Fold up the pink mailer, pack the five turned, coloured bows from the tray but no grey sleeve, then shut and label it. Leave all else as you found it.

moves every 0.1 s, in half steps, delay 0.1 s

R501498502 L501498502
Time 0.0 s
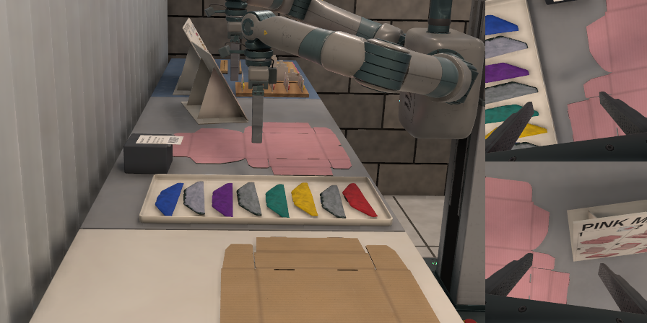C518 R494593770500600500501500600128e548539835 L509607643500600500501500600128e574552589

R501494502 L501494502
R503486501e498492497 L501486502e495490503
R503474501e498478497 L504472502e497476502
R504460502e498464497 L504458502e497462502
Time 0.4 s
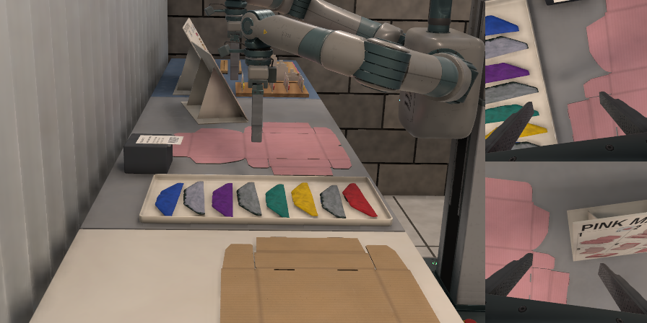C518 R494591770500600500501500600128e548538835 L509605643500600500501500600128e574551589

R504448502e498456497 L504448502e495454503
R502436503e499448496 L503438501e495448503
R501440502e497448495 L501438502e495446503
R501442502e497448495 L501440502e495446503
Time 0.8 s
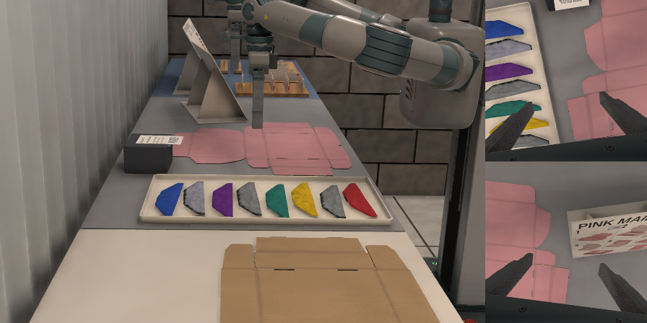C518 R494581770500600500501500600128e548529835 L510595643500600500501500600128e574542589

R503446501e498450497 L501444502e495446503
R503446501e498450497 L501446502e495448503
R503446501e498450497 L503446501e495448503
R504446502e498450497 L503444501e495448503
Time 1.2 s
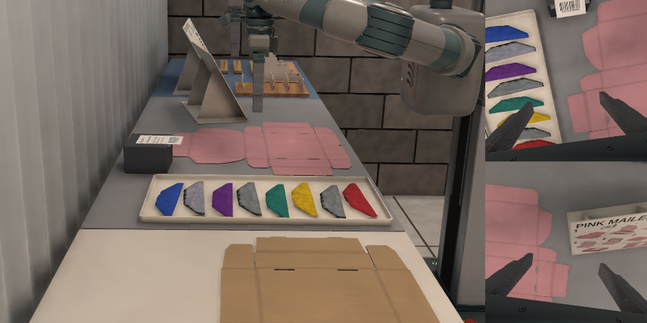C518 R494572770500600500501500600128e548519835 L509585643500600500501500600128e574532589

R502446503e498450497 L503444501e495450503
R502446503e498452497 L502446503e495450503
R501446502e498452497 L502448503e495450503
R503448501e498452497 L502448503e495450503
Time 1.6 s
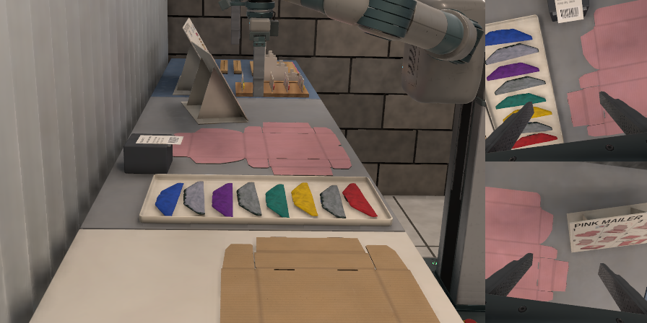C518 R494563770500600500501500600128e548510835 L509576643500600500501500600128e574523589

R503448501e498452497 L501448502e495450503
R503450501e498454497 L503448501e495450503
R504450502e498454497 L503448501e495452503
R502452503e498456497 L503448501e495452503
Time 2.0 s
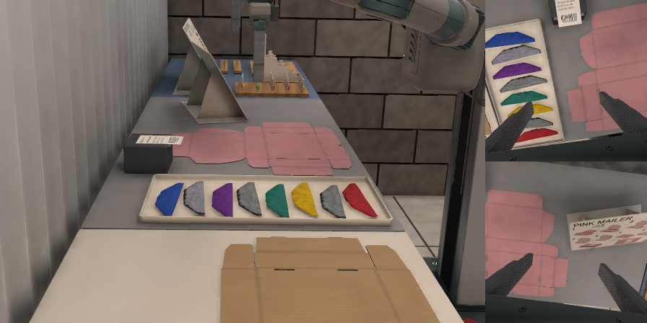C518 R494555770500600500501500600128e548503835 L509568643500600500501500600128e574516589

R502454503e496458498 L501452502e495454503
R501460502e494460499 L502460503e494456502
R503474501e496472498 L502474503e494468502
hold
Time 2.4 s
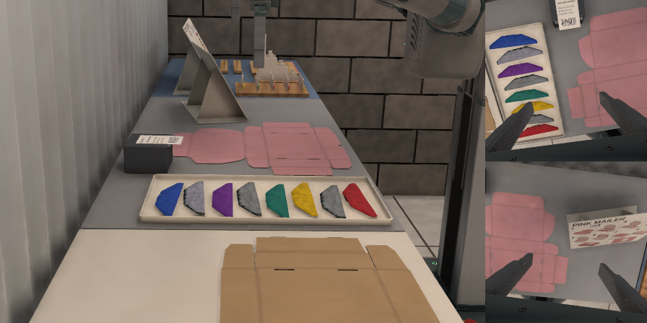C518 R494547770500600500501500600128e548493835 L509560643500600500501500600128e574506589

hold
hold
hold
hold
hold
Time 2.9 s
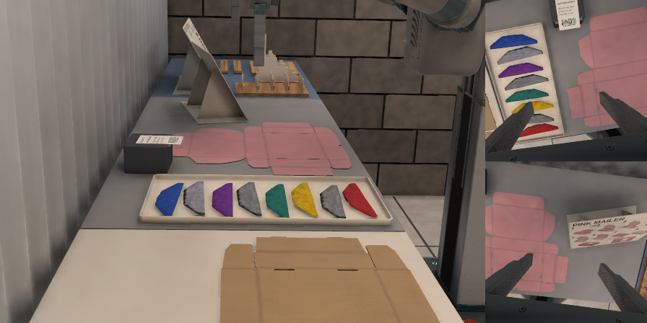C518 R494547770500600500501500600128e548493835 L509560643500600500501500600128e574506588

B495499500
B483498499
B469496497
B457495496
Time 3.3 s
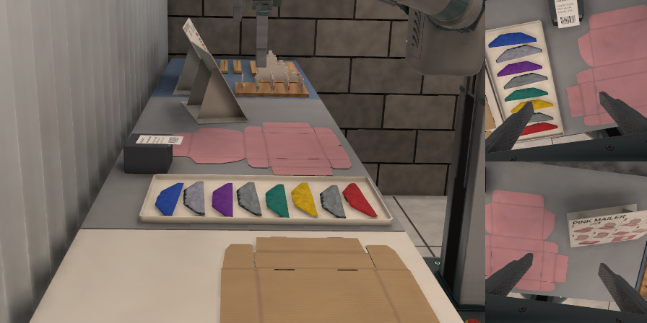C518 R499548771501600500502500600128e555493836 L514561644501600500502500600128e580506589

B447494495
B440493495
B437492495
B438493495
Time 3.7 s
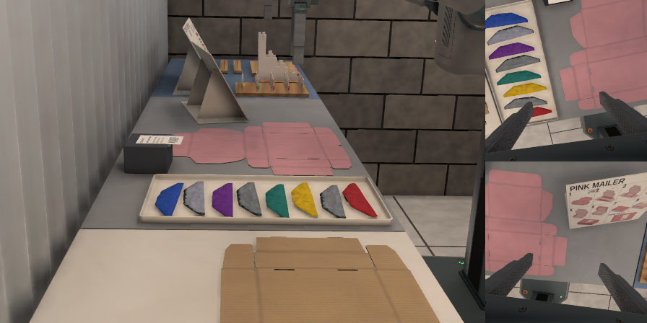C518 R522546775500600500503500600128e574493839 L536560648500600500503500600128e596506592

B442494495
B449494495
B459495496
B471497498
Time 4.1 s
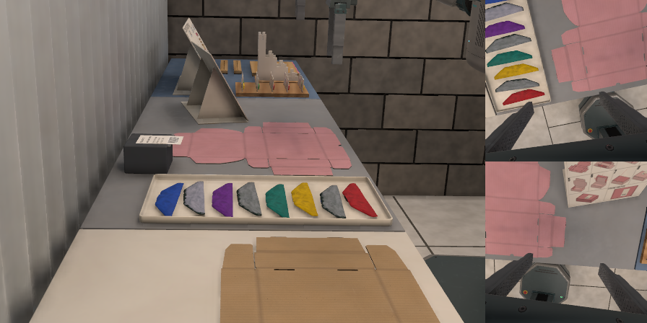C518 R547546780500600500504500600128e600493843 L559560652500600500504500600128e618506596

B485498499
hold
hold
hold
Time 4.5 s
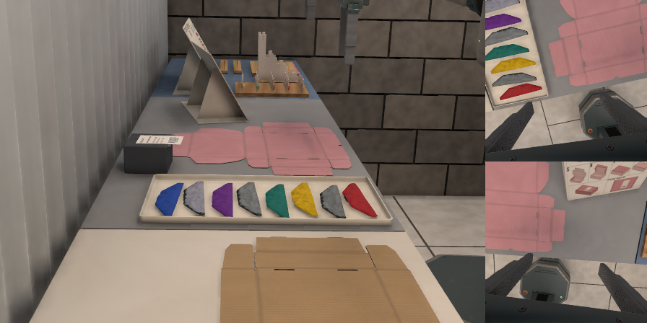C518 R551547781500600500505500600128e608493843 L563561653500600500505500600128e625506597

hold
hold
hold
hold
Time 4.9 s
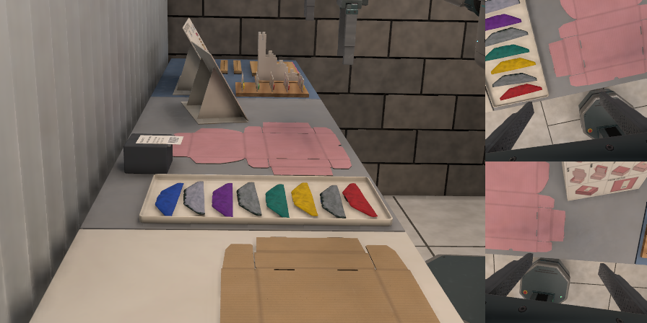C518 R552546781500600500505500600128e608493844 L564560653500600500505500600128e626506597

hold
hold
hold
R504496502
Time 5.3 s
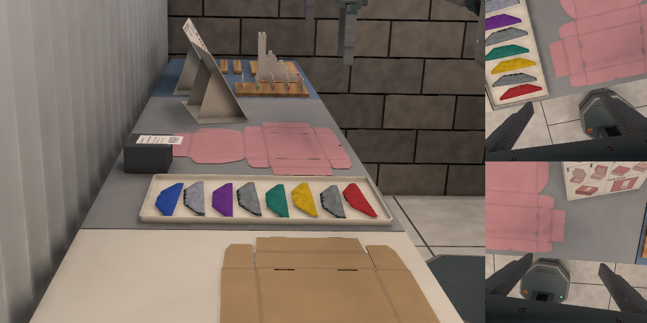C518 R552547781500600500505500600128e608493844 L563560653500600500505500600128e626506597

R504498502 L504498502500500500496
R513514491496508501500 L491520516
R528540474491522501497 L476556536500498500496
R542564459487534502500 L462586555
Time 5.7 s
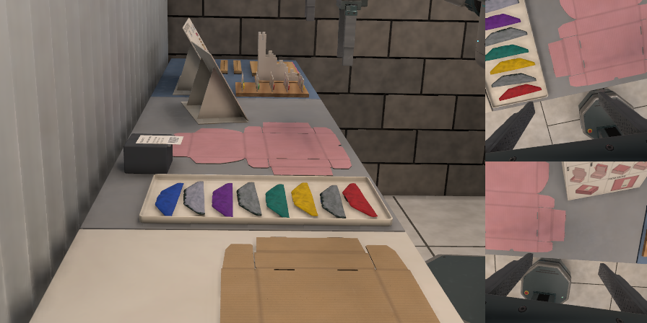C518 R554549779500600498509502600125e608494845 L562564655500600500504500600120e624507598

R551574454484540501500 L453600563498496501496
R554574451481540501500 L453602566e439538553
R554572451481540501500 L455602565501496502496e440536558
R554572451481540501500 L456602564501496502500
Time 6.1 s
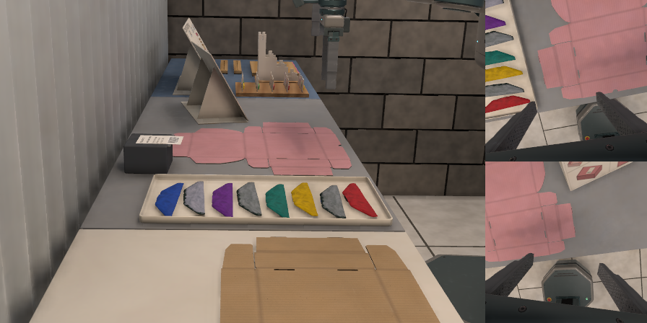C518 R562563770497599489533512594125e609501850 L553582666501600500502500600112e614513607

R553572450482542502500e502536521 L455602562501496502496
R551574451482542502500e501538519 L453604563
R551574451482542502500e499536513 L453602563499496503496
R551574451481540501500e497542509 L455602565
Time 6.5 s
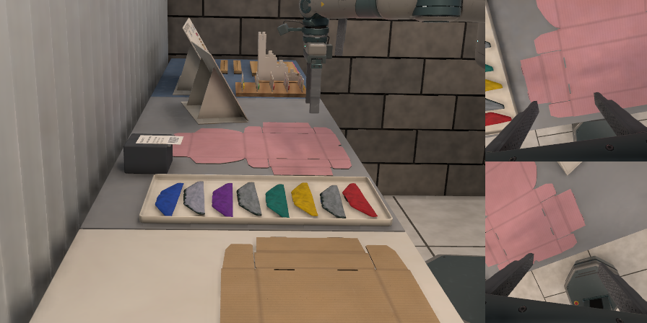C518 R571576761491598480555522580125e609507854 L545601677501600500500500600104e604521618

R551572451481540501500 L455602565499496503496
R553572450481540501500 L453602563
R553574450482542502500 L453602563501496502500
R553574450482542502500 L463580549
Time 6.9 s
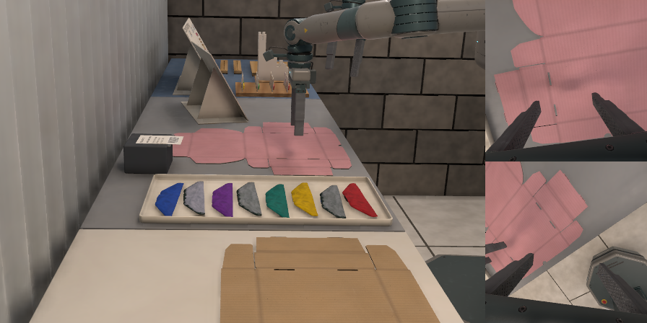C518 R580589753484595472573530561125e608515854 L536619689501600500498500600100e596532631

R553574450482540502500 L479544529
R553572450482540502500 L494512509
R553570447482540502500
R552572448482542502500
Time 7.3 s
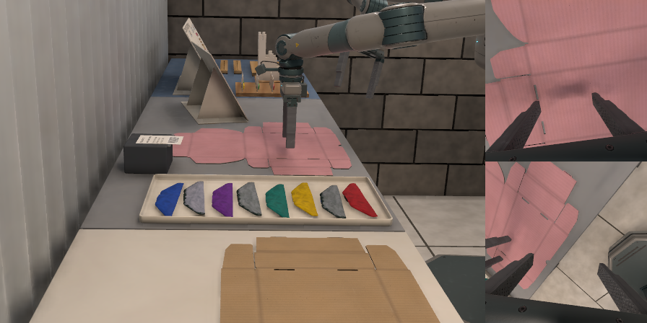C518 R589603744475591468585537538125e604527849 L533625692500600500497500600100e594536636

R552574448481542501500
R551574451481542501500e490616449
R551572451482540502500e495622443
R541556460485532503500e501598451
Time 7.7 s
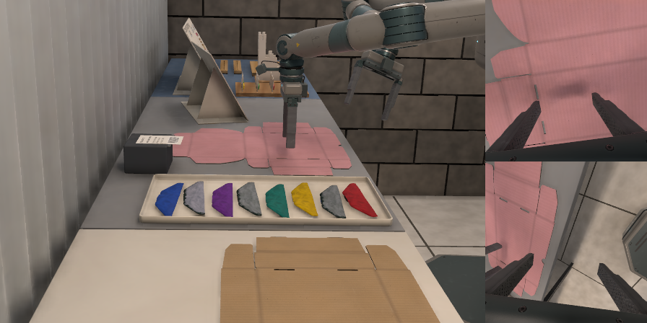C518 R597616735466587465591540511125e602547840 L533625692500600500497500600100e594536636

R525532476
hold
hold
hold
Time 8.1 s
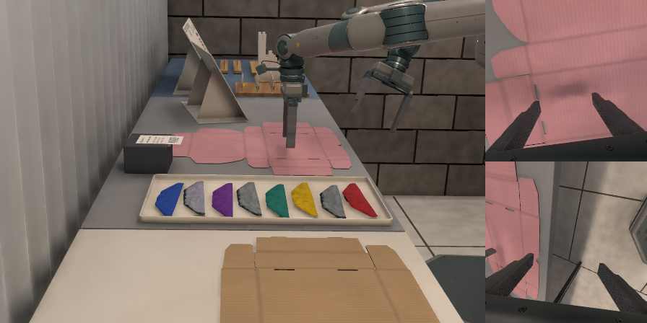C518 R600620732463586465591541503125e602555836 L533625692500600500497500600100e594536636

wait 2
R504498502 L503496501
L504496502
hold
R501498502
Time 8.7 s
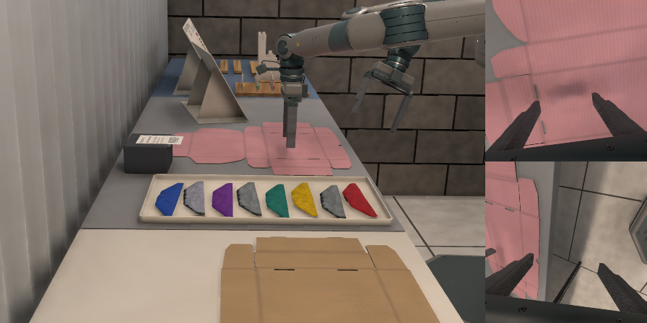C518 R600620732463586465591541503125e602555836 L534625692500600500497500600100e594536636

hold
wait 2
L502508499
R503498501 L502520499
L500530500
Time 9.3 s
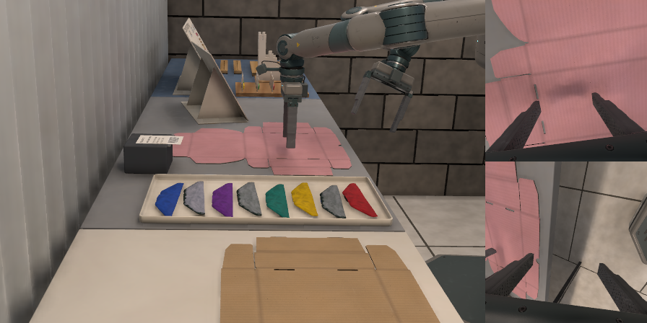C518 R600620732463586465591541503125e602555836 L534626692500600500497500600100e594537636

L500532500
L500532500498500501500
L506530501
L529520504e502508496
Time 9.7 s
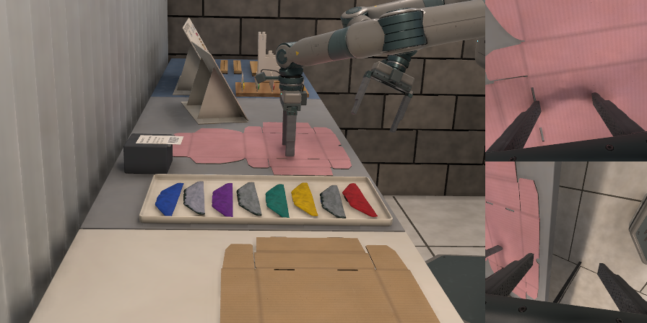C518 R600620732463586465591541503125e602555836 L533632692500600500497500600100e594541637

L558510507e509498477
L582510510e515498465
L590510509e515502465
L592510510e515498468
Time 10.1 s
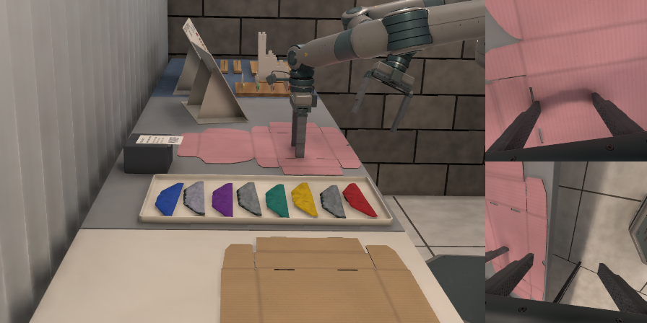C518 R601620732463586465591541503125e602555836 L544632694499600500497500600100e597539631

L592510510e514500471
L592510510
L592510510
L592510510
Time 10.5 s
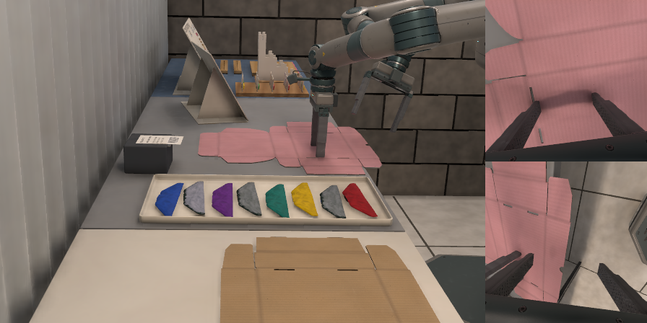C518 R600620732463586465591541503125e602555836 L558632696498600500497500600100e599538626

L586510509
L564508505
L537508501
hold
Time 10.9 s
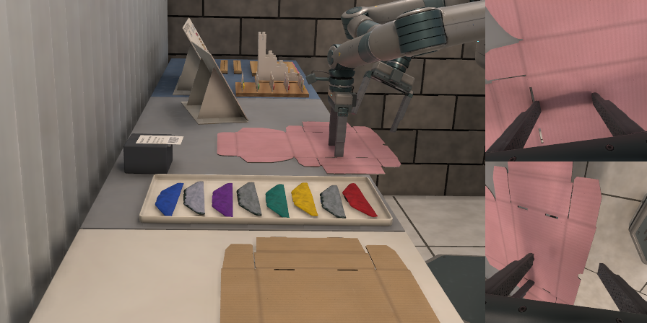C518 R600620732463586465591541503125e602555836 L569632697499600500497500600100e601539623

hold
hold
R488526501 L504516499
R477552501 L503522501498500501500
R465570502
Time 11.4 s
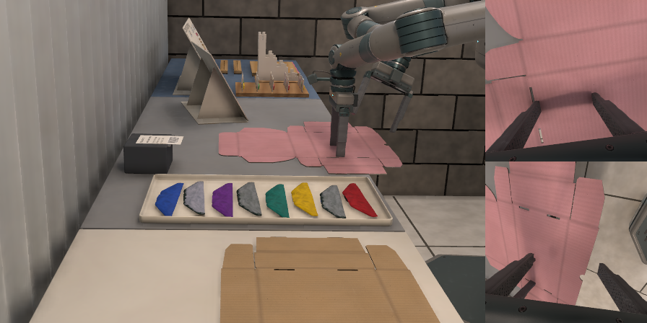C518 R599622732463586465591541503125e603557837 L569632697499600500497500600100e601539623

R462566501e513528508
R467550501
R476530500
R488502501
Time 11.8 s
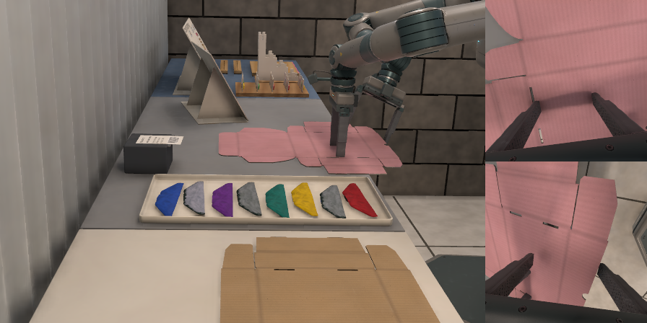C518 R593633732463586465591541503125e605562838 L569632697499600500497500600100e601539623

R493478500
R496458501
R494448499500500500491
R488440501501500497500
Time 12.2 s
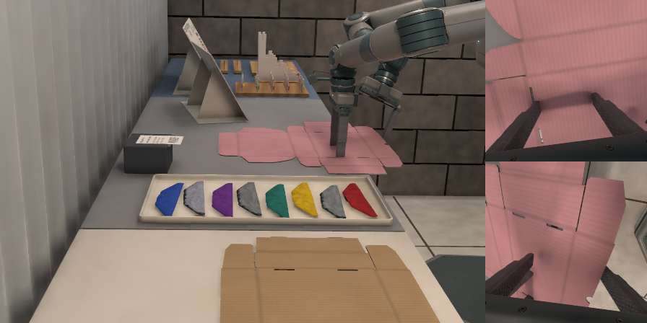C518 R592630732463586465591541503126e604558838 L569632697499600500497500600100e601539623

R477436499500500493481e484438501
R470452499499500481500e486434505
R463470499499502470489
R466494499500502461500 L506522498
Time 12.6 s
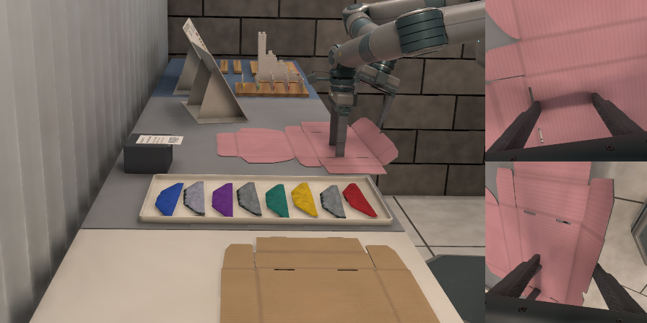C518 R589621732469589465594534504090e601548839 L568632697498600500496500600099e601539623

R467512498501502458492
R474530498501502458500
R482542498500502461497
R490550500500502468500
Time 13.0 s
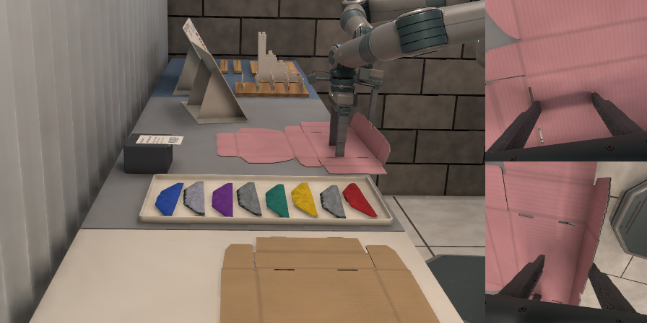C518 R585624732493594466600509503081e600546837 L568632697498600500496500600099e601539623

R496554501500500478500
R501550502
R504546502
R506532501
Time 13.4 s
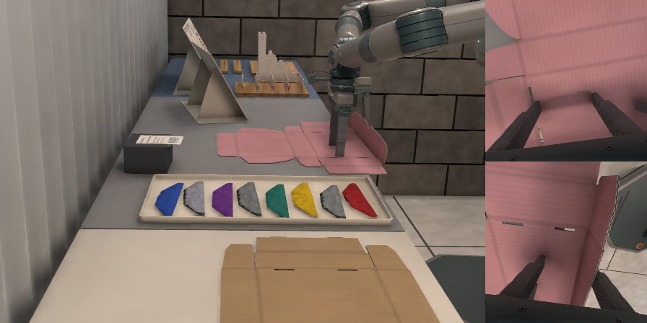C518 R584631731504594466600497504080e601551835 L568632697498600500496500600099e601539623

hold
hold
hold
hold
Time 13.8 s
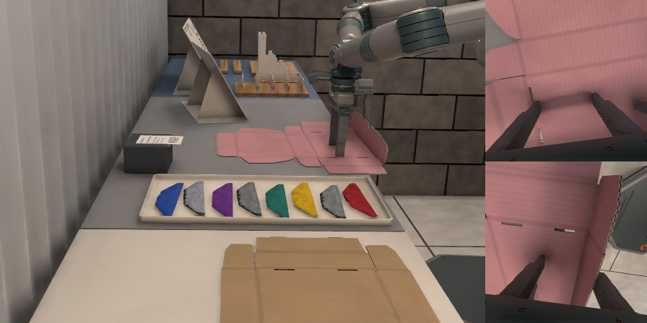C518 R584631731501594465600500503080e601551836 L568632697498600500496500600099e601539623

hold
R506528501503500491496 L516480492509498499487
R506528501503500491493 L525438480518496502467e540470434
L541412457526494506500e574460389
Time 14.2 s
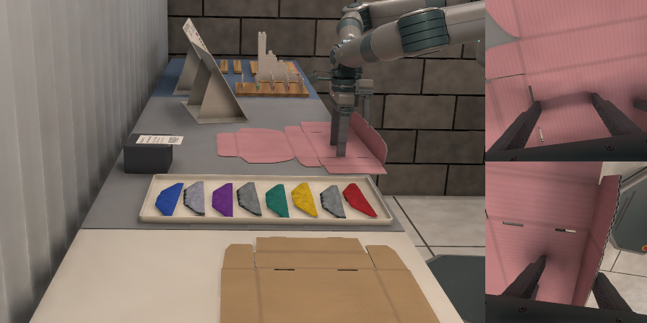C518 R584632731500594466600501503074e601551836 L570630696498600504495496600068e604538619

L555406436530496509478e601460371
L566424419531498510500
L570432414531498510480
L577444414531498510500
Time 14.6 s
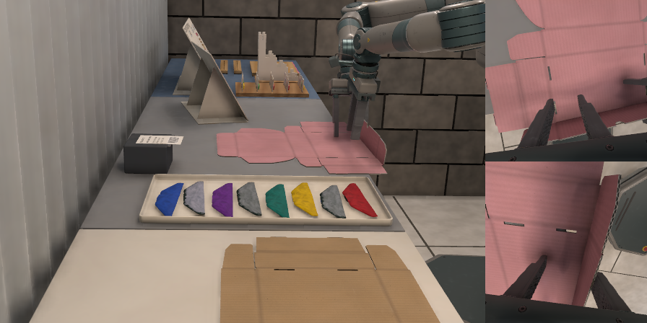C518 R584632731500594466600501503074e601551836 L581615684491597522494477597026e625532595

L586456420533498509474
L600480430533498509500
L608502441533498509500
L607526454530496509500
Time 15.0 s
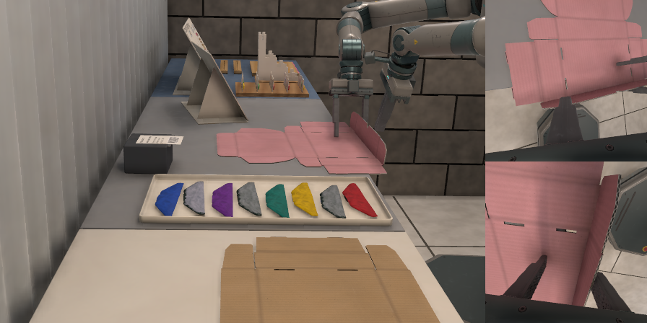C518 R584632731500594466600501503074e601551836 L597610670484590541495458591000e657532576

L592546464529496507500
L551570480523496506500
L507588496517498503500
L453576505509500503500
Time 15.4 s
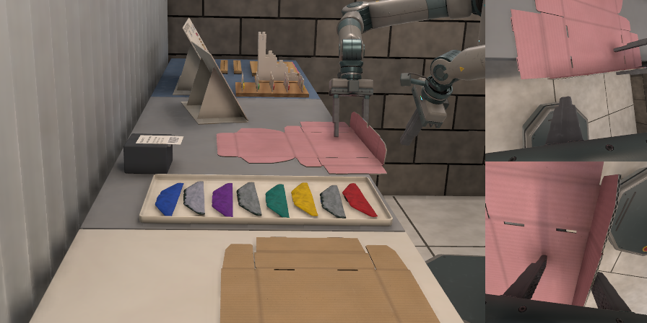C518 R584632731500594466600502503074e601551836 L608620666480582554495444583000e675533572

L417550510
L400522517e409518526
L400508531e399512532
L409500555
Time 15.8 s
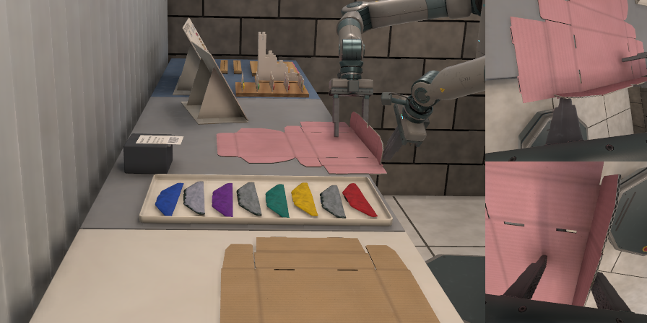C518 R584632731500594466600502503074e601551836 L593627668479581555496443582000e660537576

L422496574
R513528501499500488500 L444496589
L470494595500498500500
L507496589
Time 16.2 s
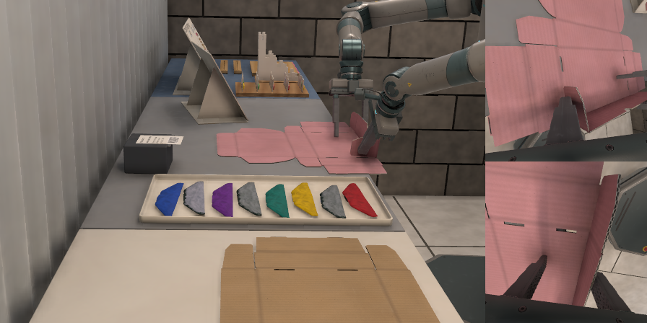C518 R584632731500594466600502503074e601551836 L582627682480581555495443582000e643540583

L537496579
L545496556
L535488534500500500500
L516458506492502498500
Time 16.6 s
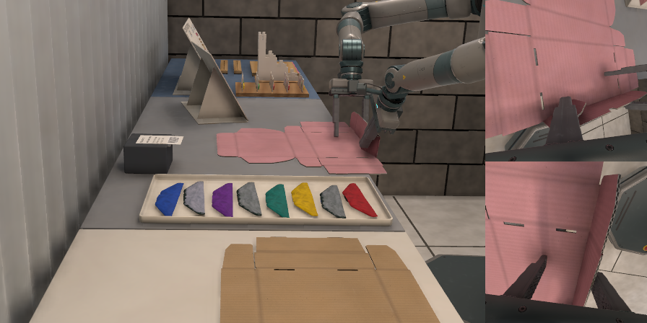C518 R584632731500594465600502503074e601551836 L588626693479581555495443582000e639543586

L496428483482504495512e485452503
Re498510489 L471418464476504492500e477438509
L450434452471504489522
L427466443469504487500
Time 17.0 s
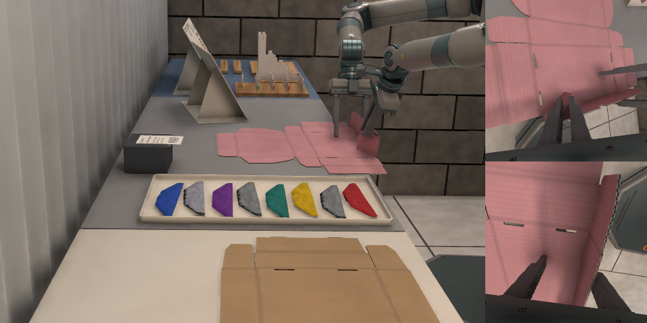C518 R584632731499594465600502503074e601550836 L584614688483588544495454589033e636534587

L411492437468504488522
L403512435468504488500
L401522439466504489518
L402538448468502488500e419494569
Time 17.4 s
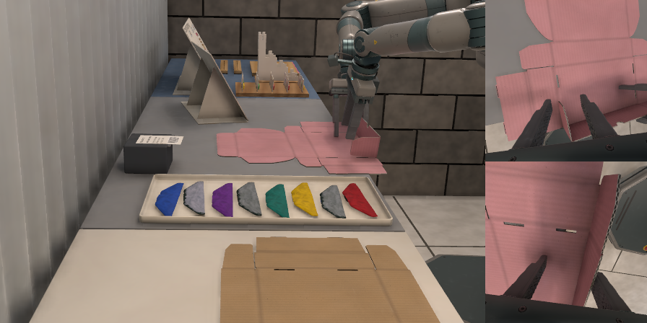C518 R584632731499594465600502503074e601550836 L568614677491596527494472596073e625530594

L406552458469502490517e416502579
L410568467470502491500e416514586
L418574476473502492500e425524585
L444554485482500495500
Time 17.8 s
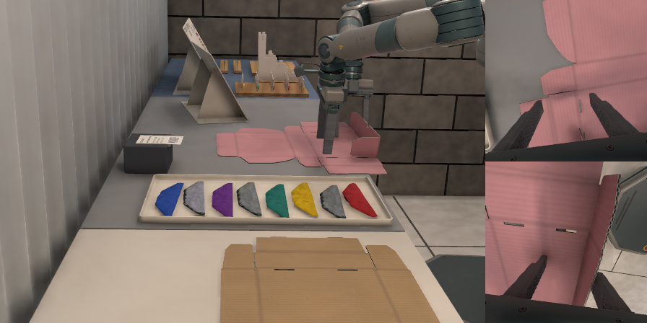C518 R584632731499594465600502503074e601550836 L552625671499599510494490599090e611532608

L472528495
L493508497
L500502500
L500500500498500501500
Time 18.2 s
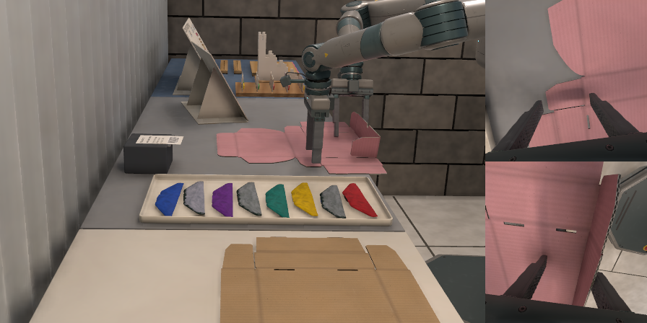C518 R584632731499594465600502503074e601550836 L549628670500600506494494600090e608533611

hold
hold
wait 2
L500502500
L498502501
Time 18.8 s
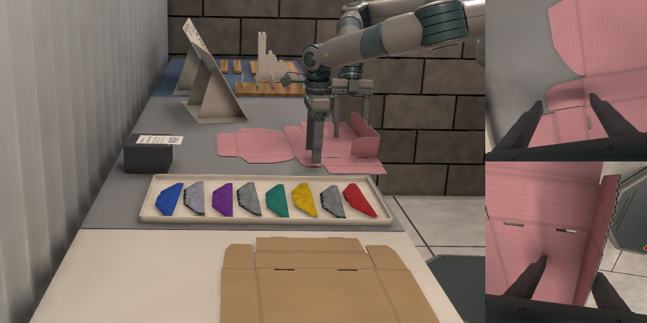C518 R584632731499594465600502503074e601550836 L549628670499600506494494600090e608533612

hold
hold
hold
L501516504
L500530507
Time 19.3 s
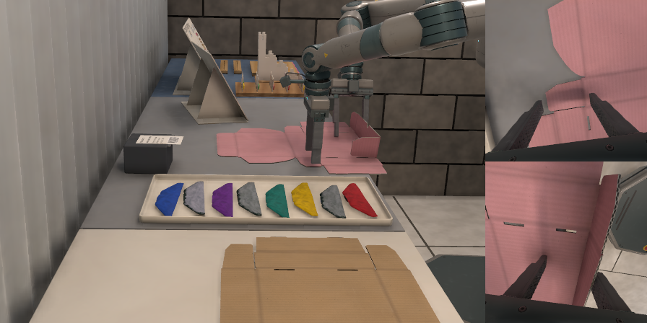C518 R584632731499594465600502503074e601550836 L548629670499600506494494600090e608534612

L501528512
L500512514
L500490514501502494500
L500474514501502487500
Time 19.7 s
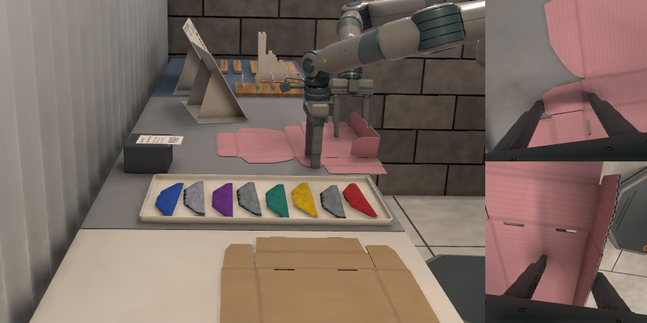C518 R584632731499594465600502503074e601550836 L548632672500600506494494600091e607535614

L498460516503502479500
L499454520502502474500
L499454527503502472500
L500454532504502473500
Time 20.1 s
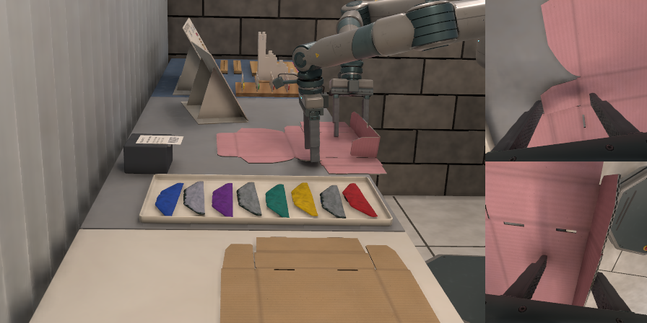C518 R584632731499594465600502503074e601550836 L548626673512599506494495600092e603534620

L499458542504502481500e472486548
L500464550
L501478569501502502500
L501492591500502510469
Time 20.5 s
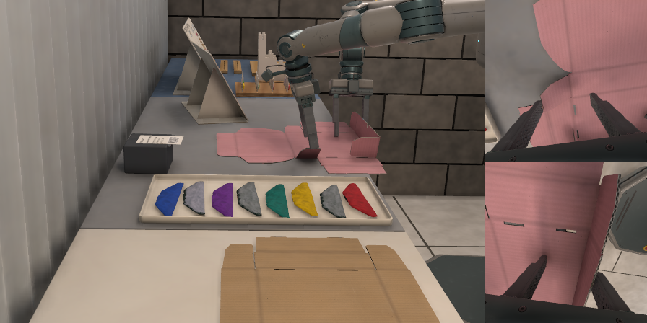C518 R584632731499594466600502502074e601550836 L548619677523597505494496600092e599531625

L502514603500502514500
L504546606507502514465
L505588574508502512500e490542524
L504602538507500507500e494550516
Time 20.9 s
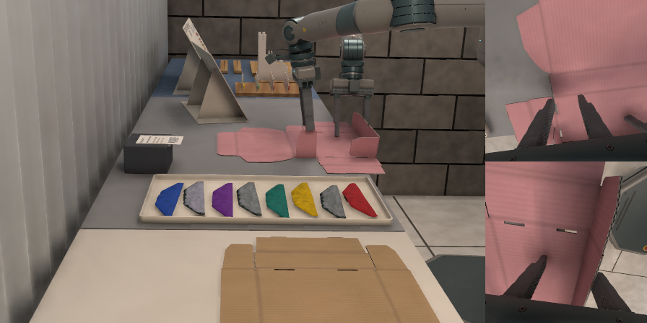C518 R584632732499594465600502502074e601550836 L547615693514599501495500600039e595528634

L505584514
L502538511
L503492493504500488500
L501456477503500476496
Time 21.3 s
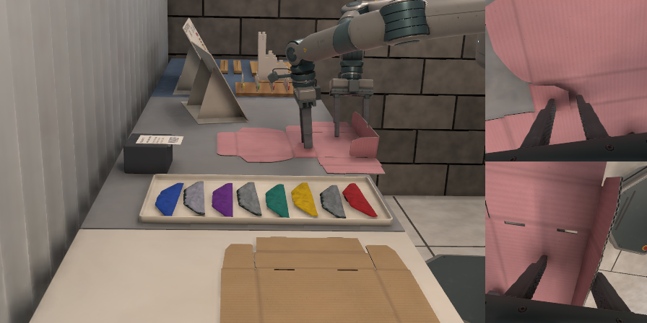C518 R584632732500594465600501503073e601550836 L548629698511599503495497600041e594535636

L499444460504500466500
L503454447502500464493
L504478439501502463500
L506500438500502464496
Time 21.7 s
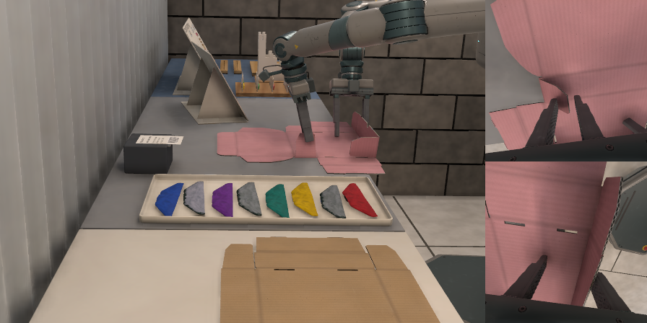C518 R584632732500594465600501503074e601550836 L548621691530595505494497600032e593535638

L509524443497502463500
L511536452495500465500
L509530470
L504516485497500488500
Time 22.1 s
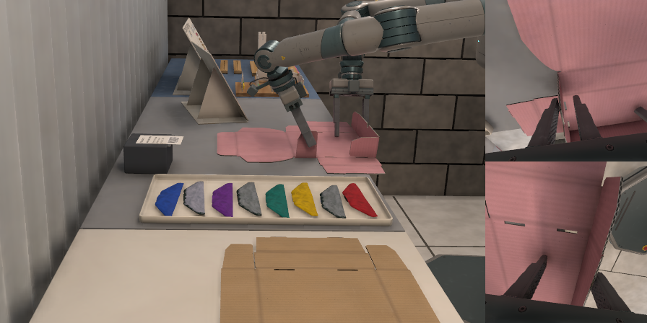C518 R584632732500594465600501503074e601550836 L549625681550587504494499600028e591543648

hold
R509528499
hold
L503502501498502501497
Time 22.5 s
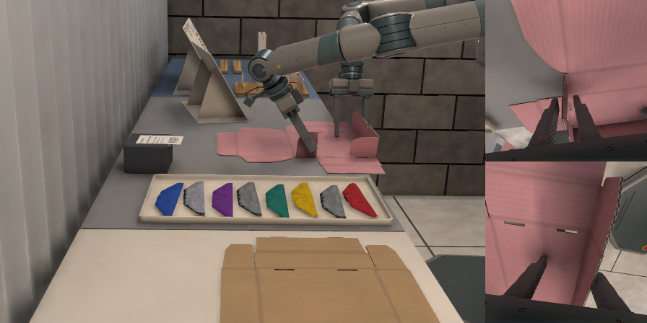C518 R584632732500594465600501503074e601550836 L549626680553585503494500600028e590544649

L505512504
L509522506499504503500
L509520506
Le499500503
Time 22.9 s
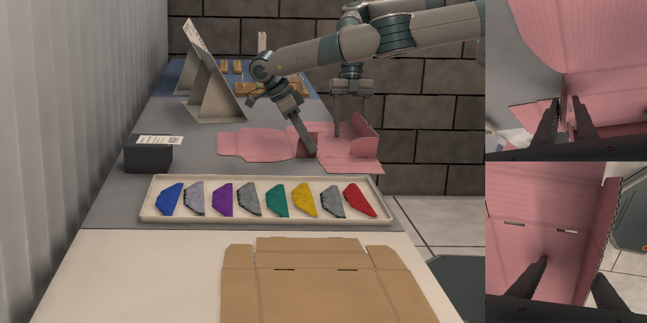C518 R584632732500594465600501503074e601550836 L550628681552586502496501600025e591545649

hold
L502500499500500500475
hold
hold
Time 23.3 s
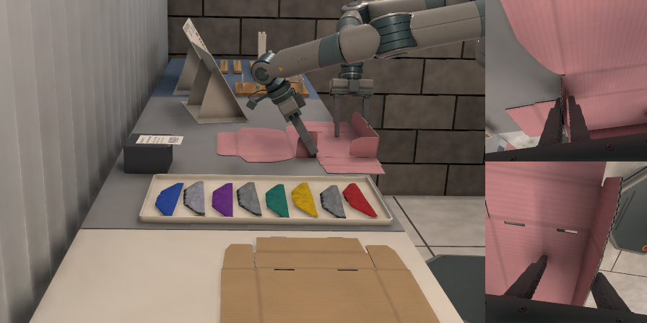C518 R584632732500594465600501503074e601550836 L551629681551586502496500600002e591544649

hold
L500500500501502502500
L502500499500502514500
L503500498499500530500
L506498498499500542500
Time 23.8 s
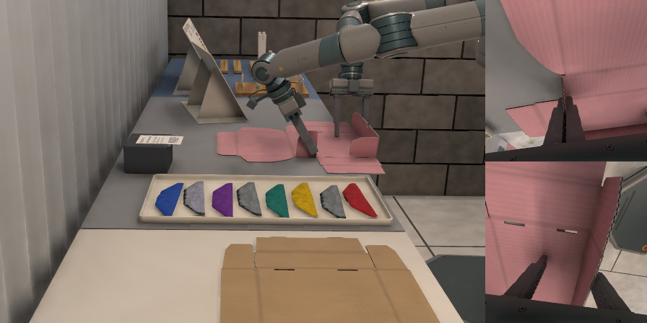C518 R584632732500594465600501503074e601550836 L551629681548588501497501600002e592541643

L506498498499500544500
L506500498499500544500e533458420
L506500498499502544500
L506500498499502544500
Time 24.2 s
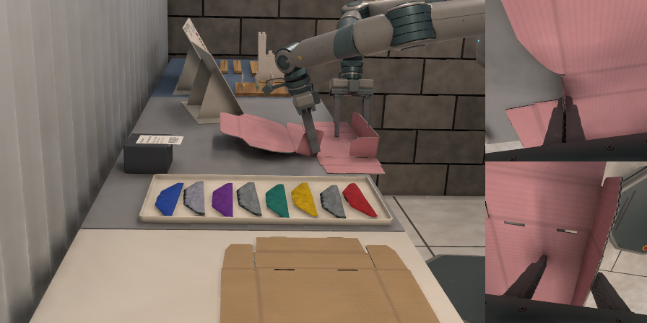C518 R584632732500594465600501503074e601550836 L552628681523597500496501600002e598534627

L506500498499502544500
L506502498499500544500
L507502500499500544500
L509502499499500544500
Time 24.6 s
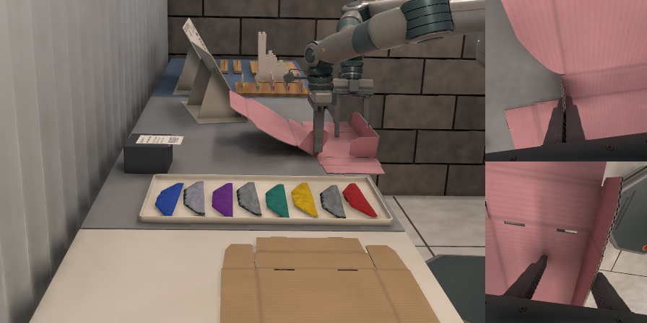C518 R584632732500594465600501503074e601550836 L553628681495600499496501600002e604530617

L509502499498500543500
L509504499498502543500
L509504499498502543500e521518474
L509504499498502543500
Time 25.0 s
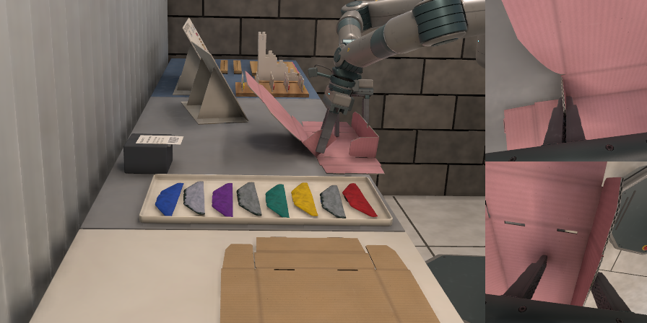C518 R584632732500594465600501503074e601550836 L554628681468595498496501600002e609532610

L509504499498500543500
L507504500498500543500
L507504500498500543500
L506506501498502543500
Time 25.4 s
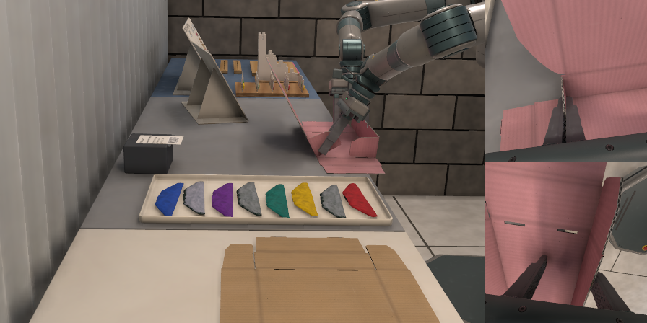C518 R584632732500594465600501503074e601550836 L556629681443582497496500600002e613540607

L506506501498502543500e512556499
L506508501498502540500
L506512501498500536500
L507522503499500523500
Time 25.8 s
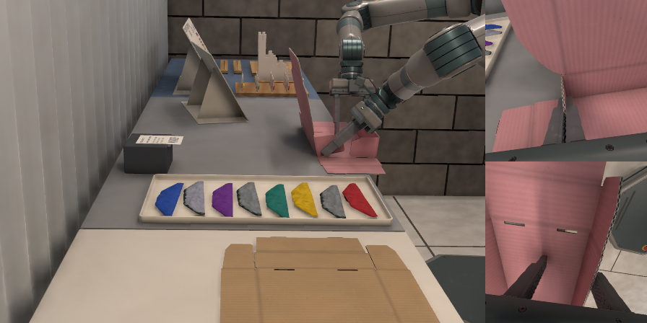C518 R584632732500594465600501503074e601550836 L557630681424565497496500600002e615551607

L507530503
L507532503
hold
hold
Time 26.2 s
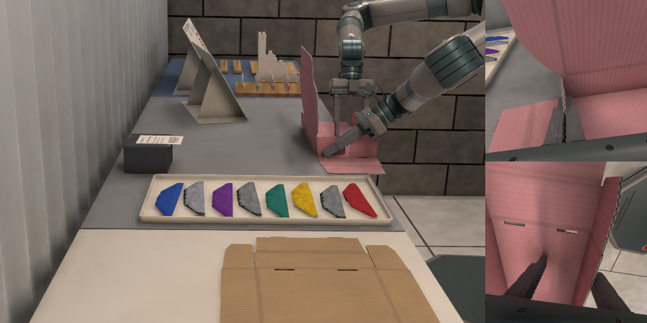C518 R584632732500594465600501503074e601550836 L557630681419559497496500600002e616553607

hold
R498486504503498493535 L506532498
R488444508502494499539 L504532495
R485400525499484506500 L502532492
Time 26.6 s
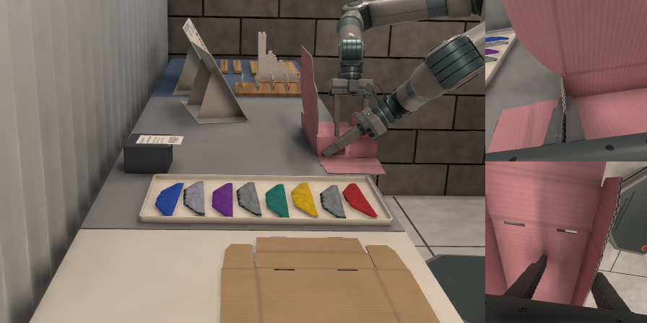C518 R584629732501594466600501504074e600548836 L557630681419559497496499600002e616554607

R487378538496474512528 L501532487
R492400552497464517500
R489434556496460519513
R485468556495458521500
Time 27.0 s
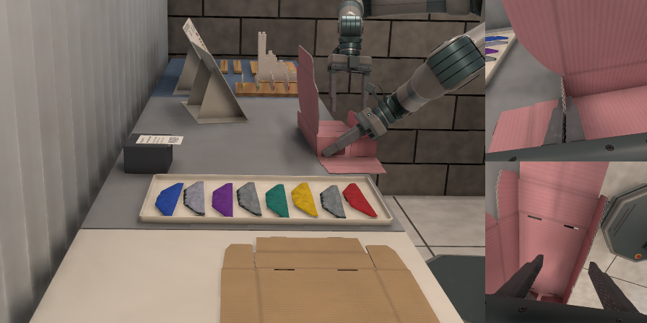C518 R581612740498593464597511523086e603538846 L557630681419558497496499600002e617554606

R483488553496458522484
R480498552494458523500
R482502551494460523484e535498556
R481502554494460523500
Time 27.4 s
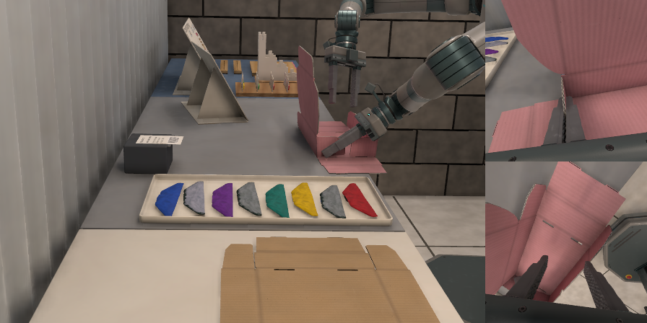C518 R578610750494591459585525545054e609537856 L557630681419558497496499600002e617554606

R481502554497460524485
R479504551497458524500
R475506548497458524489
R471508546500458524500
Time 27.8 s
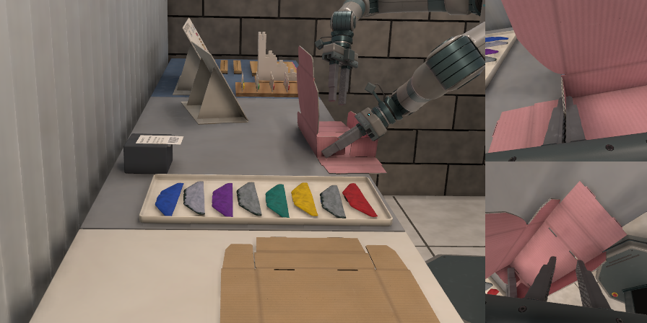C518 R575611759492589455567538564028e616538865 L557630681419558497496499600002e617554606

R467512544501460526491
R461518539504460527500
R459522535505460525493
R454526531505460525500
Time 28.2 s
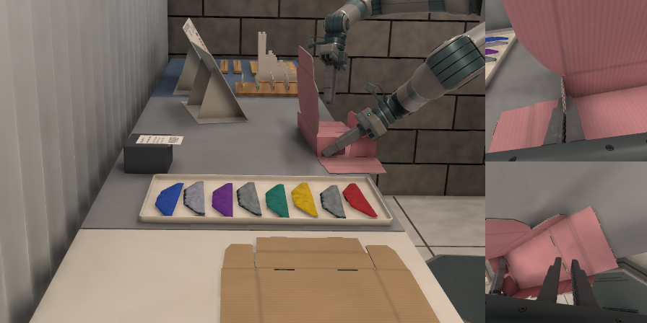C518 R568613767489588454542546578012e619540869 L557630681419558497496499600002e617554606

R453528530506460527488
R450528529506460527500
R447528529508462526500
R433530526507464524500
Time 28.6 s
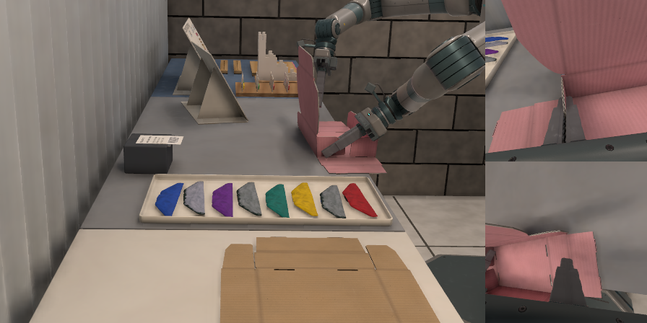C518 R559618773487588454514548587000e620542869 L557630681419558497496499600002e617554606

R418530522506470523500e480516475
R404526512503480515500e466516458
R405520495498490508500
R433512461489498502500
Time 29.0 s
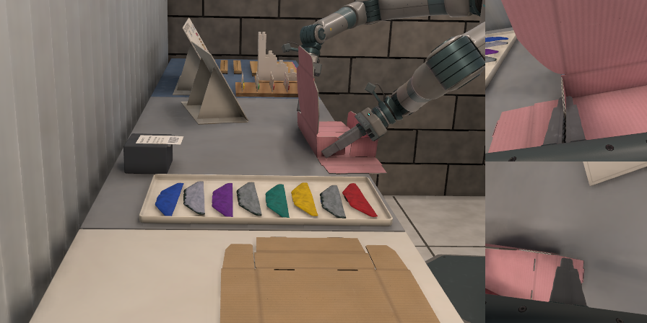C518 R544623775485587453497547588000e615545863 L557630681419558497496499600002e617554606

R475506435481500501500
R529504437481502501500
R569506453486502500500
R590506458491502501500
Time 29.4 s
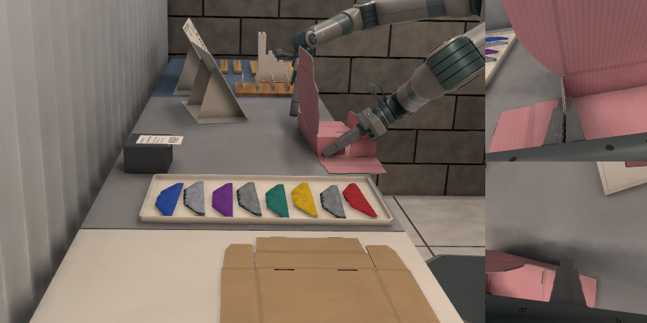C518 R543624767485582445497555583000e614550859 L557630681419558497496499600002e617554606

R592506447494502502500
R581508428497504507500
R567512413500506510500
R546514404500510514500
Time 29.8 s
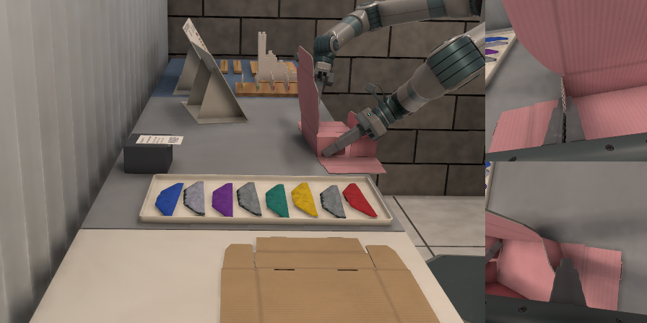C518 R560626755480580443497557582000e617552863 L557630681419558497496499600002e617554606

R524512399500512517500
R489508406498510516500e467536438
R461504418498508511500
R452500440
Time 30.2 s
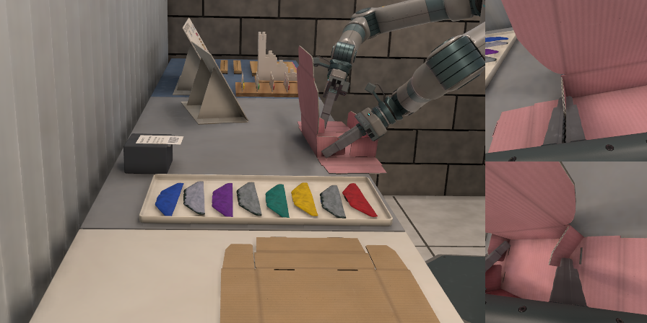C518 R561627739469577444497558582000e612558854 L557630681419558497496499600002e617554606

R463498463499502503500
hold
R493496493
hold
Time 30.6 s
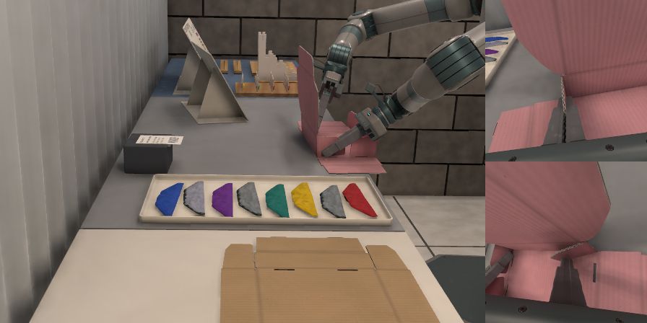C518 R556627735468577444497558582000e609558849 L557630681419558497496499600002e617554606

hold
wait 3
R498502497
R497504495
hold
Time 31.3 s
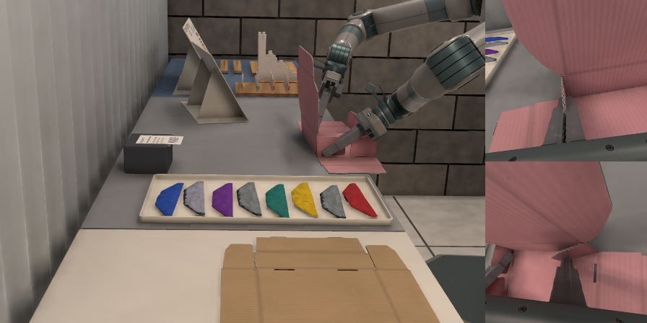C518 R556627735468577444497558581000e609558848 L557630681419558497496499600002e617554606

hold
hold
R515460514501500497500
R531422532501498494500
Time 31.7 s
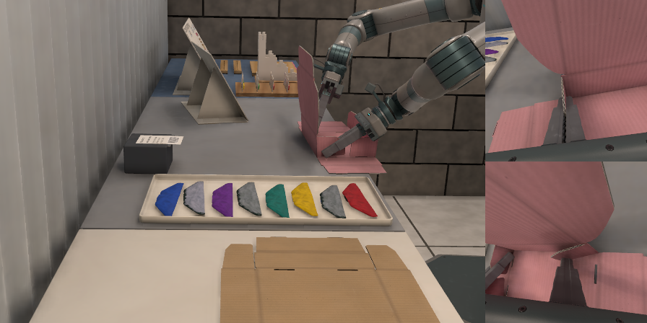C518 R556626735468577444497558582000e609558849 L557630681419558497496499600002e617554606

R554402551500494493500
R573420562500492490500
R591448574501490487500
R602470578502488484500e557456584
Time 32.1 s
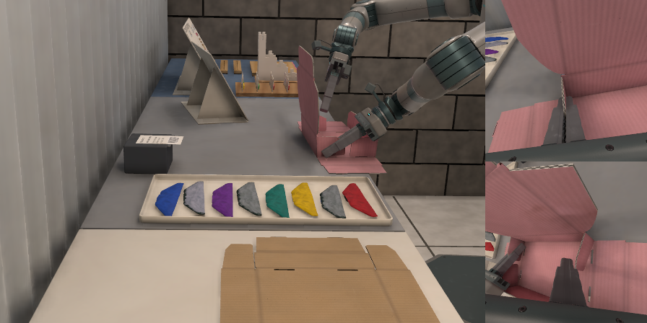C518 R567611745474578443497558581000e615548862 L557630681419558497496499600002e617554606

R610486580503488483500
R615494577504490485500
R619504569505494489500
R621514561506496491500
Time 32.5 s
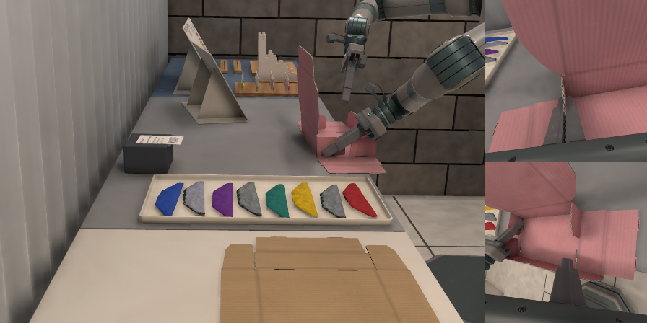C518 R587609759483581444497557582000e627543876 L557630681419558497496499600002e617554606

R612534552
R593550541e559518540
R550576520499498498500
R503588501496500501500
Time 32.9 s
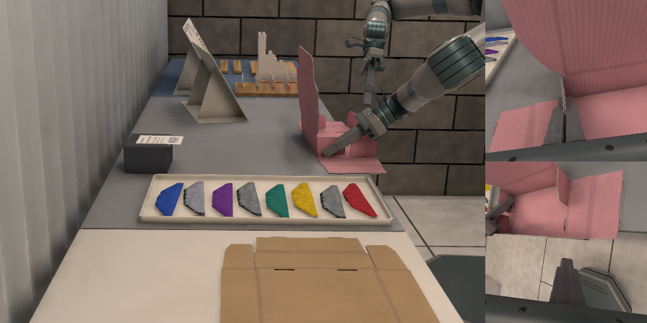C518 R603617767485582445497556583000e637546884 L557630681419558497496499600002e617554606

R451576488496500501500
R418546483
R402518470498500501500
R404504454
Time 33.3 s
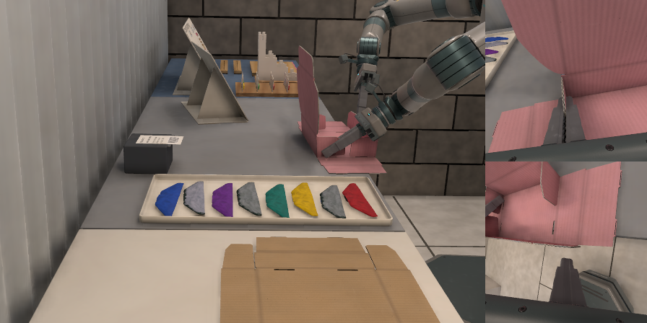C518 R592627765485581443497558582000e633552879 L557630681419558497496499600002e617554606

R416498434e426500434
R431494416
R456494404
R481496401
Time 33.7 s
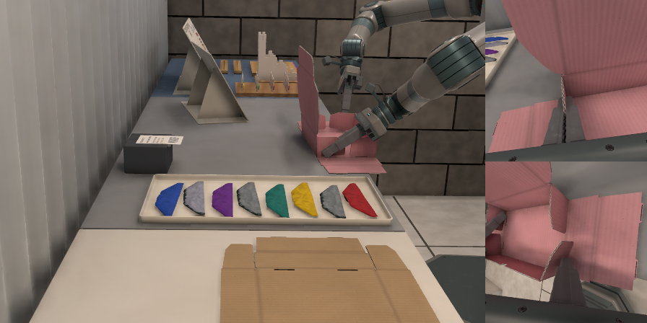C518 R580627752485581443497558582000e620552867 L557630681419558497496499600002e617554606

R517498411
R543498425
R550498449
R537488470
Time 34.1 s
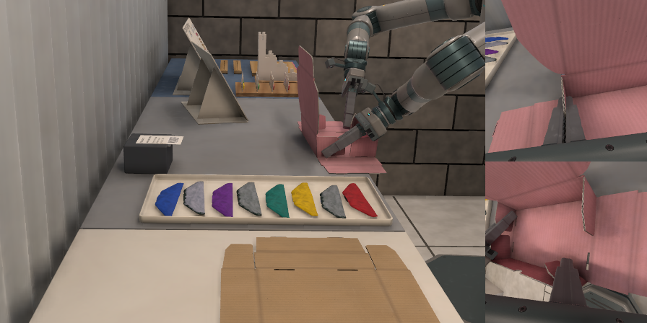C518 R584627739484581443497557582000e615557858 L557630681419558498497499600002e617554606

R519454499
R505420528e506438534
R502414567501498497500e525420562
R504434594501496494500e548428581
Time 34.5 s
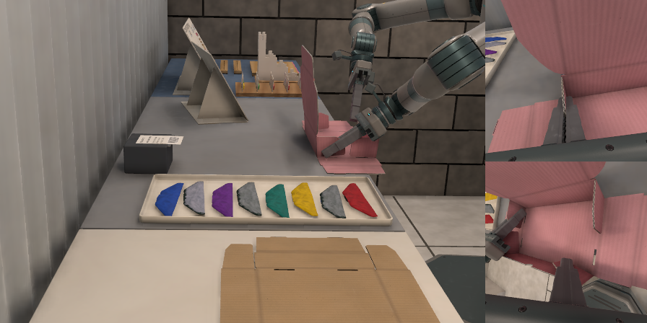C518 R587616742484580443497558582000e616549862 L557630681419558499498499600002e617553606

R510466614500494490500
R511488623499494488500
R509514627499492488500
R505538622500492490500
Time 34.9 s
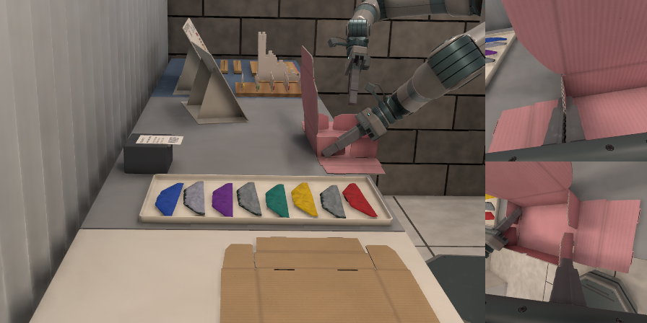C518 R588612764491581442497558581000e629543878 L557630681419558498498500600002e617553606

R499564609502492489500
R494582598502494489500
R490592592502494489500e533530516
R490590584502494492500e524526510
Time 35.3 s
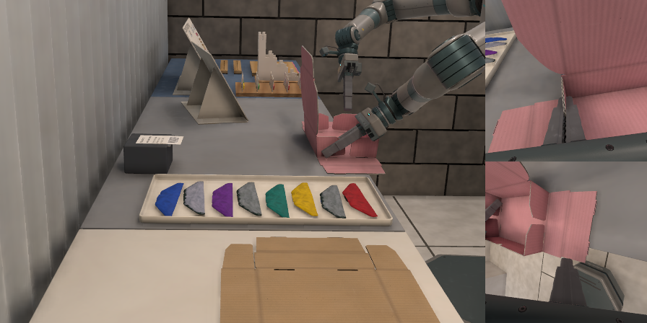C518 R588625782499581442498558581000e639547885 L557630681419558498498500600002e617553606

R492564559
hold
hold
hold
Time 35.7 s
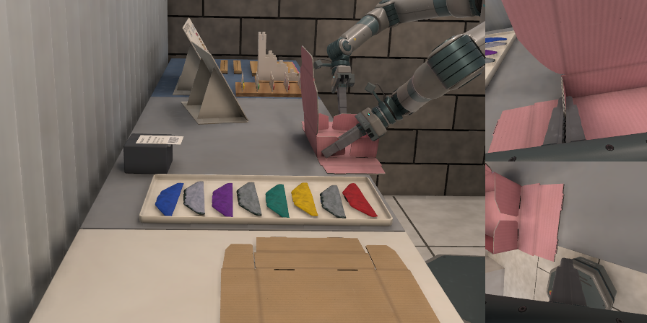C518 R587633790502582442497558581000e641549886 L557630681419558498498500600002e617553606

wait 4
R499498496
hold
hold
hold
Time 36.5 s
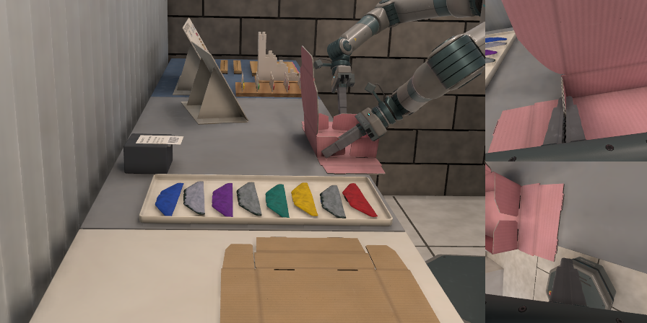C518 R587633790502582442497558582000e641549886 L557630681419558498498500600002e617553606

R498526475500498500500 L502532489
R497550453 L503532491
R498556448 L504532492
R498536458502498499512
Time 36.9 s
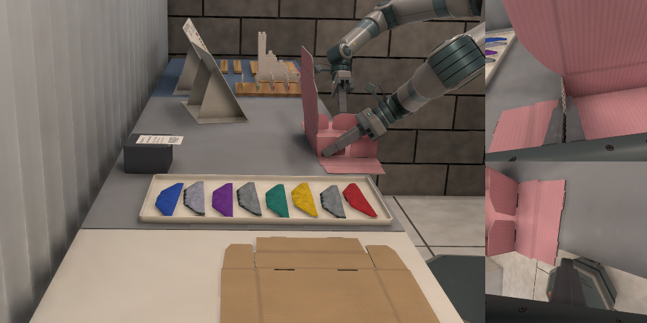C518 R586640784502582442497558582000e637553882 L557630681419558498498500600002e617553606

R499498474
R500460486
R499426481 L505532494
R500406471498500501527e492456506
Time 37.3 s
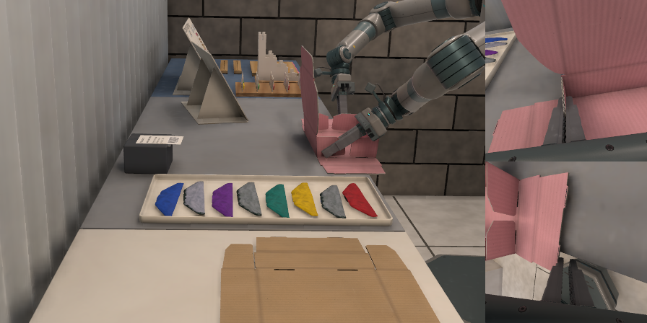C518 R587636782503582443497557582011e635552881 L557630681419558498497500600002e617553606

R499398455e477450494
R493400437500500500525e463454481
R474416423
R457438415
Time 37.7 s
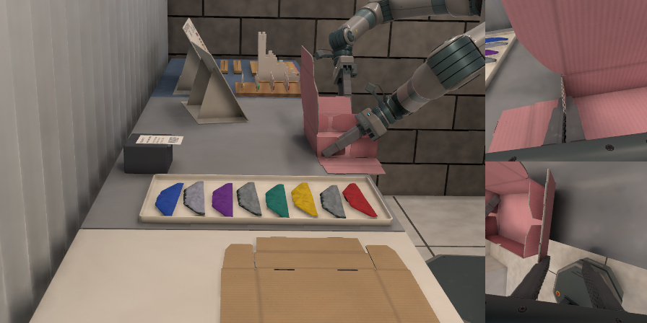C518 R585619772503582443496557582062e630544879 L557630680419558498497500600002e617554606

R443462416
R442478426
R461490449
R480496475
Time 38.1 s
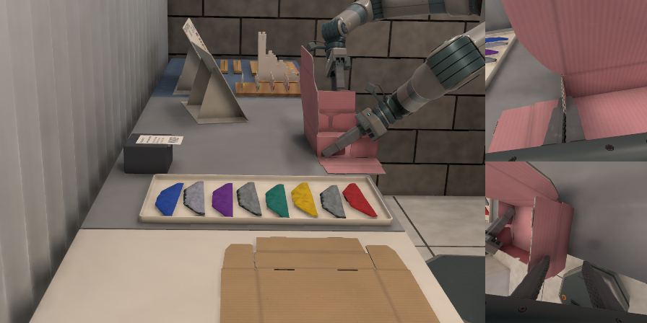C518 R576614760503582443496557582062e619543868 L557630680419558497497500600002e617554606

hold
hold
hold
R493502471494500499500
R486506444490500500500
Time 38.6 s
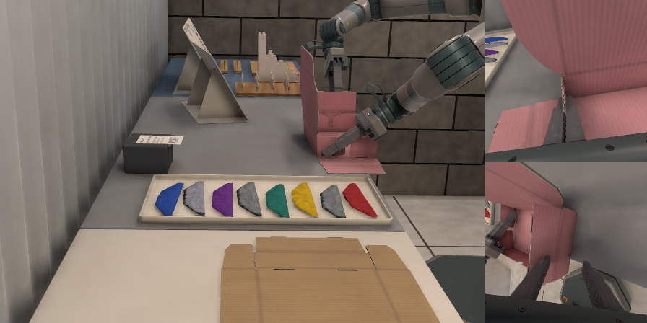C518 R576614759503582443496558582062e618544867 L557630680419558497497500600002e617554606

R487512427494500499500e463512453
R493518430506500501493
R496522445521500503500
R502526460533500502492
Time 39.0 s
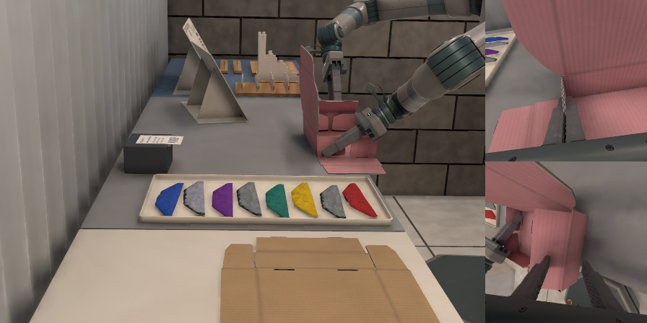C518 R574616748503581442496559581055e611544858 L557630680419558497497500600002e617554606

R501526477543500502500
R502526489546500503496
R501526497547500502500
R500528500547500502494
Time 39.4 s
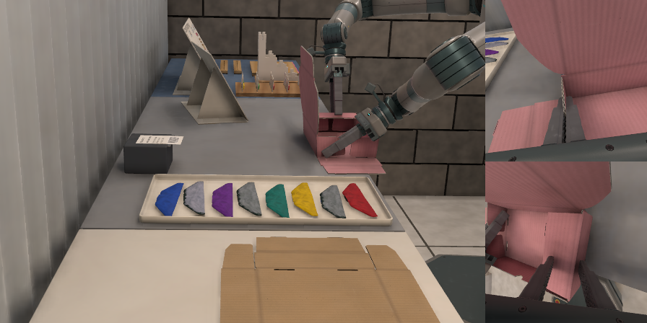C518 R574620744502593462495538593048e602536844 L557630680419558497497500600002e617554606

R501532502547500502500
R500534500544500501500
R500528500530500501500
R500516500516500502500
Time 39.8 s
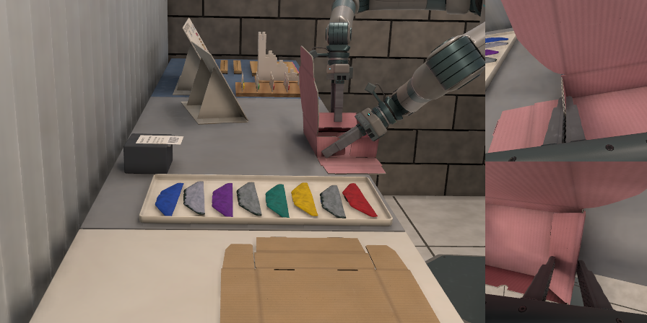C518 R574624745501599489495511599043e596531828 L557630680419558497497500600002e617554606

hold
hold
hold
R499516503507500500495
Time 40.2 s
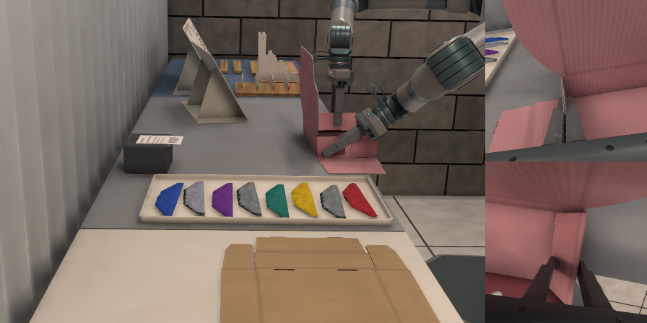C518 R574625745500600493495507600043e595531827 L557630680419558497497500600002e617554606

R501526504514500500500
R499530503514500500500
R501526502
R501520502
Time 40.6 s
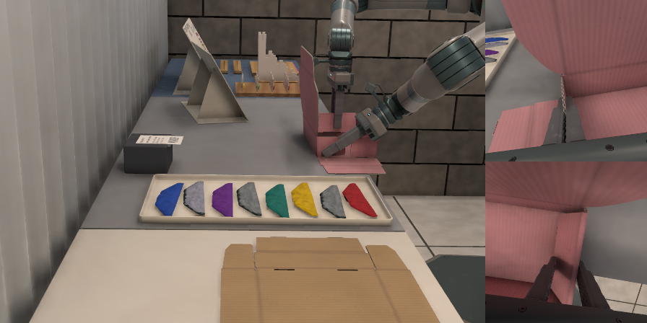C518 R574627745500600499495501600039e594531823 L557630680419558497497500600002e617554606

R501516504500500500496
R500512507500500500497
R500506510499500498491
R500502514
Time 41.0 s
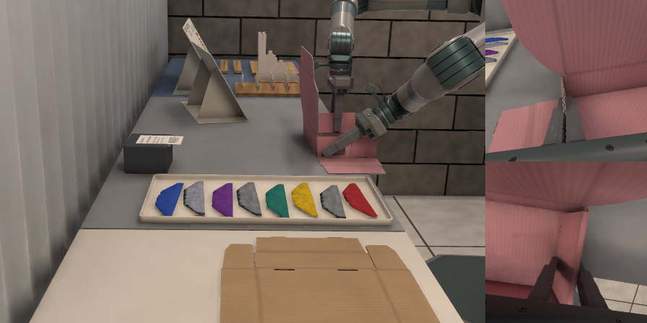C518 R574630746500600500495500600036e594533823 L557630680419558497497500600002e617554606

R500498517500502500490
R499498513500502500490
R500498510501500502490
R499508506503500501490e498498494
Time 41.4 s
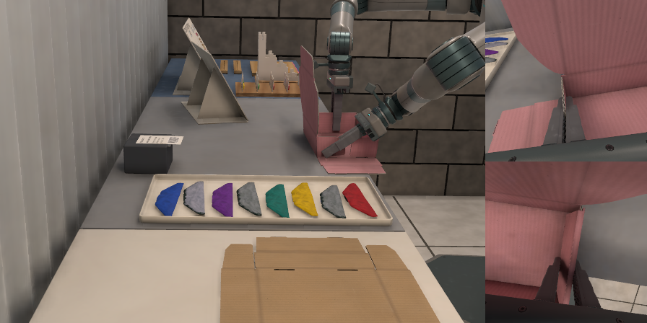C518 R574629748500600499495501600018e595533825 L557630680419558498497500600002e617554606

R499518503503500501491
R500526500502500499493
R502534499502500499495
R501534497500500500495
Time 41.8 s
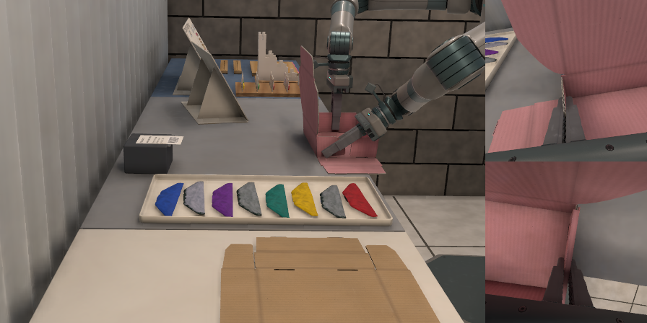C518 R574630749500600500495500600009e595532825 L557630680419558497497500600002e617554606

R501534497500500500495
hold
hold
R503532501 L505522497499498488500
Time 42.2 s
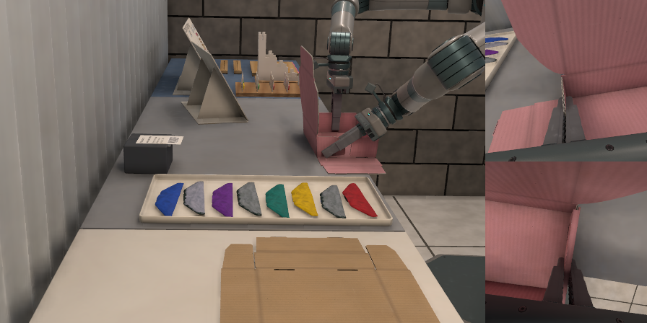C518 R574630749500600501495499600009e595532824 L557630680419558497497500600002e617554606

R504528502 L505514497500496478500e487476506
R506526505 L506504498500496471500
R507524507 L506494498500496464518
L506484498499496467500
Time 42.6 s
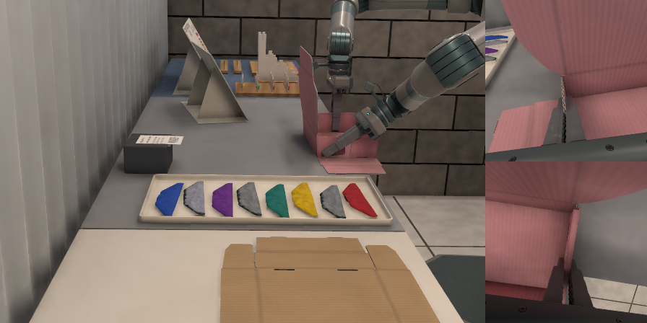C518 R574630749500600500495500600009e595532826 L557630681422562497496500600005e615550607

R507524507 L507472500501498477503
L530450501506498484500
L554430497512500482500e528442459
L574420488519502478500e552432441
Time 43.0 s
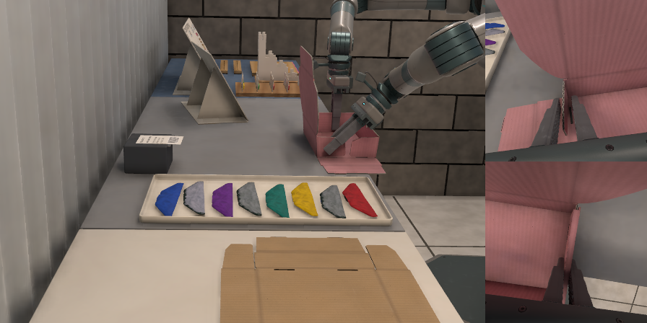C518 R574630749500600500495500600009e595532826 L560624680431572497494498600022e617542603

L579428473524502474493e580432419
L578450452528504474500e618444400
L575472432530504473485
L566494423531508471500
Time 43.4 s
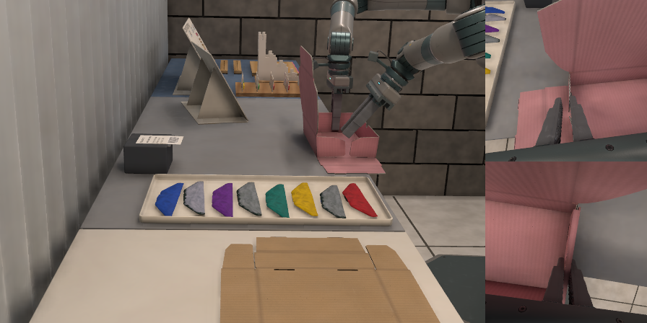C518 R574630749500600500495500600009e595532826 L573613674443581510495485599001e635531587

L559512426530510470500
L548528431529512471500
L539540437527512469500
L533550439525514469500
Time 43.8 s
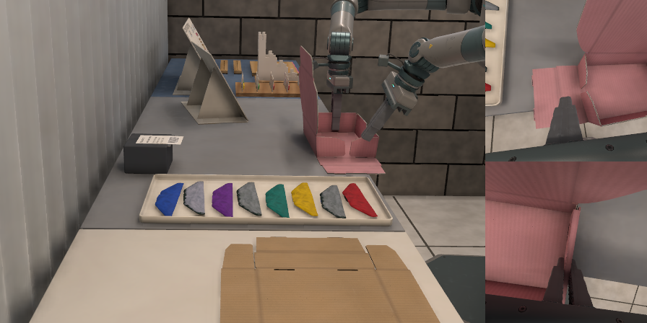C518 R574630749500600500495500600009e595532826 L584615661459587528497468595000e659530576

L530554441525514469500
L531556443525514469500
L531556443525514469500
L531556443525516469500
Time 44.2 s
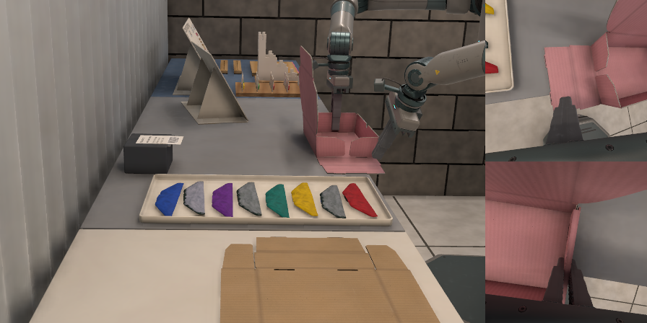C518 R574630749500600500495500600009e595532826 L588624651476587542497456590000e665531574

L529552447524516472500
L518534466518512480500
L510516486
hold
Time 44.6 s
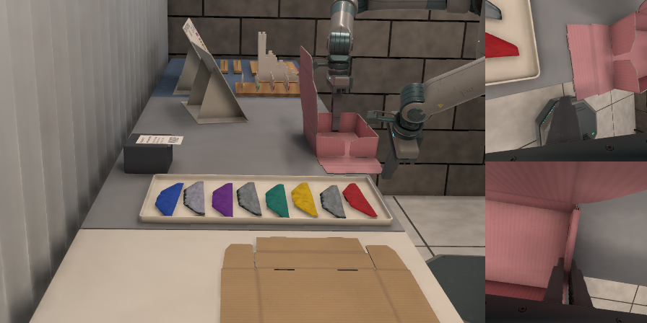C518 R574630749500600500495500600009e595532826 L593633641496582557496443582000e663533575

hold
hold
hold
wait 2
L499496503
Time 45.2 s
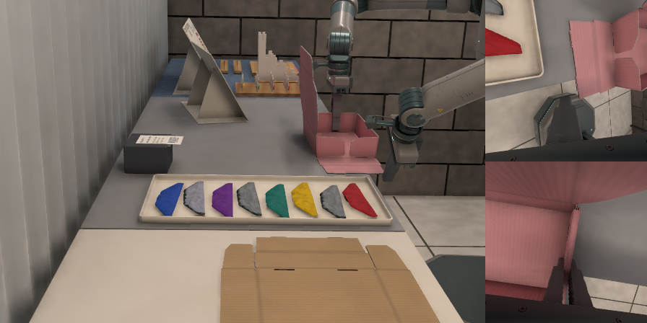C518 R574630749500600500495500600009e595532826 L593633641496582557496443582000e663533575

hold
hold
hold
R506522505 L497526528
R505522504 L495548549502500499500
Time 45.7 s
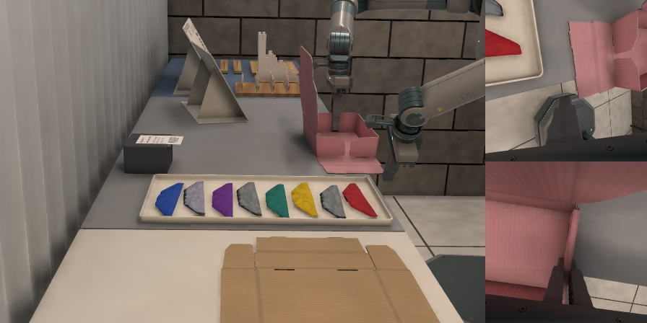C518 R574630749500600500495500600009e595532826 L593633641496582557496443582000e662534575

L495554557e438516523
R504522502500500500500 L496536544502500499512
L498496526
L501460516
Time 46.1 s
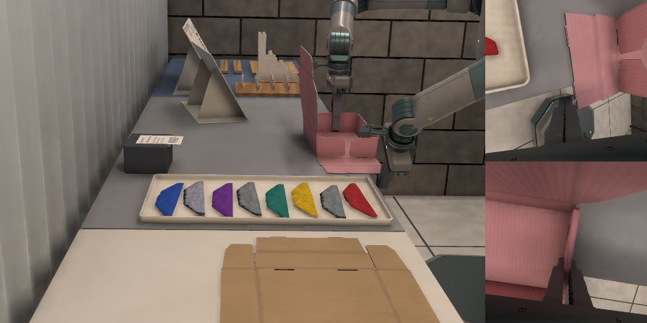C518 R574630749500600500495500600009e595532826 L592641649497582558496442582011e654535578

L498426518
L499406527500500500527
L494396545
L490400560499500498524
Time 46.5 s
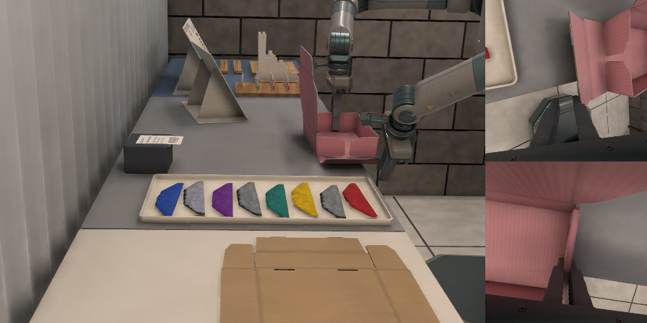C518 R574630749500600500495500600009e595532826 L592629652497582558496442581038e658532576

L470416573e460474513
L450438580e430476526
L436460580e415480536
L436478570e418486539
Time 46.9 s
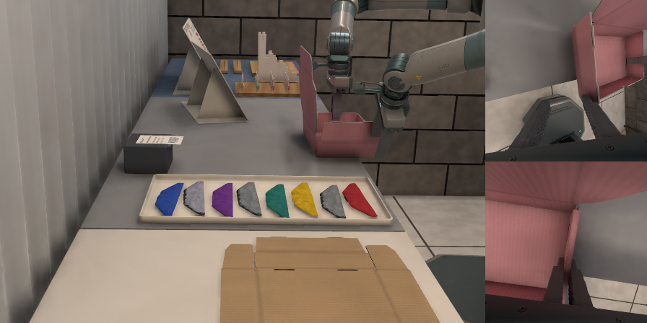C518 R574630749500600500496500600009e595532826 L586616664498582557496443582061e649528580

L457488546
L480494523501500502503
L495498506
hold
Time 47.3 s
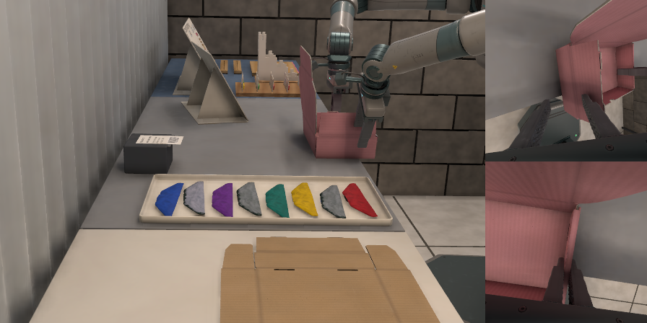C518 R574630749500600500496500600009e595532826 L579614672498582557496443582064e642526583

hold
hold
hold
L489500529504500499500
L479504555508500502497
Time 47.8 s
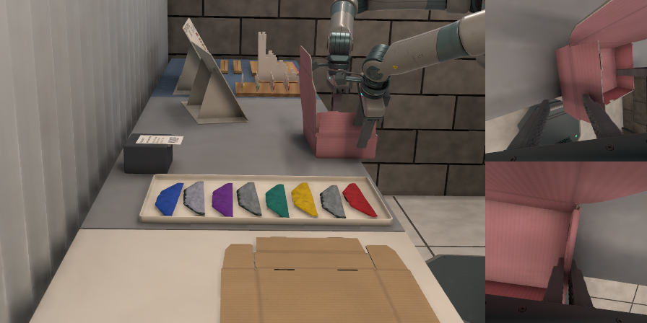C518 R574630749500600500496500600009e595532826 L579614672497581558496442581064e641527583

L478512571506502501500
L486518568496500501494
Re499518496 L493522553480500499500e431474547
L498526540466500499497
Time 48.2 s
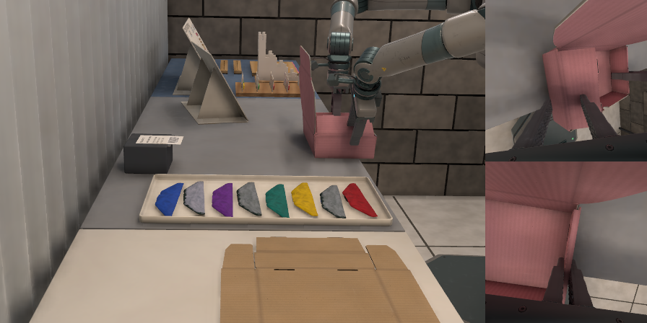C518 R574630749500600500496500600009e595532826 L576616683498582557497443582055e632527589

L501526523458500499500e425456561
L501526512454500500496e429470563
L502524503453498498500e431476566
L500526500453500498494
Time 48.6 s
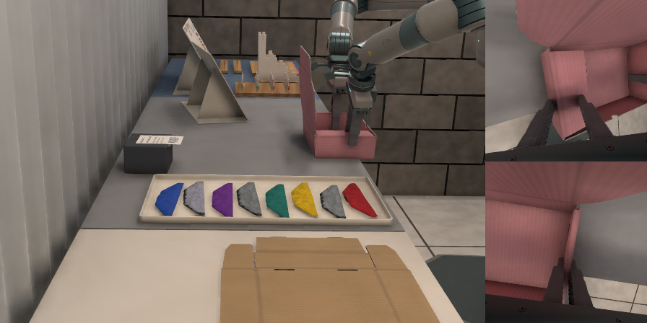C518 R574630749500600500496500600009e595532826 L576620686498594534496466594048e619520600

L501528497453500498500e429486577
L500528500456500499500e436500573
L502524499470500499500
hold
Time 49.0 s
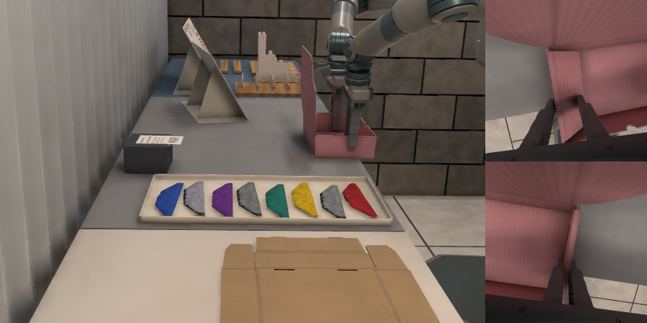C518 R574630749500600500496500600009e595532826 L576624686499600509496491600042e609518612

L502508499496500501500
hold
hold
hold
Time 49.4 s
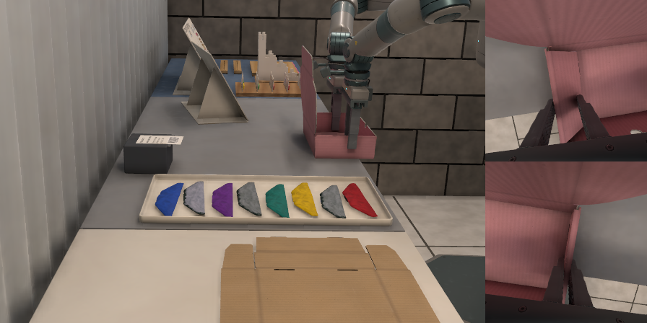C518 R574630749500600500496500600009e595532826 L576625686499600507496493600042e608518613

L501514497492500498495
L501526494484500498500
L502528496
L501524497492500498497
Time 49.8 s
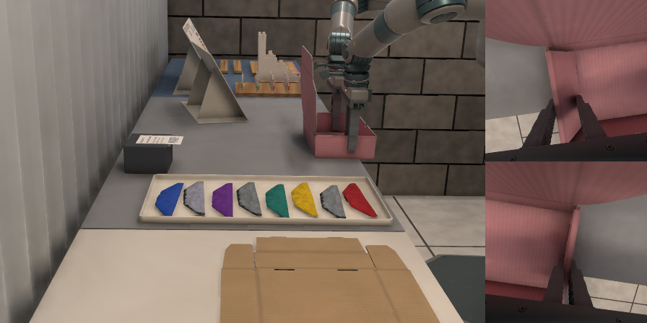C518 R574630749500600500496500600009e595532826 L576627685499600501496499600038e605519616

L502518496
L502516496
L503512493
L501506487500498500490
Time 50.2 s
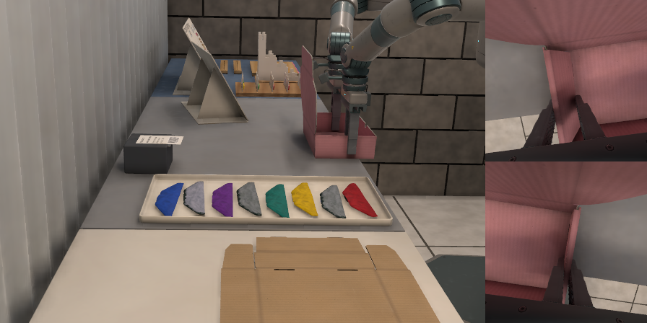C518 R574630749500600500496500600009e595532826 L576630685500600500496500600035e604520617

L502500484
L502498484500500500490
R506522501 L500498486498500501490
L499500488496500501490
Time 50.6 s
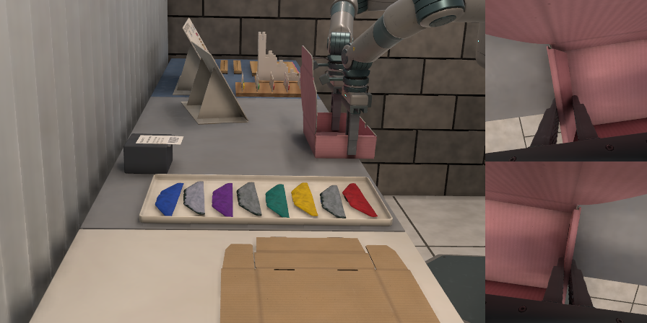C518 R574630749500600500496500600009e595532826 L576629683500600502496498600021e606520614

L500508493496498501490
L499516496496498501491
L499526496496498501492
L499534496497500499493
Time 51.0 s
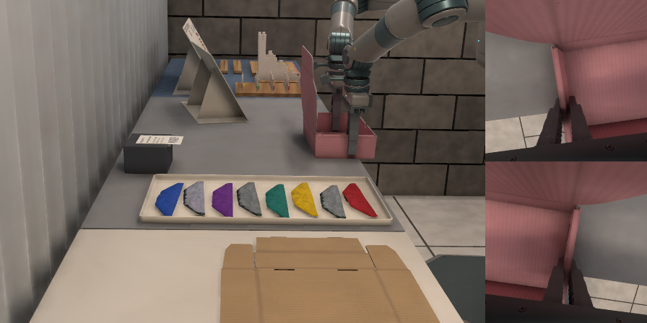C518 R574630749500600500496500600009e595532826 L576630682499600500496500600009e606521614

L501534502499500498495
L500530500499498498495
L500530500500498500495
hold
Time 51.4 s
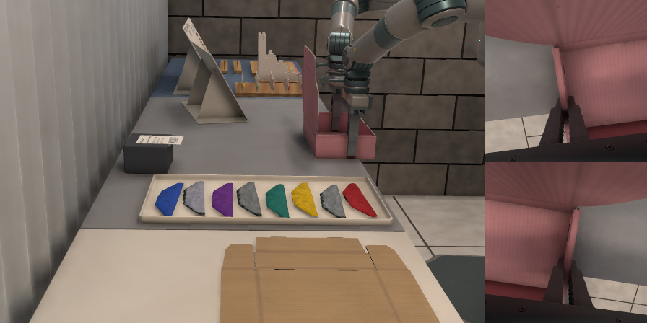C518 R574630749500600500496500600009e595533825 L576630682499600499496501600009e606521615

hold
hold
hold
L501514502
L501502502502500499521
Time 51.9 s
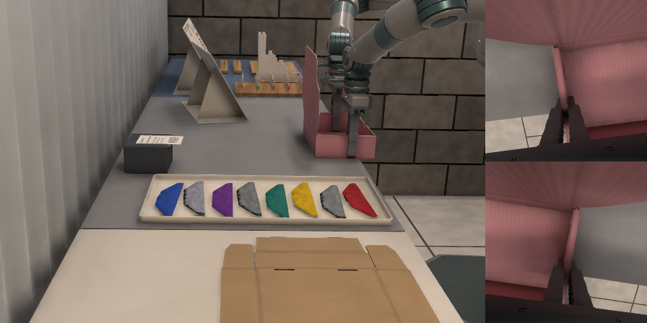C518 R574630749500600500496500600009e595533826 L576630682499600499496501600009e606521615

L501496502e499492503
L501482502e502484499
L501452502
L497424499
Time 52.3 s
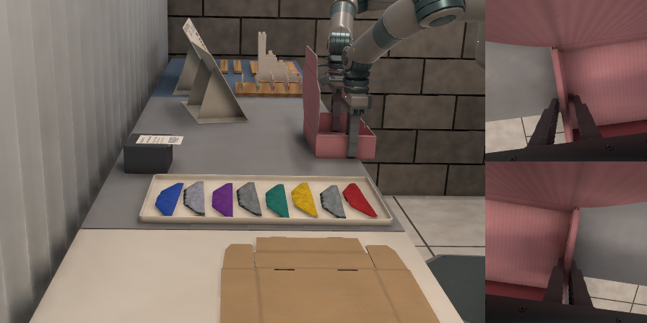C518 R574630749500600500496500600009e595532826 L576628682500600500496500600030e606519615

L496404501
L495404496
L492434481e520462484
L488474465
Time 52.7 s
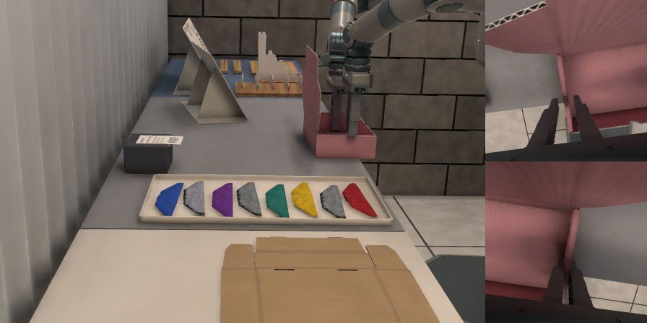C518 R574630749500600500496500600009e595532826 L575612681499600500496500600030e610511611

L489512466
L493534483
L498544497
L499544503
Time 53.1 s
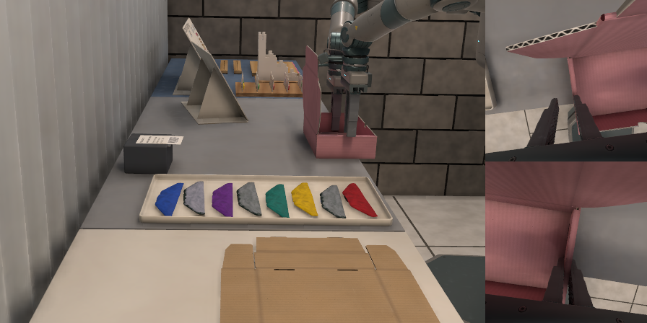C518 R574630749500600500495500600009e595532826 L573616677500600500496500600030e611513610

L501532502
R506520501 L502524499497500499509
R502510499 L505492497497498499500
R500500500500500500500 L511456495498498501517e513472491
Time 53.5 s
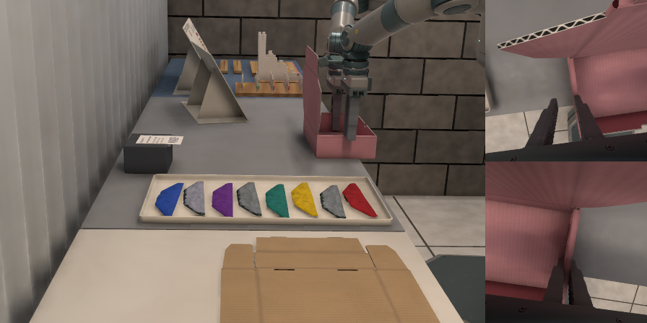C518 R574630749500600500495500600009e595532826 L574617676499600501496499600038e612513609

R500492510 L524430486498500511500
R499484527 L537422473497500521500
R503484554 L536448475499500520500
R502486567 L523474487
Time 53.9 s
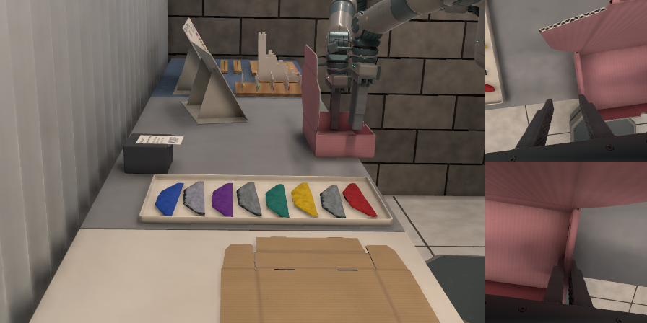C518 R573628753500600500495500600009e596531830 L578606673490600500496500600050e620507602

R501496555 L506492498499500503500
R498500533 L499500503
R500502510
hold
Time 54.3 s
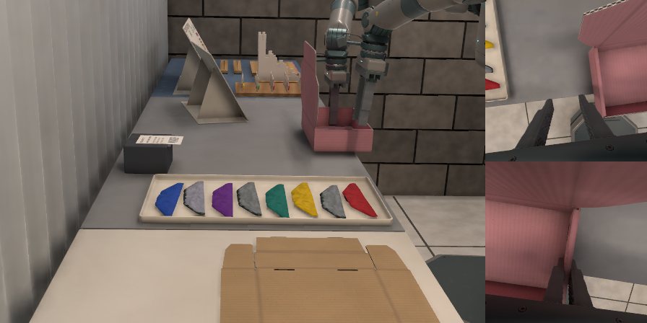C518 R573628760500600500495500600009e598530836 L579605672489599500496500600050e620507601

hold
hold
hold
R502498503
R503498505 L503500501
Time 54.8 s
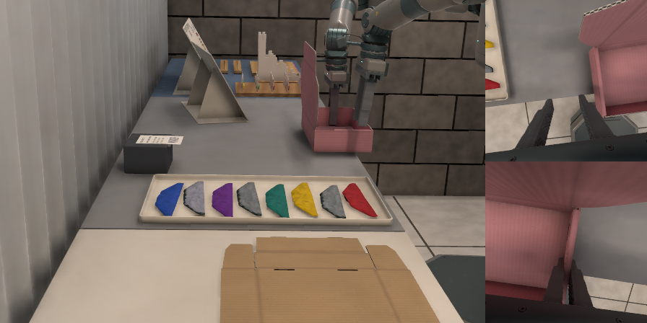C518 R573628760500600500495500600009e598530835 L579605672489599500496500600050e620507601

R504498507
R505498504
hold
hold
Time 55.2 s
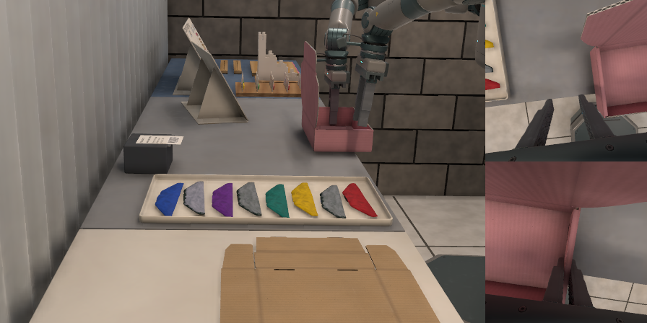C518 R574628761500600500495500600009e598530836 L579605672489599500496500600050e621507601

hold
B502502501
B509509502
B519518504
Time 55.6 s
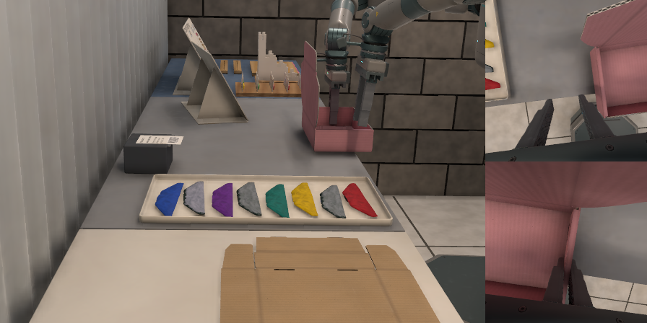C518 R573628760500600500495500600009e598530836 L579605671489599499496500600050e620507601

B529528507
B536536510
L498502494 B542541511
B545543511
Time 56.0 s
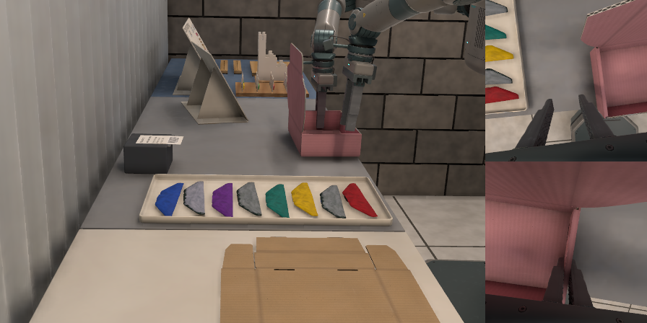C518 R556629742500600500493500600009e579530818 L564605654489599499493500600050e608507584

B545544511
B542542511
B538537510
B531531508
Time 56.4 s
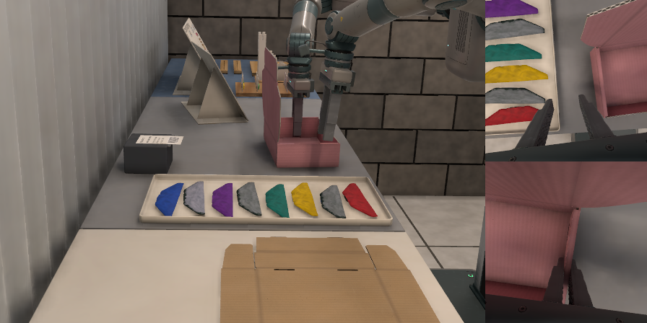C518 R539628722500600500490500599009e562530801 L550605634489599499490500600050e597507568

B523523506
B514513504
hold
hold
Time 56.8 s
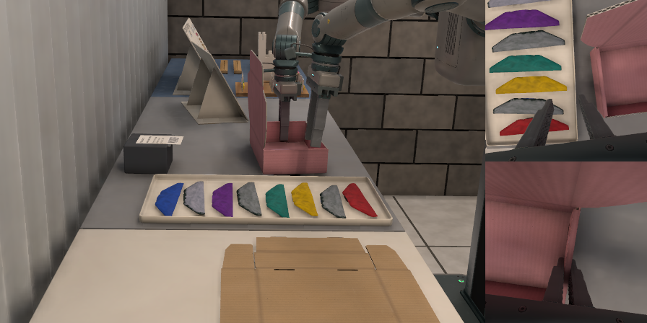C518 R530628711500600501488499599009e550530789 L542605623489599499488500599050e589507556

hold
hold
hold
hold
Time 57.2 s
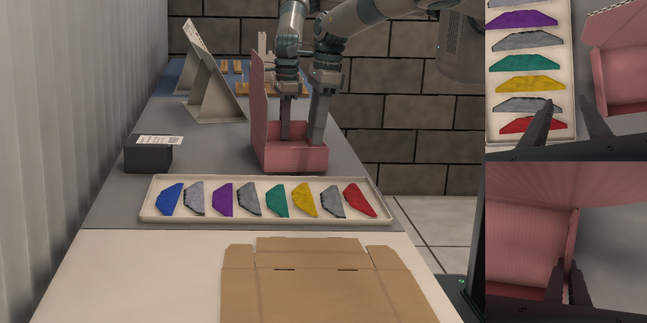C518 R531628712500600500488500599009e550530789 L543605624489599499489500599050e590507556

hold
hold
R466498506500504500500 L533510470499502503500
R429498509500508500500 L563522436498504508500e579550434
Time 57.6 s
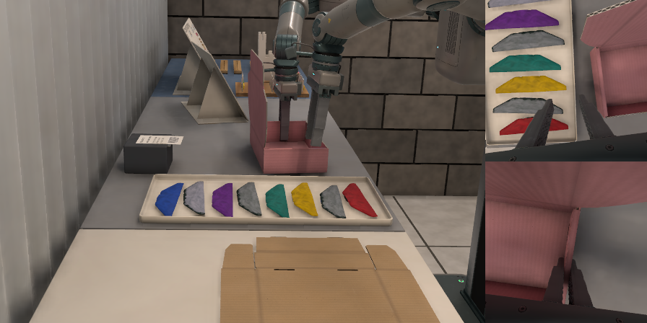C518 R530628712500600500489500599009e550530788 L544605623489599499489500599050e591508555

R402496509498512501500 L585534408500506510500e621566408
R402496506498512501500 L591536402499506513500e640568410
R422504507498510504500 L590534405499506513500e652572421
R445512508498506504521 L586530413498504511500
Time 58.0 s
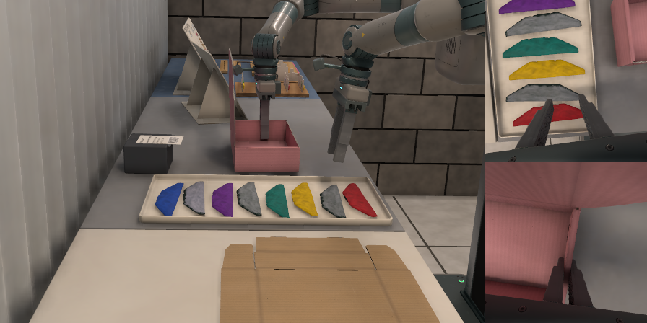C518 R513628713501600500495500600009e549532785 L559612606482598499493499600050e615519539

R471512507 L561520440
R488498503 L531510471
R496464501 L508502494
R496428501500500500500
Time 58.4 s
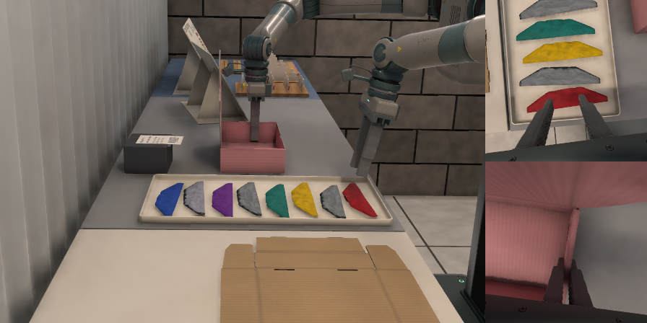C518 R509628714500600500497500600029e549533784 L566615598479598499494500600050e629525534

R497402502
R496400505500502500500
R493430522
R487470538
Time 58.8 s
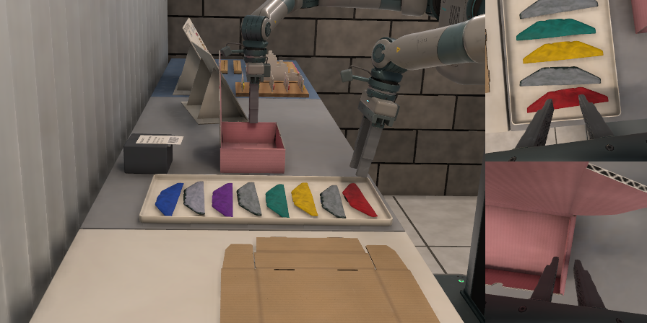C518 R508613714499600500497500600030e549524786 L566615598479598499493500600050e629525534

R488510535
R493534522
R500544507
R501544502
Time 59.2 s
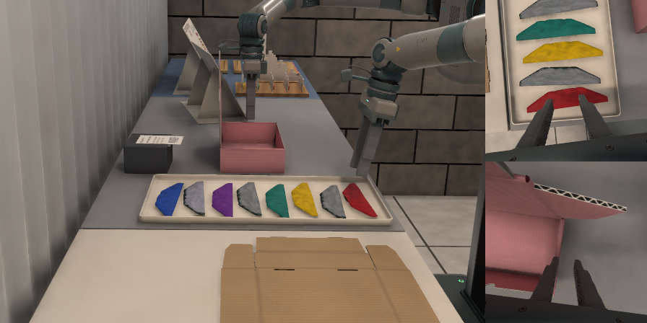C518 R506616719500600500497500600030e550526789 L566615598479598498493500600050e629525534

R503530501
R502522503502500499510
R506484505502502499500e500484500 Le497500499
R510440510502506499500e505456511
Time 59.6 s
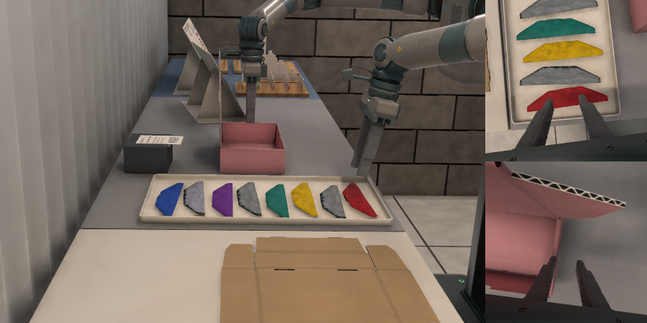C518 R506617719500600499498501600039e550527789 L566615598479598499493500600050e628525534

R510410515494518499500
R510402515489530498503
R507420517486540497500
R500436514487544495500
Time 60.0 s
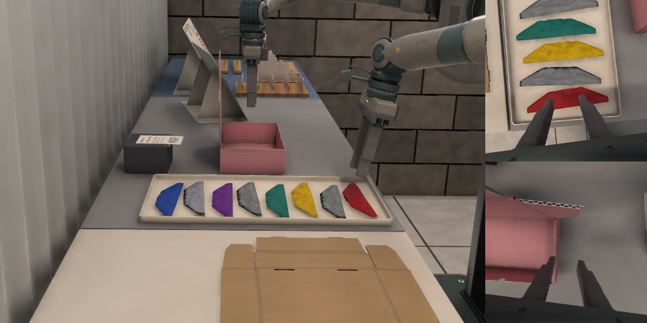C518 R507602721500600494513506599042e553518795 L566615598479598499493500600050e629525534

R493448512488546493500
R490454507492546491500 L500498500500502500500
R488458508493546493500 L501498502
R490458507494546492500
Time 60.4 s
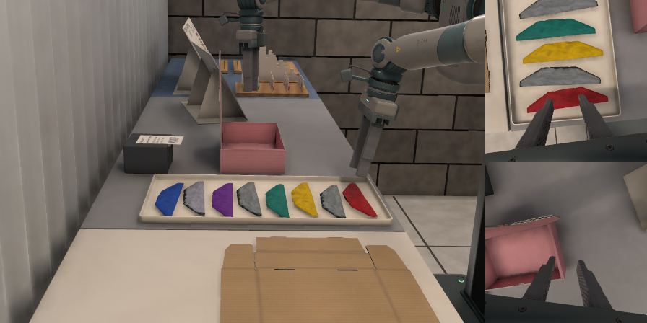C518 R506594722502599488540510591042e555515799 L566615598479598499494500600050e629525534

R490458510493546493500
R490458510492544491500e506478505
R490458510492544491500e506478505
R488458508492544491500e507480507
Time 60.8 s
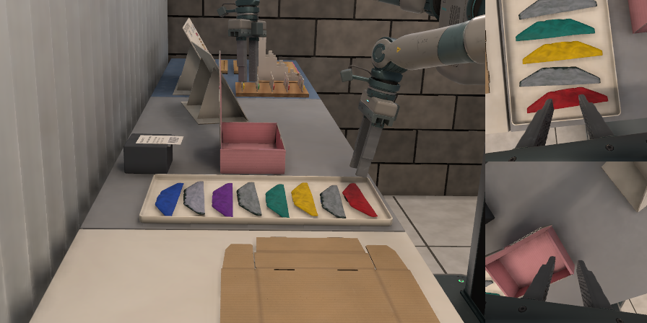C518 R503586724503598482564511576042e556512801 L566615598479598499494500600050e629526534

R488456508493546493500e504486507 L503498501
R490458510494546492503
R490458510494546492500
R488460508492546491500
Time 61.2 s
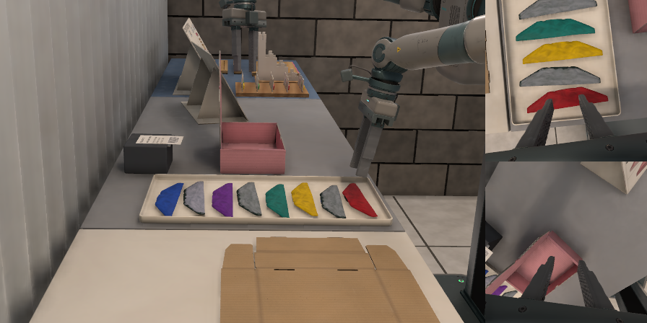C518 R501579725502597478583510554045e557509803 L566615598479598499494500600050e629525534

R485460506493546493500
R479462505494544492500
R465466502499544491500
R450472498503544491500
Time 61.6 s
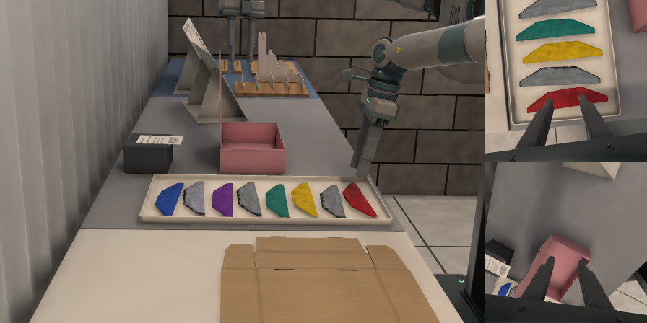C518 R497573725501597474596507529045e558506803 L566615598479598499494500600050e629525534

R436480491508544490500
R431484487510542490500
R449490489508530494500
hold
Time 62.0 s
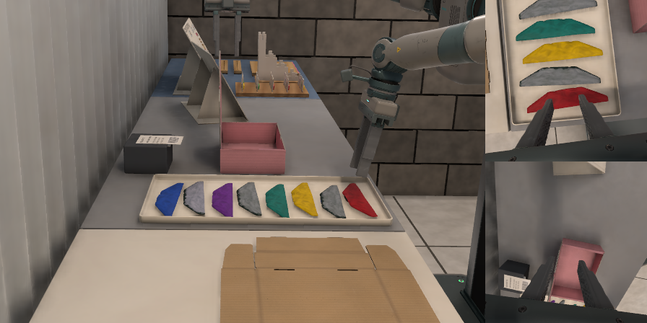C518 R487570723501598478600500506045e554504793 L566615598479598499494500600050e629525534

R495498503
hold
hold
L499542498500498500500
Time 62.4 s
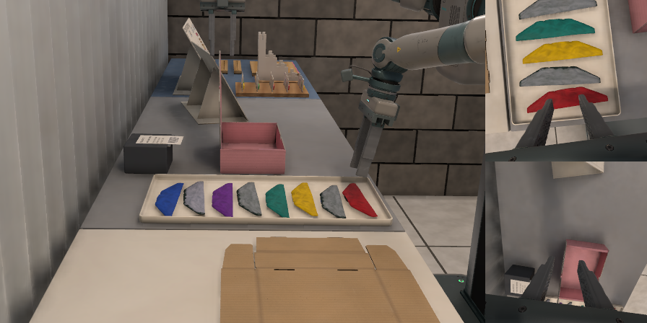C518 R485570723500598479600500503045e553504789 L566615598479598499494500600050e629525534

L496582498
L499596498500498500500
L500578500
L503544501
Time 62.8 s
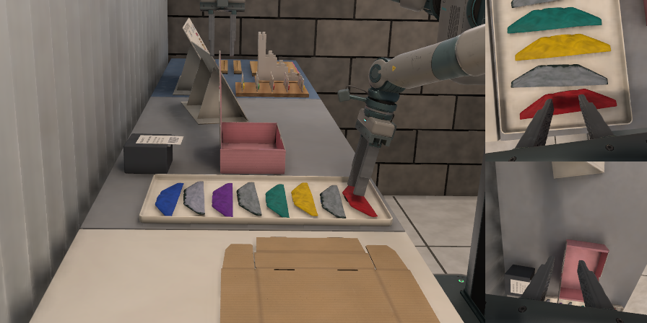C518 R484570723500598479600500503045e553504789 L565629598479598499493500600050e625529535

hold
hold
L501502502500500500490
L501502502500500500490
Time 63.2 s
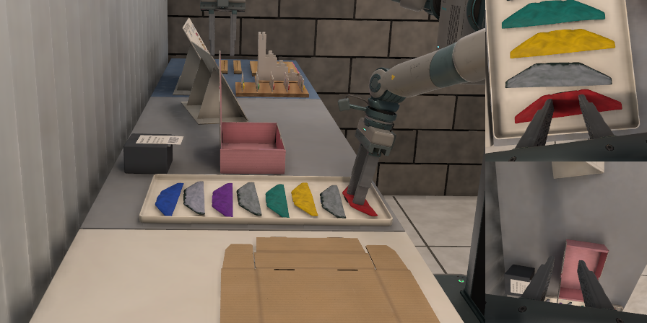C518 R485570723500598479600500503045e553504789 L565631598479598499493500600045e624530535

L501502502500500500490
L503502501500500500490
L503502501500500500490
L503502501500500500490
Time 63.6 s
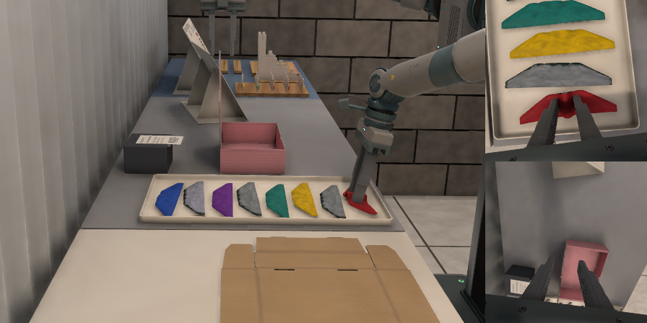C518 R485570723500598479600500503045e553504789 L565631598479598499493500600025e624530535

L504502502500500500490
L504502502500500500490
L503502501500500500492
L503502501500500500495
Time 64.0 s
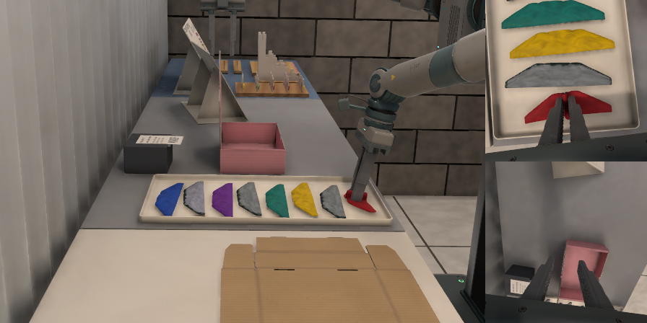C518 R485570723500598479600500503045e553504789 L565631598479598499493500600006e624530535

hold
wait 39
L503484501
L503448501
L501414502
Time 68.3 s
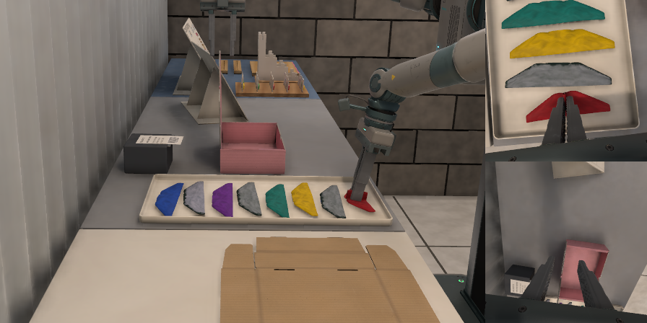C518 R484570723500598479600500503045e553504789 L565630598479598499493500600004e625530535

R504496502 L501394502
L502390503
L501392502
L501392502
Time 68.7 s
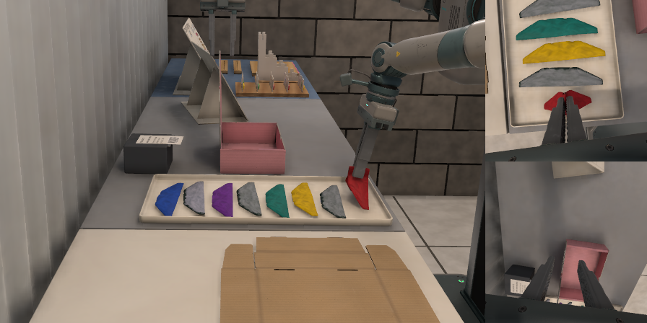C518 R485569723500598479600500503045e553504789 L565612598479598499493500600004e631526533

L501394502
L502412503
L504448502
hold
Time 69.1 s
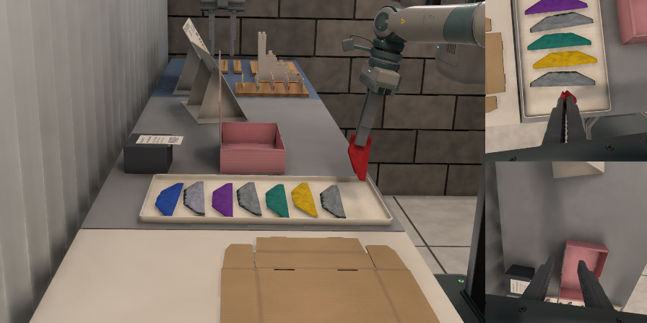C518 R485569723500598479600500503045e553504789 L565595598479598499493500600004e633522533

hold
L501498502
hold
hold
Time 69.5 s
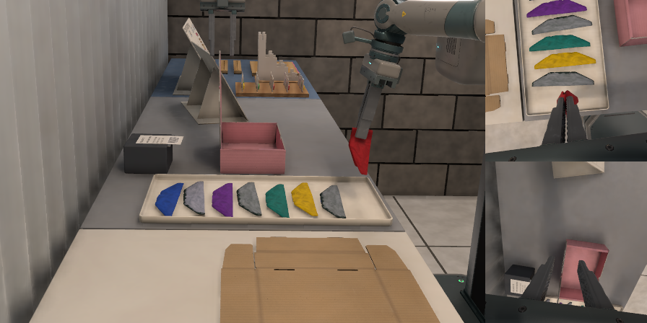C518 R485570723500598479600500503045e553504789 L565594598479598499493500600004e633522533

hold
hold
hold
hold
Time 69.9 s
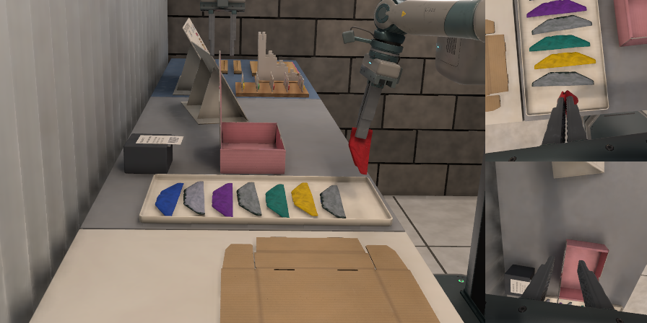C518 R485569723500598479600500503045e553504789 L565594598479598499493500600004e633522533

hold
hold
L469496533
L436494563e388466535
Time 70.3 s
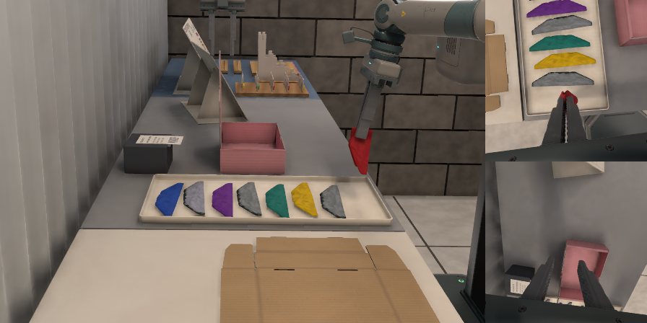C518 R485569723500598479600500503045e553504789 L564594598479598499493500600004e631522533

L411494587e351454555
L406494593500502500500e355456564
L408494592
L409492591
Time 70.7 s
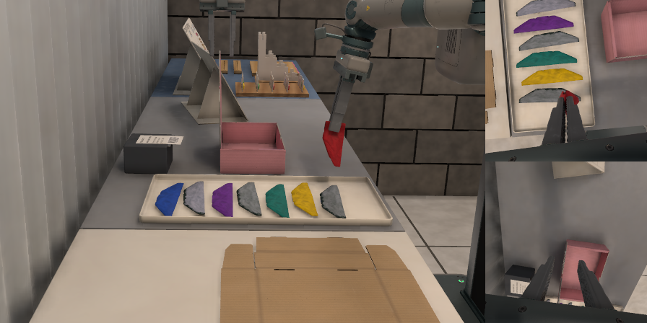C518 R484570723500598479600500503045e553504789 L548594614480598498494500600004e606514543

L409492591501502502500
L410492592
L408494592498504501500
L408492592e401484593
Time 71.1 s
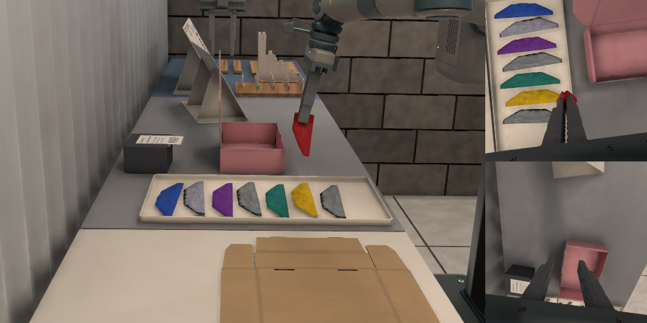C518 R485569723500598479600500503045e553504789 L531593629480598499495500600004e586511557

L408492592
L408492592501502502500
L409494591
L410496588501502502500
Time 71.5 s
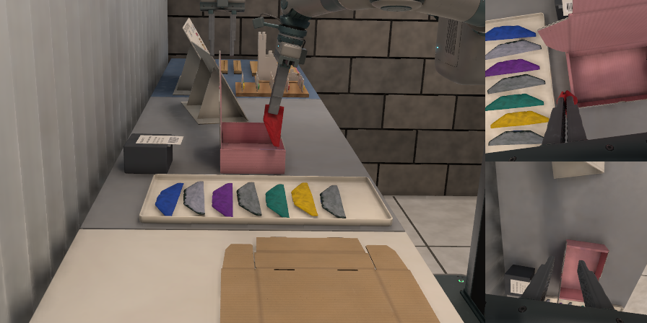C518 R485570723500598479600500503045e553504789 L515592645480598499496501600004e571510574

L412512584e435514597
L421534576499502503500e440526596
L438568559e452542579
L457594544
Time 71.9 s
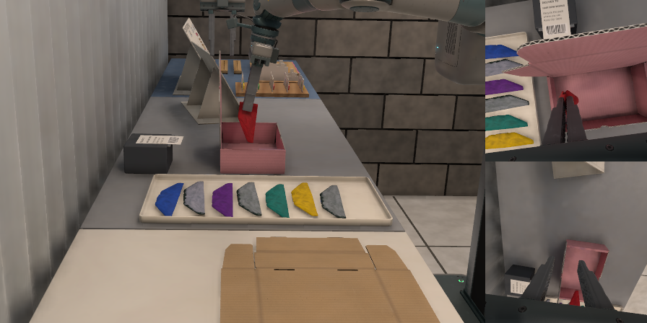C518 R484570723500598479600500503045e553504789 L500597659480598499497501600004e560513591

L476606543
L487602555
L494590569
L499582580e472556580
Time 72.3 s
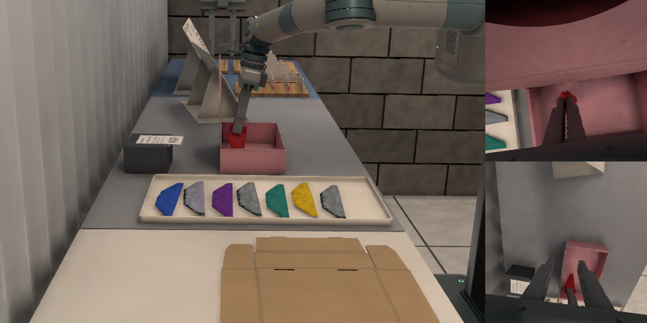C518 R485570723500598479600500503045e553504789 L496615669479598499497501600004e555524601

L501576587e475550585
L501570584501500502535
L500546558
L502522528
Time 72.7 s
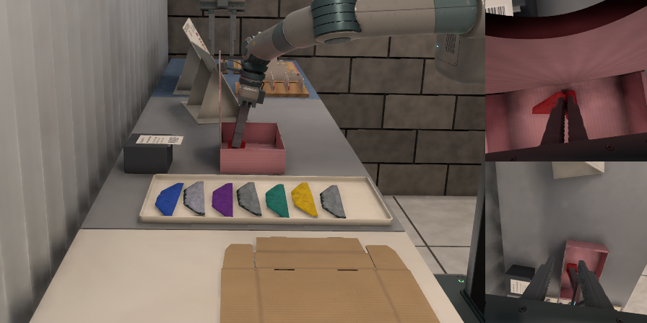C518 R484570724500598479600500503045e553503789 L496628683479598499497501600037e551532615

L502502506
hold
hold
L502498499
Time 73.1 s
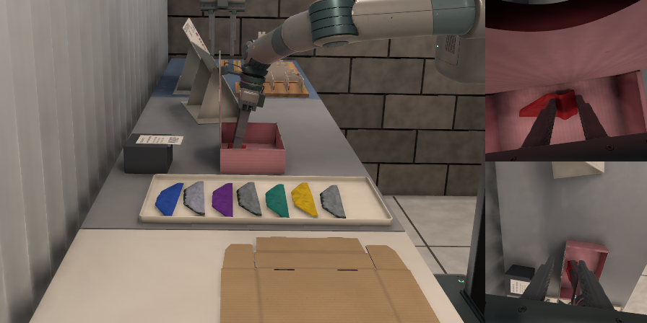C518 R485570723500598479600500503045e553503789 L496628684479598499497501600039e551533615

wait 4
L503498498
L502498496
hold
hold
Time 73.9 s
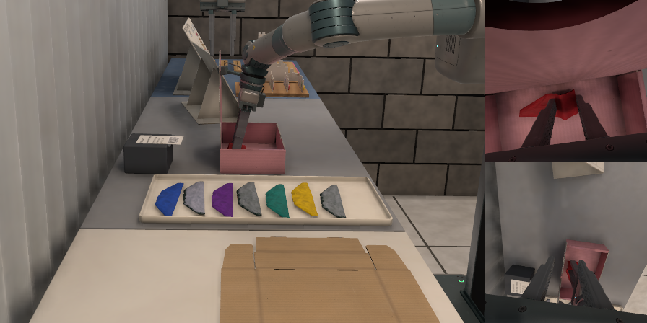C518 R485570724500598479600500503045e553503789 L496628683479598499497501600039e551533615

hold
L505450494500500500509
L512408485502500499511
L516394453501502502500e516434438
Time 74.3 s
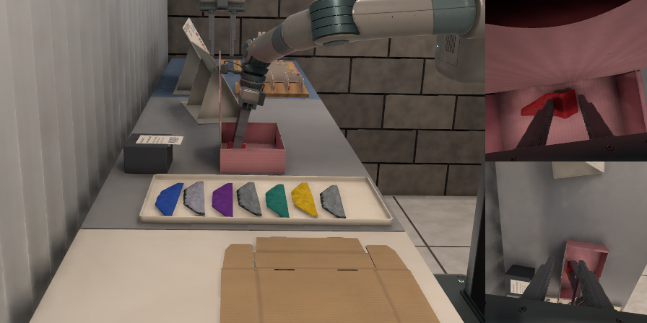C518 R484570724500598479600500503045e553503789 L496622683479598499497500600050e551529613

L526418417e526444414
Re497500488 L530444388499500503500e538460392
L534458375499500503500e548470383
L541472371e554482384
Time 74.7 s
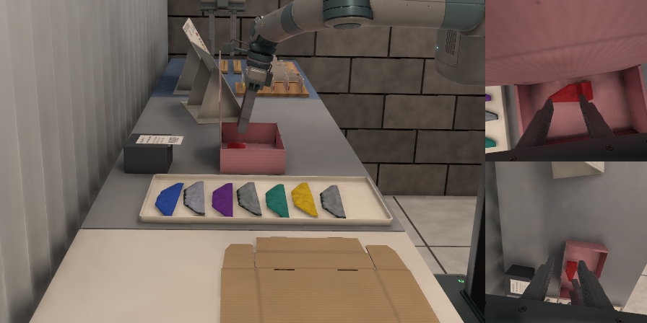C518 R485570723500598479600500503045e553503789 L501610666477597500498500600050e558520595

L546484372e559492387
L554496376500500500500e566496390
L562506381
L567514382501500497500
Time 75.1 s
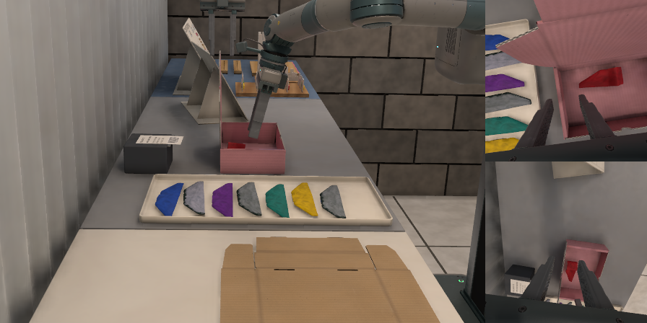C518 R485570723500598479600500503045e553503789 L510608644476597500498500600050e569518574

L569516381
L569516381e585508408
L569516381498500497500
L568514383
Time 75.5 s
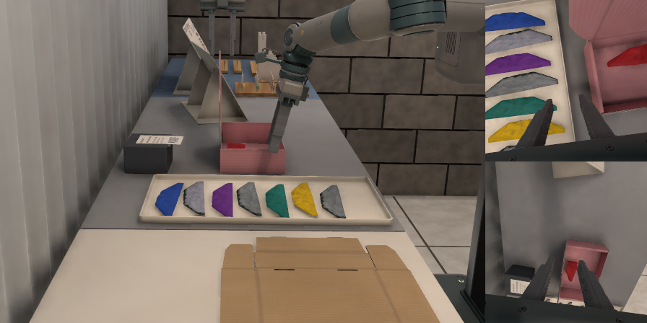C518 R485569723500598479600500503045e553502789 L521611622477597500498499600050e585520557

L567514385
L568514383501500497500
L565514389
L546508422
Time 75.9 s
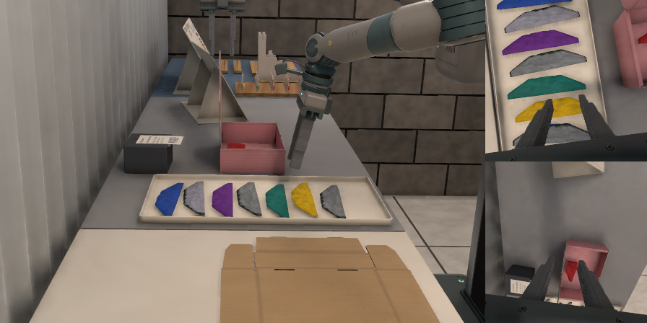C518 R485570723500598479600500503045e553503789 L533614602478598500499499600050e605523543

L524502464499500498500
hold
L499498503
hold
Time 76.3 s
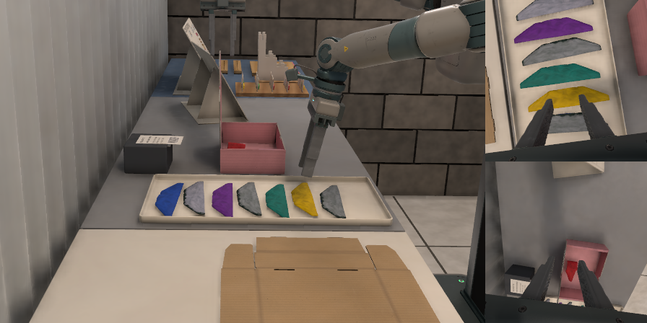C518 R484570723500598479600500503045e553503789 L536615597479598500499500600050e609524541

L503506501
L501540502e479510512
L498578504e467524515
L496592505
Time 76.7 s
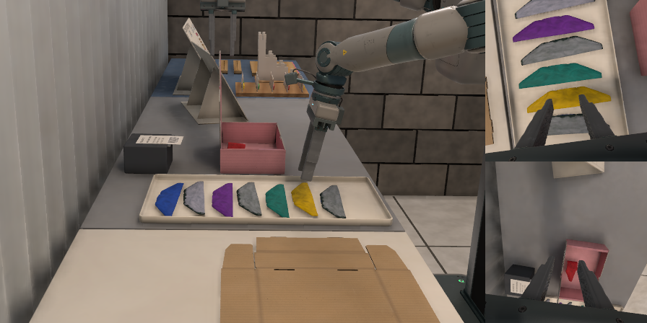C518 R485569723500598479600500503045e553503789 L536619597479598500499500600050e609524541

L498578504
L502546503498500501500
hold
hold
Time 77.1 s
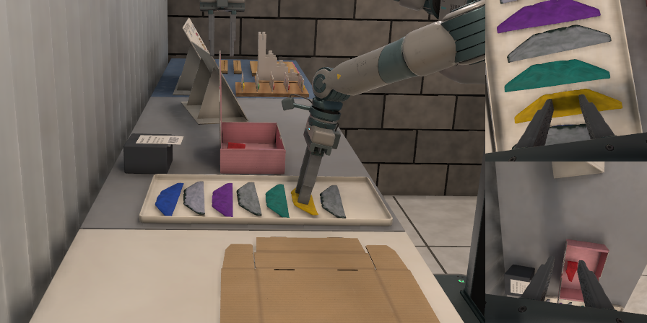C518 R485569723500598479600500503045e553502789 L535631597479598499499500600050e604529543

L503504501500500500490
L503504501500500500490
L503504501500498500490
L503504501500498500490
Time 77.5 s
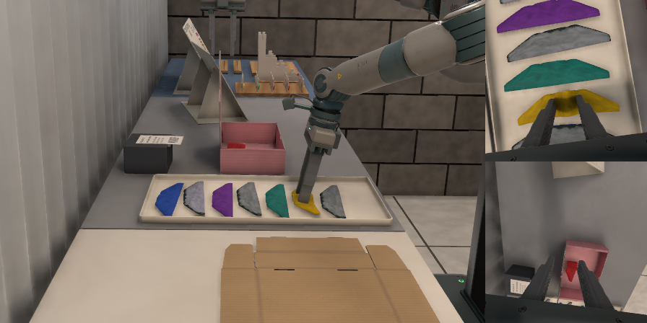C518 R485569723500598479600500503045e553503789 L535631597479598500499500600031e604529543

L503504501499500498490
L503504501499500498490
L503504501500500500490
L502504499500500500490
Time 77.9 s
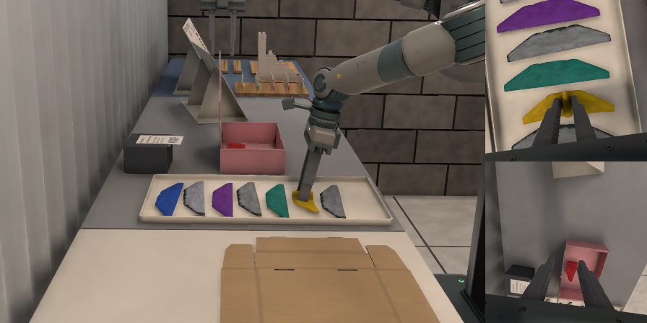C518 R485570723500598479600500503045e553503789 L535631598479598499498500600013e604529544

L503504498500500500493
L504504499500500500494
L503504501
hold
hold
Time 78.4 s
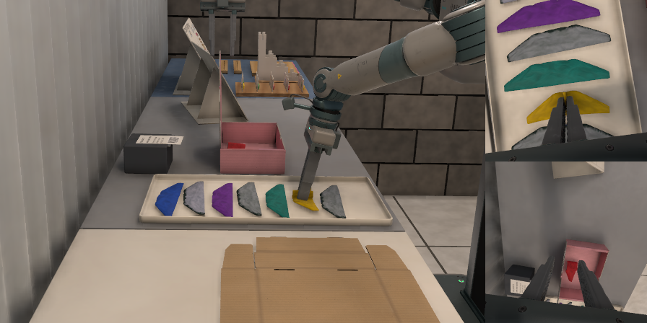C518 R485569723500598479600500503045e553503789 L535631597479598500498500600004e604529543

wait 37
L503498501
L503468501
L503432501
Re498504494 L501400502e516460492
L503390501e514456495
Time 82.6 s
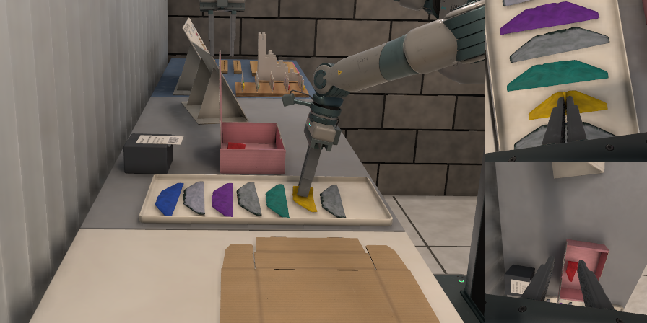C518 R484570723500598479600500503045e553503789 L535625597479598500498500600004e607526542

L504388502e514456495
L501390502
L501390502
L501400502
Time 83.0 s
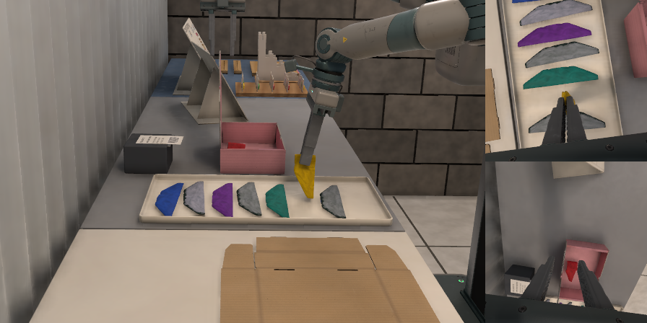C518 R485569723500598479600500503045e553503789 L535608597479598500498500600004e610520541

L502428503
hold
hold
hold
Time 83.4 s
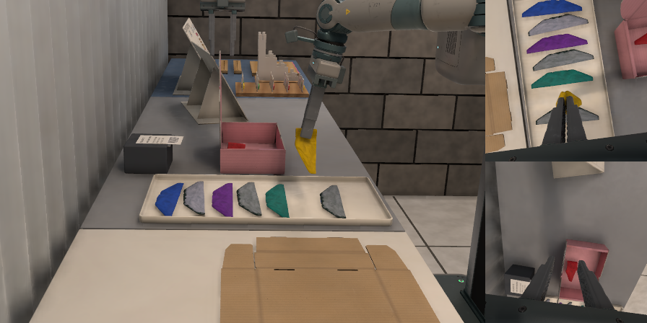C518 R485569723500598479600500503045e553503789 L535594597479598500498500600004e611516540

hold
hold
L502498503
hold
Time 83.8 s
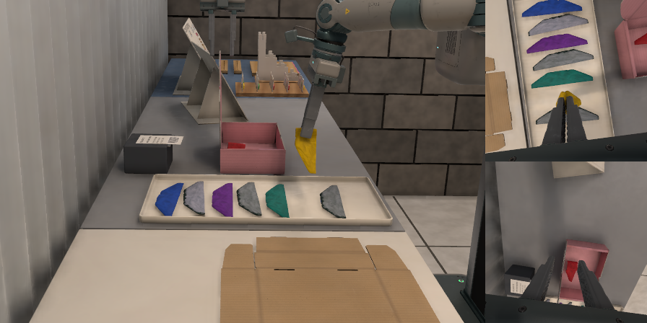C518 R485570723500598479600500503045e553503789 L535594597479598500498500600004e611516541

hold
L502498503
hold
hold
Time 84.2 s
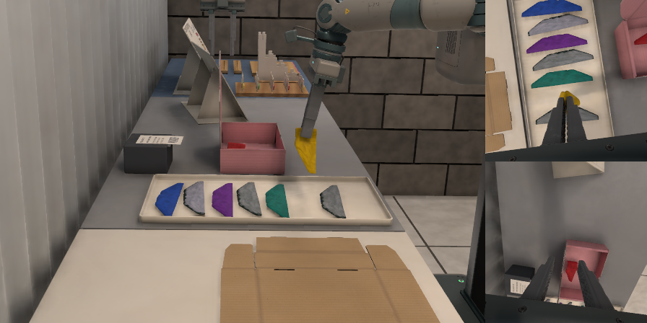C518 R485570723500598479600500503045e553503789 L535594598479598500498500600004e611516541

L486496543
L471494585e419480545
L459492617e391472567
L456492624e389472575
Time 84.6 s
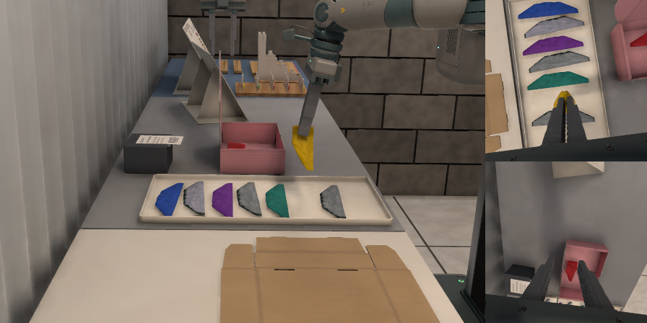C518 R485569723500598479600500503045e553503789 L532594606479598500498500600004e601514547

L458490623e394478582
L459490622e399482586
L459490622
L458490623
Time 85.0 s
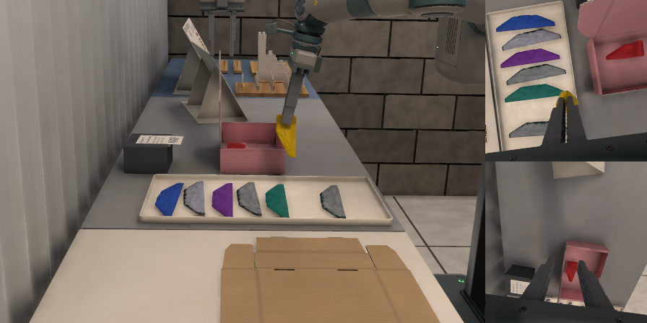C518 R485570723500598479600500503045e553502789 L524593627480598499498500600004e583510561

L458492623
L459496622e420494603
L462510615e425504604
L469532603e436516594
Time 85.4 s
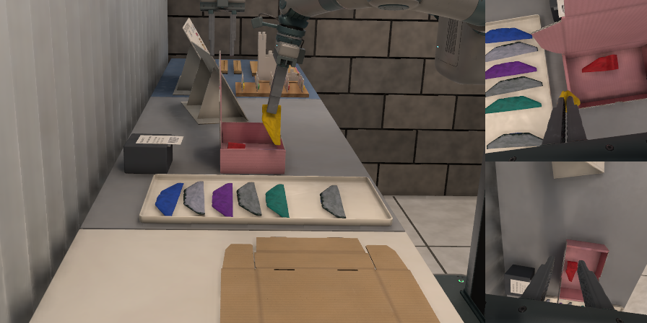C518 R484570723500598479600500503045e553503789 L517592646480598499498500600004e571509574

L480568577e448540574
L492596552
L499606544
L502600557
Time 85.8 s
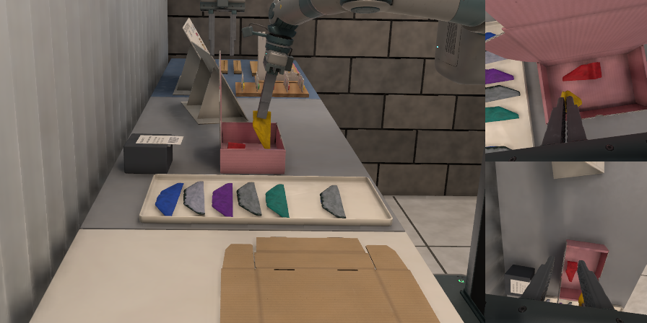C518 R485570724500598479600500503045e553502789 L512605662480598499498501600004e560516590

L501588572
L501578584e464554582
L501574587e466550588
L501568584501500502536
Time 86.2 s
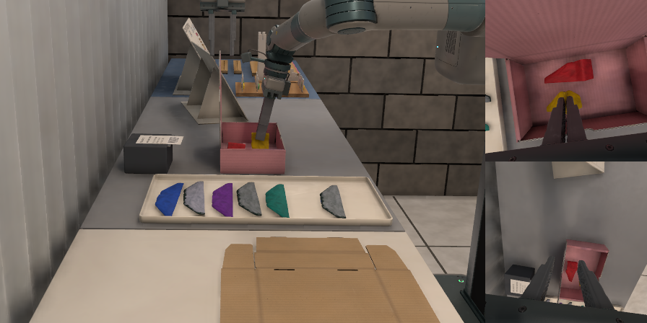C518 R485570723500598479600500503045e553502789 L512619673480598499498500600004e556524599

L500546558
hold
L502502506
L504498499500500500500
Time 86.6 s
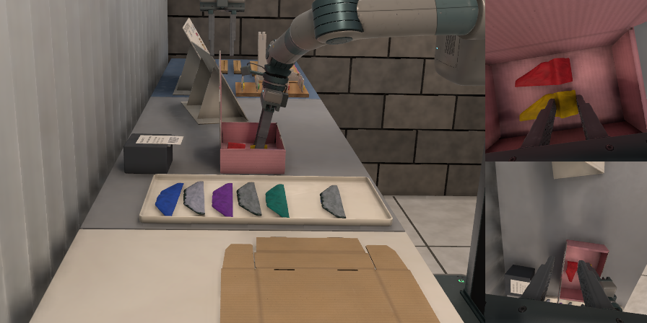C518 R484570724500598479600500503045e553503789 L512628684479598499498500600040e552530610

hold
hold
hold
hold
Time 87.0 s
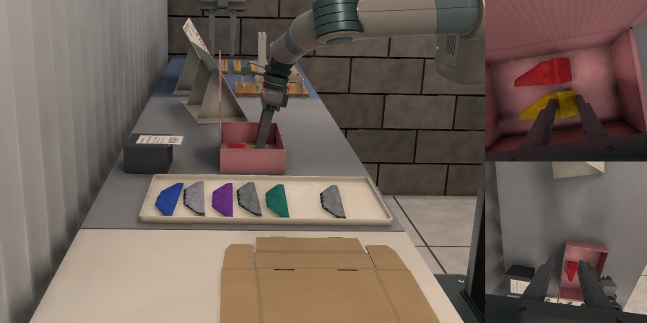C518 R484570724500598479600500503045e553503789 L512628684480598499498500600040e552531610

L502498499
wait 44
L502498496
hold
hold
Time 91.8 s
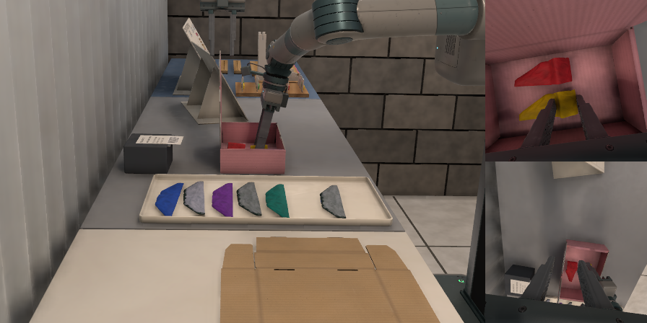C518 R485570724500598479600500503045e553503789 L512628684480598499498500600040e552531610

hold
hold
L505454497500500500508
L508414487501500502510
L507398457e517436447
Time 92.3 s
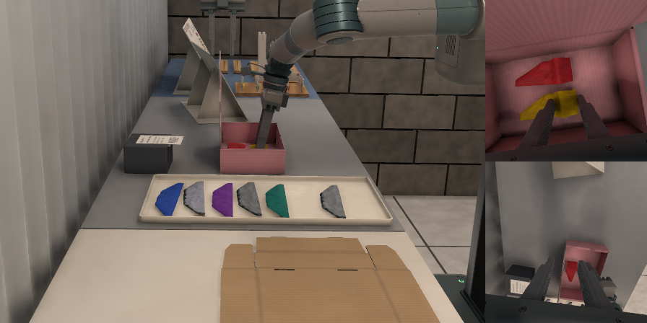C518 R484570724500598479600500503045e553503789 L512625683479598499498500600050e553527608

L507418421499500503500
L501442391499500503500
L501460376501500504500
L503472372e553482396
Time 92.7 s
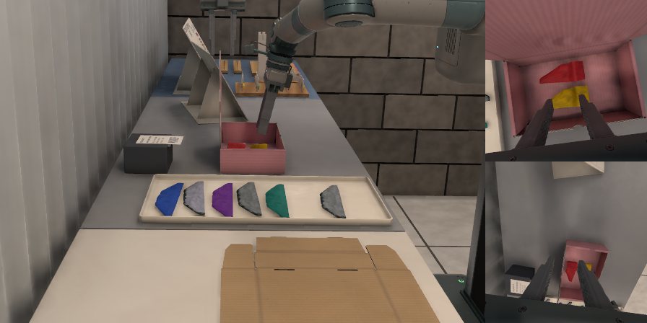C518 R485570724500598479600500503045e553503789 L513611670477597500498500600050e559519592

L506480370499500503500
L512492371
L514504372499500498500
L517512372e564510416
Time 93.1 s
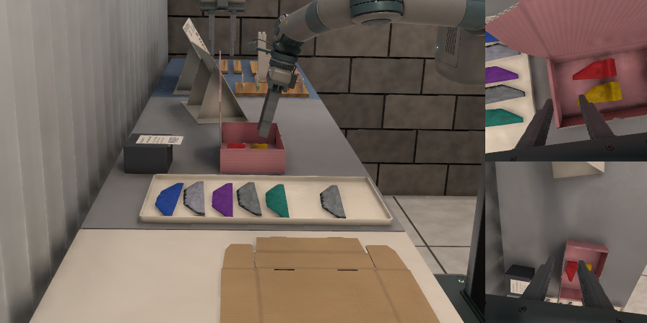C518 R485570723500598479600500503045e553503789 L514608647476597500498500600050e570518573

L517516372e565510422
L517516372499500498500e569510424
L517514372e573516426
L519514371499500498500e572516434
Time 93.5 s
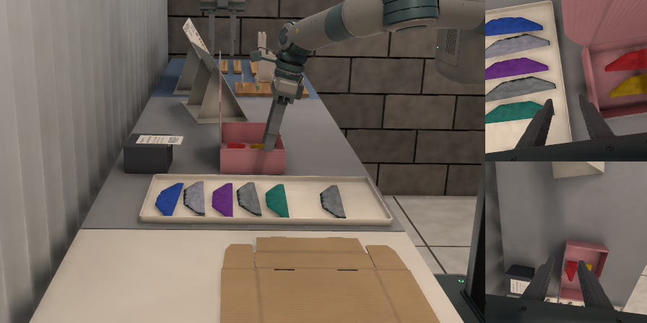C518 R485570723500598479600500503045e553503789 L516611624477597500499500600050e584519559

L519514371499502498500e574514438
L517514372501502497500e569512448
L516512381
L512508417499500498500
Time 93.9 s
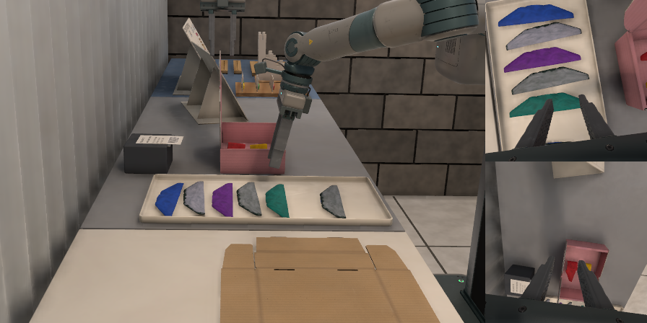C518 R485570723500598479600500503045e553503789 L519614601478598501500499600050e597521548

L506502459
hold
hold
L502496503
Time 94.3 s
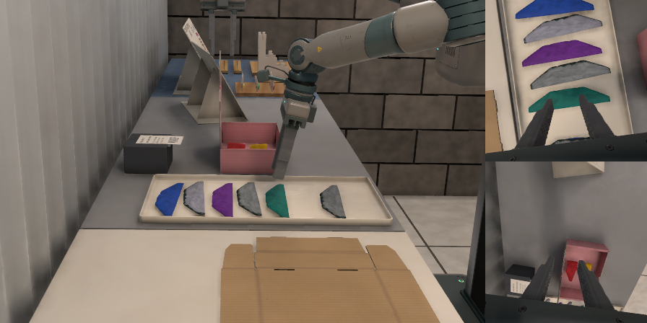C518 R485569723500598479600500503045e553503789 L520615593479598500500500600050e600522546

L502504503
L501540504
L499578506
L499592506499498498500
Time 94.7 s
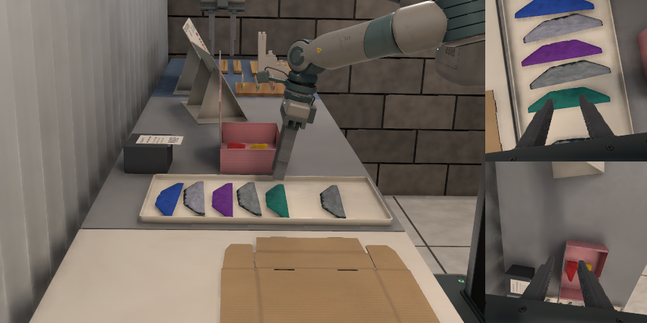C518 R485569723500598479600500503045e553503789 L520619594479598500500500600050e599525547

L501576504
L501544504
hold
hold
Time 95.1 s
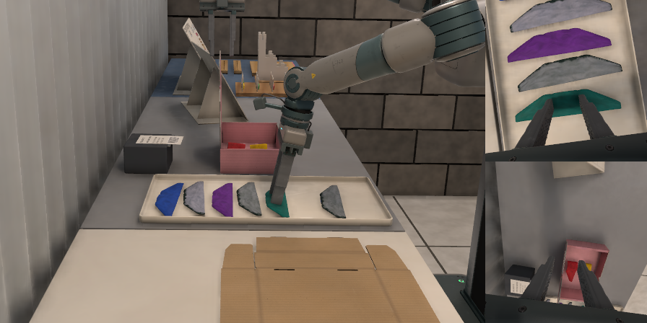C518 R484570723500598479600500503045e553503789 L519631594480598500499500600050e596529548

L503502501500500500490
L503502501500500500490
L503502501500500500490
L503502501500500500490
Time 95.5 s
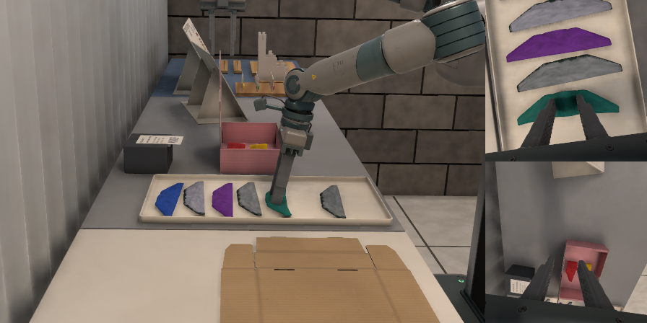C518 R485570723500598479600500503045e553503789 L520631594479598500499500600040e596529548

L503502501500500500490
L504502499500500500490
L504502499500500500490
L503502501500500500490e492496506
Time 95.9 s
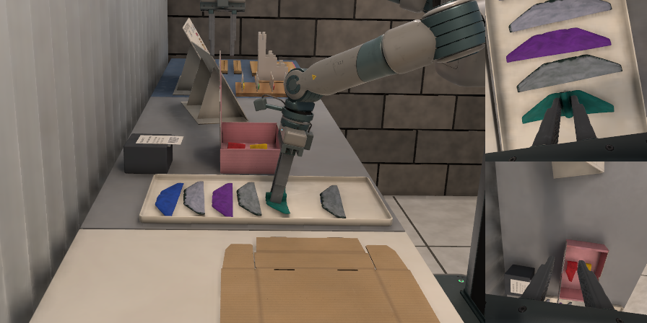C518 R485570723500598479600500503045e553503789 L520631594479598500499500600021e596530548

L503502501500500500490
L503502501500500500495
L503502501499500498495
hold
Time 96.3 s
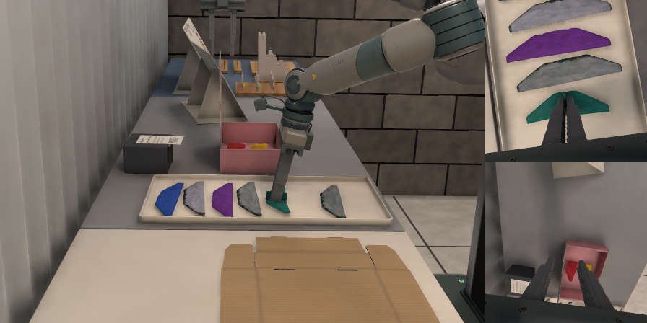C518 R485570723500598479600500503045e553503789 L519631594479598500499500600004e596529548

hold
hold
hold
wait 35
L504482499
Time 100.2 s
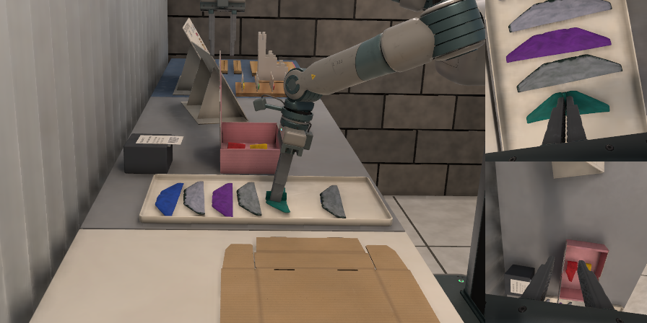C518 R485569723500598479600500503045e553503789 L519631594480598500499500600004e596529549

L503448501
L501412502
L502394503
L504390502e516458492
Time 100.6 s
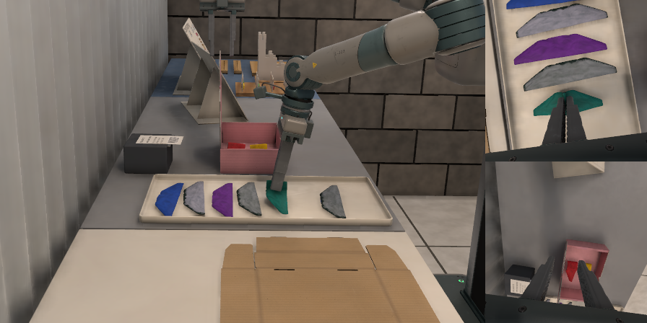C518 R485570723500598479600500503045e553503789 L520619594480598500499500600004e598524547

L503390501e512454497
L501392502
L501392502500500500500
L502410503
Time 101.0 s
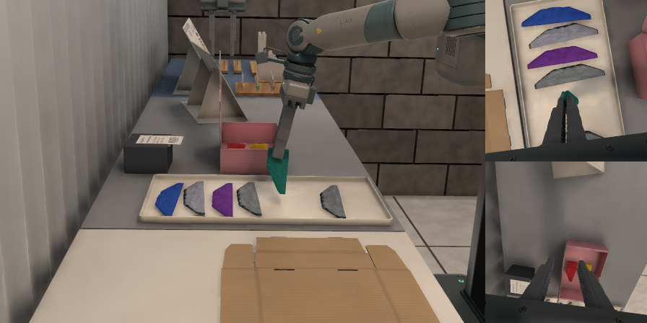C518 R485570723500598479600500503045e553503789 L520603594480598500499500600004e601518546

L502446503
L504480502
hold
hold
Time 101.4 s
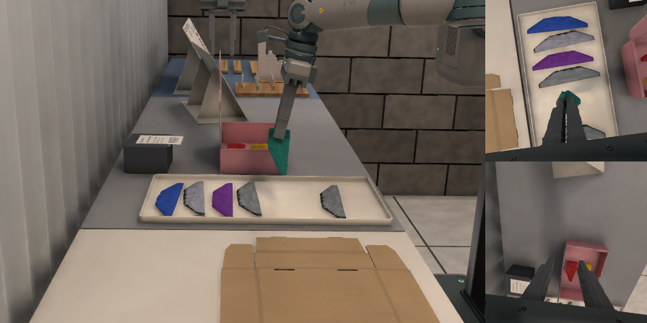C518 R485569723500598479600500503045e553503789 L520594594480598500499500600004e603515545

hold
hold
L502496503
L501496504
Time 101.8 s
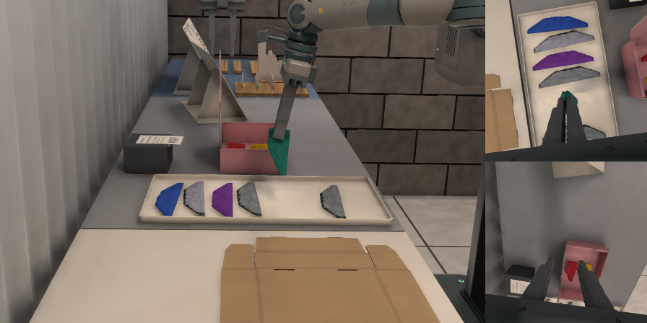C518 R485570723500598479600500503045e553503789 L520594594480598500499500600004e603515545

hold
hold
L502498503
hold
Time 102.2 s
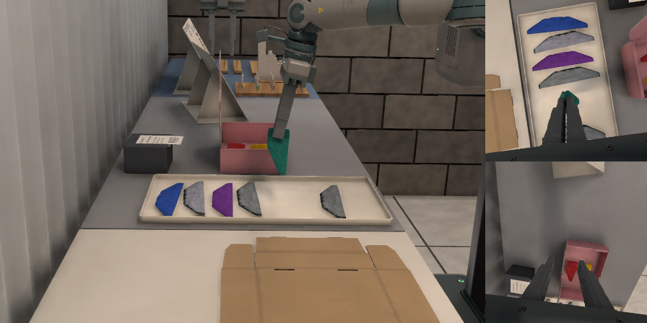C518 R485570723500598479600500503045e553503789 L520594594480598500499500600004e602515546

hold
hold
hold
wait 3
L492494544
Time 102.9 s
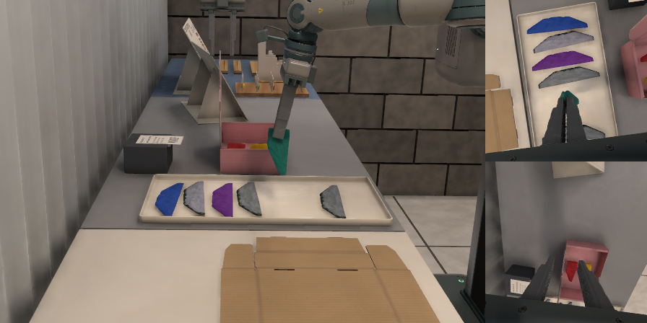C518 R485570723500598479600500503045e553503789 L520594594480598500499500600004e602515546

L482492587e435480547
L475492623
L472492630
L474492629
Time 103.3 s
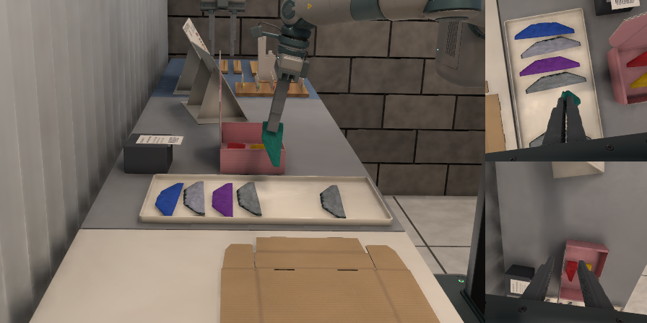C518 R485570723500598479600500503045e553504789 L516593609480598500499500600004e594512551

L474492626500498500500e414482583
L474492626
L474492626
L473492627
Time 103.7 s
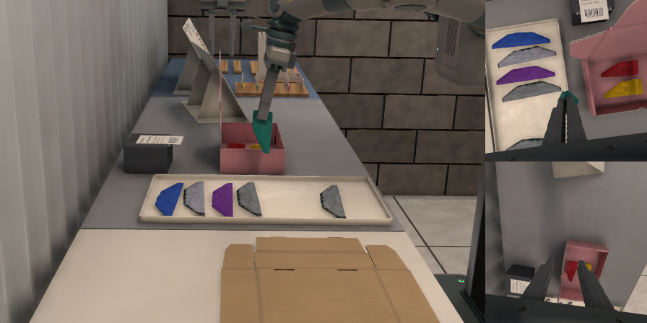C518 R485569723500598479600500503045e553503789 L510592634480598499498501600004e576508569

L474496626501500502500e429494599
L476508621
L479530608
L486564582
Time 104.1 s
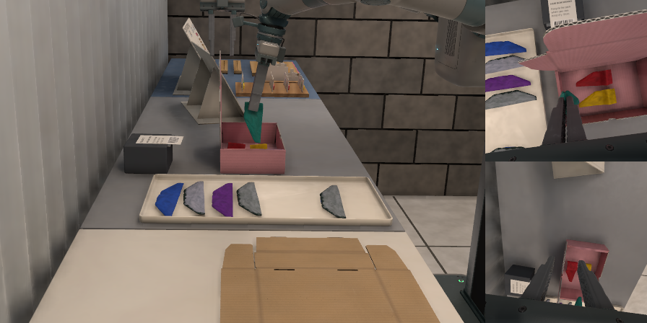C518 R485570723500598479600500503045e553503789 L506594655480598499498501600004e564508586

L494596555
L500606546e466564550
L502602557e468560556
L502586574e464554575
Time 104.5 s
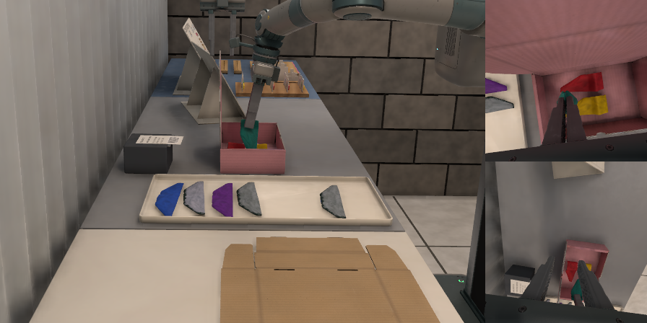C518 R484569723500598479600500503045e553503789 L504611665480598499498500600004e558518595

L501578584
L500572589
L501568584501500502536
L500546558
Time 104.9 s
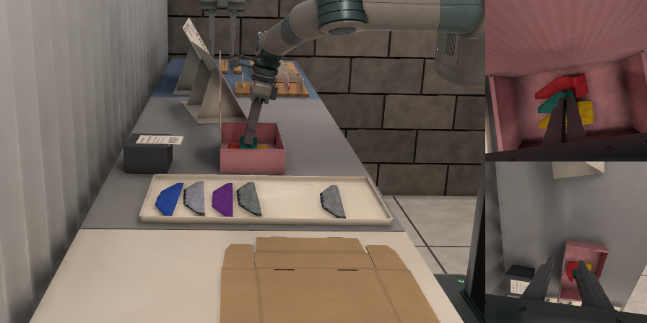C518 R485570724500598479600500503045e553503789 L504625680480598499498501600016e552527609

L502520528
L502502506
L503498501500500500500
hold
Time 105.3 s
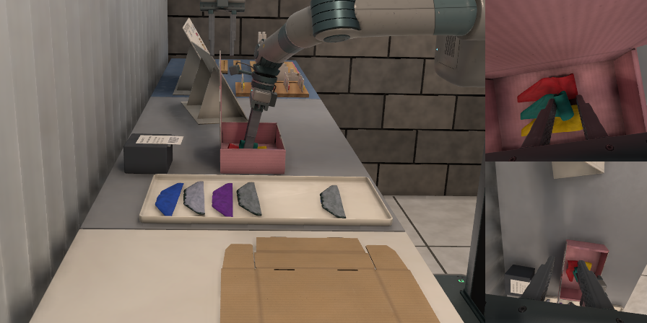C518 R485569723500598479600500503045e553503789 L504628684479598499498500600040e551530613

hold
hold
hold
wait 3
L501498494
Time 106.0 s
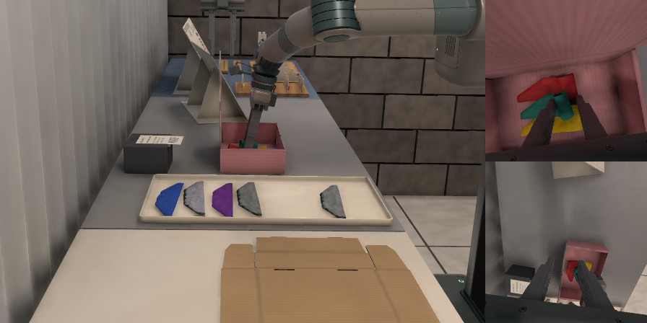C518 R485570723500598479600500503045e553503789 L504628684480598499498500600040e551530613

hold
hold
hold
hold
Re496506493 L505452497501500502509e503470493
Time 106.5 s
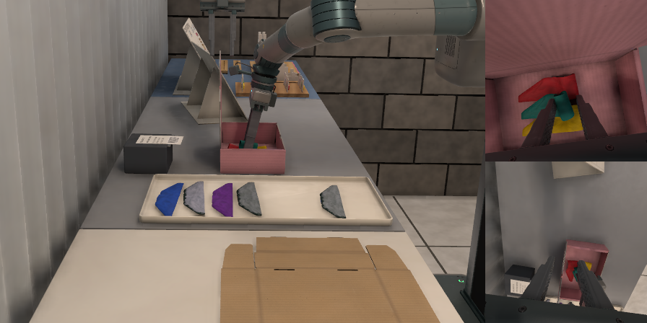C518 R485570723500598479600500503045e553503789 L504628683480598499498500600040e551530612

L507410486501500502510e507442478
L506396452501500504500
L506420413
L503446384499500503500
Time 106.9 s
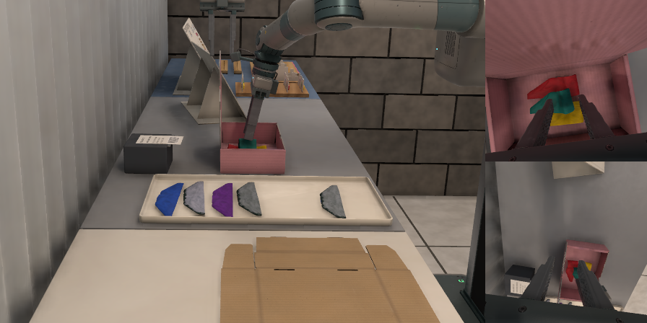C518 R485570724500598479600500503045e553504789 L505615679478597499498500600050e554520604

L500460372501500504500e545478395
L499472367499500506500e552482392
L499478367500500507500e556488397
L501488366500500510500e561498398
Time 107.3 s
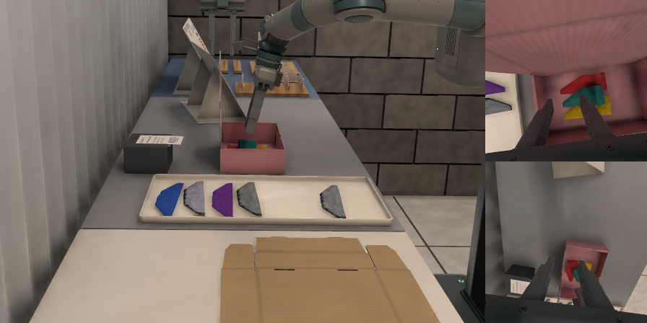C518 R484570723500598479600500503045e553504789 L504608657475597500498500600050e563516584

L501496366499500513500e567506399
L499502367499500513500e570510404
L495504368499500513500e568514415
L486506369500500510500e563514428
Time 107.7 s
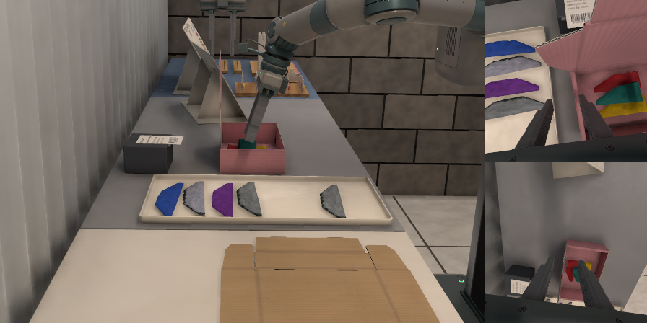C518 R485570723500598479600500503045e553504789 L504608633468595500498500600050e576517567

L477512370
L463518375498498501500
L451522381499498496500
L441524388498498494500
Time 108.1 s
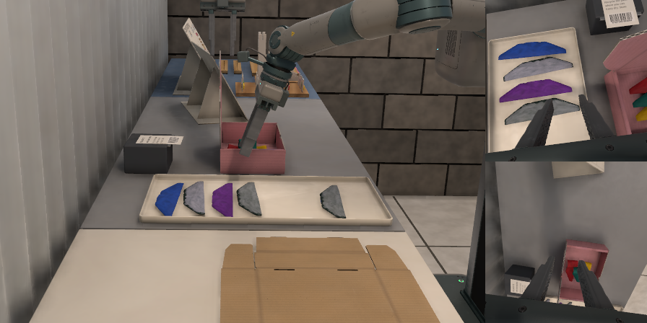C518 R485569723500598479600500503045e553504789 L499610610465594500498500600050e585520558

L440524398500498493500e483524511
L459518429e485512513
Le488504511
hold
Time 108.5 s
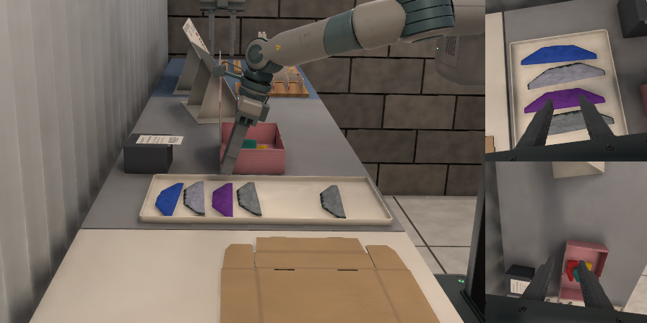C518 R484570723500598479600500503045e553504789 L490615593469595500497499600050e584522558

L501494502498500501500
hold
hold
hold
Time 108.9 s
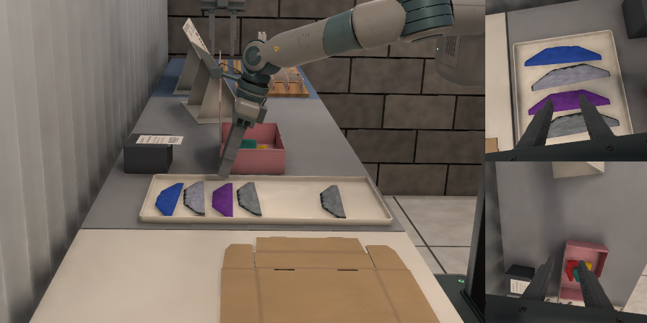C518 R485570723500598479600500503045e553504789 L490615593469595499497500600050e584522558

L502498503
L501520504
L499562506
L499590506
L499590506
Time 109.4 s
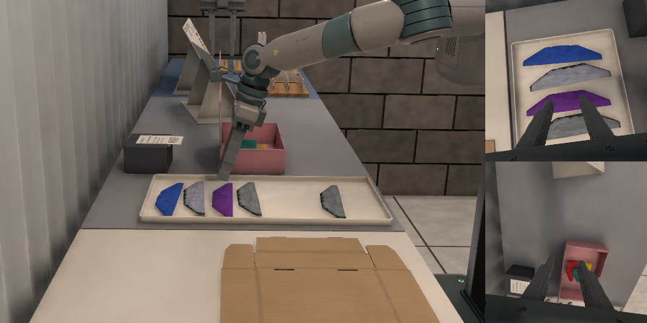C518 R485569723500598479600500503045e553504789 L489621594469595499497500600050e582527560

L501562504
hold
hold
hold
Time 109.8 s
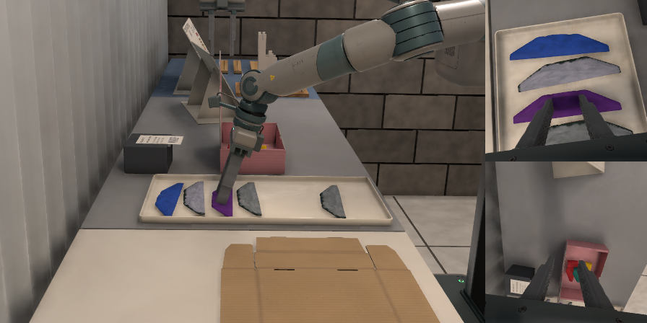C518 R485569723500598479600500503045e553503789 L489631594469595499497500600050e580531561

L503504501499500498490
L503504501499500498490
L503504501500500500490
L503504501500500500490
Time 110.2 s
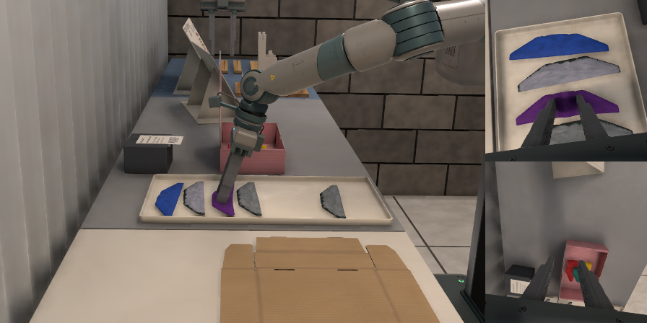C518 R485569723500598479600500503045e553504789 L489631594469595499497500600030e580531561

L504504499500500500490
L504504499499500498490
L504504499499500498490
L504504499500500500490
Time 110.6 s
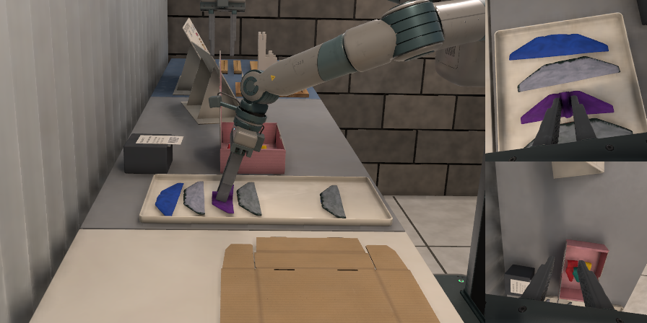C518 R485570723500598479600500503045e553504789 L489631594469595499497500600011e580531561

L504504499500500500495
L504504499500500500495
hold
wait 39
L503484501
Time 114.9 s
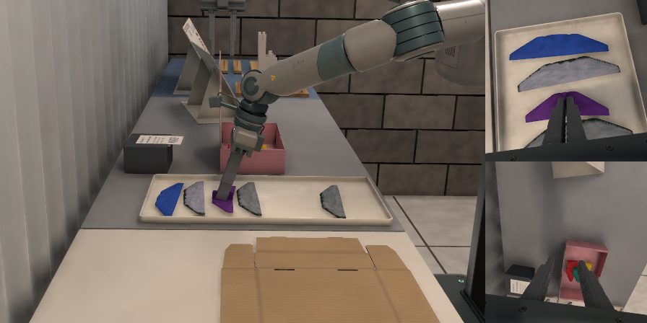C518 R485569723500598479600500503045e553504789 L489631594469595499497500600004e580531561

Re497502492 L503450501e500472500
L502414499
L503392501
L504388502
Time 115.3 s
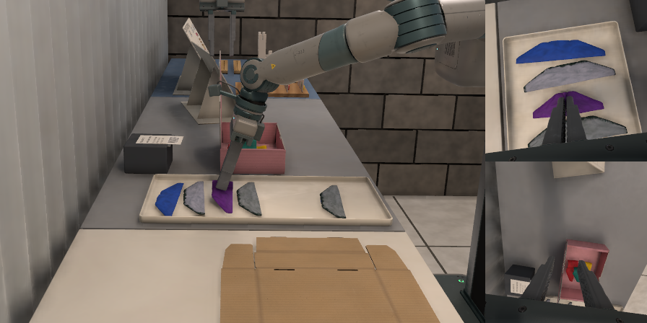C518 R484570723500598479600500503045e553503789 L489620594469595499497500600004e582525559

L502390503e508452497
L501392502e507450500
L501392502
L502412503
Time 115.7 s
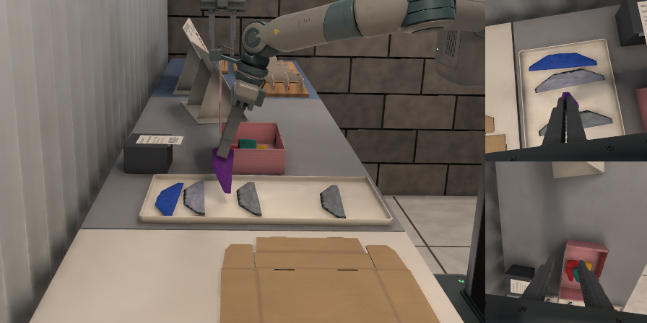C518 R485570723500598479600500503045e553503789 L489601594469595499497500600004e585516558

L504446502
L504478502
hold
hold
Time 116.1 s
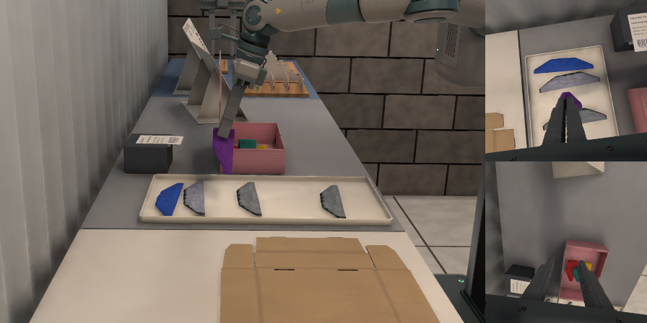C518 R485569723500598479600500503045e553503789 L489594594469595499497500600004e586514558

L501498502
hold
hold
L502498503
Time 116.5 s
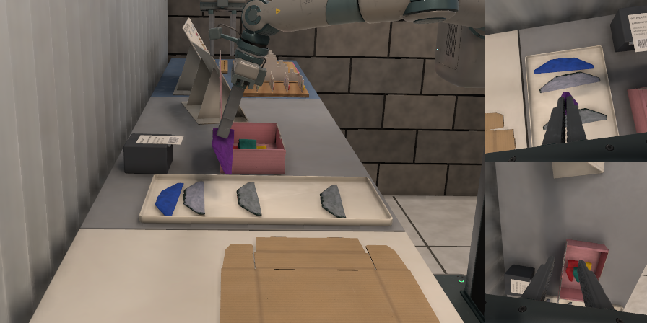C518 R485570723500598479600500503045e553503789 L489594594469595499497500600004e586514558

L502498506
hold
hold
hold
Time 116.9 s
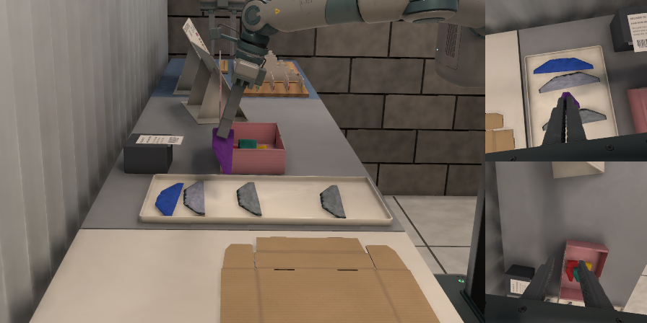C518 R485570723500598479600500503045e553503789 L489594594469595499497500600004e585514558

hold
hold
hold
hold
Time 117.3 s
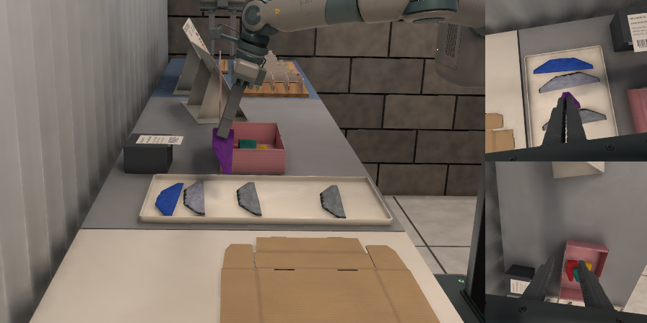C518 R485570723500598479600500503045e553503789 L489594594469595499497500600004e585514558

hold
hold
hold
L527492537
L552488573
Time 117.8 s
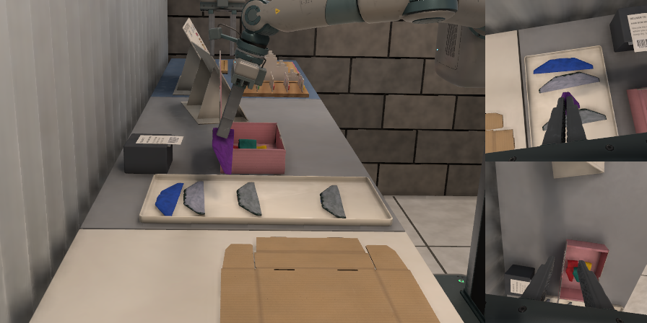C518 R485570723500598479600500503045e553503789 L489594595469595499497500600004e586513558

L569484605e494480509
L568482614e485478517
L553486621e469478533
L538490624e453480551
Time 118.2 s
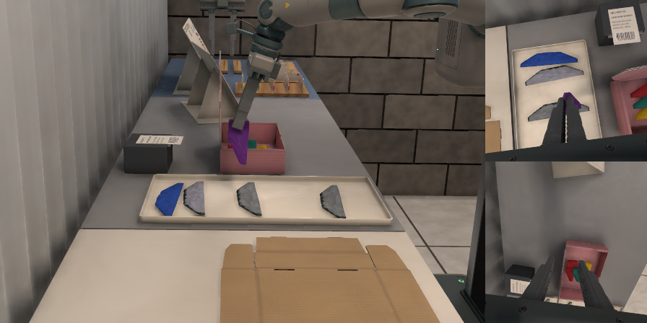C518 R485569723500598479600500503045e553503789 L500592612469595499497500600004e584510560

L519494627e440482568
L507496631e435486575
L498496632e430492586
L495500632e430496593
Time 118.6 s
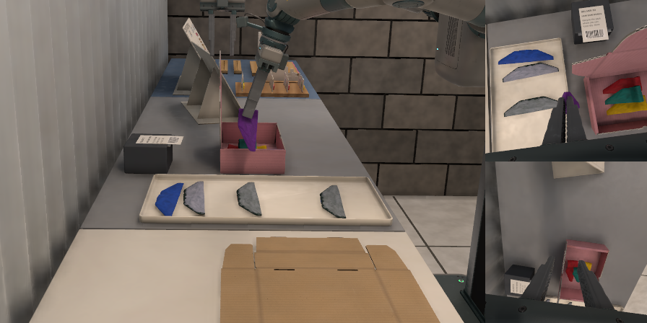C518 R484570723500598479600500503045e553503789 L503591634469595499497500600004e574506572

L492510627e434502595
L490526618e437516596
L487560588e448536576
L486590561e457556561
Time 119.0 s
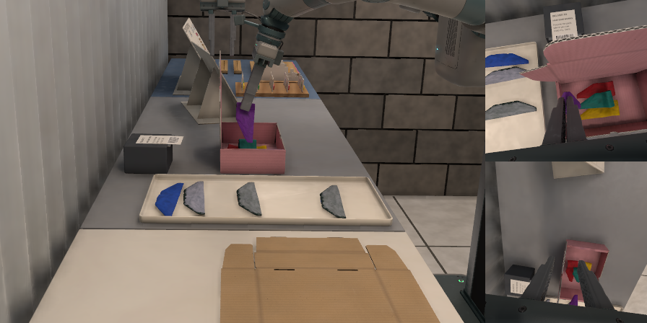C518 R485570723500598479600500503045e553503789 L501594656469595499497501600004e563508588

L487608548e462566555
L489604556
L495588571
L500576585
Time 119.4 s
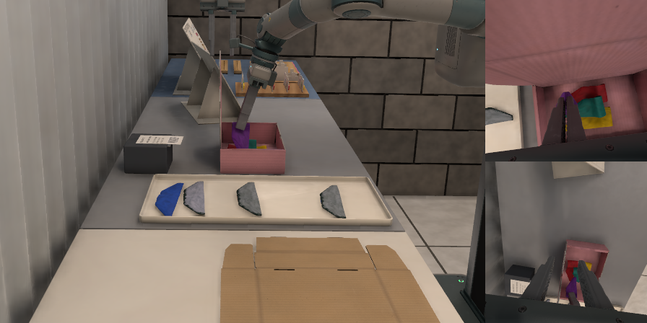C518 R484570723500598479600500503045e553503789 L498612666470595499497500600004e556519598

L500568592
L502564588501500502536e472552587
L501544562
hold
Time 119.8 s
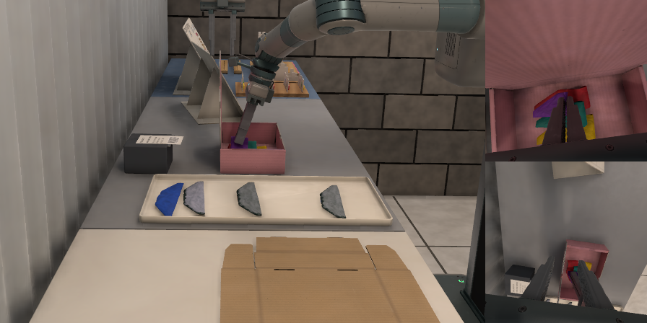C518 R485570724500598479600500503045e553503789 L498625681470595499497500600028e551527612

L502502506
hold
hold
hold
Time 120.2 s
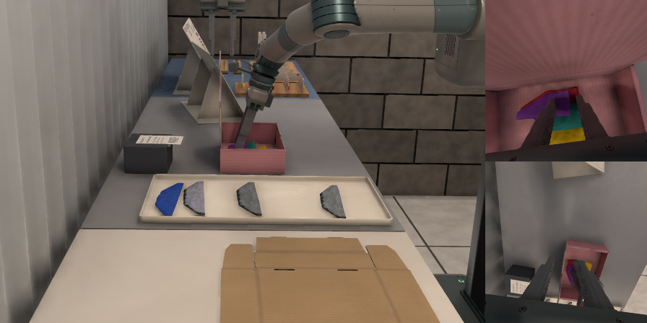C518 R485569723500598479600500503045e553503789 L498626683469595499497500600040e551528613

hold
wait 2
L502498496
hold
hold
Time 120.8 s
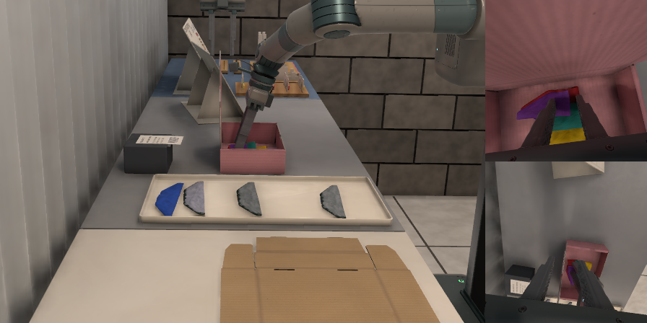C518 R485570724500598479600500503045e553503789 L498626683469595499497500600040e551528613

hold
L505456494499502488509
L511416480499502481510
L514404449500502483500
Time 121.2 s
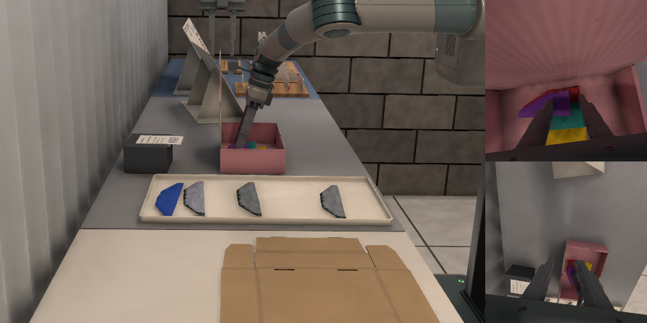C518 R484570724500598479600500503045e553503789 L498620682474596499498500600050e552524611

L522428415e526454424
L525452387501500497500e536464403
L522462376499500503500
L520472373501500504500
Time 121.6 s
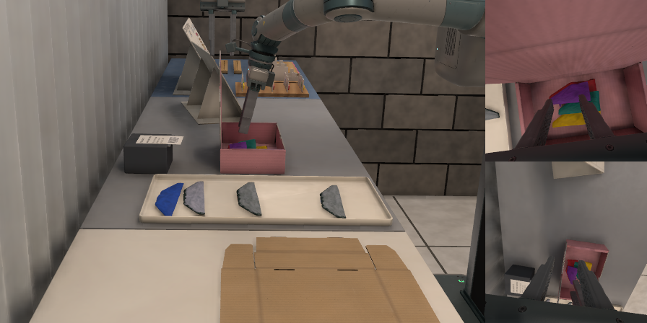C518 R485569723500598479600500503045e553503789 L502610665477597500498500600050e558516595

L516480373500500507500
L512490371500500510500e558500400
L507496372498500511500e563498404
L504500371499500513500e565504410
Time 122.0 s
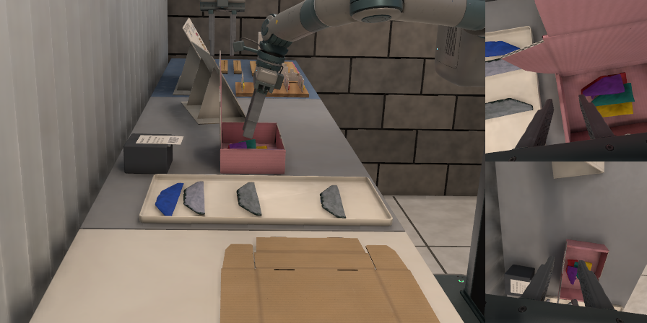C518 R485570723500598479600500503045e553503789 L504607642471596500499500600050e569515576

L498502373499500513500e569512412
L483506376500500514500e562518427
L462506380498500516500
L435508397498502516500
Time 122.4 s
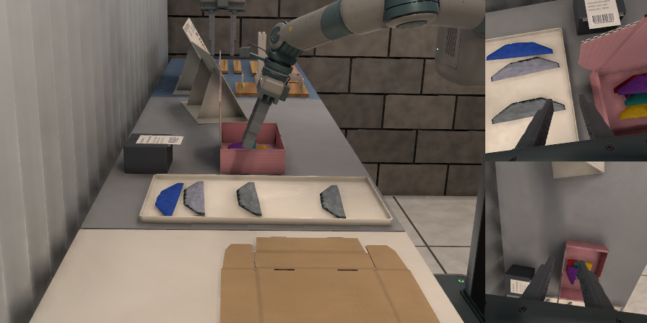C518 R485570723500598479600500503045e553503789 L501608620463593500499500600050e581517562

L413510411498502516500
L397512427498504516500e490526507
L389512435500504517500e474524522
L386512442500504517500
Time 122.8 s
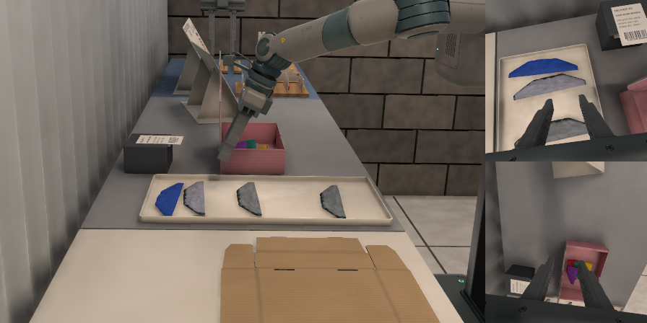C518 R484570723500598479600500503045e553503789 L484611605456590501501500600050e581521561

L384510443500504517500
L384510443498504516500
L389510447500504514500
L425506464501502512500
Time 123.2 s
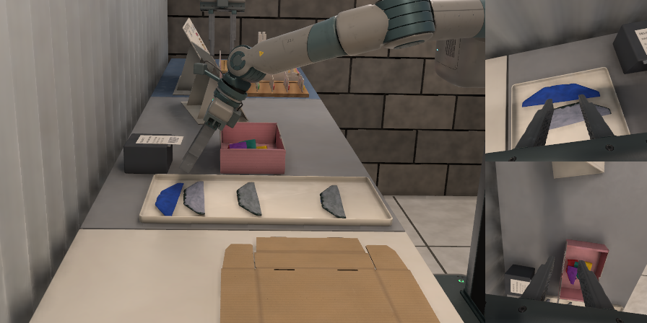C518 R485569723500598479600500503045e553503789 L466613596449586502503500600050e577526565

L463500484
L490496500
hold
hold
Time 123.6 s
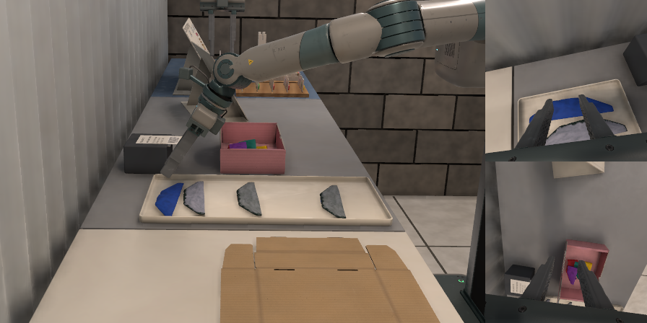C518 R485569723500598479600500503045e553503789 L459614592446584502504500600050e574530568

hold
hold
L502496503
L502496506
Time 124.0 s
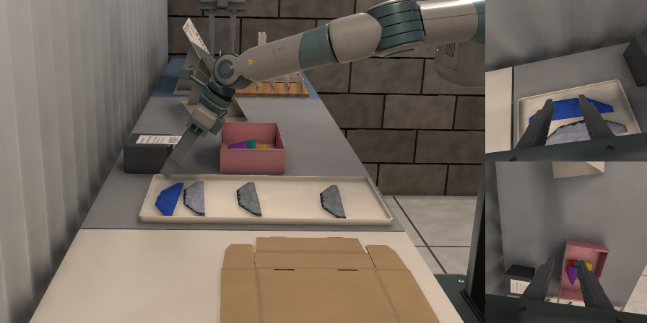C518 R484570723500598479600500503045e553503789 L459614592445584502504500600050e574530568

hold
hold
hold
L502540503e485524517
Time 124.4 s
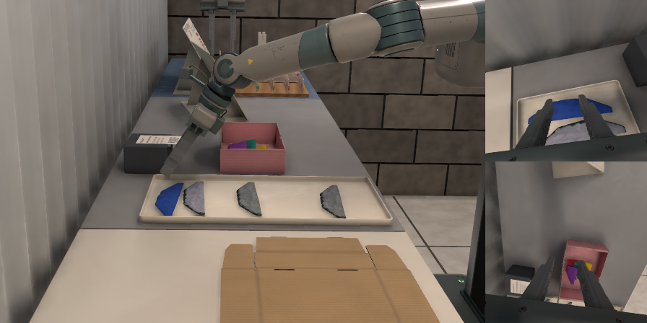C518 R485570723500598479600500503045e553503789 L458614593445584502504500600050e574530569

L501580504e482544527
L501596504498500501500
L499576503
L501544502
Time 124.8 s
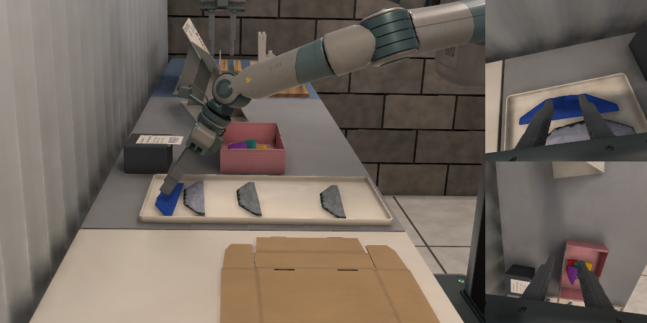C518 R484570723500598479600500503045e553503789 L458628593445584502504500600050e571537572

L503518501
hold
L504504502500500500490
L504504502500500500490
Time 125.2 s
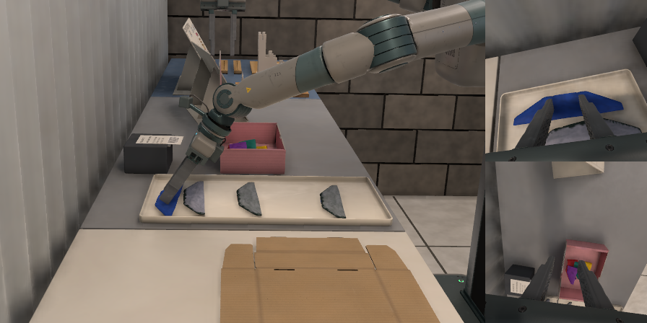C518 R485569723500598479600500503045e553503789 L458630593445583502504500600040e571539572

L506504501500500500490
L506504501499500498490
L506504501499500498490
L504504502499500498490
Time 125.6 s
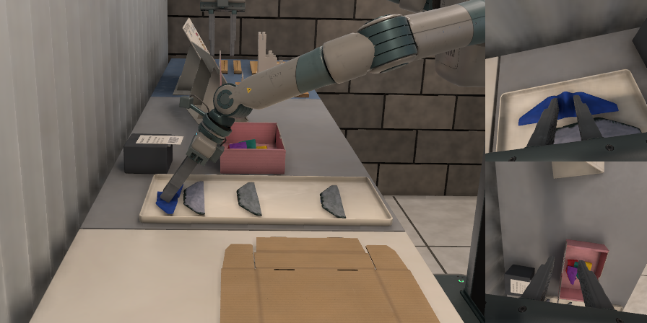C518 R485570723500598479600500503045e553503789 L458630593444583502504500600021e571539572

L504504502499500498490
L504504502499500498490
L504504499500500500494
L504504499500500500495
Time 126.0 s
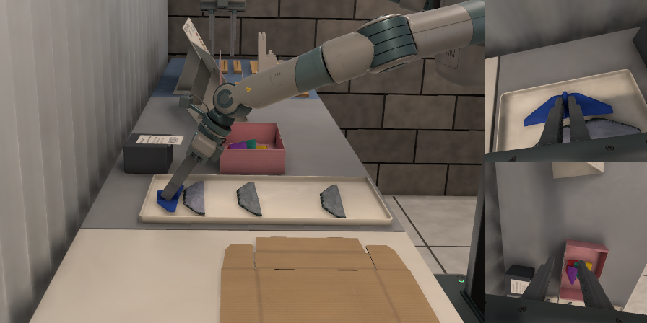C518 R485570723500598479600500503045e553503789 L458630593444583502504500600004e571539572

hold
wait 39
L504498502
L504468502
L503432501
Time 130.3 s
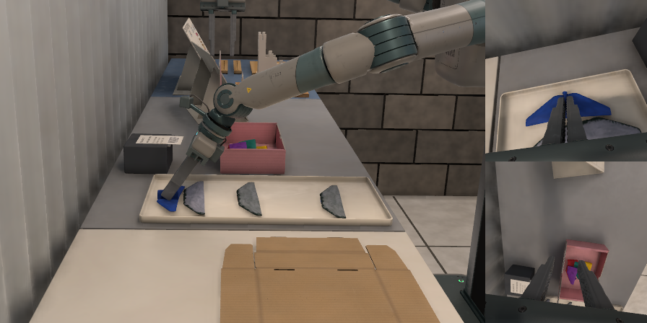C518 R485570723500598479600500503045e553503789 L458630593444583502504500600004e571539572

L503398501e504448488
L506388501e504440488
L504388502
L502390503
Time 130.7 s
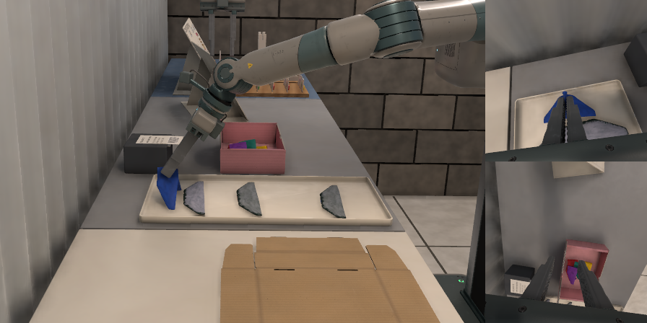C518 R485569723500598479600500503045e553503789 L458611593444583502504500600004e574528568

L501392502
L501398502
L502426503
L504462502
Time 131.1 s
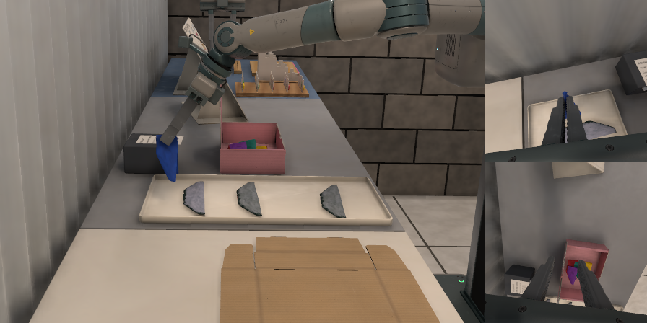C518 R485570723500598479600500503045e553503789 L458594593445583502504500600004e576521567

hold
hold
hold
hold
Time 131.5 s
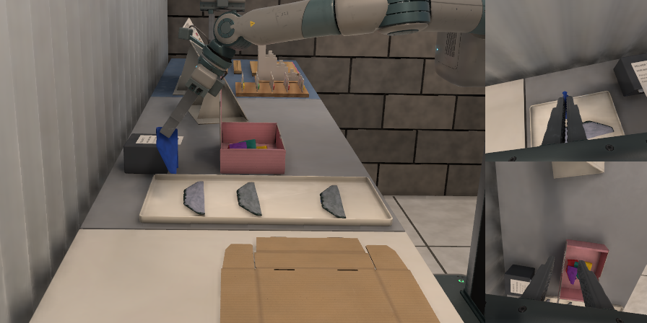C518 R484570723500598479600500503045e553503789 L458593593445583502504500600004e576520567

hold
hold
L504496502
hold
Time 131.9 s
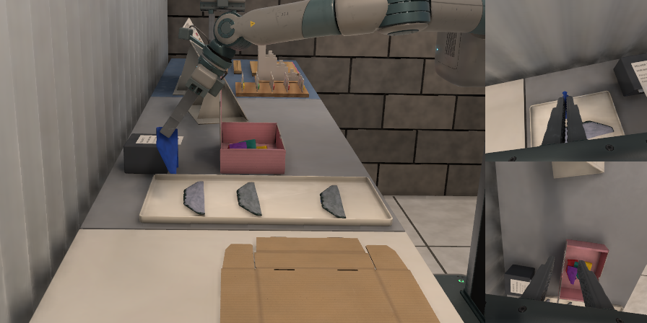C518 R485569723500598479600500503045e553503789 L458593593445583502504500600004e576520567

hold
hold
L503498501
hold
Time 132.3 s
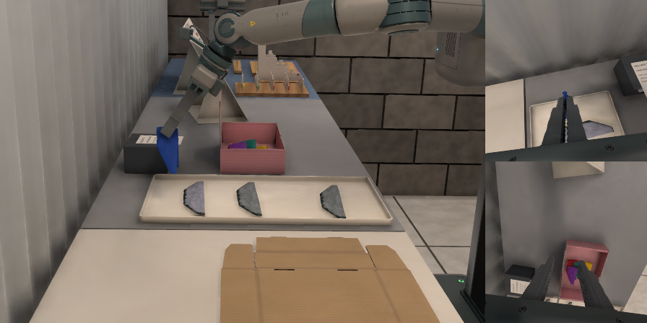C518 R485570723500598479600500503045e553503789 L458593593445583502504500600004e576520566

hold
hold
hold
hold
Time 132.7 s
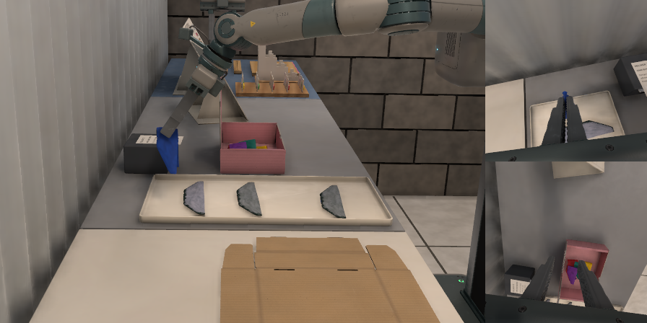C518 R485570723500598479600500503045e553503789 L458593593445583502504500600004e576520566

L543494521500498500500e513486487
L583492540e534472468
L613490556500496500500
L621492561500496500500
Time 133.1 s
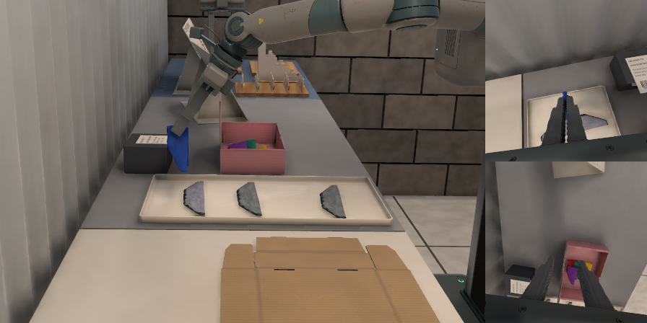C518 R484570723500598479600500503045e553503789 L469592598444583501502500600004e582516561

L622494562502496499500
L620494563501496497500e534488472
L617494566501496497500e525488480
L612494572e513490491
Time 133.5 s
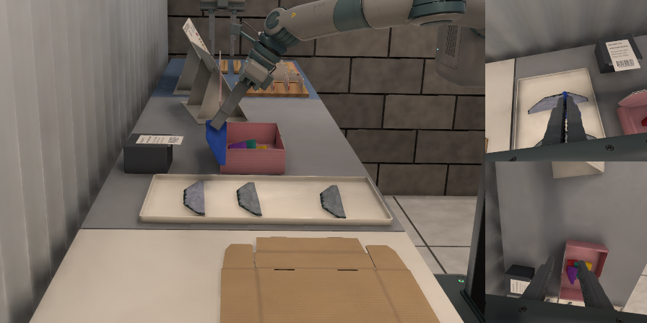C518 R485569723500598479600500503045e553503789 L489591609444583500500500600004e589514555

L598496588502496499500e493496507
L581496602e470492527
L558496618
L538496627499500498500
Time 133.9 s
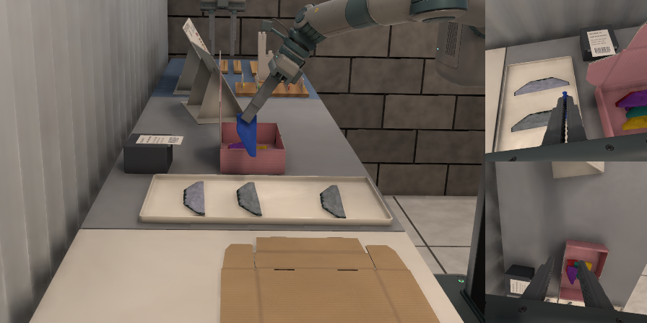C518 R485569723500598479600500503045e553503789 L504591625444583499498500600004e586512557

L524498631e418490585
L518500633e416492593
L516510627e419498601
L514524621e425512597
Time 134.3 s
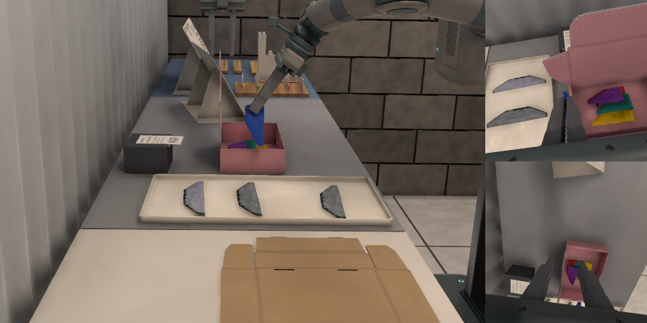C518 R484569723500598479600500503045e553503789 L507592648445583498498500600004e572511573

L511558591e439538580
L505590564e453564559
L502608549e460578551
L501606555e462578557
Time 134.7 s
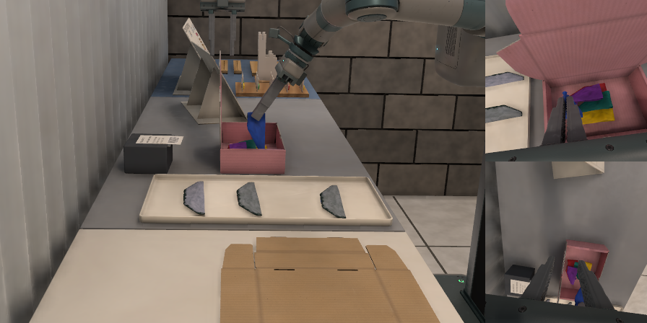C518 R485570723500598479600500503045e553503789 L508605662445584498498500600004e563519585

Re496506493 L502590571e458570574
Re494508492 L502578585e459564586
L501570594e462558594
L500566589501500502535
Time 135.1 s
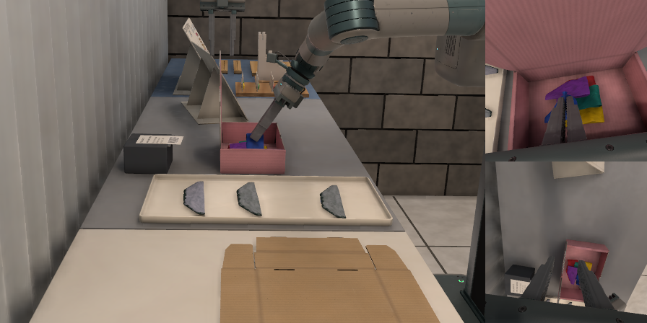C518 R485570723500598479600500503045e553504789 L508620676445584498498500600004e555530600

L501544562
hold
hold
hold
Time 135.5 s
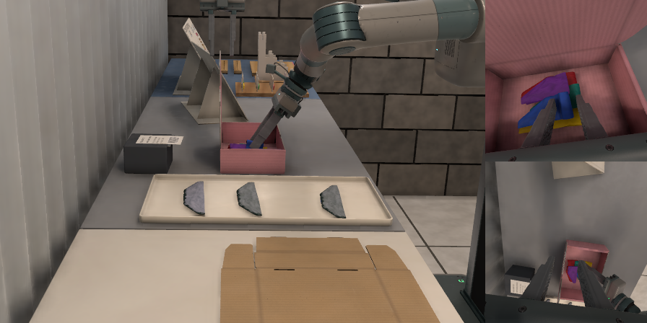C518 R485570724500598479600500503045e553504789 L508626684445583499497500600039e553536607

hold
hold
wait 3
L501498497
hold
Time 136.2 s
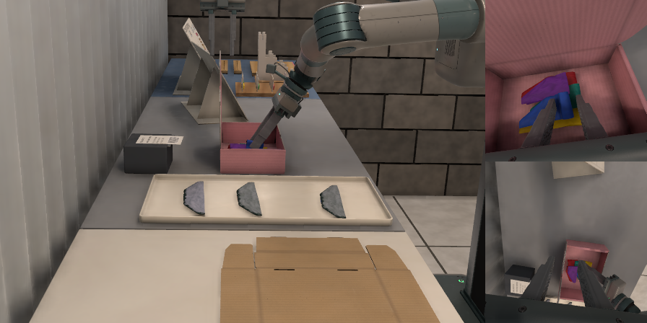C518 R485570723500598479600500503045e553504789 L508626684445583499498500600039e553536607

hold
hold
R505498497 L502484496497506485503
R507498493 L504470495495512472500
R507498493 L504456495495514460500
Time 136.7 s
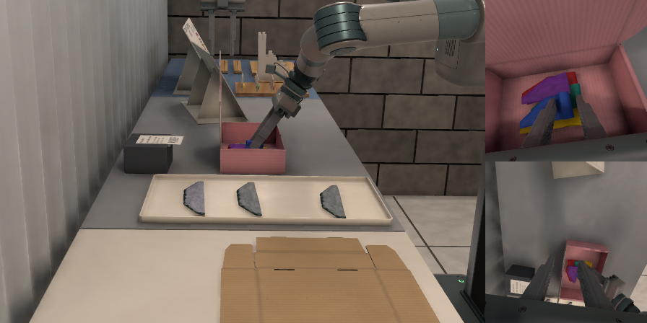C518 R485570723500598479600500503045e553504789 L508625683448586499499501600042e553532606

L507454496494516458500
L505450494494516458500e498448511
L507450488495520460500e501456504
L505442468499526467503
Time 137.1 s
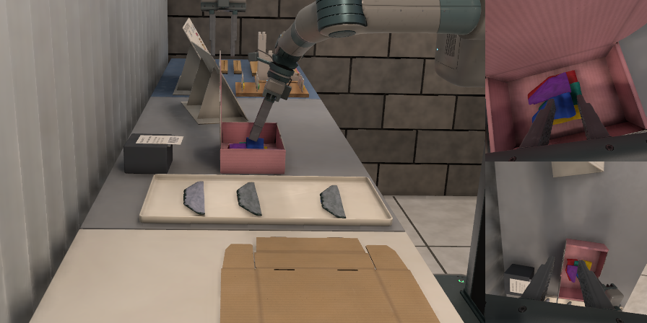C518 R485570722500598479600500503045e553503789 L508617682471596499510504599042e553523607

L504436442503534476500
R503498498502502499500 L504430417507538486500
L503428404509542492500
L503430401510542493500
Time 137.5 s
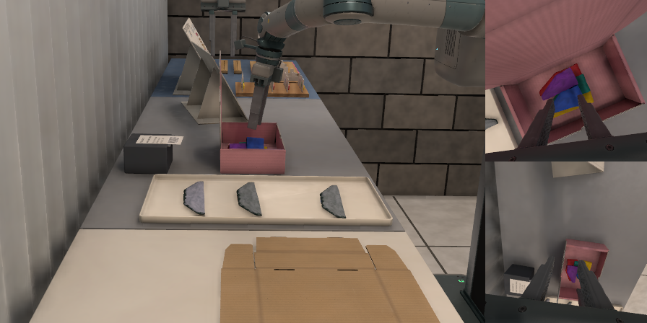C518 R485570723501598479600500502045e553503788 L508606672485599505530499595045e559518593

R503498501500500500500 L501432402511544495500e552486406
L499434409512544497500
L498436415514542500500
L498442419517542503500
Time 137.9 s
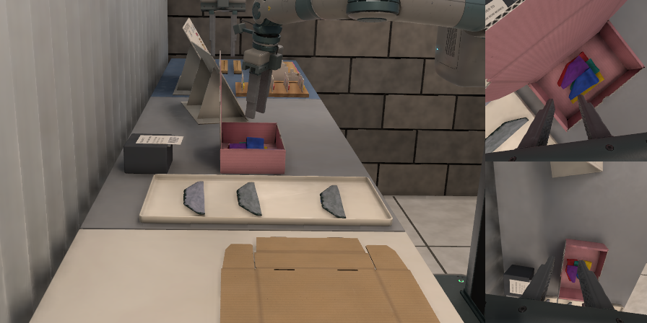C518 R485570722501598480600500502045e553503788 L508594655490598516554492584045e569516576

L498442422518540505500
L496444423518540505500
L495444426518540505500
L493448430519542506500e533510463
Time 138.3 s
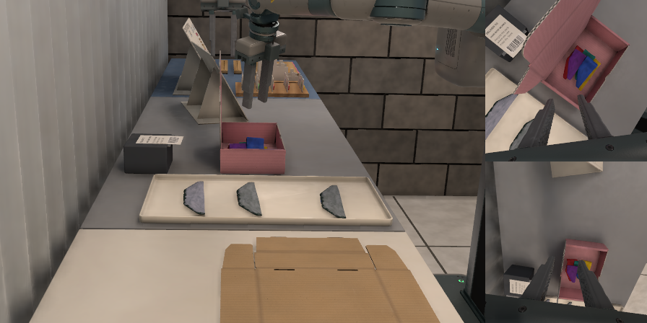C518 R485570722501598480600500502045e553503788 L507584641493596529573485567045e578518565

L489452435519542506500e524510474
L481460447517540510500e509512489
L470472463516538513500e497516502
L459484479515538519500
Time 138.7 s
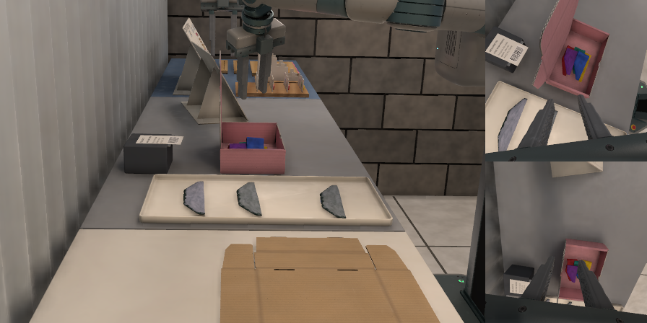C518 R485570722501598480600500502045e553503788 L505577629498591541588483545045e581519561

L452492489516538520500
L447496497515538522500
L447500500515536522500
L445500501515536522500
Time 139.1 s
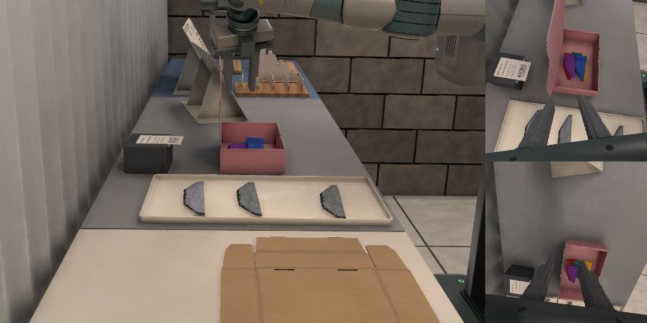C518 R485570722501598480600500502045e553504788 L496575627498586550597490521045e577524565

L450500500515534522500
L465498502510524515500
hold
L497496502
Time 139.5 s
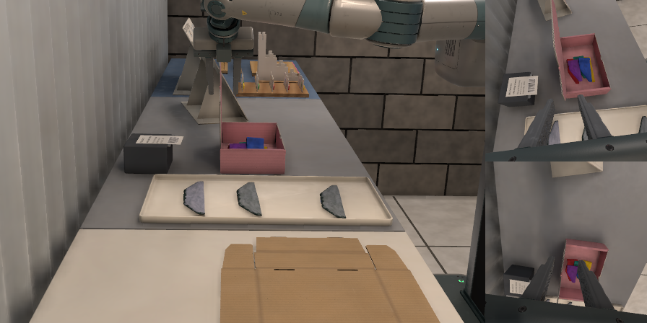C518 R485570722501598480600500502045e553503788 L488576627499582557600499504045e572527570

hold
hold
R501534494499500498500 L501528523
R501570487 L499558544501500497500e481526525
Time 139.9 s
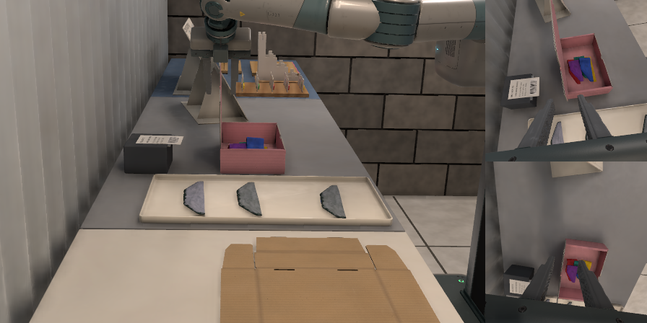C518 R485570722501598480600500502045e553504788 L487576627499582557600500502045e572527571

R499598481499500496500 L497582563e476540533
R498598482499500496500 L496580561499500496500e471536539
R499568488 L499554544501500497500
L503524522
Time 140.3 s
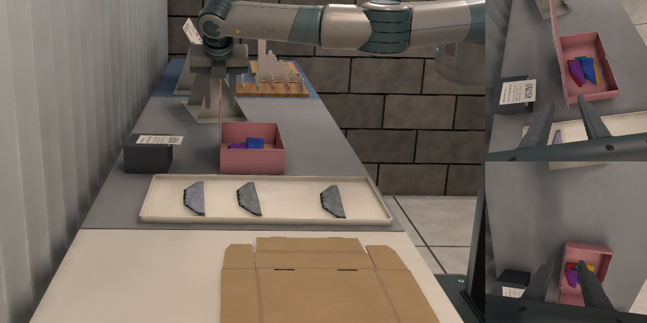C518 R484586719504598479600497502045e550513785 L486589637501582557600498502045e568533575

hold
R506496501498500501460 L506496501500500500460
R503496501500500500460 L503498501500500500460
R501500502500500500469 L501500502500500500469
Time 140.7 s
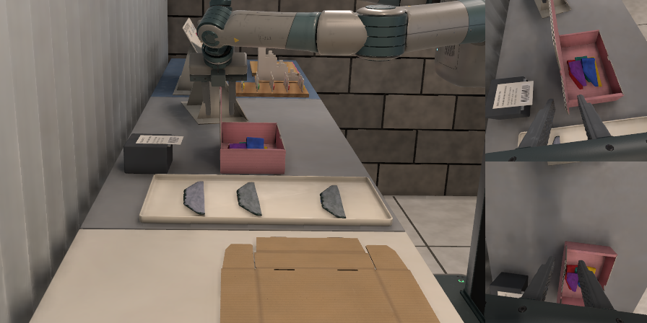C518 R485588719503598479600497502015e550514785 L487591638501582558600497502016e568534576

hold
hold
hold
R506500501500502500500 L504498502500498500500
R510500500500516500500 L508498504498484501500
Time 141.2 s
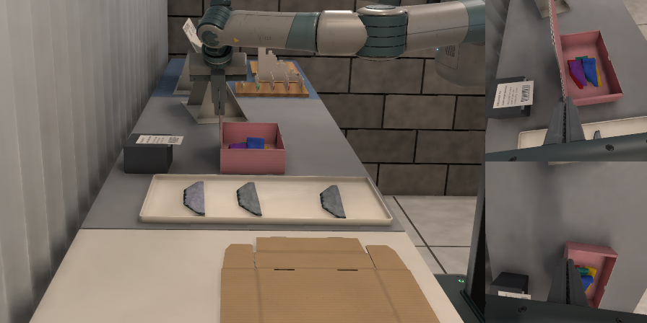C518 R485588719503598479600497502002e550514785 L486591638501582558600497502002e568534575

R514500500499530503500 L513498505499468503500
R521500498501540504500 L521498505499458506500
R522500497501544504500e509480520 L522500507499456506500
R521500495499546503500e511472517 L522500507501456504500
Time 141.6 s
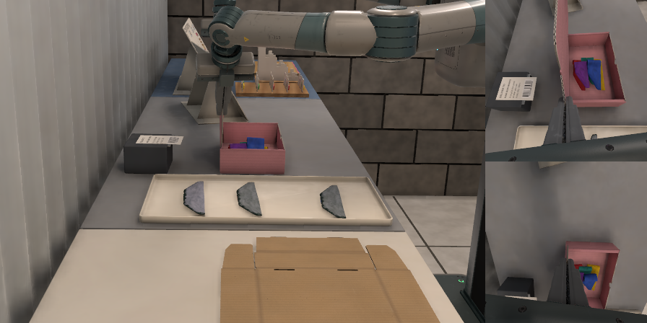C518 R487588719497598479599500485002e552511790 L488591638488582556598500521002e576533565

R519500497499546503500e511472512 L520500508501454504500
R518500495499548506500e510474510 L520500508501454504500
R520500494497548507500 L520502508500454507500
R520502494497546507500 L520502511500456507500
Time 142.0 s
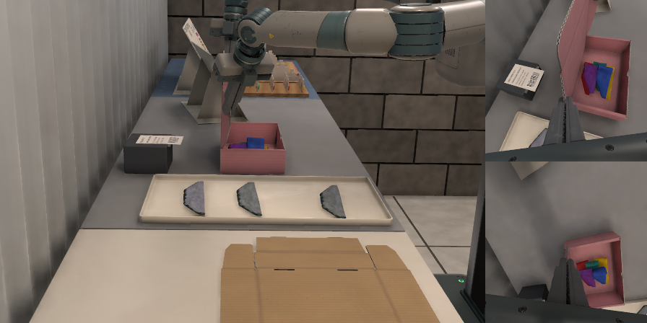C518 R490588718488597481591502458002e555505793 L492591639471581551588503547002e584530558

R522502493497546507500 L520502511502456506500
R522502493497546507500 L521502513502456506500
R522502493497546507500 L521504513502456506500
R520502491496544508500 L521504513503456508500e501500497
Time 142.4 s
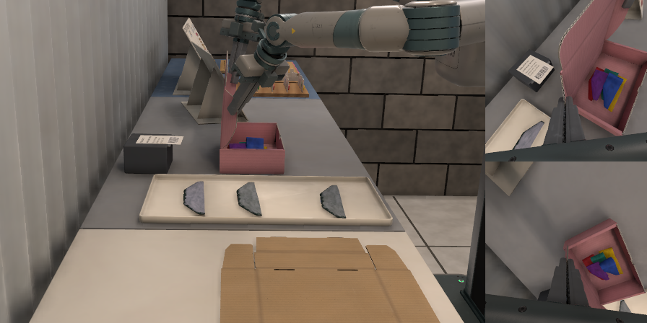C518 R493588717478596484575506434002e556500794 L495591640453578541571506570002e588528554

R520504491494544509500 L519506514504456509500
R520504491492544510500 L519506514504458509500
R520504491492544510500 L517508515505458511500
R519504489492544510500 L516508513507458510500
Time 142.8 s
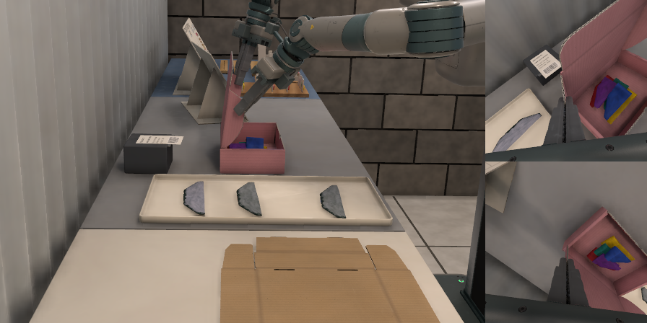C518 R496589715469594488554507416002e557495793 L498592642439574529550508586002e588532554

R519504489492544510500 L515508514507456510500
R519506489492542513500e495490472 L515508514508456512500
R519506489488542515500e496494476 L515510514509458513500e466544535
R519508489487542516500 L515510514510460515500e467546537
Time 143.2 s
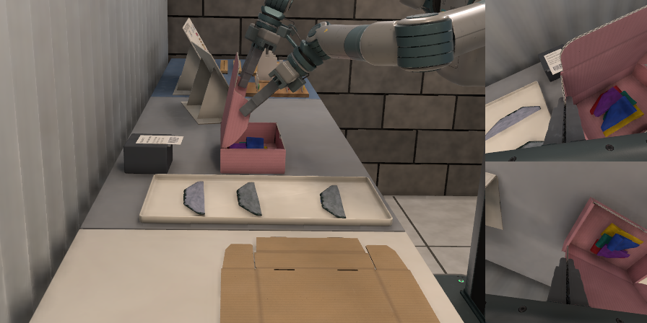C518 R499590713459591493529506405002e557493789 L501593645428568514524506597002e583539559

R518508488487542516500 L515510514512460514500e464548544
R518508488487540516500 L513512513513458515500e463554549
R519510489488538518500 L513512513512460518500e464556554
R523516494491528526500 L518518509510470525500
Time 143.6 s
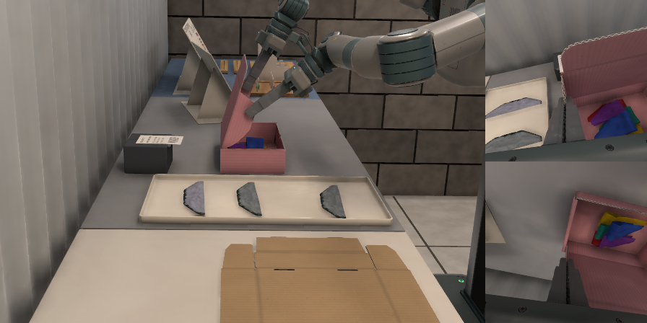C518 R503592711449586498504500400002e555494784 L504595647419559499499500600002e577548567

R529524497494518533500 L523524506505482533500
R533530499496508541500 L528532503503492539500
R534532501498504543500 L529534500500496543500
R532536500499502544500e472574459 L528536498500498543500e524578510
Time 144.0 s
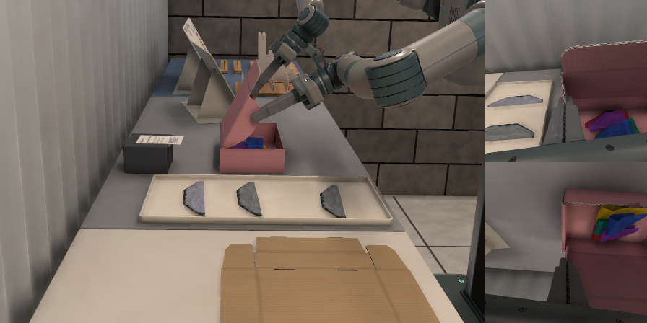C518 R507596710432573501494495400002e551502780 L508599648409541492489495599002e579561571

R529534500498502543500e475578452 L524536500499498542500e522570511
R522524500499500530500 L517526500497500528500
R512510499
L504504499499500503500
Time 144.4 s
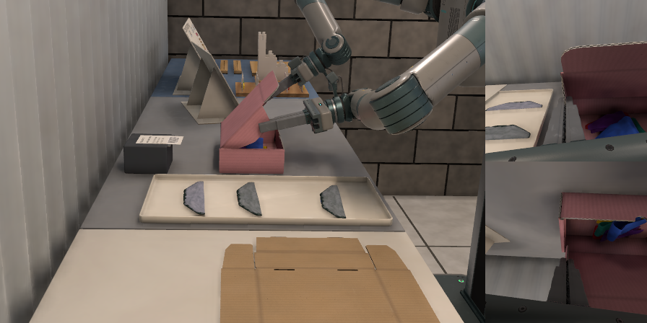C518 R512602710417556500495493400002e548513774 L511604649402519492490493599002e582571572

hold
hold
hold
R500498500500500500522
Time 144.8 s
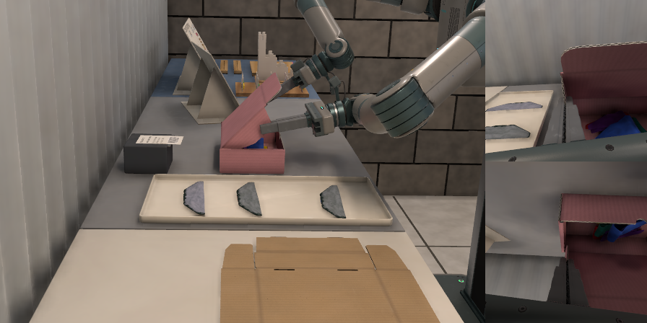C518 R512602710417556500495493400002e548513774 L512604648402519492490492599002e582571572

R506494501
R536474502
R568452504502498499500e505470497
R576446512505492497500e510454508
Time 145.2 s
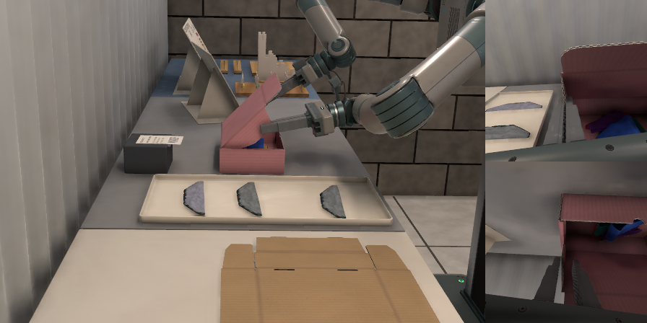C518 R517598710417556500495493400024e548511774 L512604649402519492491493599002e582571572

R561454522510484493504e516442528
R539464536514476488500e527444569
R524470546519468485500e537460608
R517472549520464484500e545478631
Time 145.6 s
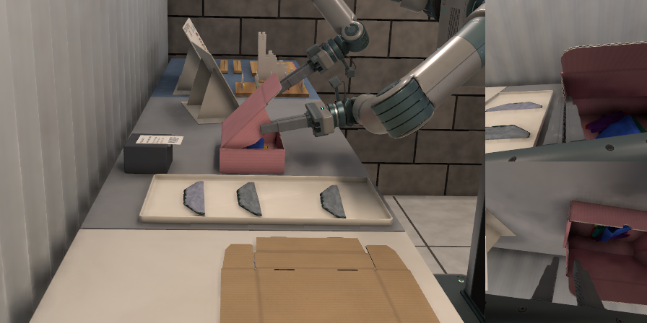C518 R525591715421561494508501400028e552501783 L512604649402519492491493599002e582571572

R510470544520462484506e553490638
R503464529520462484500e554492623
R496458515522462483504e553472592
R487454502522462483500e549446554
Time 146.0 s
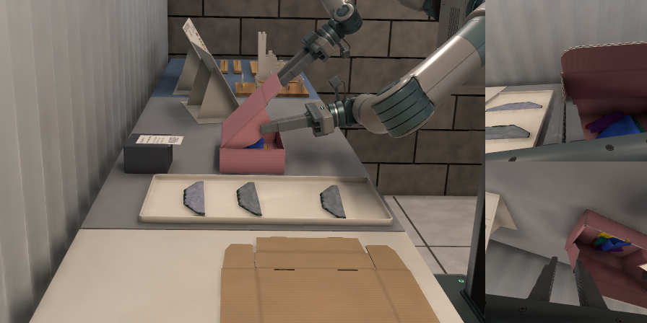C518 R526586721430570486531512406038e561499805 L512604649402519492491493599002e582571572

R482450495522462483504e546424529
R482448491522464483500e543416510
R480448489520464484503e539418497
R481452486520462484500
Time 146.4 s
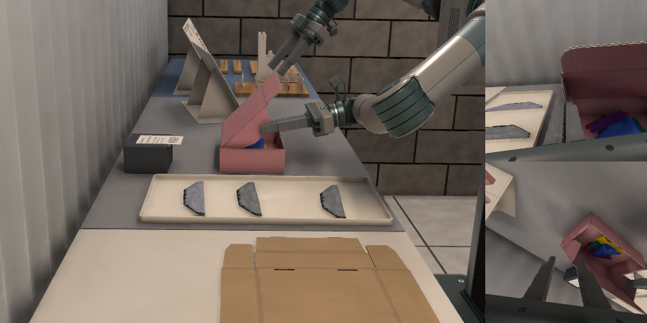C518 R522577720441579481553519417045e569485808 L512604649402519492491493599002e582571572

R480458482520462484504e519446482
R482468474522462483500e503464469
R482478464522462483504e490476456
R485490457520462484500e481482443
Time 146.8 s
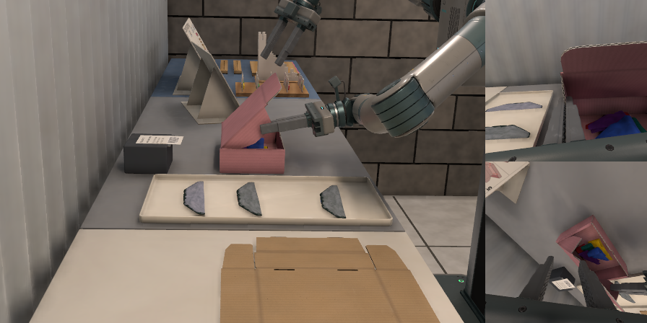C518 R519571716455587480572523435053e571476803 L512604649402519492491493599002e582571572

R485498452520462484503e475492438
R486500451522462485500e468504435
R486500451523462484504
R486500451523462484500
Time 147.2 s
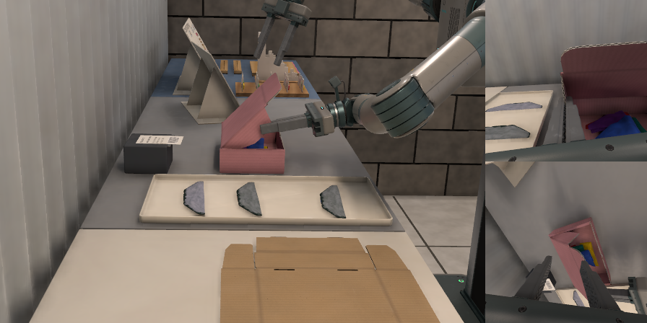C518 R516571707468593483587522456060e567475792 L512604649402519492491493599002e582571572

R486500451522462483503
R486500451520462484500
R486500451520462484504
R486500451520462484500
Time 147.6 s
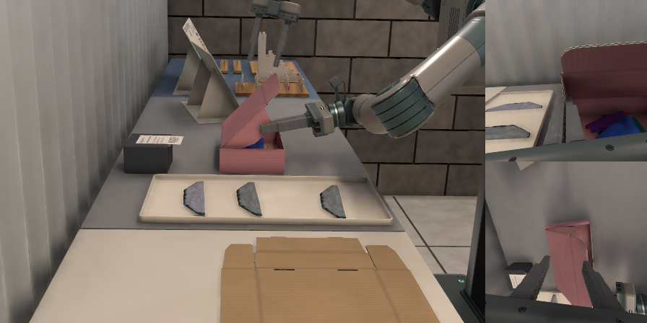C518 R513571699481598490597517480067e560480779 L512604649402519492491493599002e582571572

R487504449522464485500
R488520447518470488500
R494540448513478491500
R506554459507488496500
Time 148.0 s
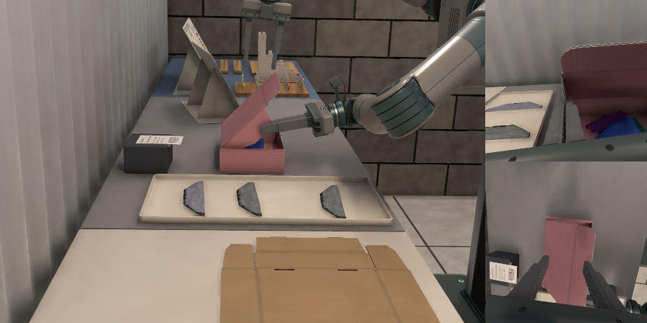C518 R511574689491600499600509500067e555486764 L512604649402519492491493599002e582571572

R518560473
R524562489e489524483
R523564499500500500500
R514566500
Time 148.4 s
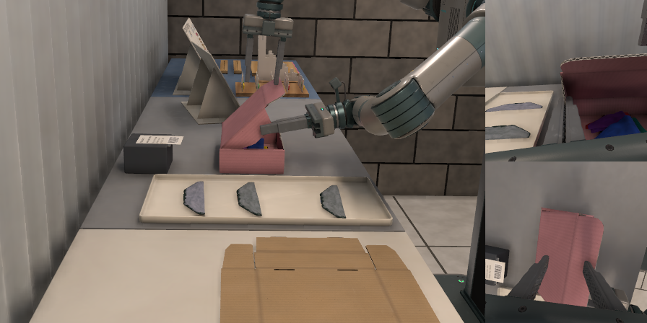C518 R514584686492600500600508503067e553490760 L512604648402518492491492599002e582571572

R504566502
R494554502
R491538501
R508506502499500498500
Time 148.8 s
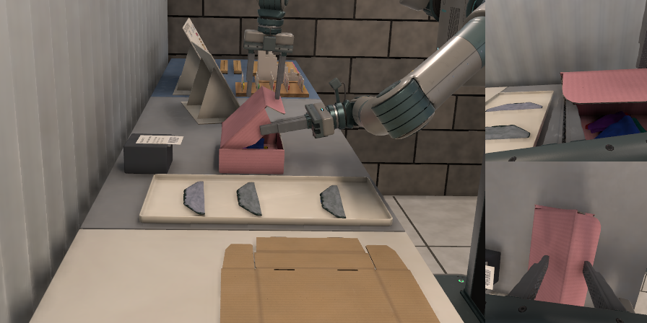C518 R513593686493600500600507503067e551495758 L511605648402518492491492599002e582571572

R527478504498500494500
R529472504498500494500
hold
hold
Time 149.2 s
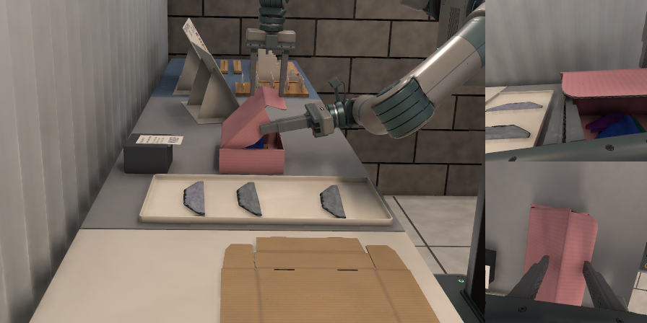C518 R517590686496600500600504503067e551494760 L512604648402519492491492599002e582571572

hold
hold
L500502500499500498522
L506506498499500496500
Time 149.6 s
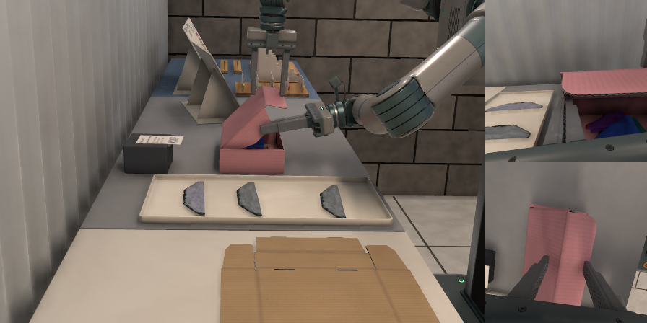C518 R517590686496600500600504503067e551494760 L512604648402519492491493599019e582571572

L539518500500506486500
R501498502500500500500 L572530502500512476500e523492470
L580528504499512474500e521490471
L561516497500508478504
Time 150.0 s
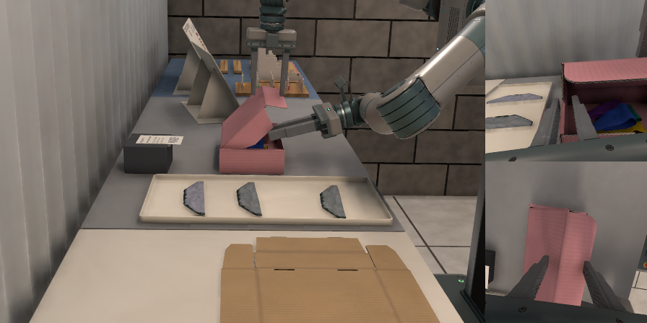C518 R517590686497600500600503503067e551494760 L521609648405530497495493600024e585570568

L530500463504504478500
L507492421508504473505e562420410
L486486394512504468500e582390389
L471486394514506464507e584382399
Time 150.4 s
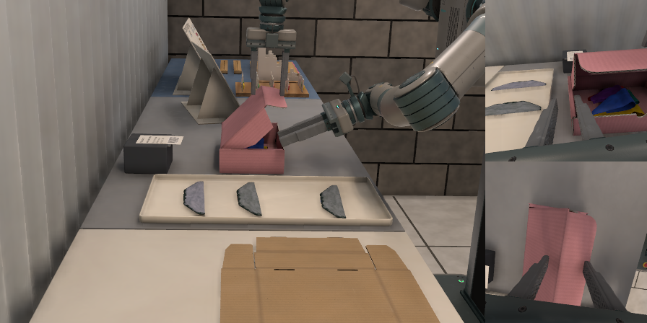C518 R517590686497600500600503503067e551494760 L524609640409542500496491600033e590564560

L448486419516508460500e561392430
L427486446515508458508e526408463
L412488466515510458500e493416490
L407490476514510457509
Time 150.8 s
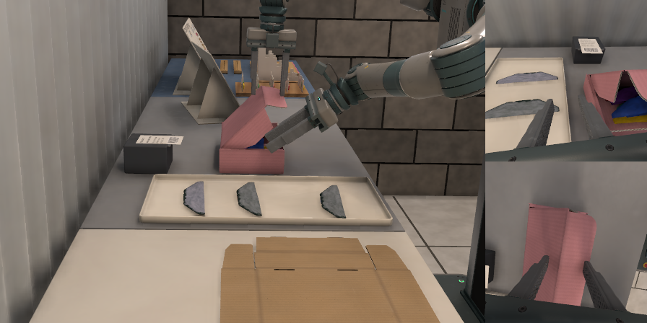C518 R517590686497600500600503503067e551494760 L512607625424564510498482598048e601542546

L404496487514510457500
L406502496514510459510
L404512507514510459500
L404518515512512461510
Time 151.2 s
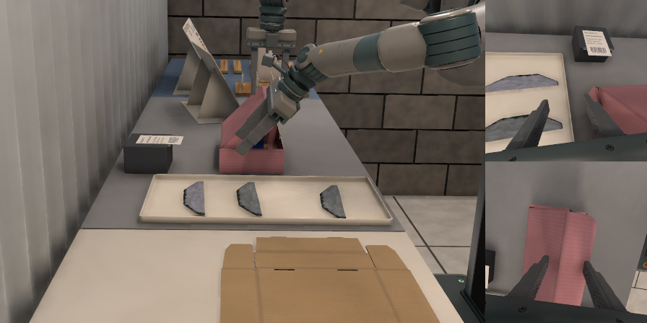C518 R517590686497600500600503503067e551494760 L494608623443580520499474597067e591532552

L404520522511512459500
L408520524510512462500
L421522544510512464508
L443528573507512468500
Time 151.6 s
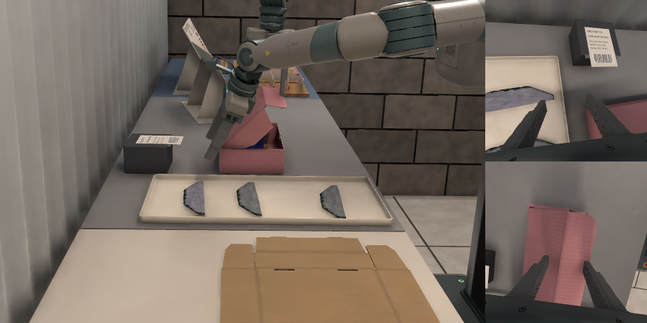C518 R517590686497600500600503503067e551494760 L477612627466589530499468595085e574532568

L469532601505510472506e413532624
L492534619503510476500e427524620
L506532626501510480506
L513532629500510483500
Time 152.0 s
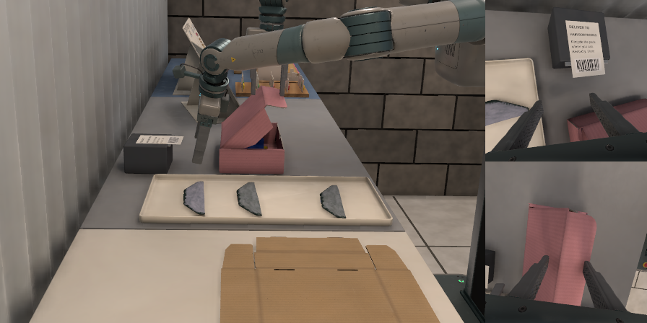C518 R517590686497600500600503503067e551493760 L473618646483592534500465594097e561536588

L518530623500508483503
L525526609500506486500
L536520589500504490500
L545514563e496504515
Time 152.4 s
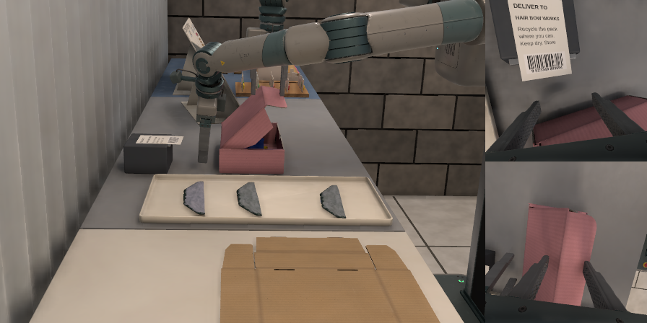C518 R517590686497600500600503503067e551493760 L477623666493593535501465594100e555540602

L543508538
L528502517
hold
hold
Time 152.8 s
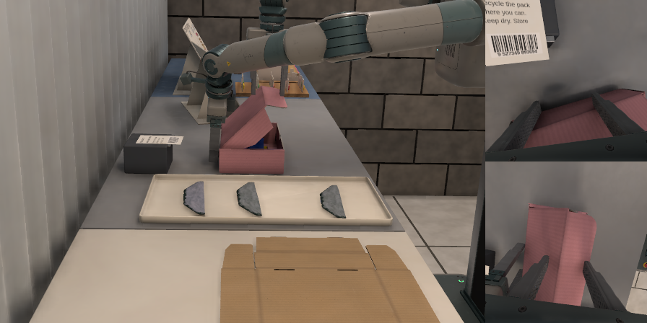C518 R517590686497600500600503503067e551494760 L482624670493593535501465594100e555539601

hold
R499520503500502500500
R498542504e490524490
R495558503499502503500
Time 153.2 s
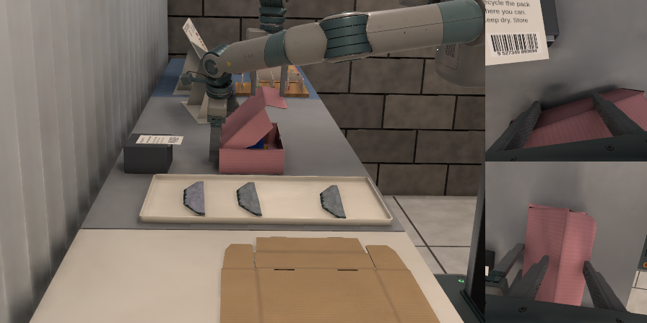C518 R517593686497600500600503502067e551495759 L482624670494593535501465594100e555539601

R489560502500502507500
R487556502501500512500
R484552501501500516500
R484550501500500517500
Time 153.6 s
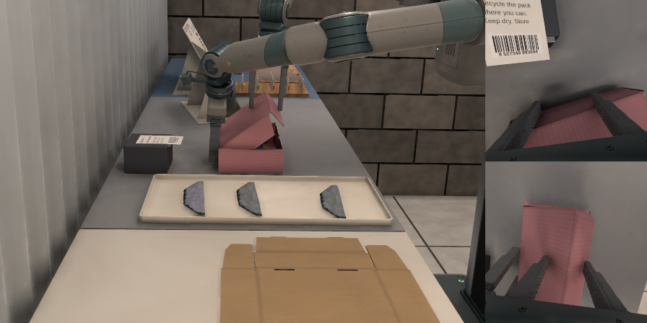C518 R516601686494600500600506502067e550498758 L482624670493593535501465594100e555539601

R487546502500500517500
R491540501500500517500
R494538502500500517500
R501534502
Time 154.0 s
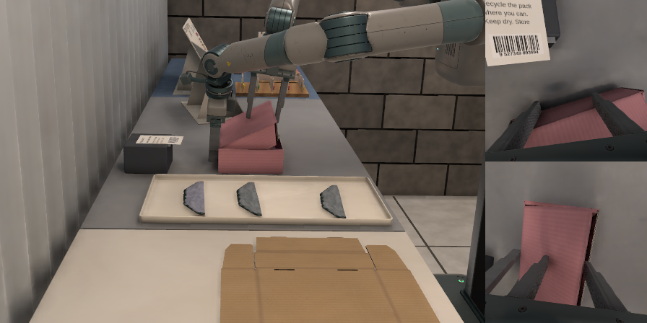C518 R514609686483599500598517502068e549500756 L481624670493593535501465594100e555539601

R508532502499500503507
R514526503499502488500
R517522503500502471516
R517514503500502461500 L505500504
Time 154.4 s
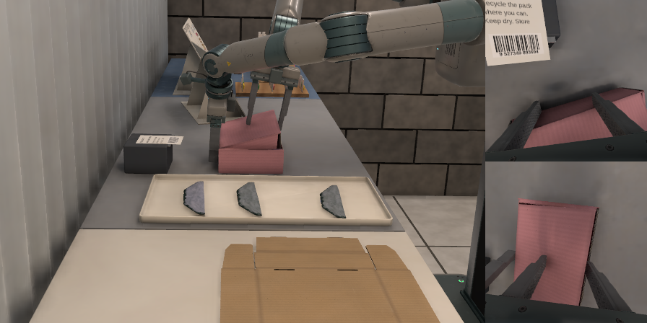C518 R515613686486599500599514501084e548503756 L482624670493593535501465593100e555539601

R517514503500500457500
R514516503499500460500
R511520502500500464500
R508516502500500476500
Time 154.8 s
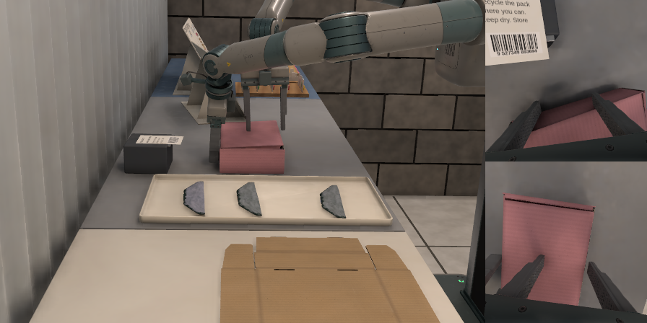C518 R517615686507600500600493501084e547511756 L482625671494593535501465594100e555539601

R507510500
hold
hold
R510480515496492498495 L492458484500500500464
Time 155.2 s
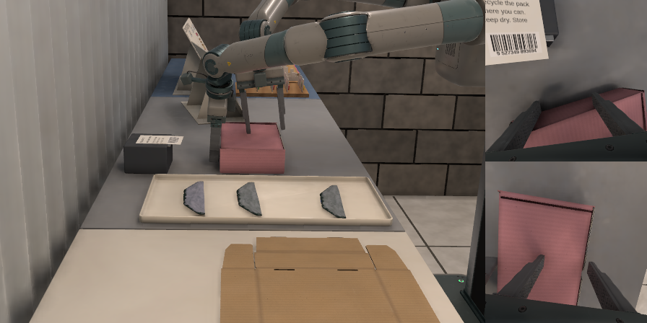C518 R517616686513599500599487501084e546516755 L482624671494593535501465594100e555539601

R510452529493484500486e505468543 L484418465498502501460
R501446533488474503500 L487390441497506507463
R490458528484466508490 L503392430495514513481
R481480522482462512500 L518408416491522518500
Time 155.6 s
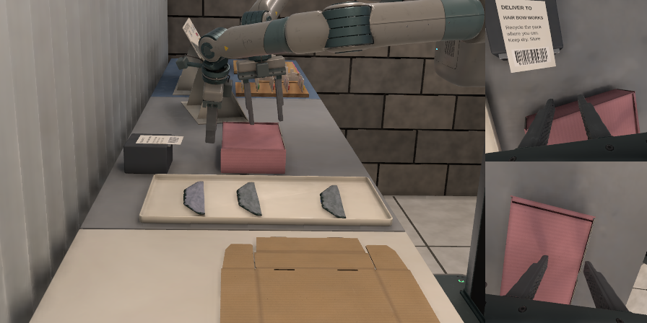C518 R517609690511599496598489515060e547510763 L480609662491594534506466594041e558531594

R474488518480460513491 L522426415486528522500e535448430
R474490518480462513500 L517448436482530524500
R474490518480460513490 L507468461480532523500
R475490520481460515500 L503484486477534520500
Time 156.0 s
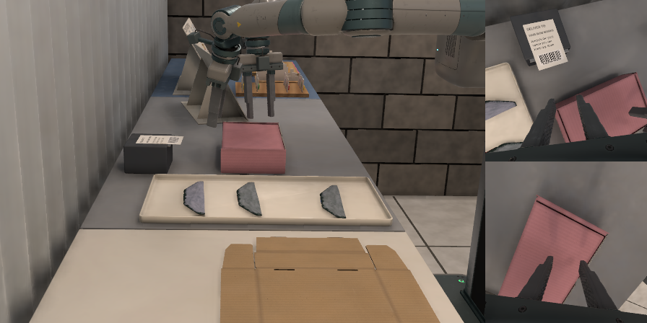C518 R512607693505599486592501539041e548512774 L483599650483595527526478594041e564523583

R475492520481460515492 L497494499475534520500
R477494516481462515500 L495500506475534520500
R476494511481462515494 L493500507475534520500
R478494507482462517500e505526535 L493498507476534521500
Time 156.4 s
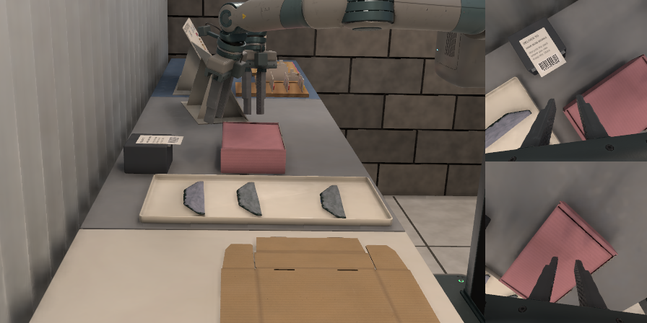C518 R507606696501597476579514559027e549516783 L481599650477596517547496588041e563520585

R481496503482462517495e506526534 L493498507476534521500
R482496498482462520500 L495498506477534520500
R482500495483462521496 L493500504476534519500
R483500492483462521500 L493500504475534520500
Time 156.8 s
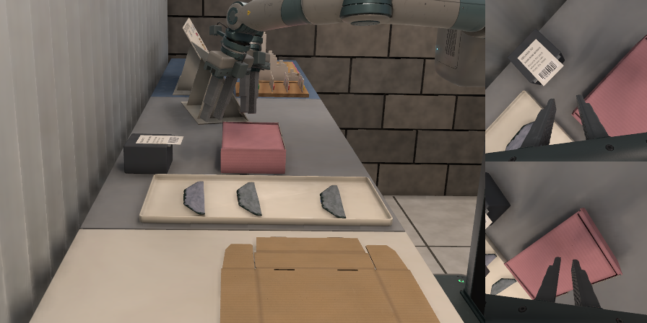C518 R503606696497594465561529574018e550520789 L480599650468594509564515575041e562518586

R483500492483462521495 L493500507475534520500
R483500492483464521500 L493500507476534521500e495488513
R483500492484464523487 L493498507477534520500
R483500490484464523500 L493498504476534521500
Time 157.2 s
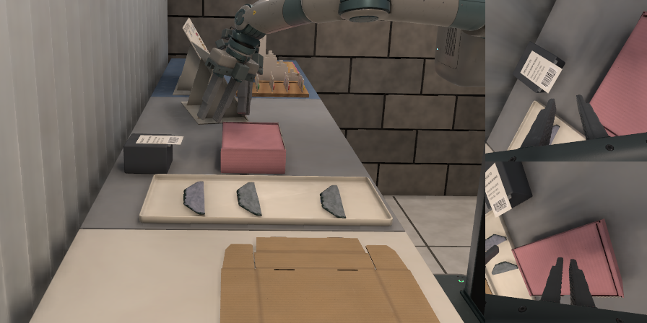C518 R500606695495589455538544582000e552527793 L478599652457590503575534557041e562515588

R483500490483462521500 L495498506475534520500
R483502490483462521500 L493500504475534520500
R484500491483462521500 L492498506477534520500
R484500491483464521500 L493500504477534520500
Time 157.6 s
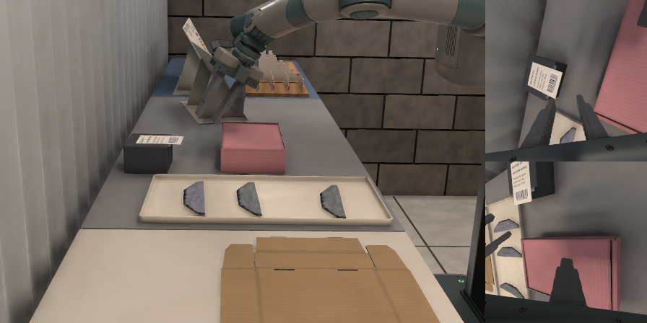C518 R497606693495583445512555583000e553535796 L476599652447585500580550534041e561514588

R486500490485466520500 L493500504477534520500
R490500492488476515500 L492504506475534520500
L487512506476534519500
L475542505481526515500e486530519
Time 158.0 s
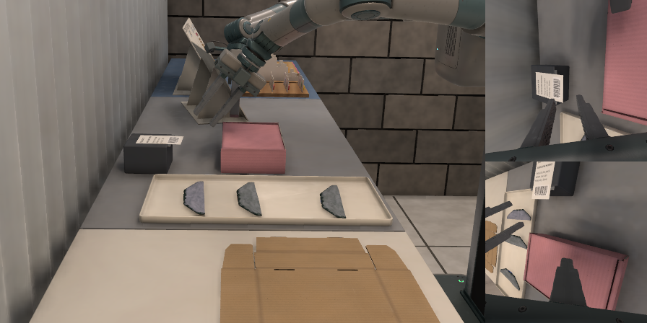C518 R494607691497579438494561579000e553541796 L474600654437578500577563509041e561515588

L466568504486518512500e482546527
L471560503493510507500e482546527
R501500502
hold
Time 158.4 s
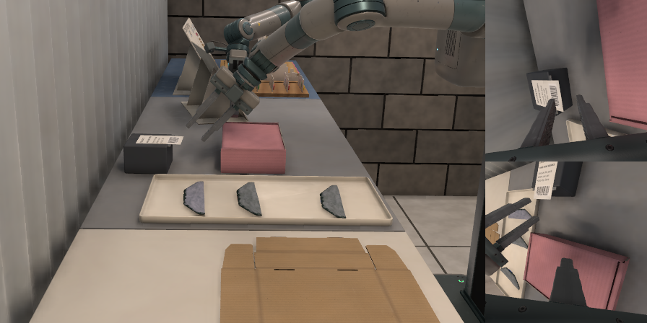C518 R494607691497579438494562579000e553541796 L469610654433575501575567499041e559520591

hold
L503498501
hold
hold
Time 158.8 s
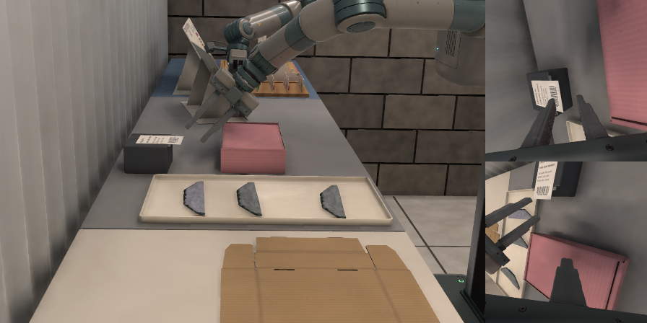C518 R494607691497579438494562579000e553541796 L469610654433574501574567499041e559522591

R502498499
R503498498 L501498502
hold
hold
hold
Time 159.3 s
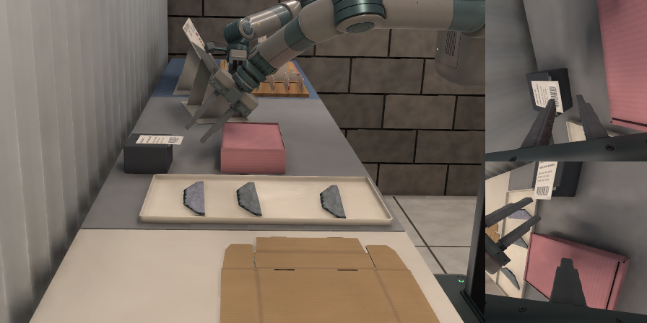C518 R494607691497579438494562579000e553541796 L469610654433574501574567499041e559522592

L483506500
L466514499
L451522499
L451522499
L466514499
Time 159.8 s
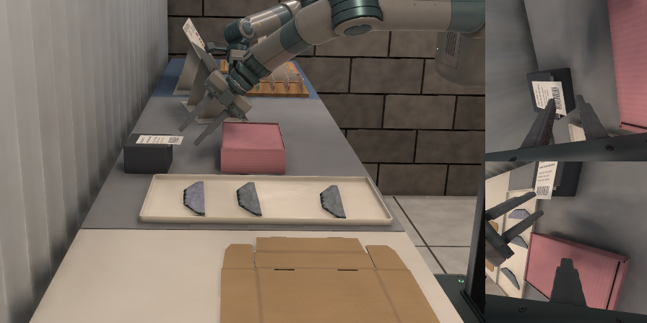C518 R494607691497579438494561579000e553541796 L463613654433575501575567499041e557525596

hold
hold
L502498499500500500460
L502498499
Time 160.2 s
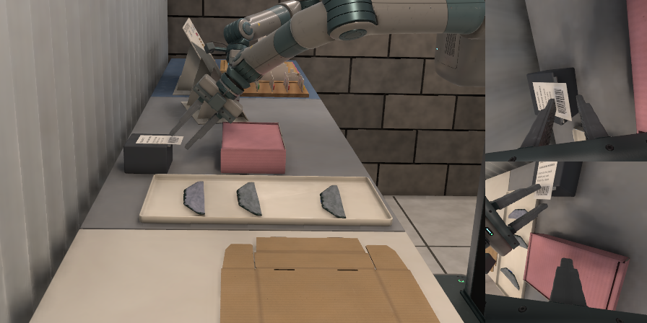C518 R494607691497579438494562579000e553541796 L459615654433574501574567499036e556526597

R502498499
L502502499500500500500
L503510501
L503492501
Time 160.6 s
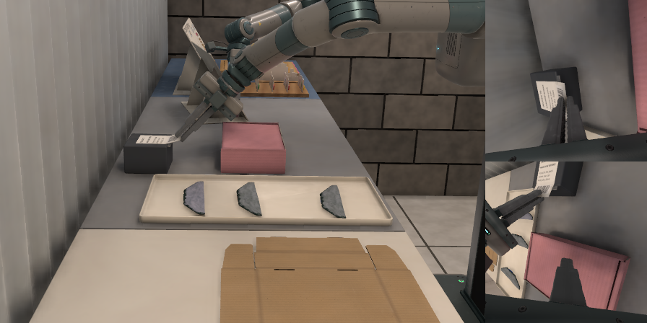C518 R495607691497579438494562579000e553541796 L459613654432573501573568499005e557526597

L503466501e499472506
L503436501499500496500e504448502
L510412500500500493500
L512386499500500493500
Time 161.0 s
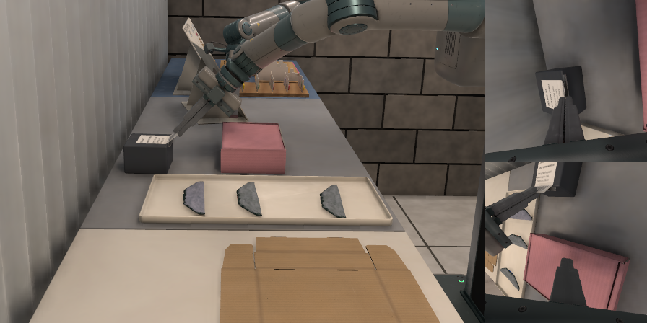C518 R494607691497579438494562579000e553541796 L459607654433574501574567499000e557518596

L507384500499500491500
L503420501500500493500
L500460500
hold
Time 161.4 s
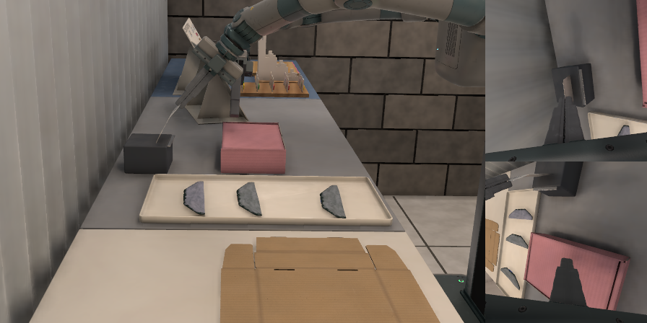C518 R494607691497579438494562579000e553541796 L460589654436577501577564499000e559509595

hold
hold
hold
hold
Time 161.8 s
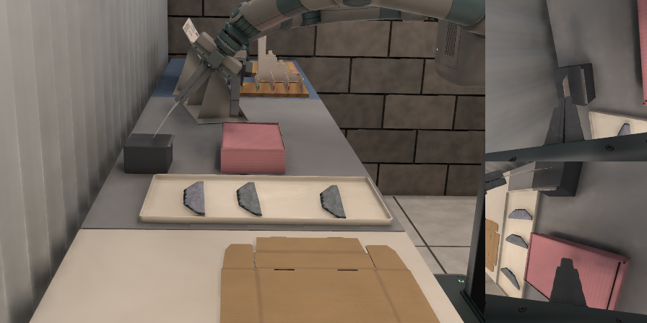C518 R494607691497579438494562579000e553541796 L459589654436577501577564499000e559509595

L503498501
L504496499
hold
hold
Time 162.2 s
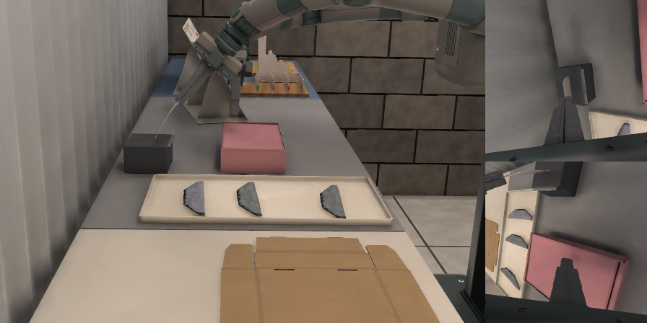C518 R494607691497579438494562579000e553541796 L460589654436577501577564499000e559508595

L503498501
hold
hold
R504498502 L542498522
R505496504 L582498543498498501500e503486501
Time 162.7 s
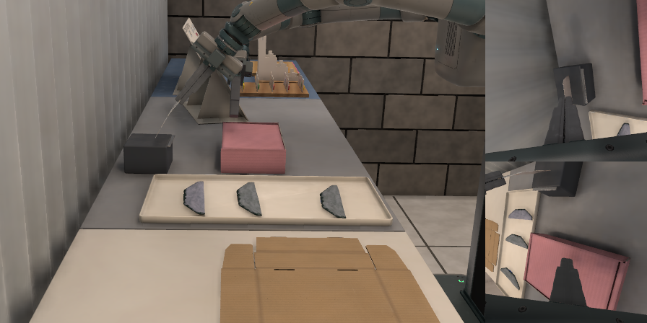C518 R494607691497579438494562579000e553541796 L461589654436577501577564499000e560508595

R504496507 L613498559e504478502
L619500562e502480506
R503498505 L619502562500498500500e497486514
R503498505 L619502562e493492522
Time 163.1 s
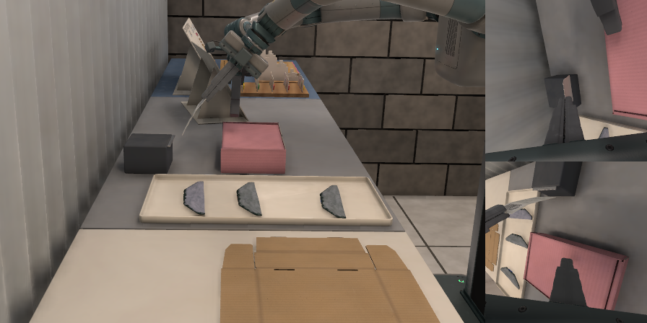C518 R495607692497579438494562579000e554541797 L481589665435576500576565499000e560504595

R503498505501502502500 L619502562e490492528
R505498504 L618502563500498500500e487492538
R505496504 L606510556
R504496507 L592522546
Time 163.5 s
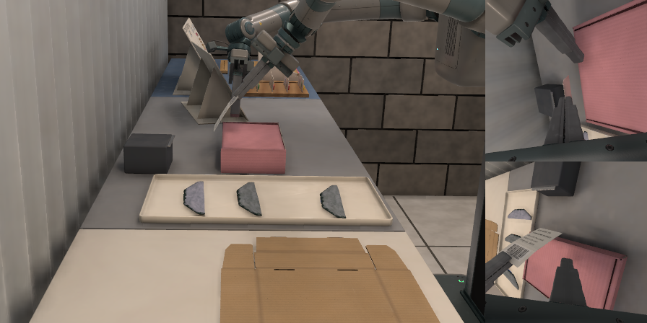C518 R495607693496579439494561579000e554541798 L501589676435576499576565500000e559503600

L566536530501498497500
R503498505 L545548513
R504498502 L537552504
R505500497500502500500 L538554499500500500500
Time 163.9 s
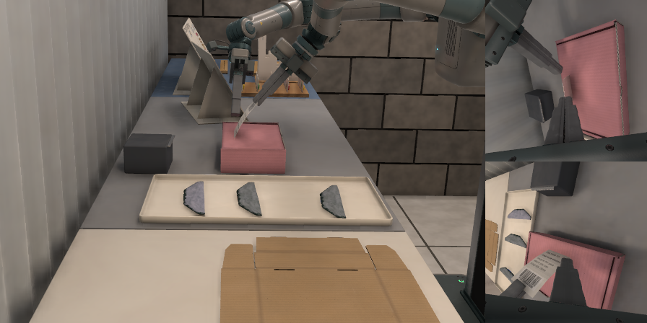C518 R495606694496579439494561579000e554540799 L510597680435576499576565501000e556508604

R507508464e490504471 L539556500
R508520427e480508441 L536558500
R509532407e474514423 L526558499
R508540412 L519554497
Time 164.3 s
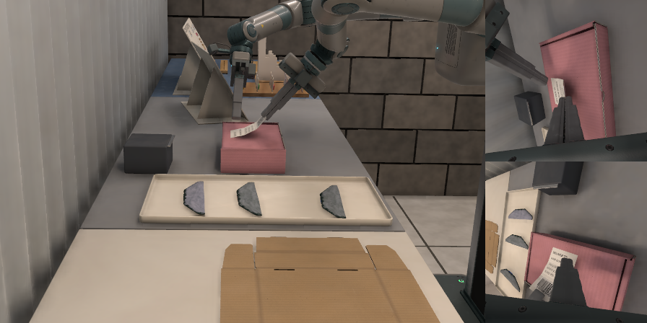C518 R496610684495579438495561579000e552541791 L516607680435576499576565501000e554516606

R506542441 L512536499
R505540468 L507514500500500500518
R505528489 L506502501
hold
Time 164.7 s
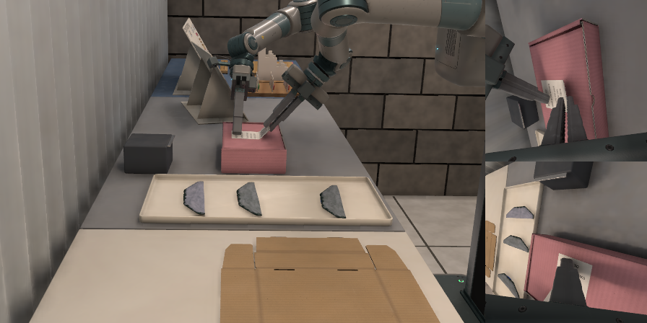C518 R497615676495579438494561579000e550544785 L517612679435576499576565501018e553520606

hold
R503514501 L503498501
L516500499e499496506
L536500500
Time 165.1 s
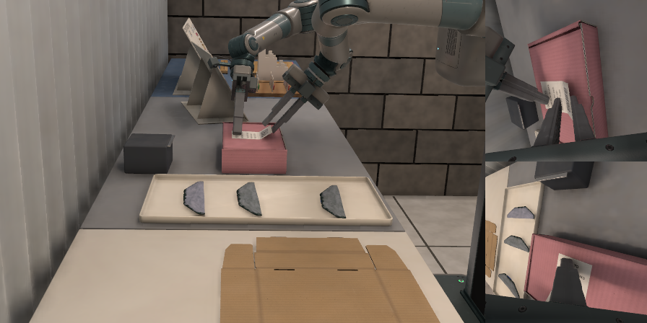C518 R497615676495578438494562578000e550545785 L518612680435576499576565501018e553520607

L550500500
L550500500
L536500500
hold
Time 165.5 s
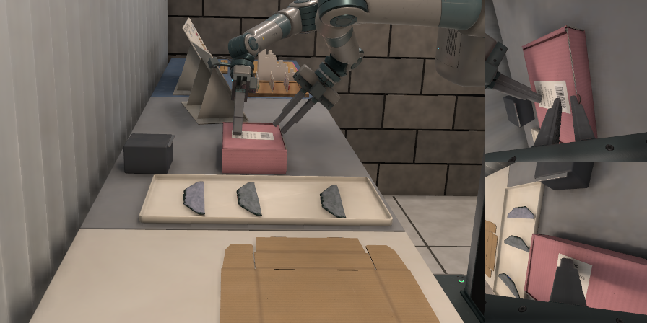C518 R497615676495578438494562578000e550545785 L526612680435576499576565501018e553521608

hold
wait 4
L499500498
hold
hold
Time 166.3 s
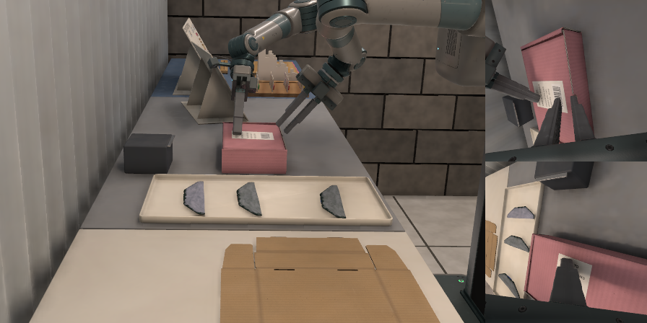C518 R497615676495578438494562578000e550545785 L527612680435576499576565501018e553521608

hold
L453488498500500510482
L406482496499498520500e501498497
L380494494501498519500e501504502
L393514495501498512500e499512498
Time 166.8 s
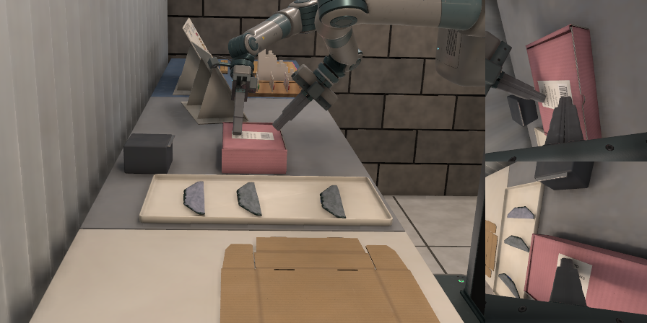C518 R497615676495578438494562578000e550545785 L517611680430572498572570501000e553521608

L430532497e497524507
L469538497
L510530500
L534514501
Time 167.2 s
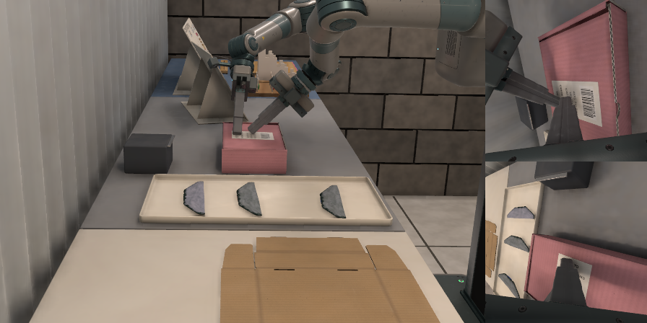C518 R497615676495578438494562578000e550545785 L505615679428569498569572502000e553524609

L554512502
L567514503
L570514501
L566514501
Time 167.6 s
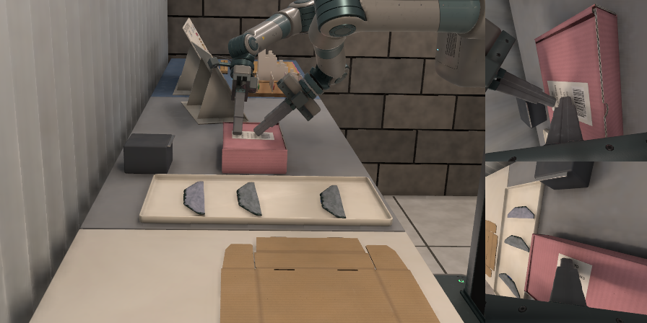C518 R497615676495578438495562578000e550545785 L512615679426567498567574502000e552527609

L550514500
Le495502503
hold
hold
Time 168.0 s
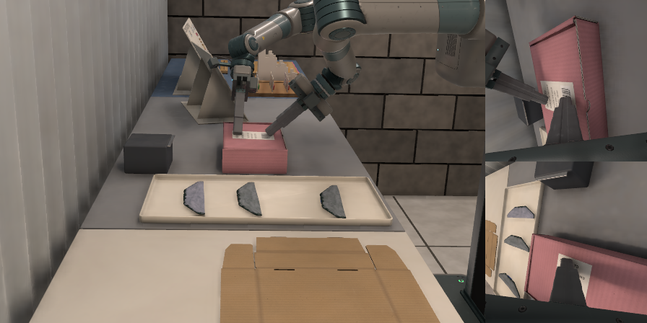C518 R497615676495578438495562578000e550545785 L518615680426567498567574502000e552527610

hold
R501480509503500501512 L518470490500500490512
R505446521503500501523 L523434477500500486523
R510422554501500502500 L521420442499500477500e533408417
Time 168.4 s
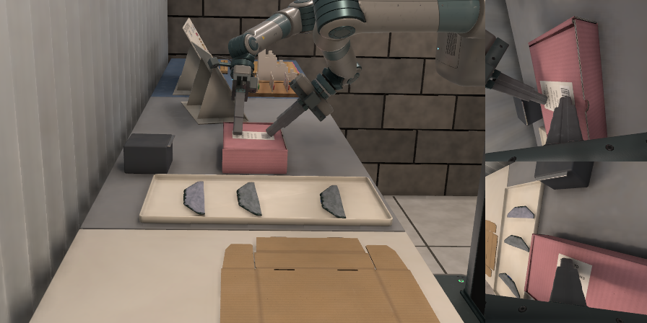C518 R497614676496578438495562579012e550543786 L519613679428569498569572502022e553523607

R521416580499500503518 L507426411501500473518e553402386
R525420601 L501442388502500467500e571410370
R528426605500500500519 L500450382501500466519
R526428606 L497452381501500463500
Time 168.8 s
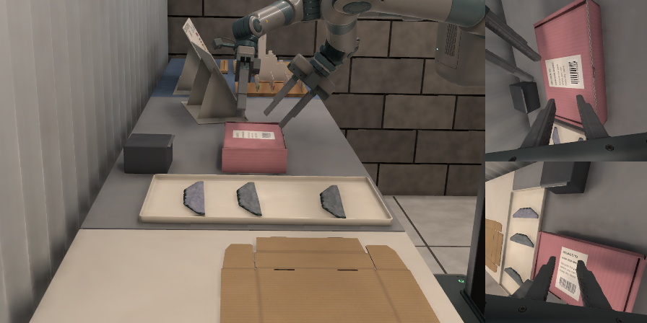C518 R499602688494579438494561579041e554536798 L520602666438578498578562502041e560510592

R524434600 L497454389501500466500
R517452571e528476551 L499466423503500476500
hold
R506494508
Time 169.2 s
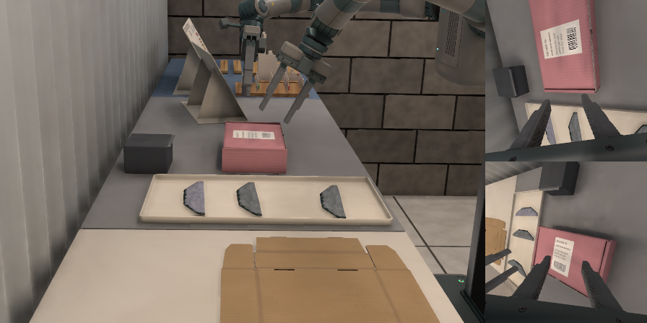C518 R504590706494579438495561579060e561530814 L520594646456590500590544503060e575500573

L499500498
L500500500
hold
hold
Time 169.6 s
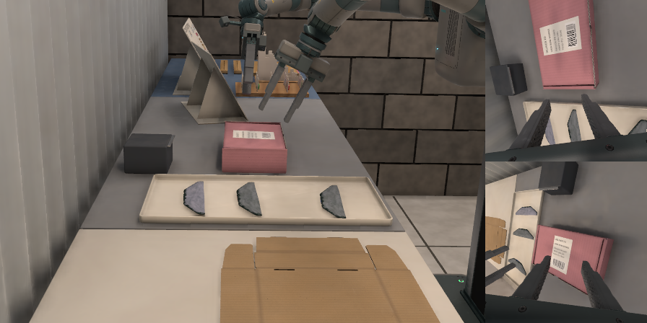C518 R503590706495579439495561579060e561530814 L519594646456590500590544503060e575500573

hold
hold
hold
hold
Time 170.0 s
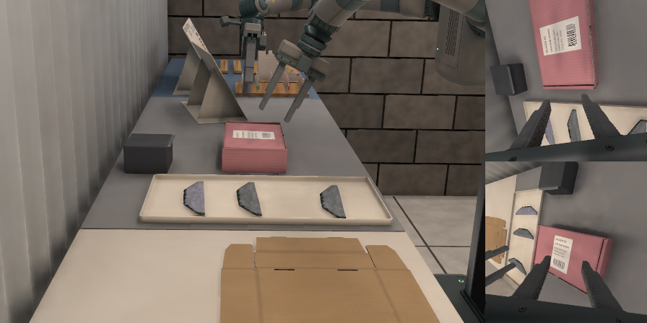C518 R504590706495579439495561579060e561530814 L520594646456590500590544503060e575500573

hold
hold
hold
hold
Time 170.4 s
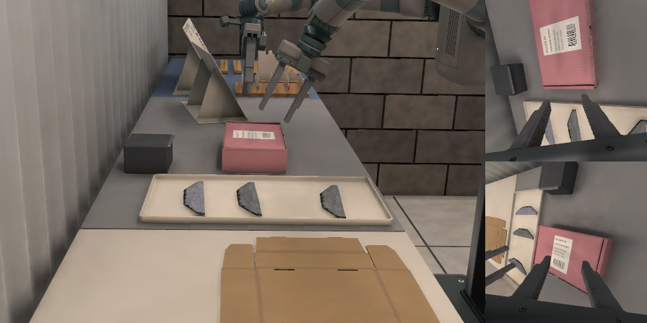C518 R504590706495579439495561579060e561530814 L520594646456590500590544503060e575500573

hold
hold
hold
hold
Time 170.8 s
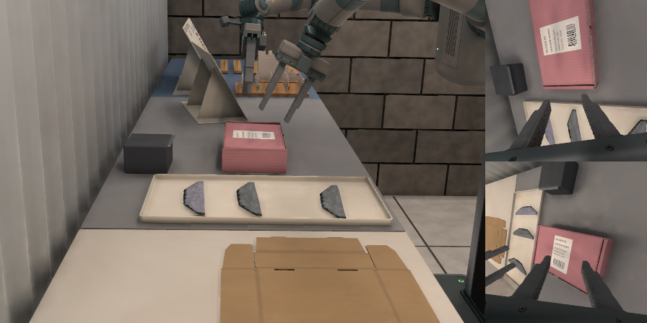C518 R504590706495579439495561579060e561530814 L520594646456590500590544503060e575500573

done
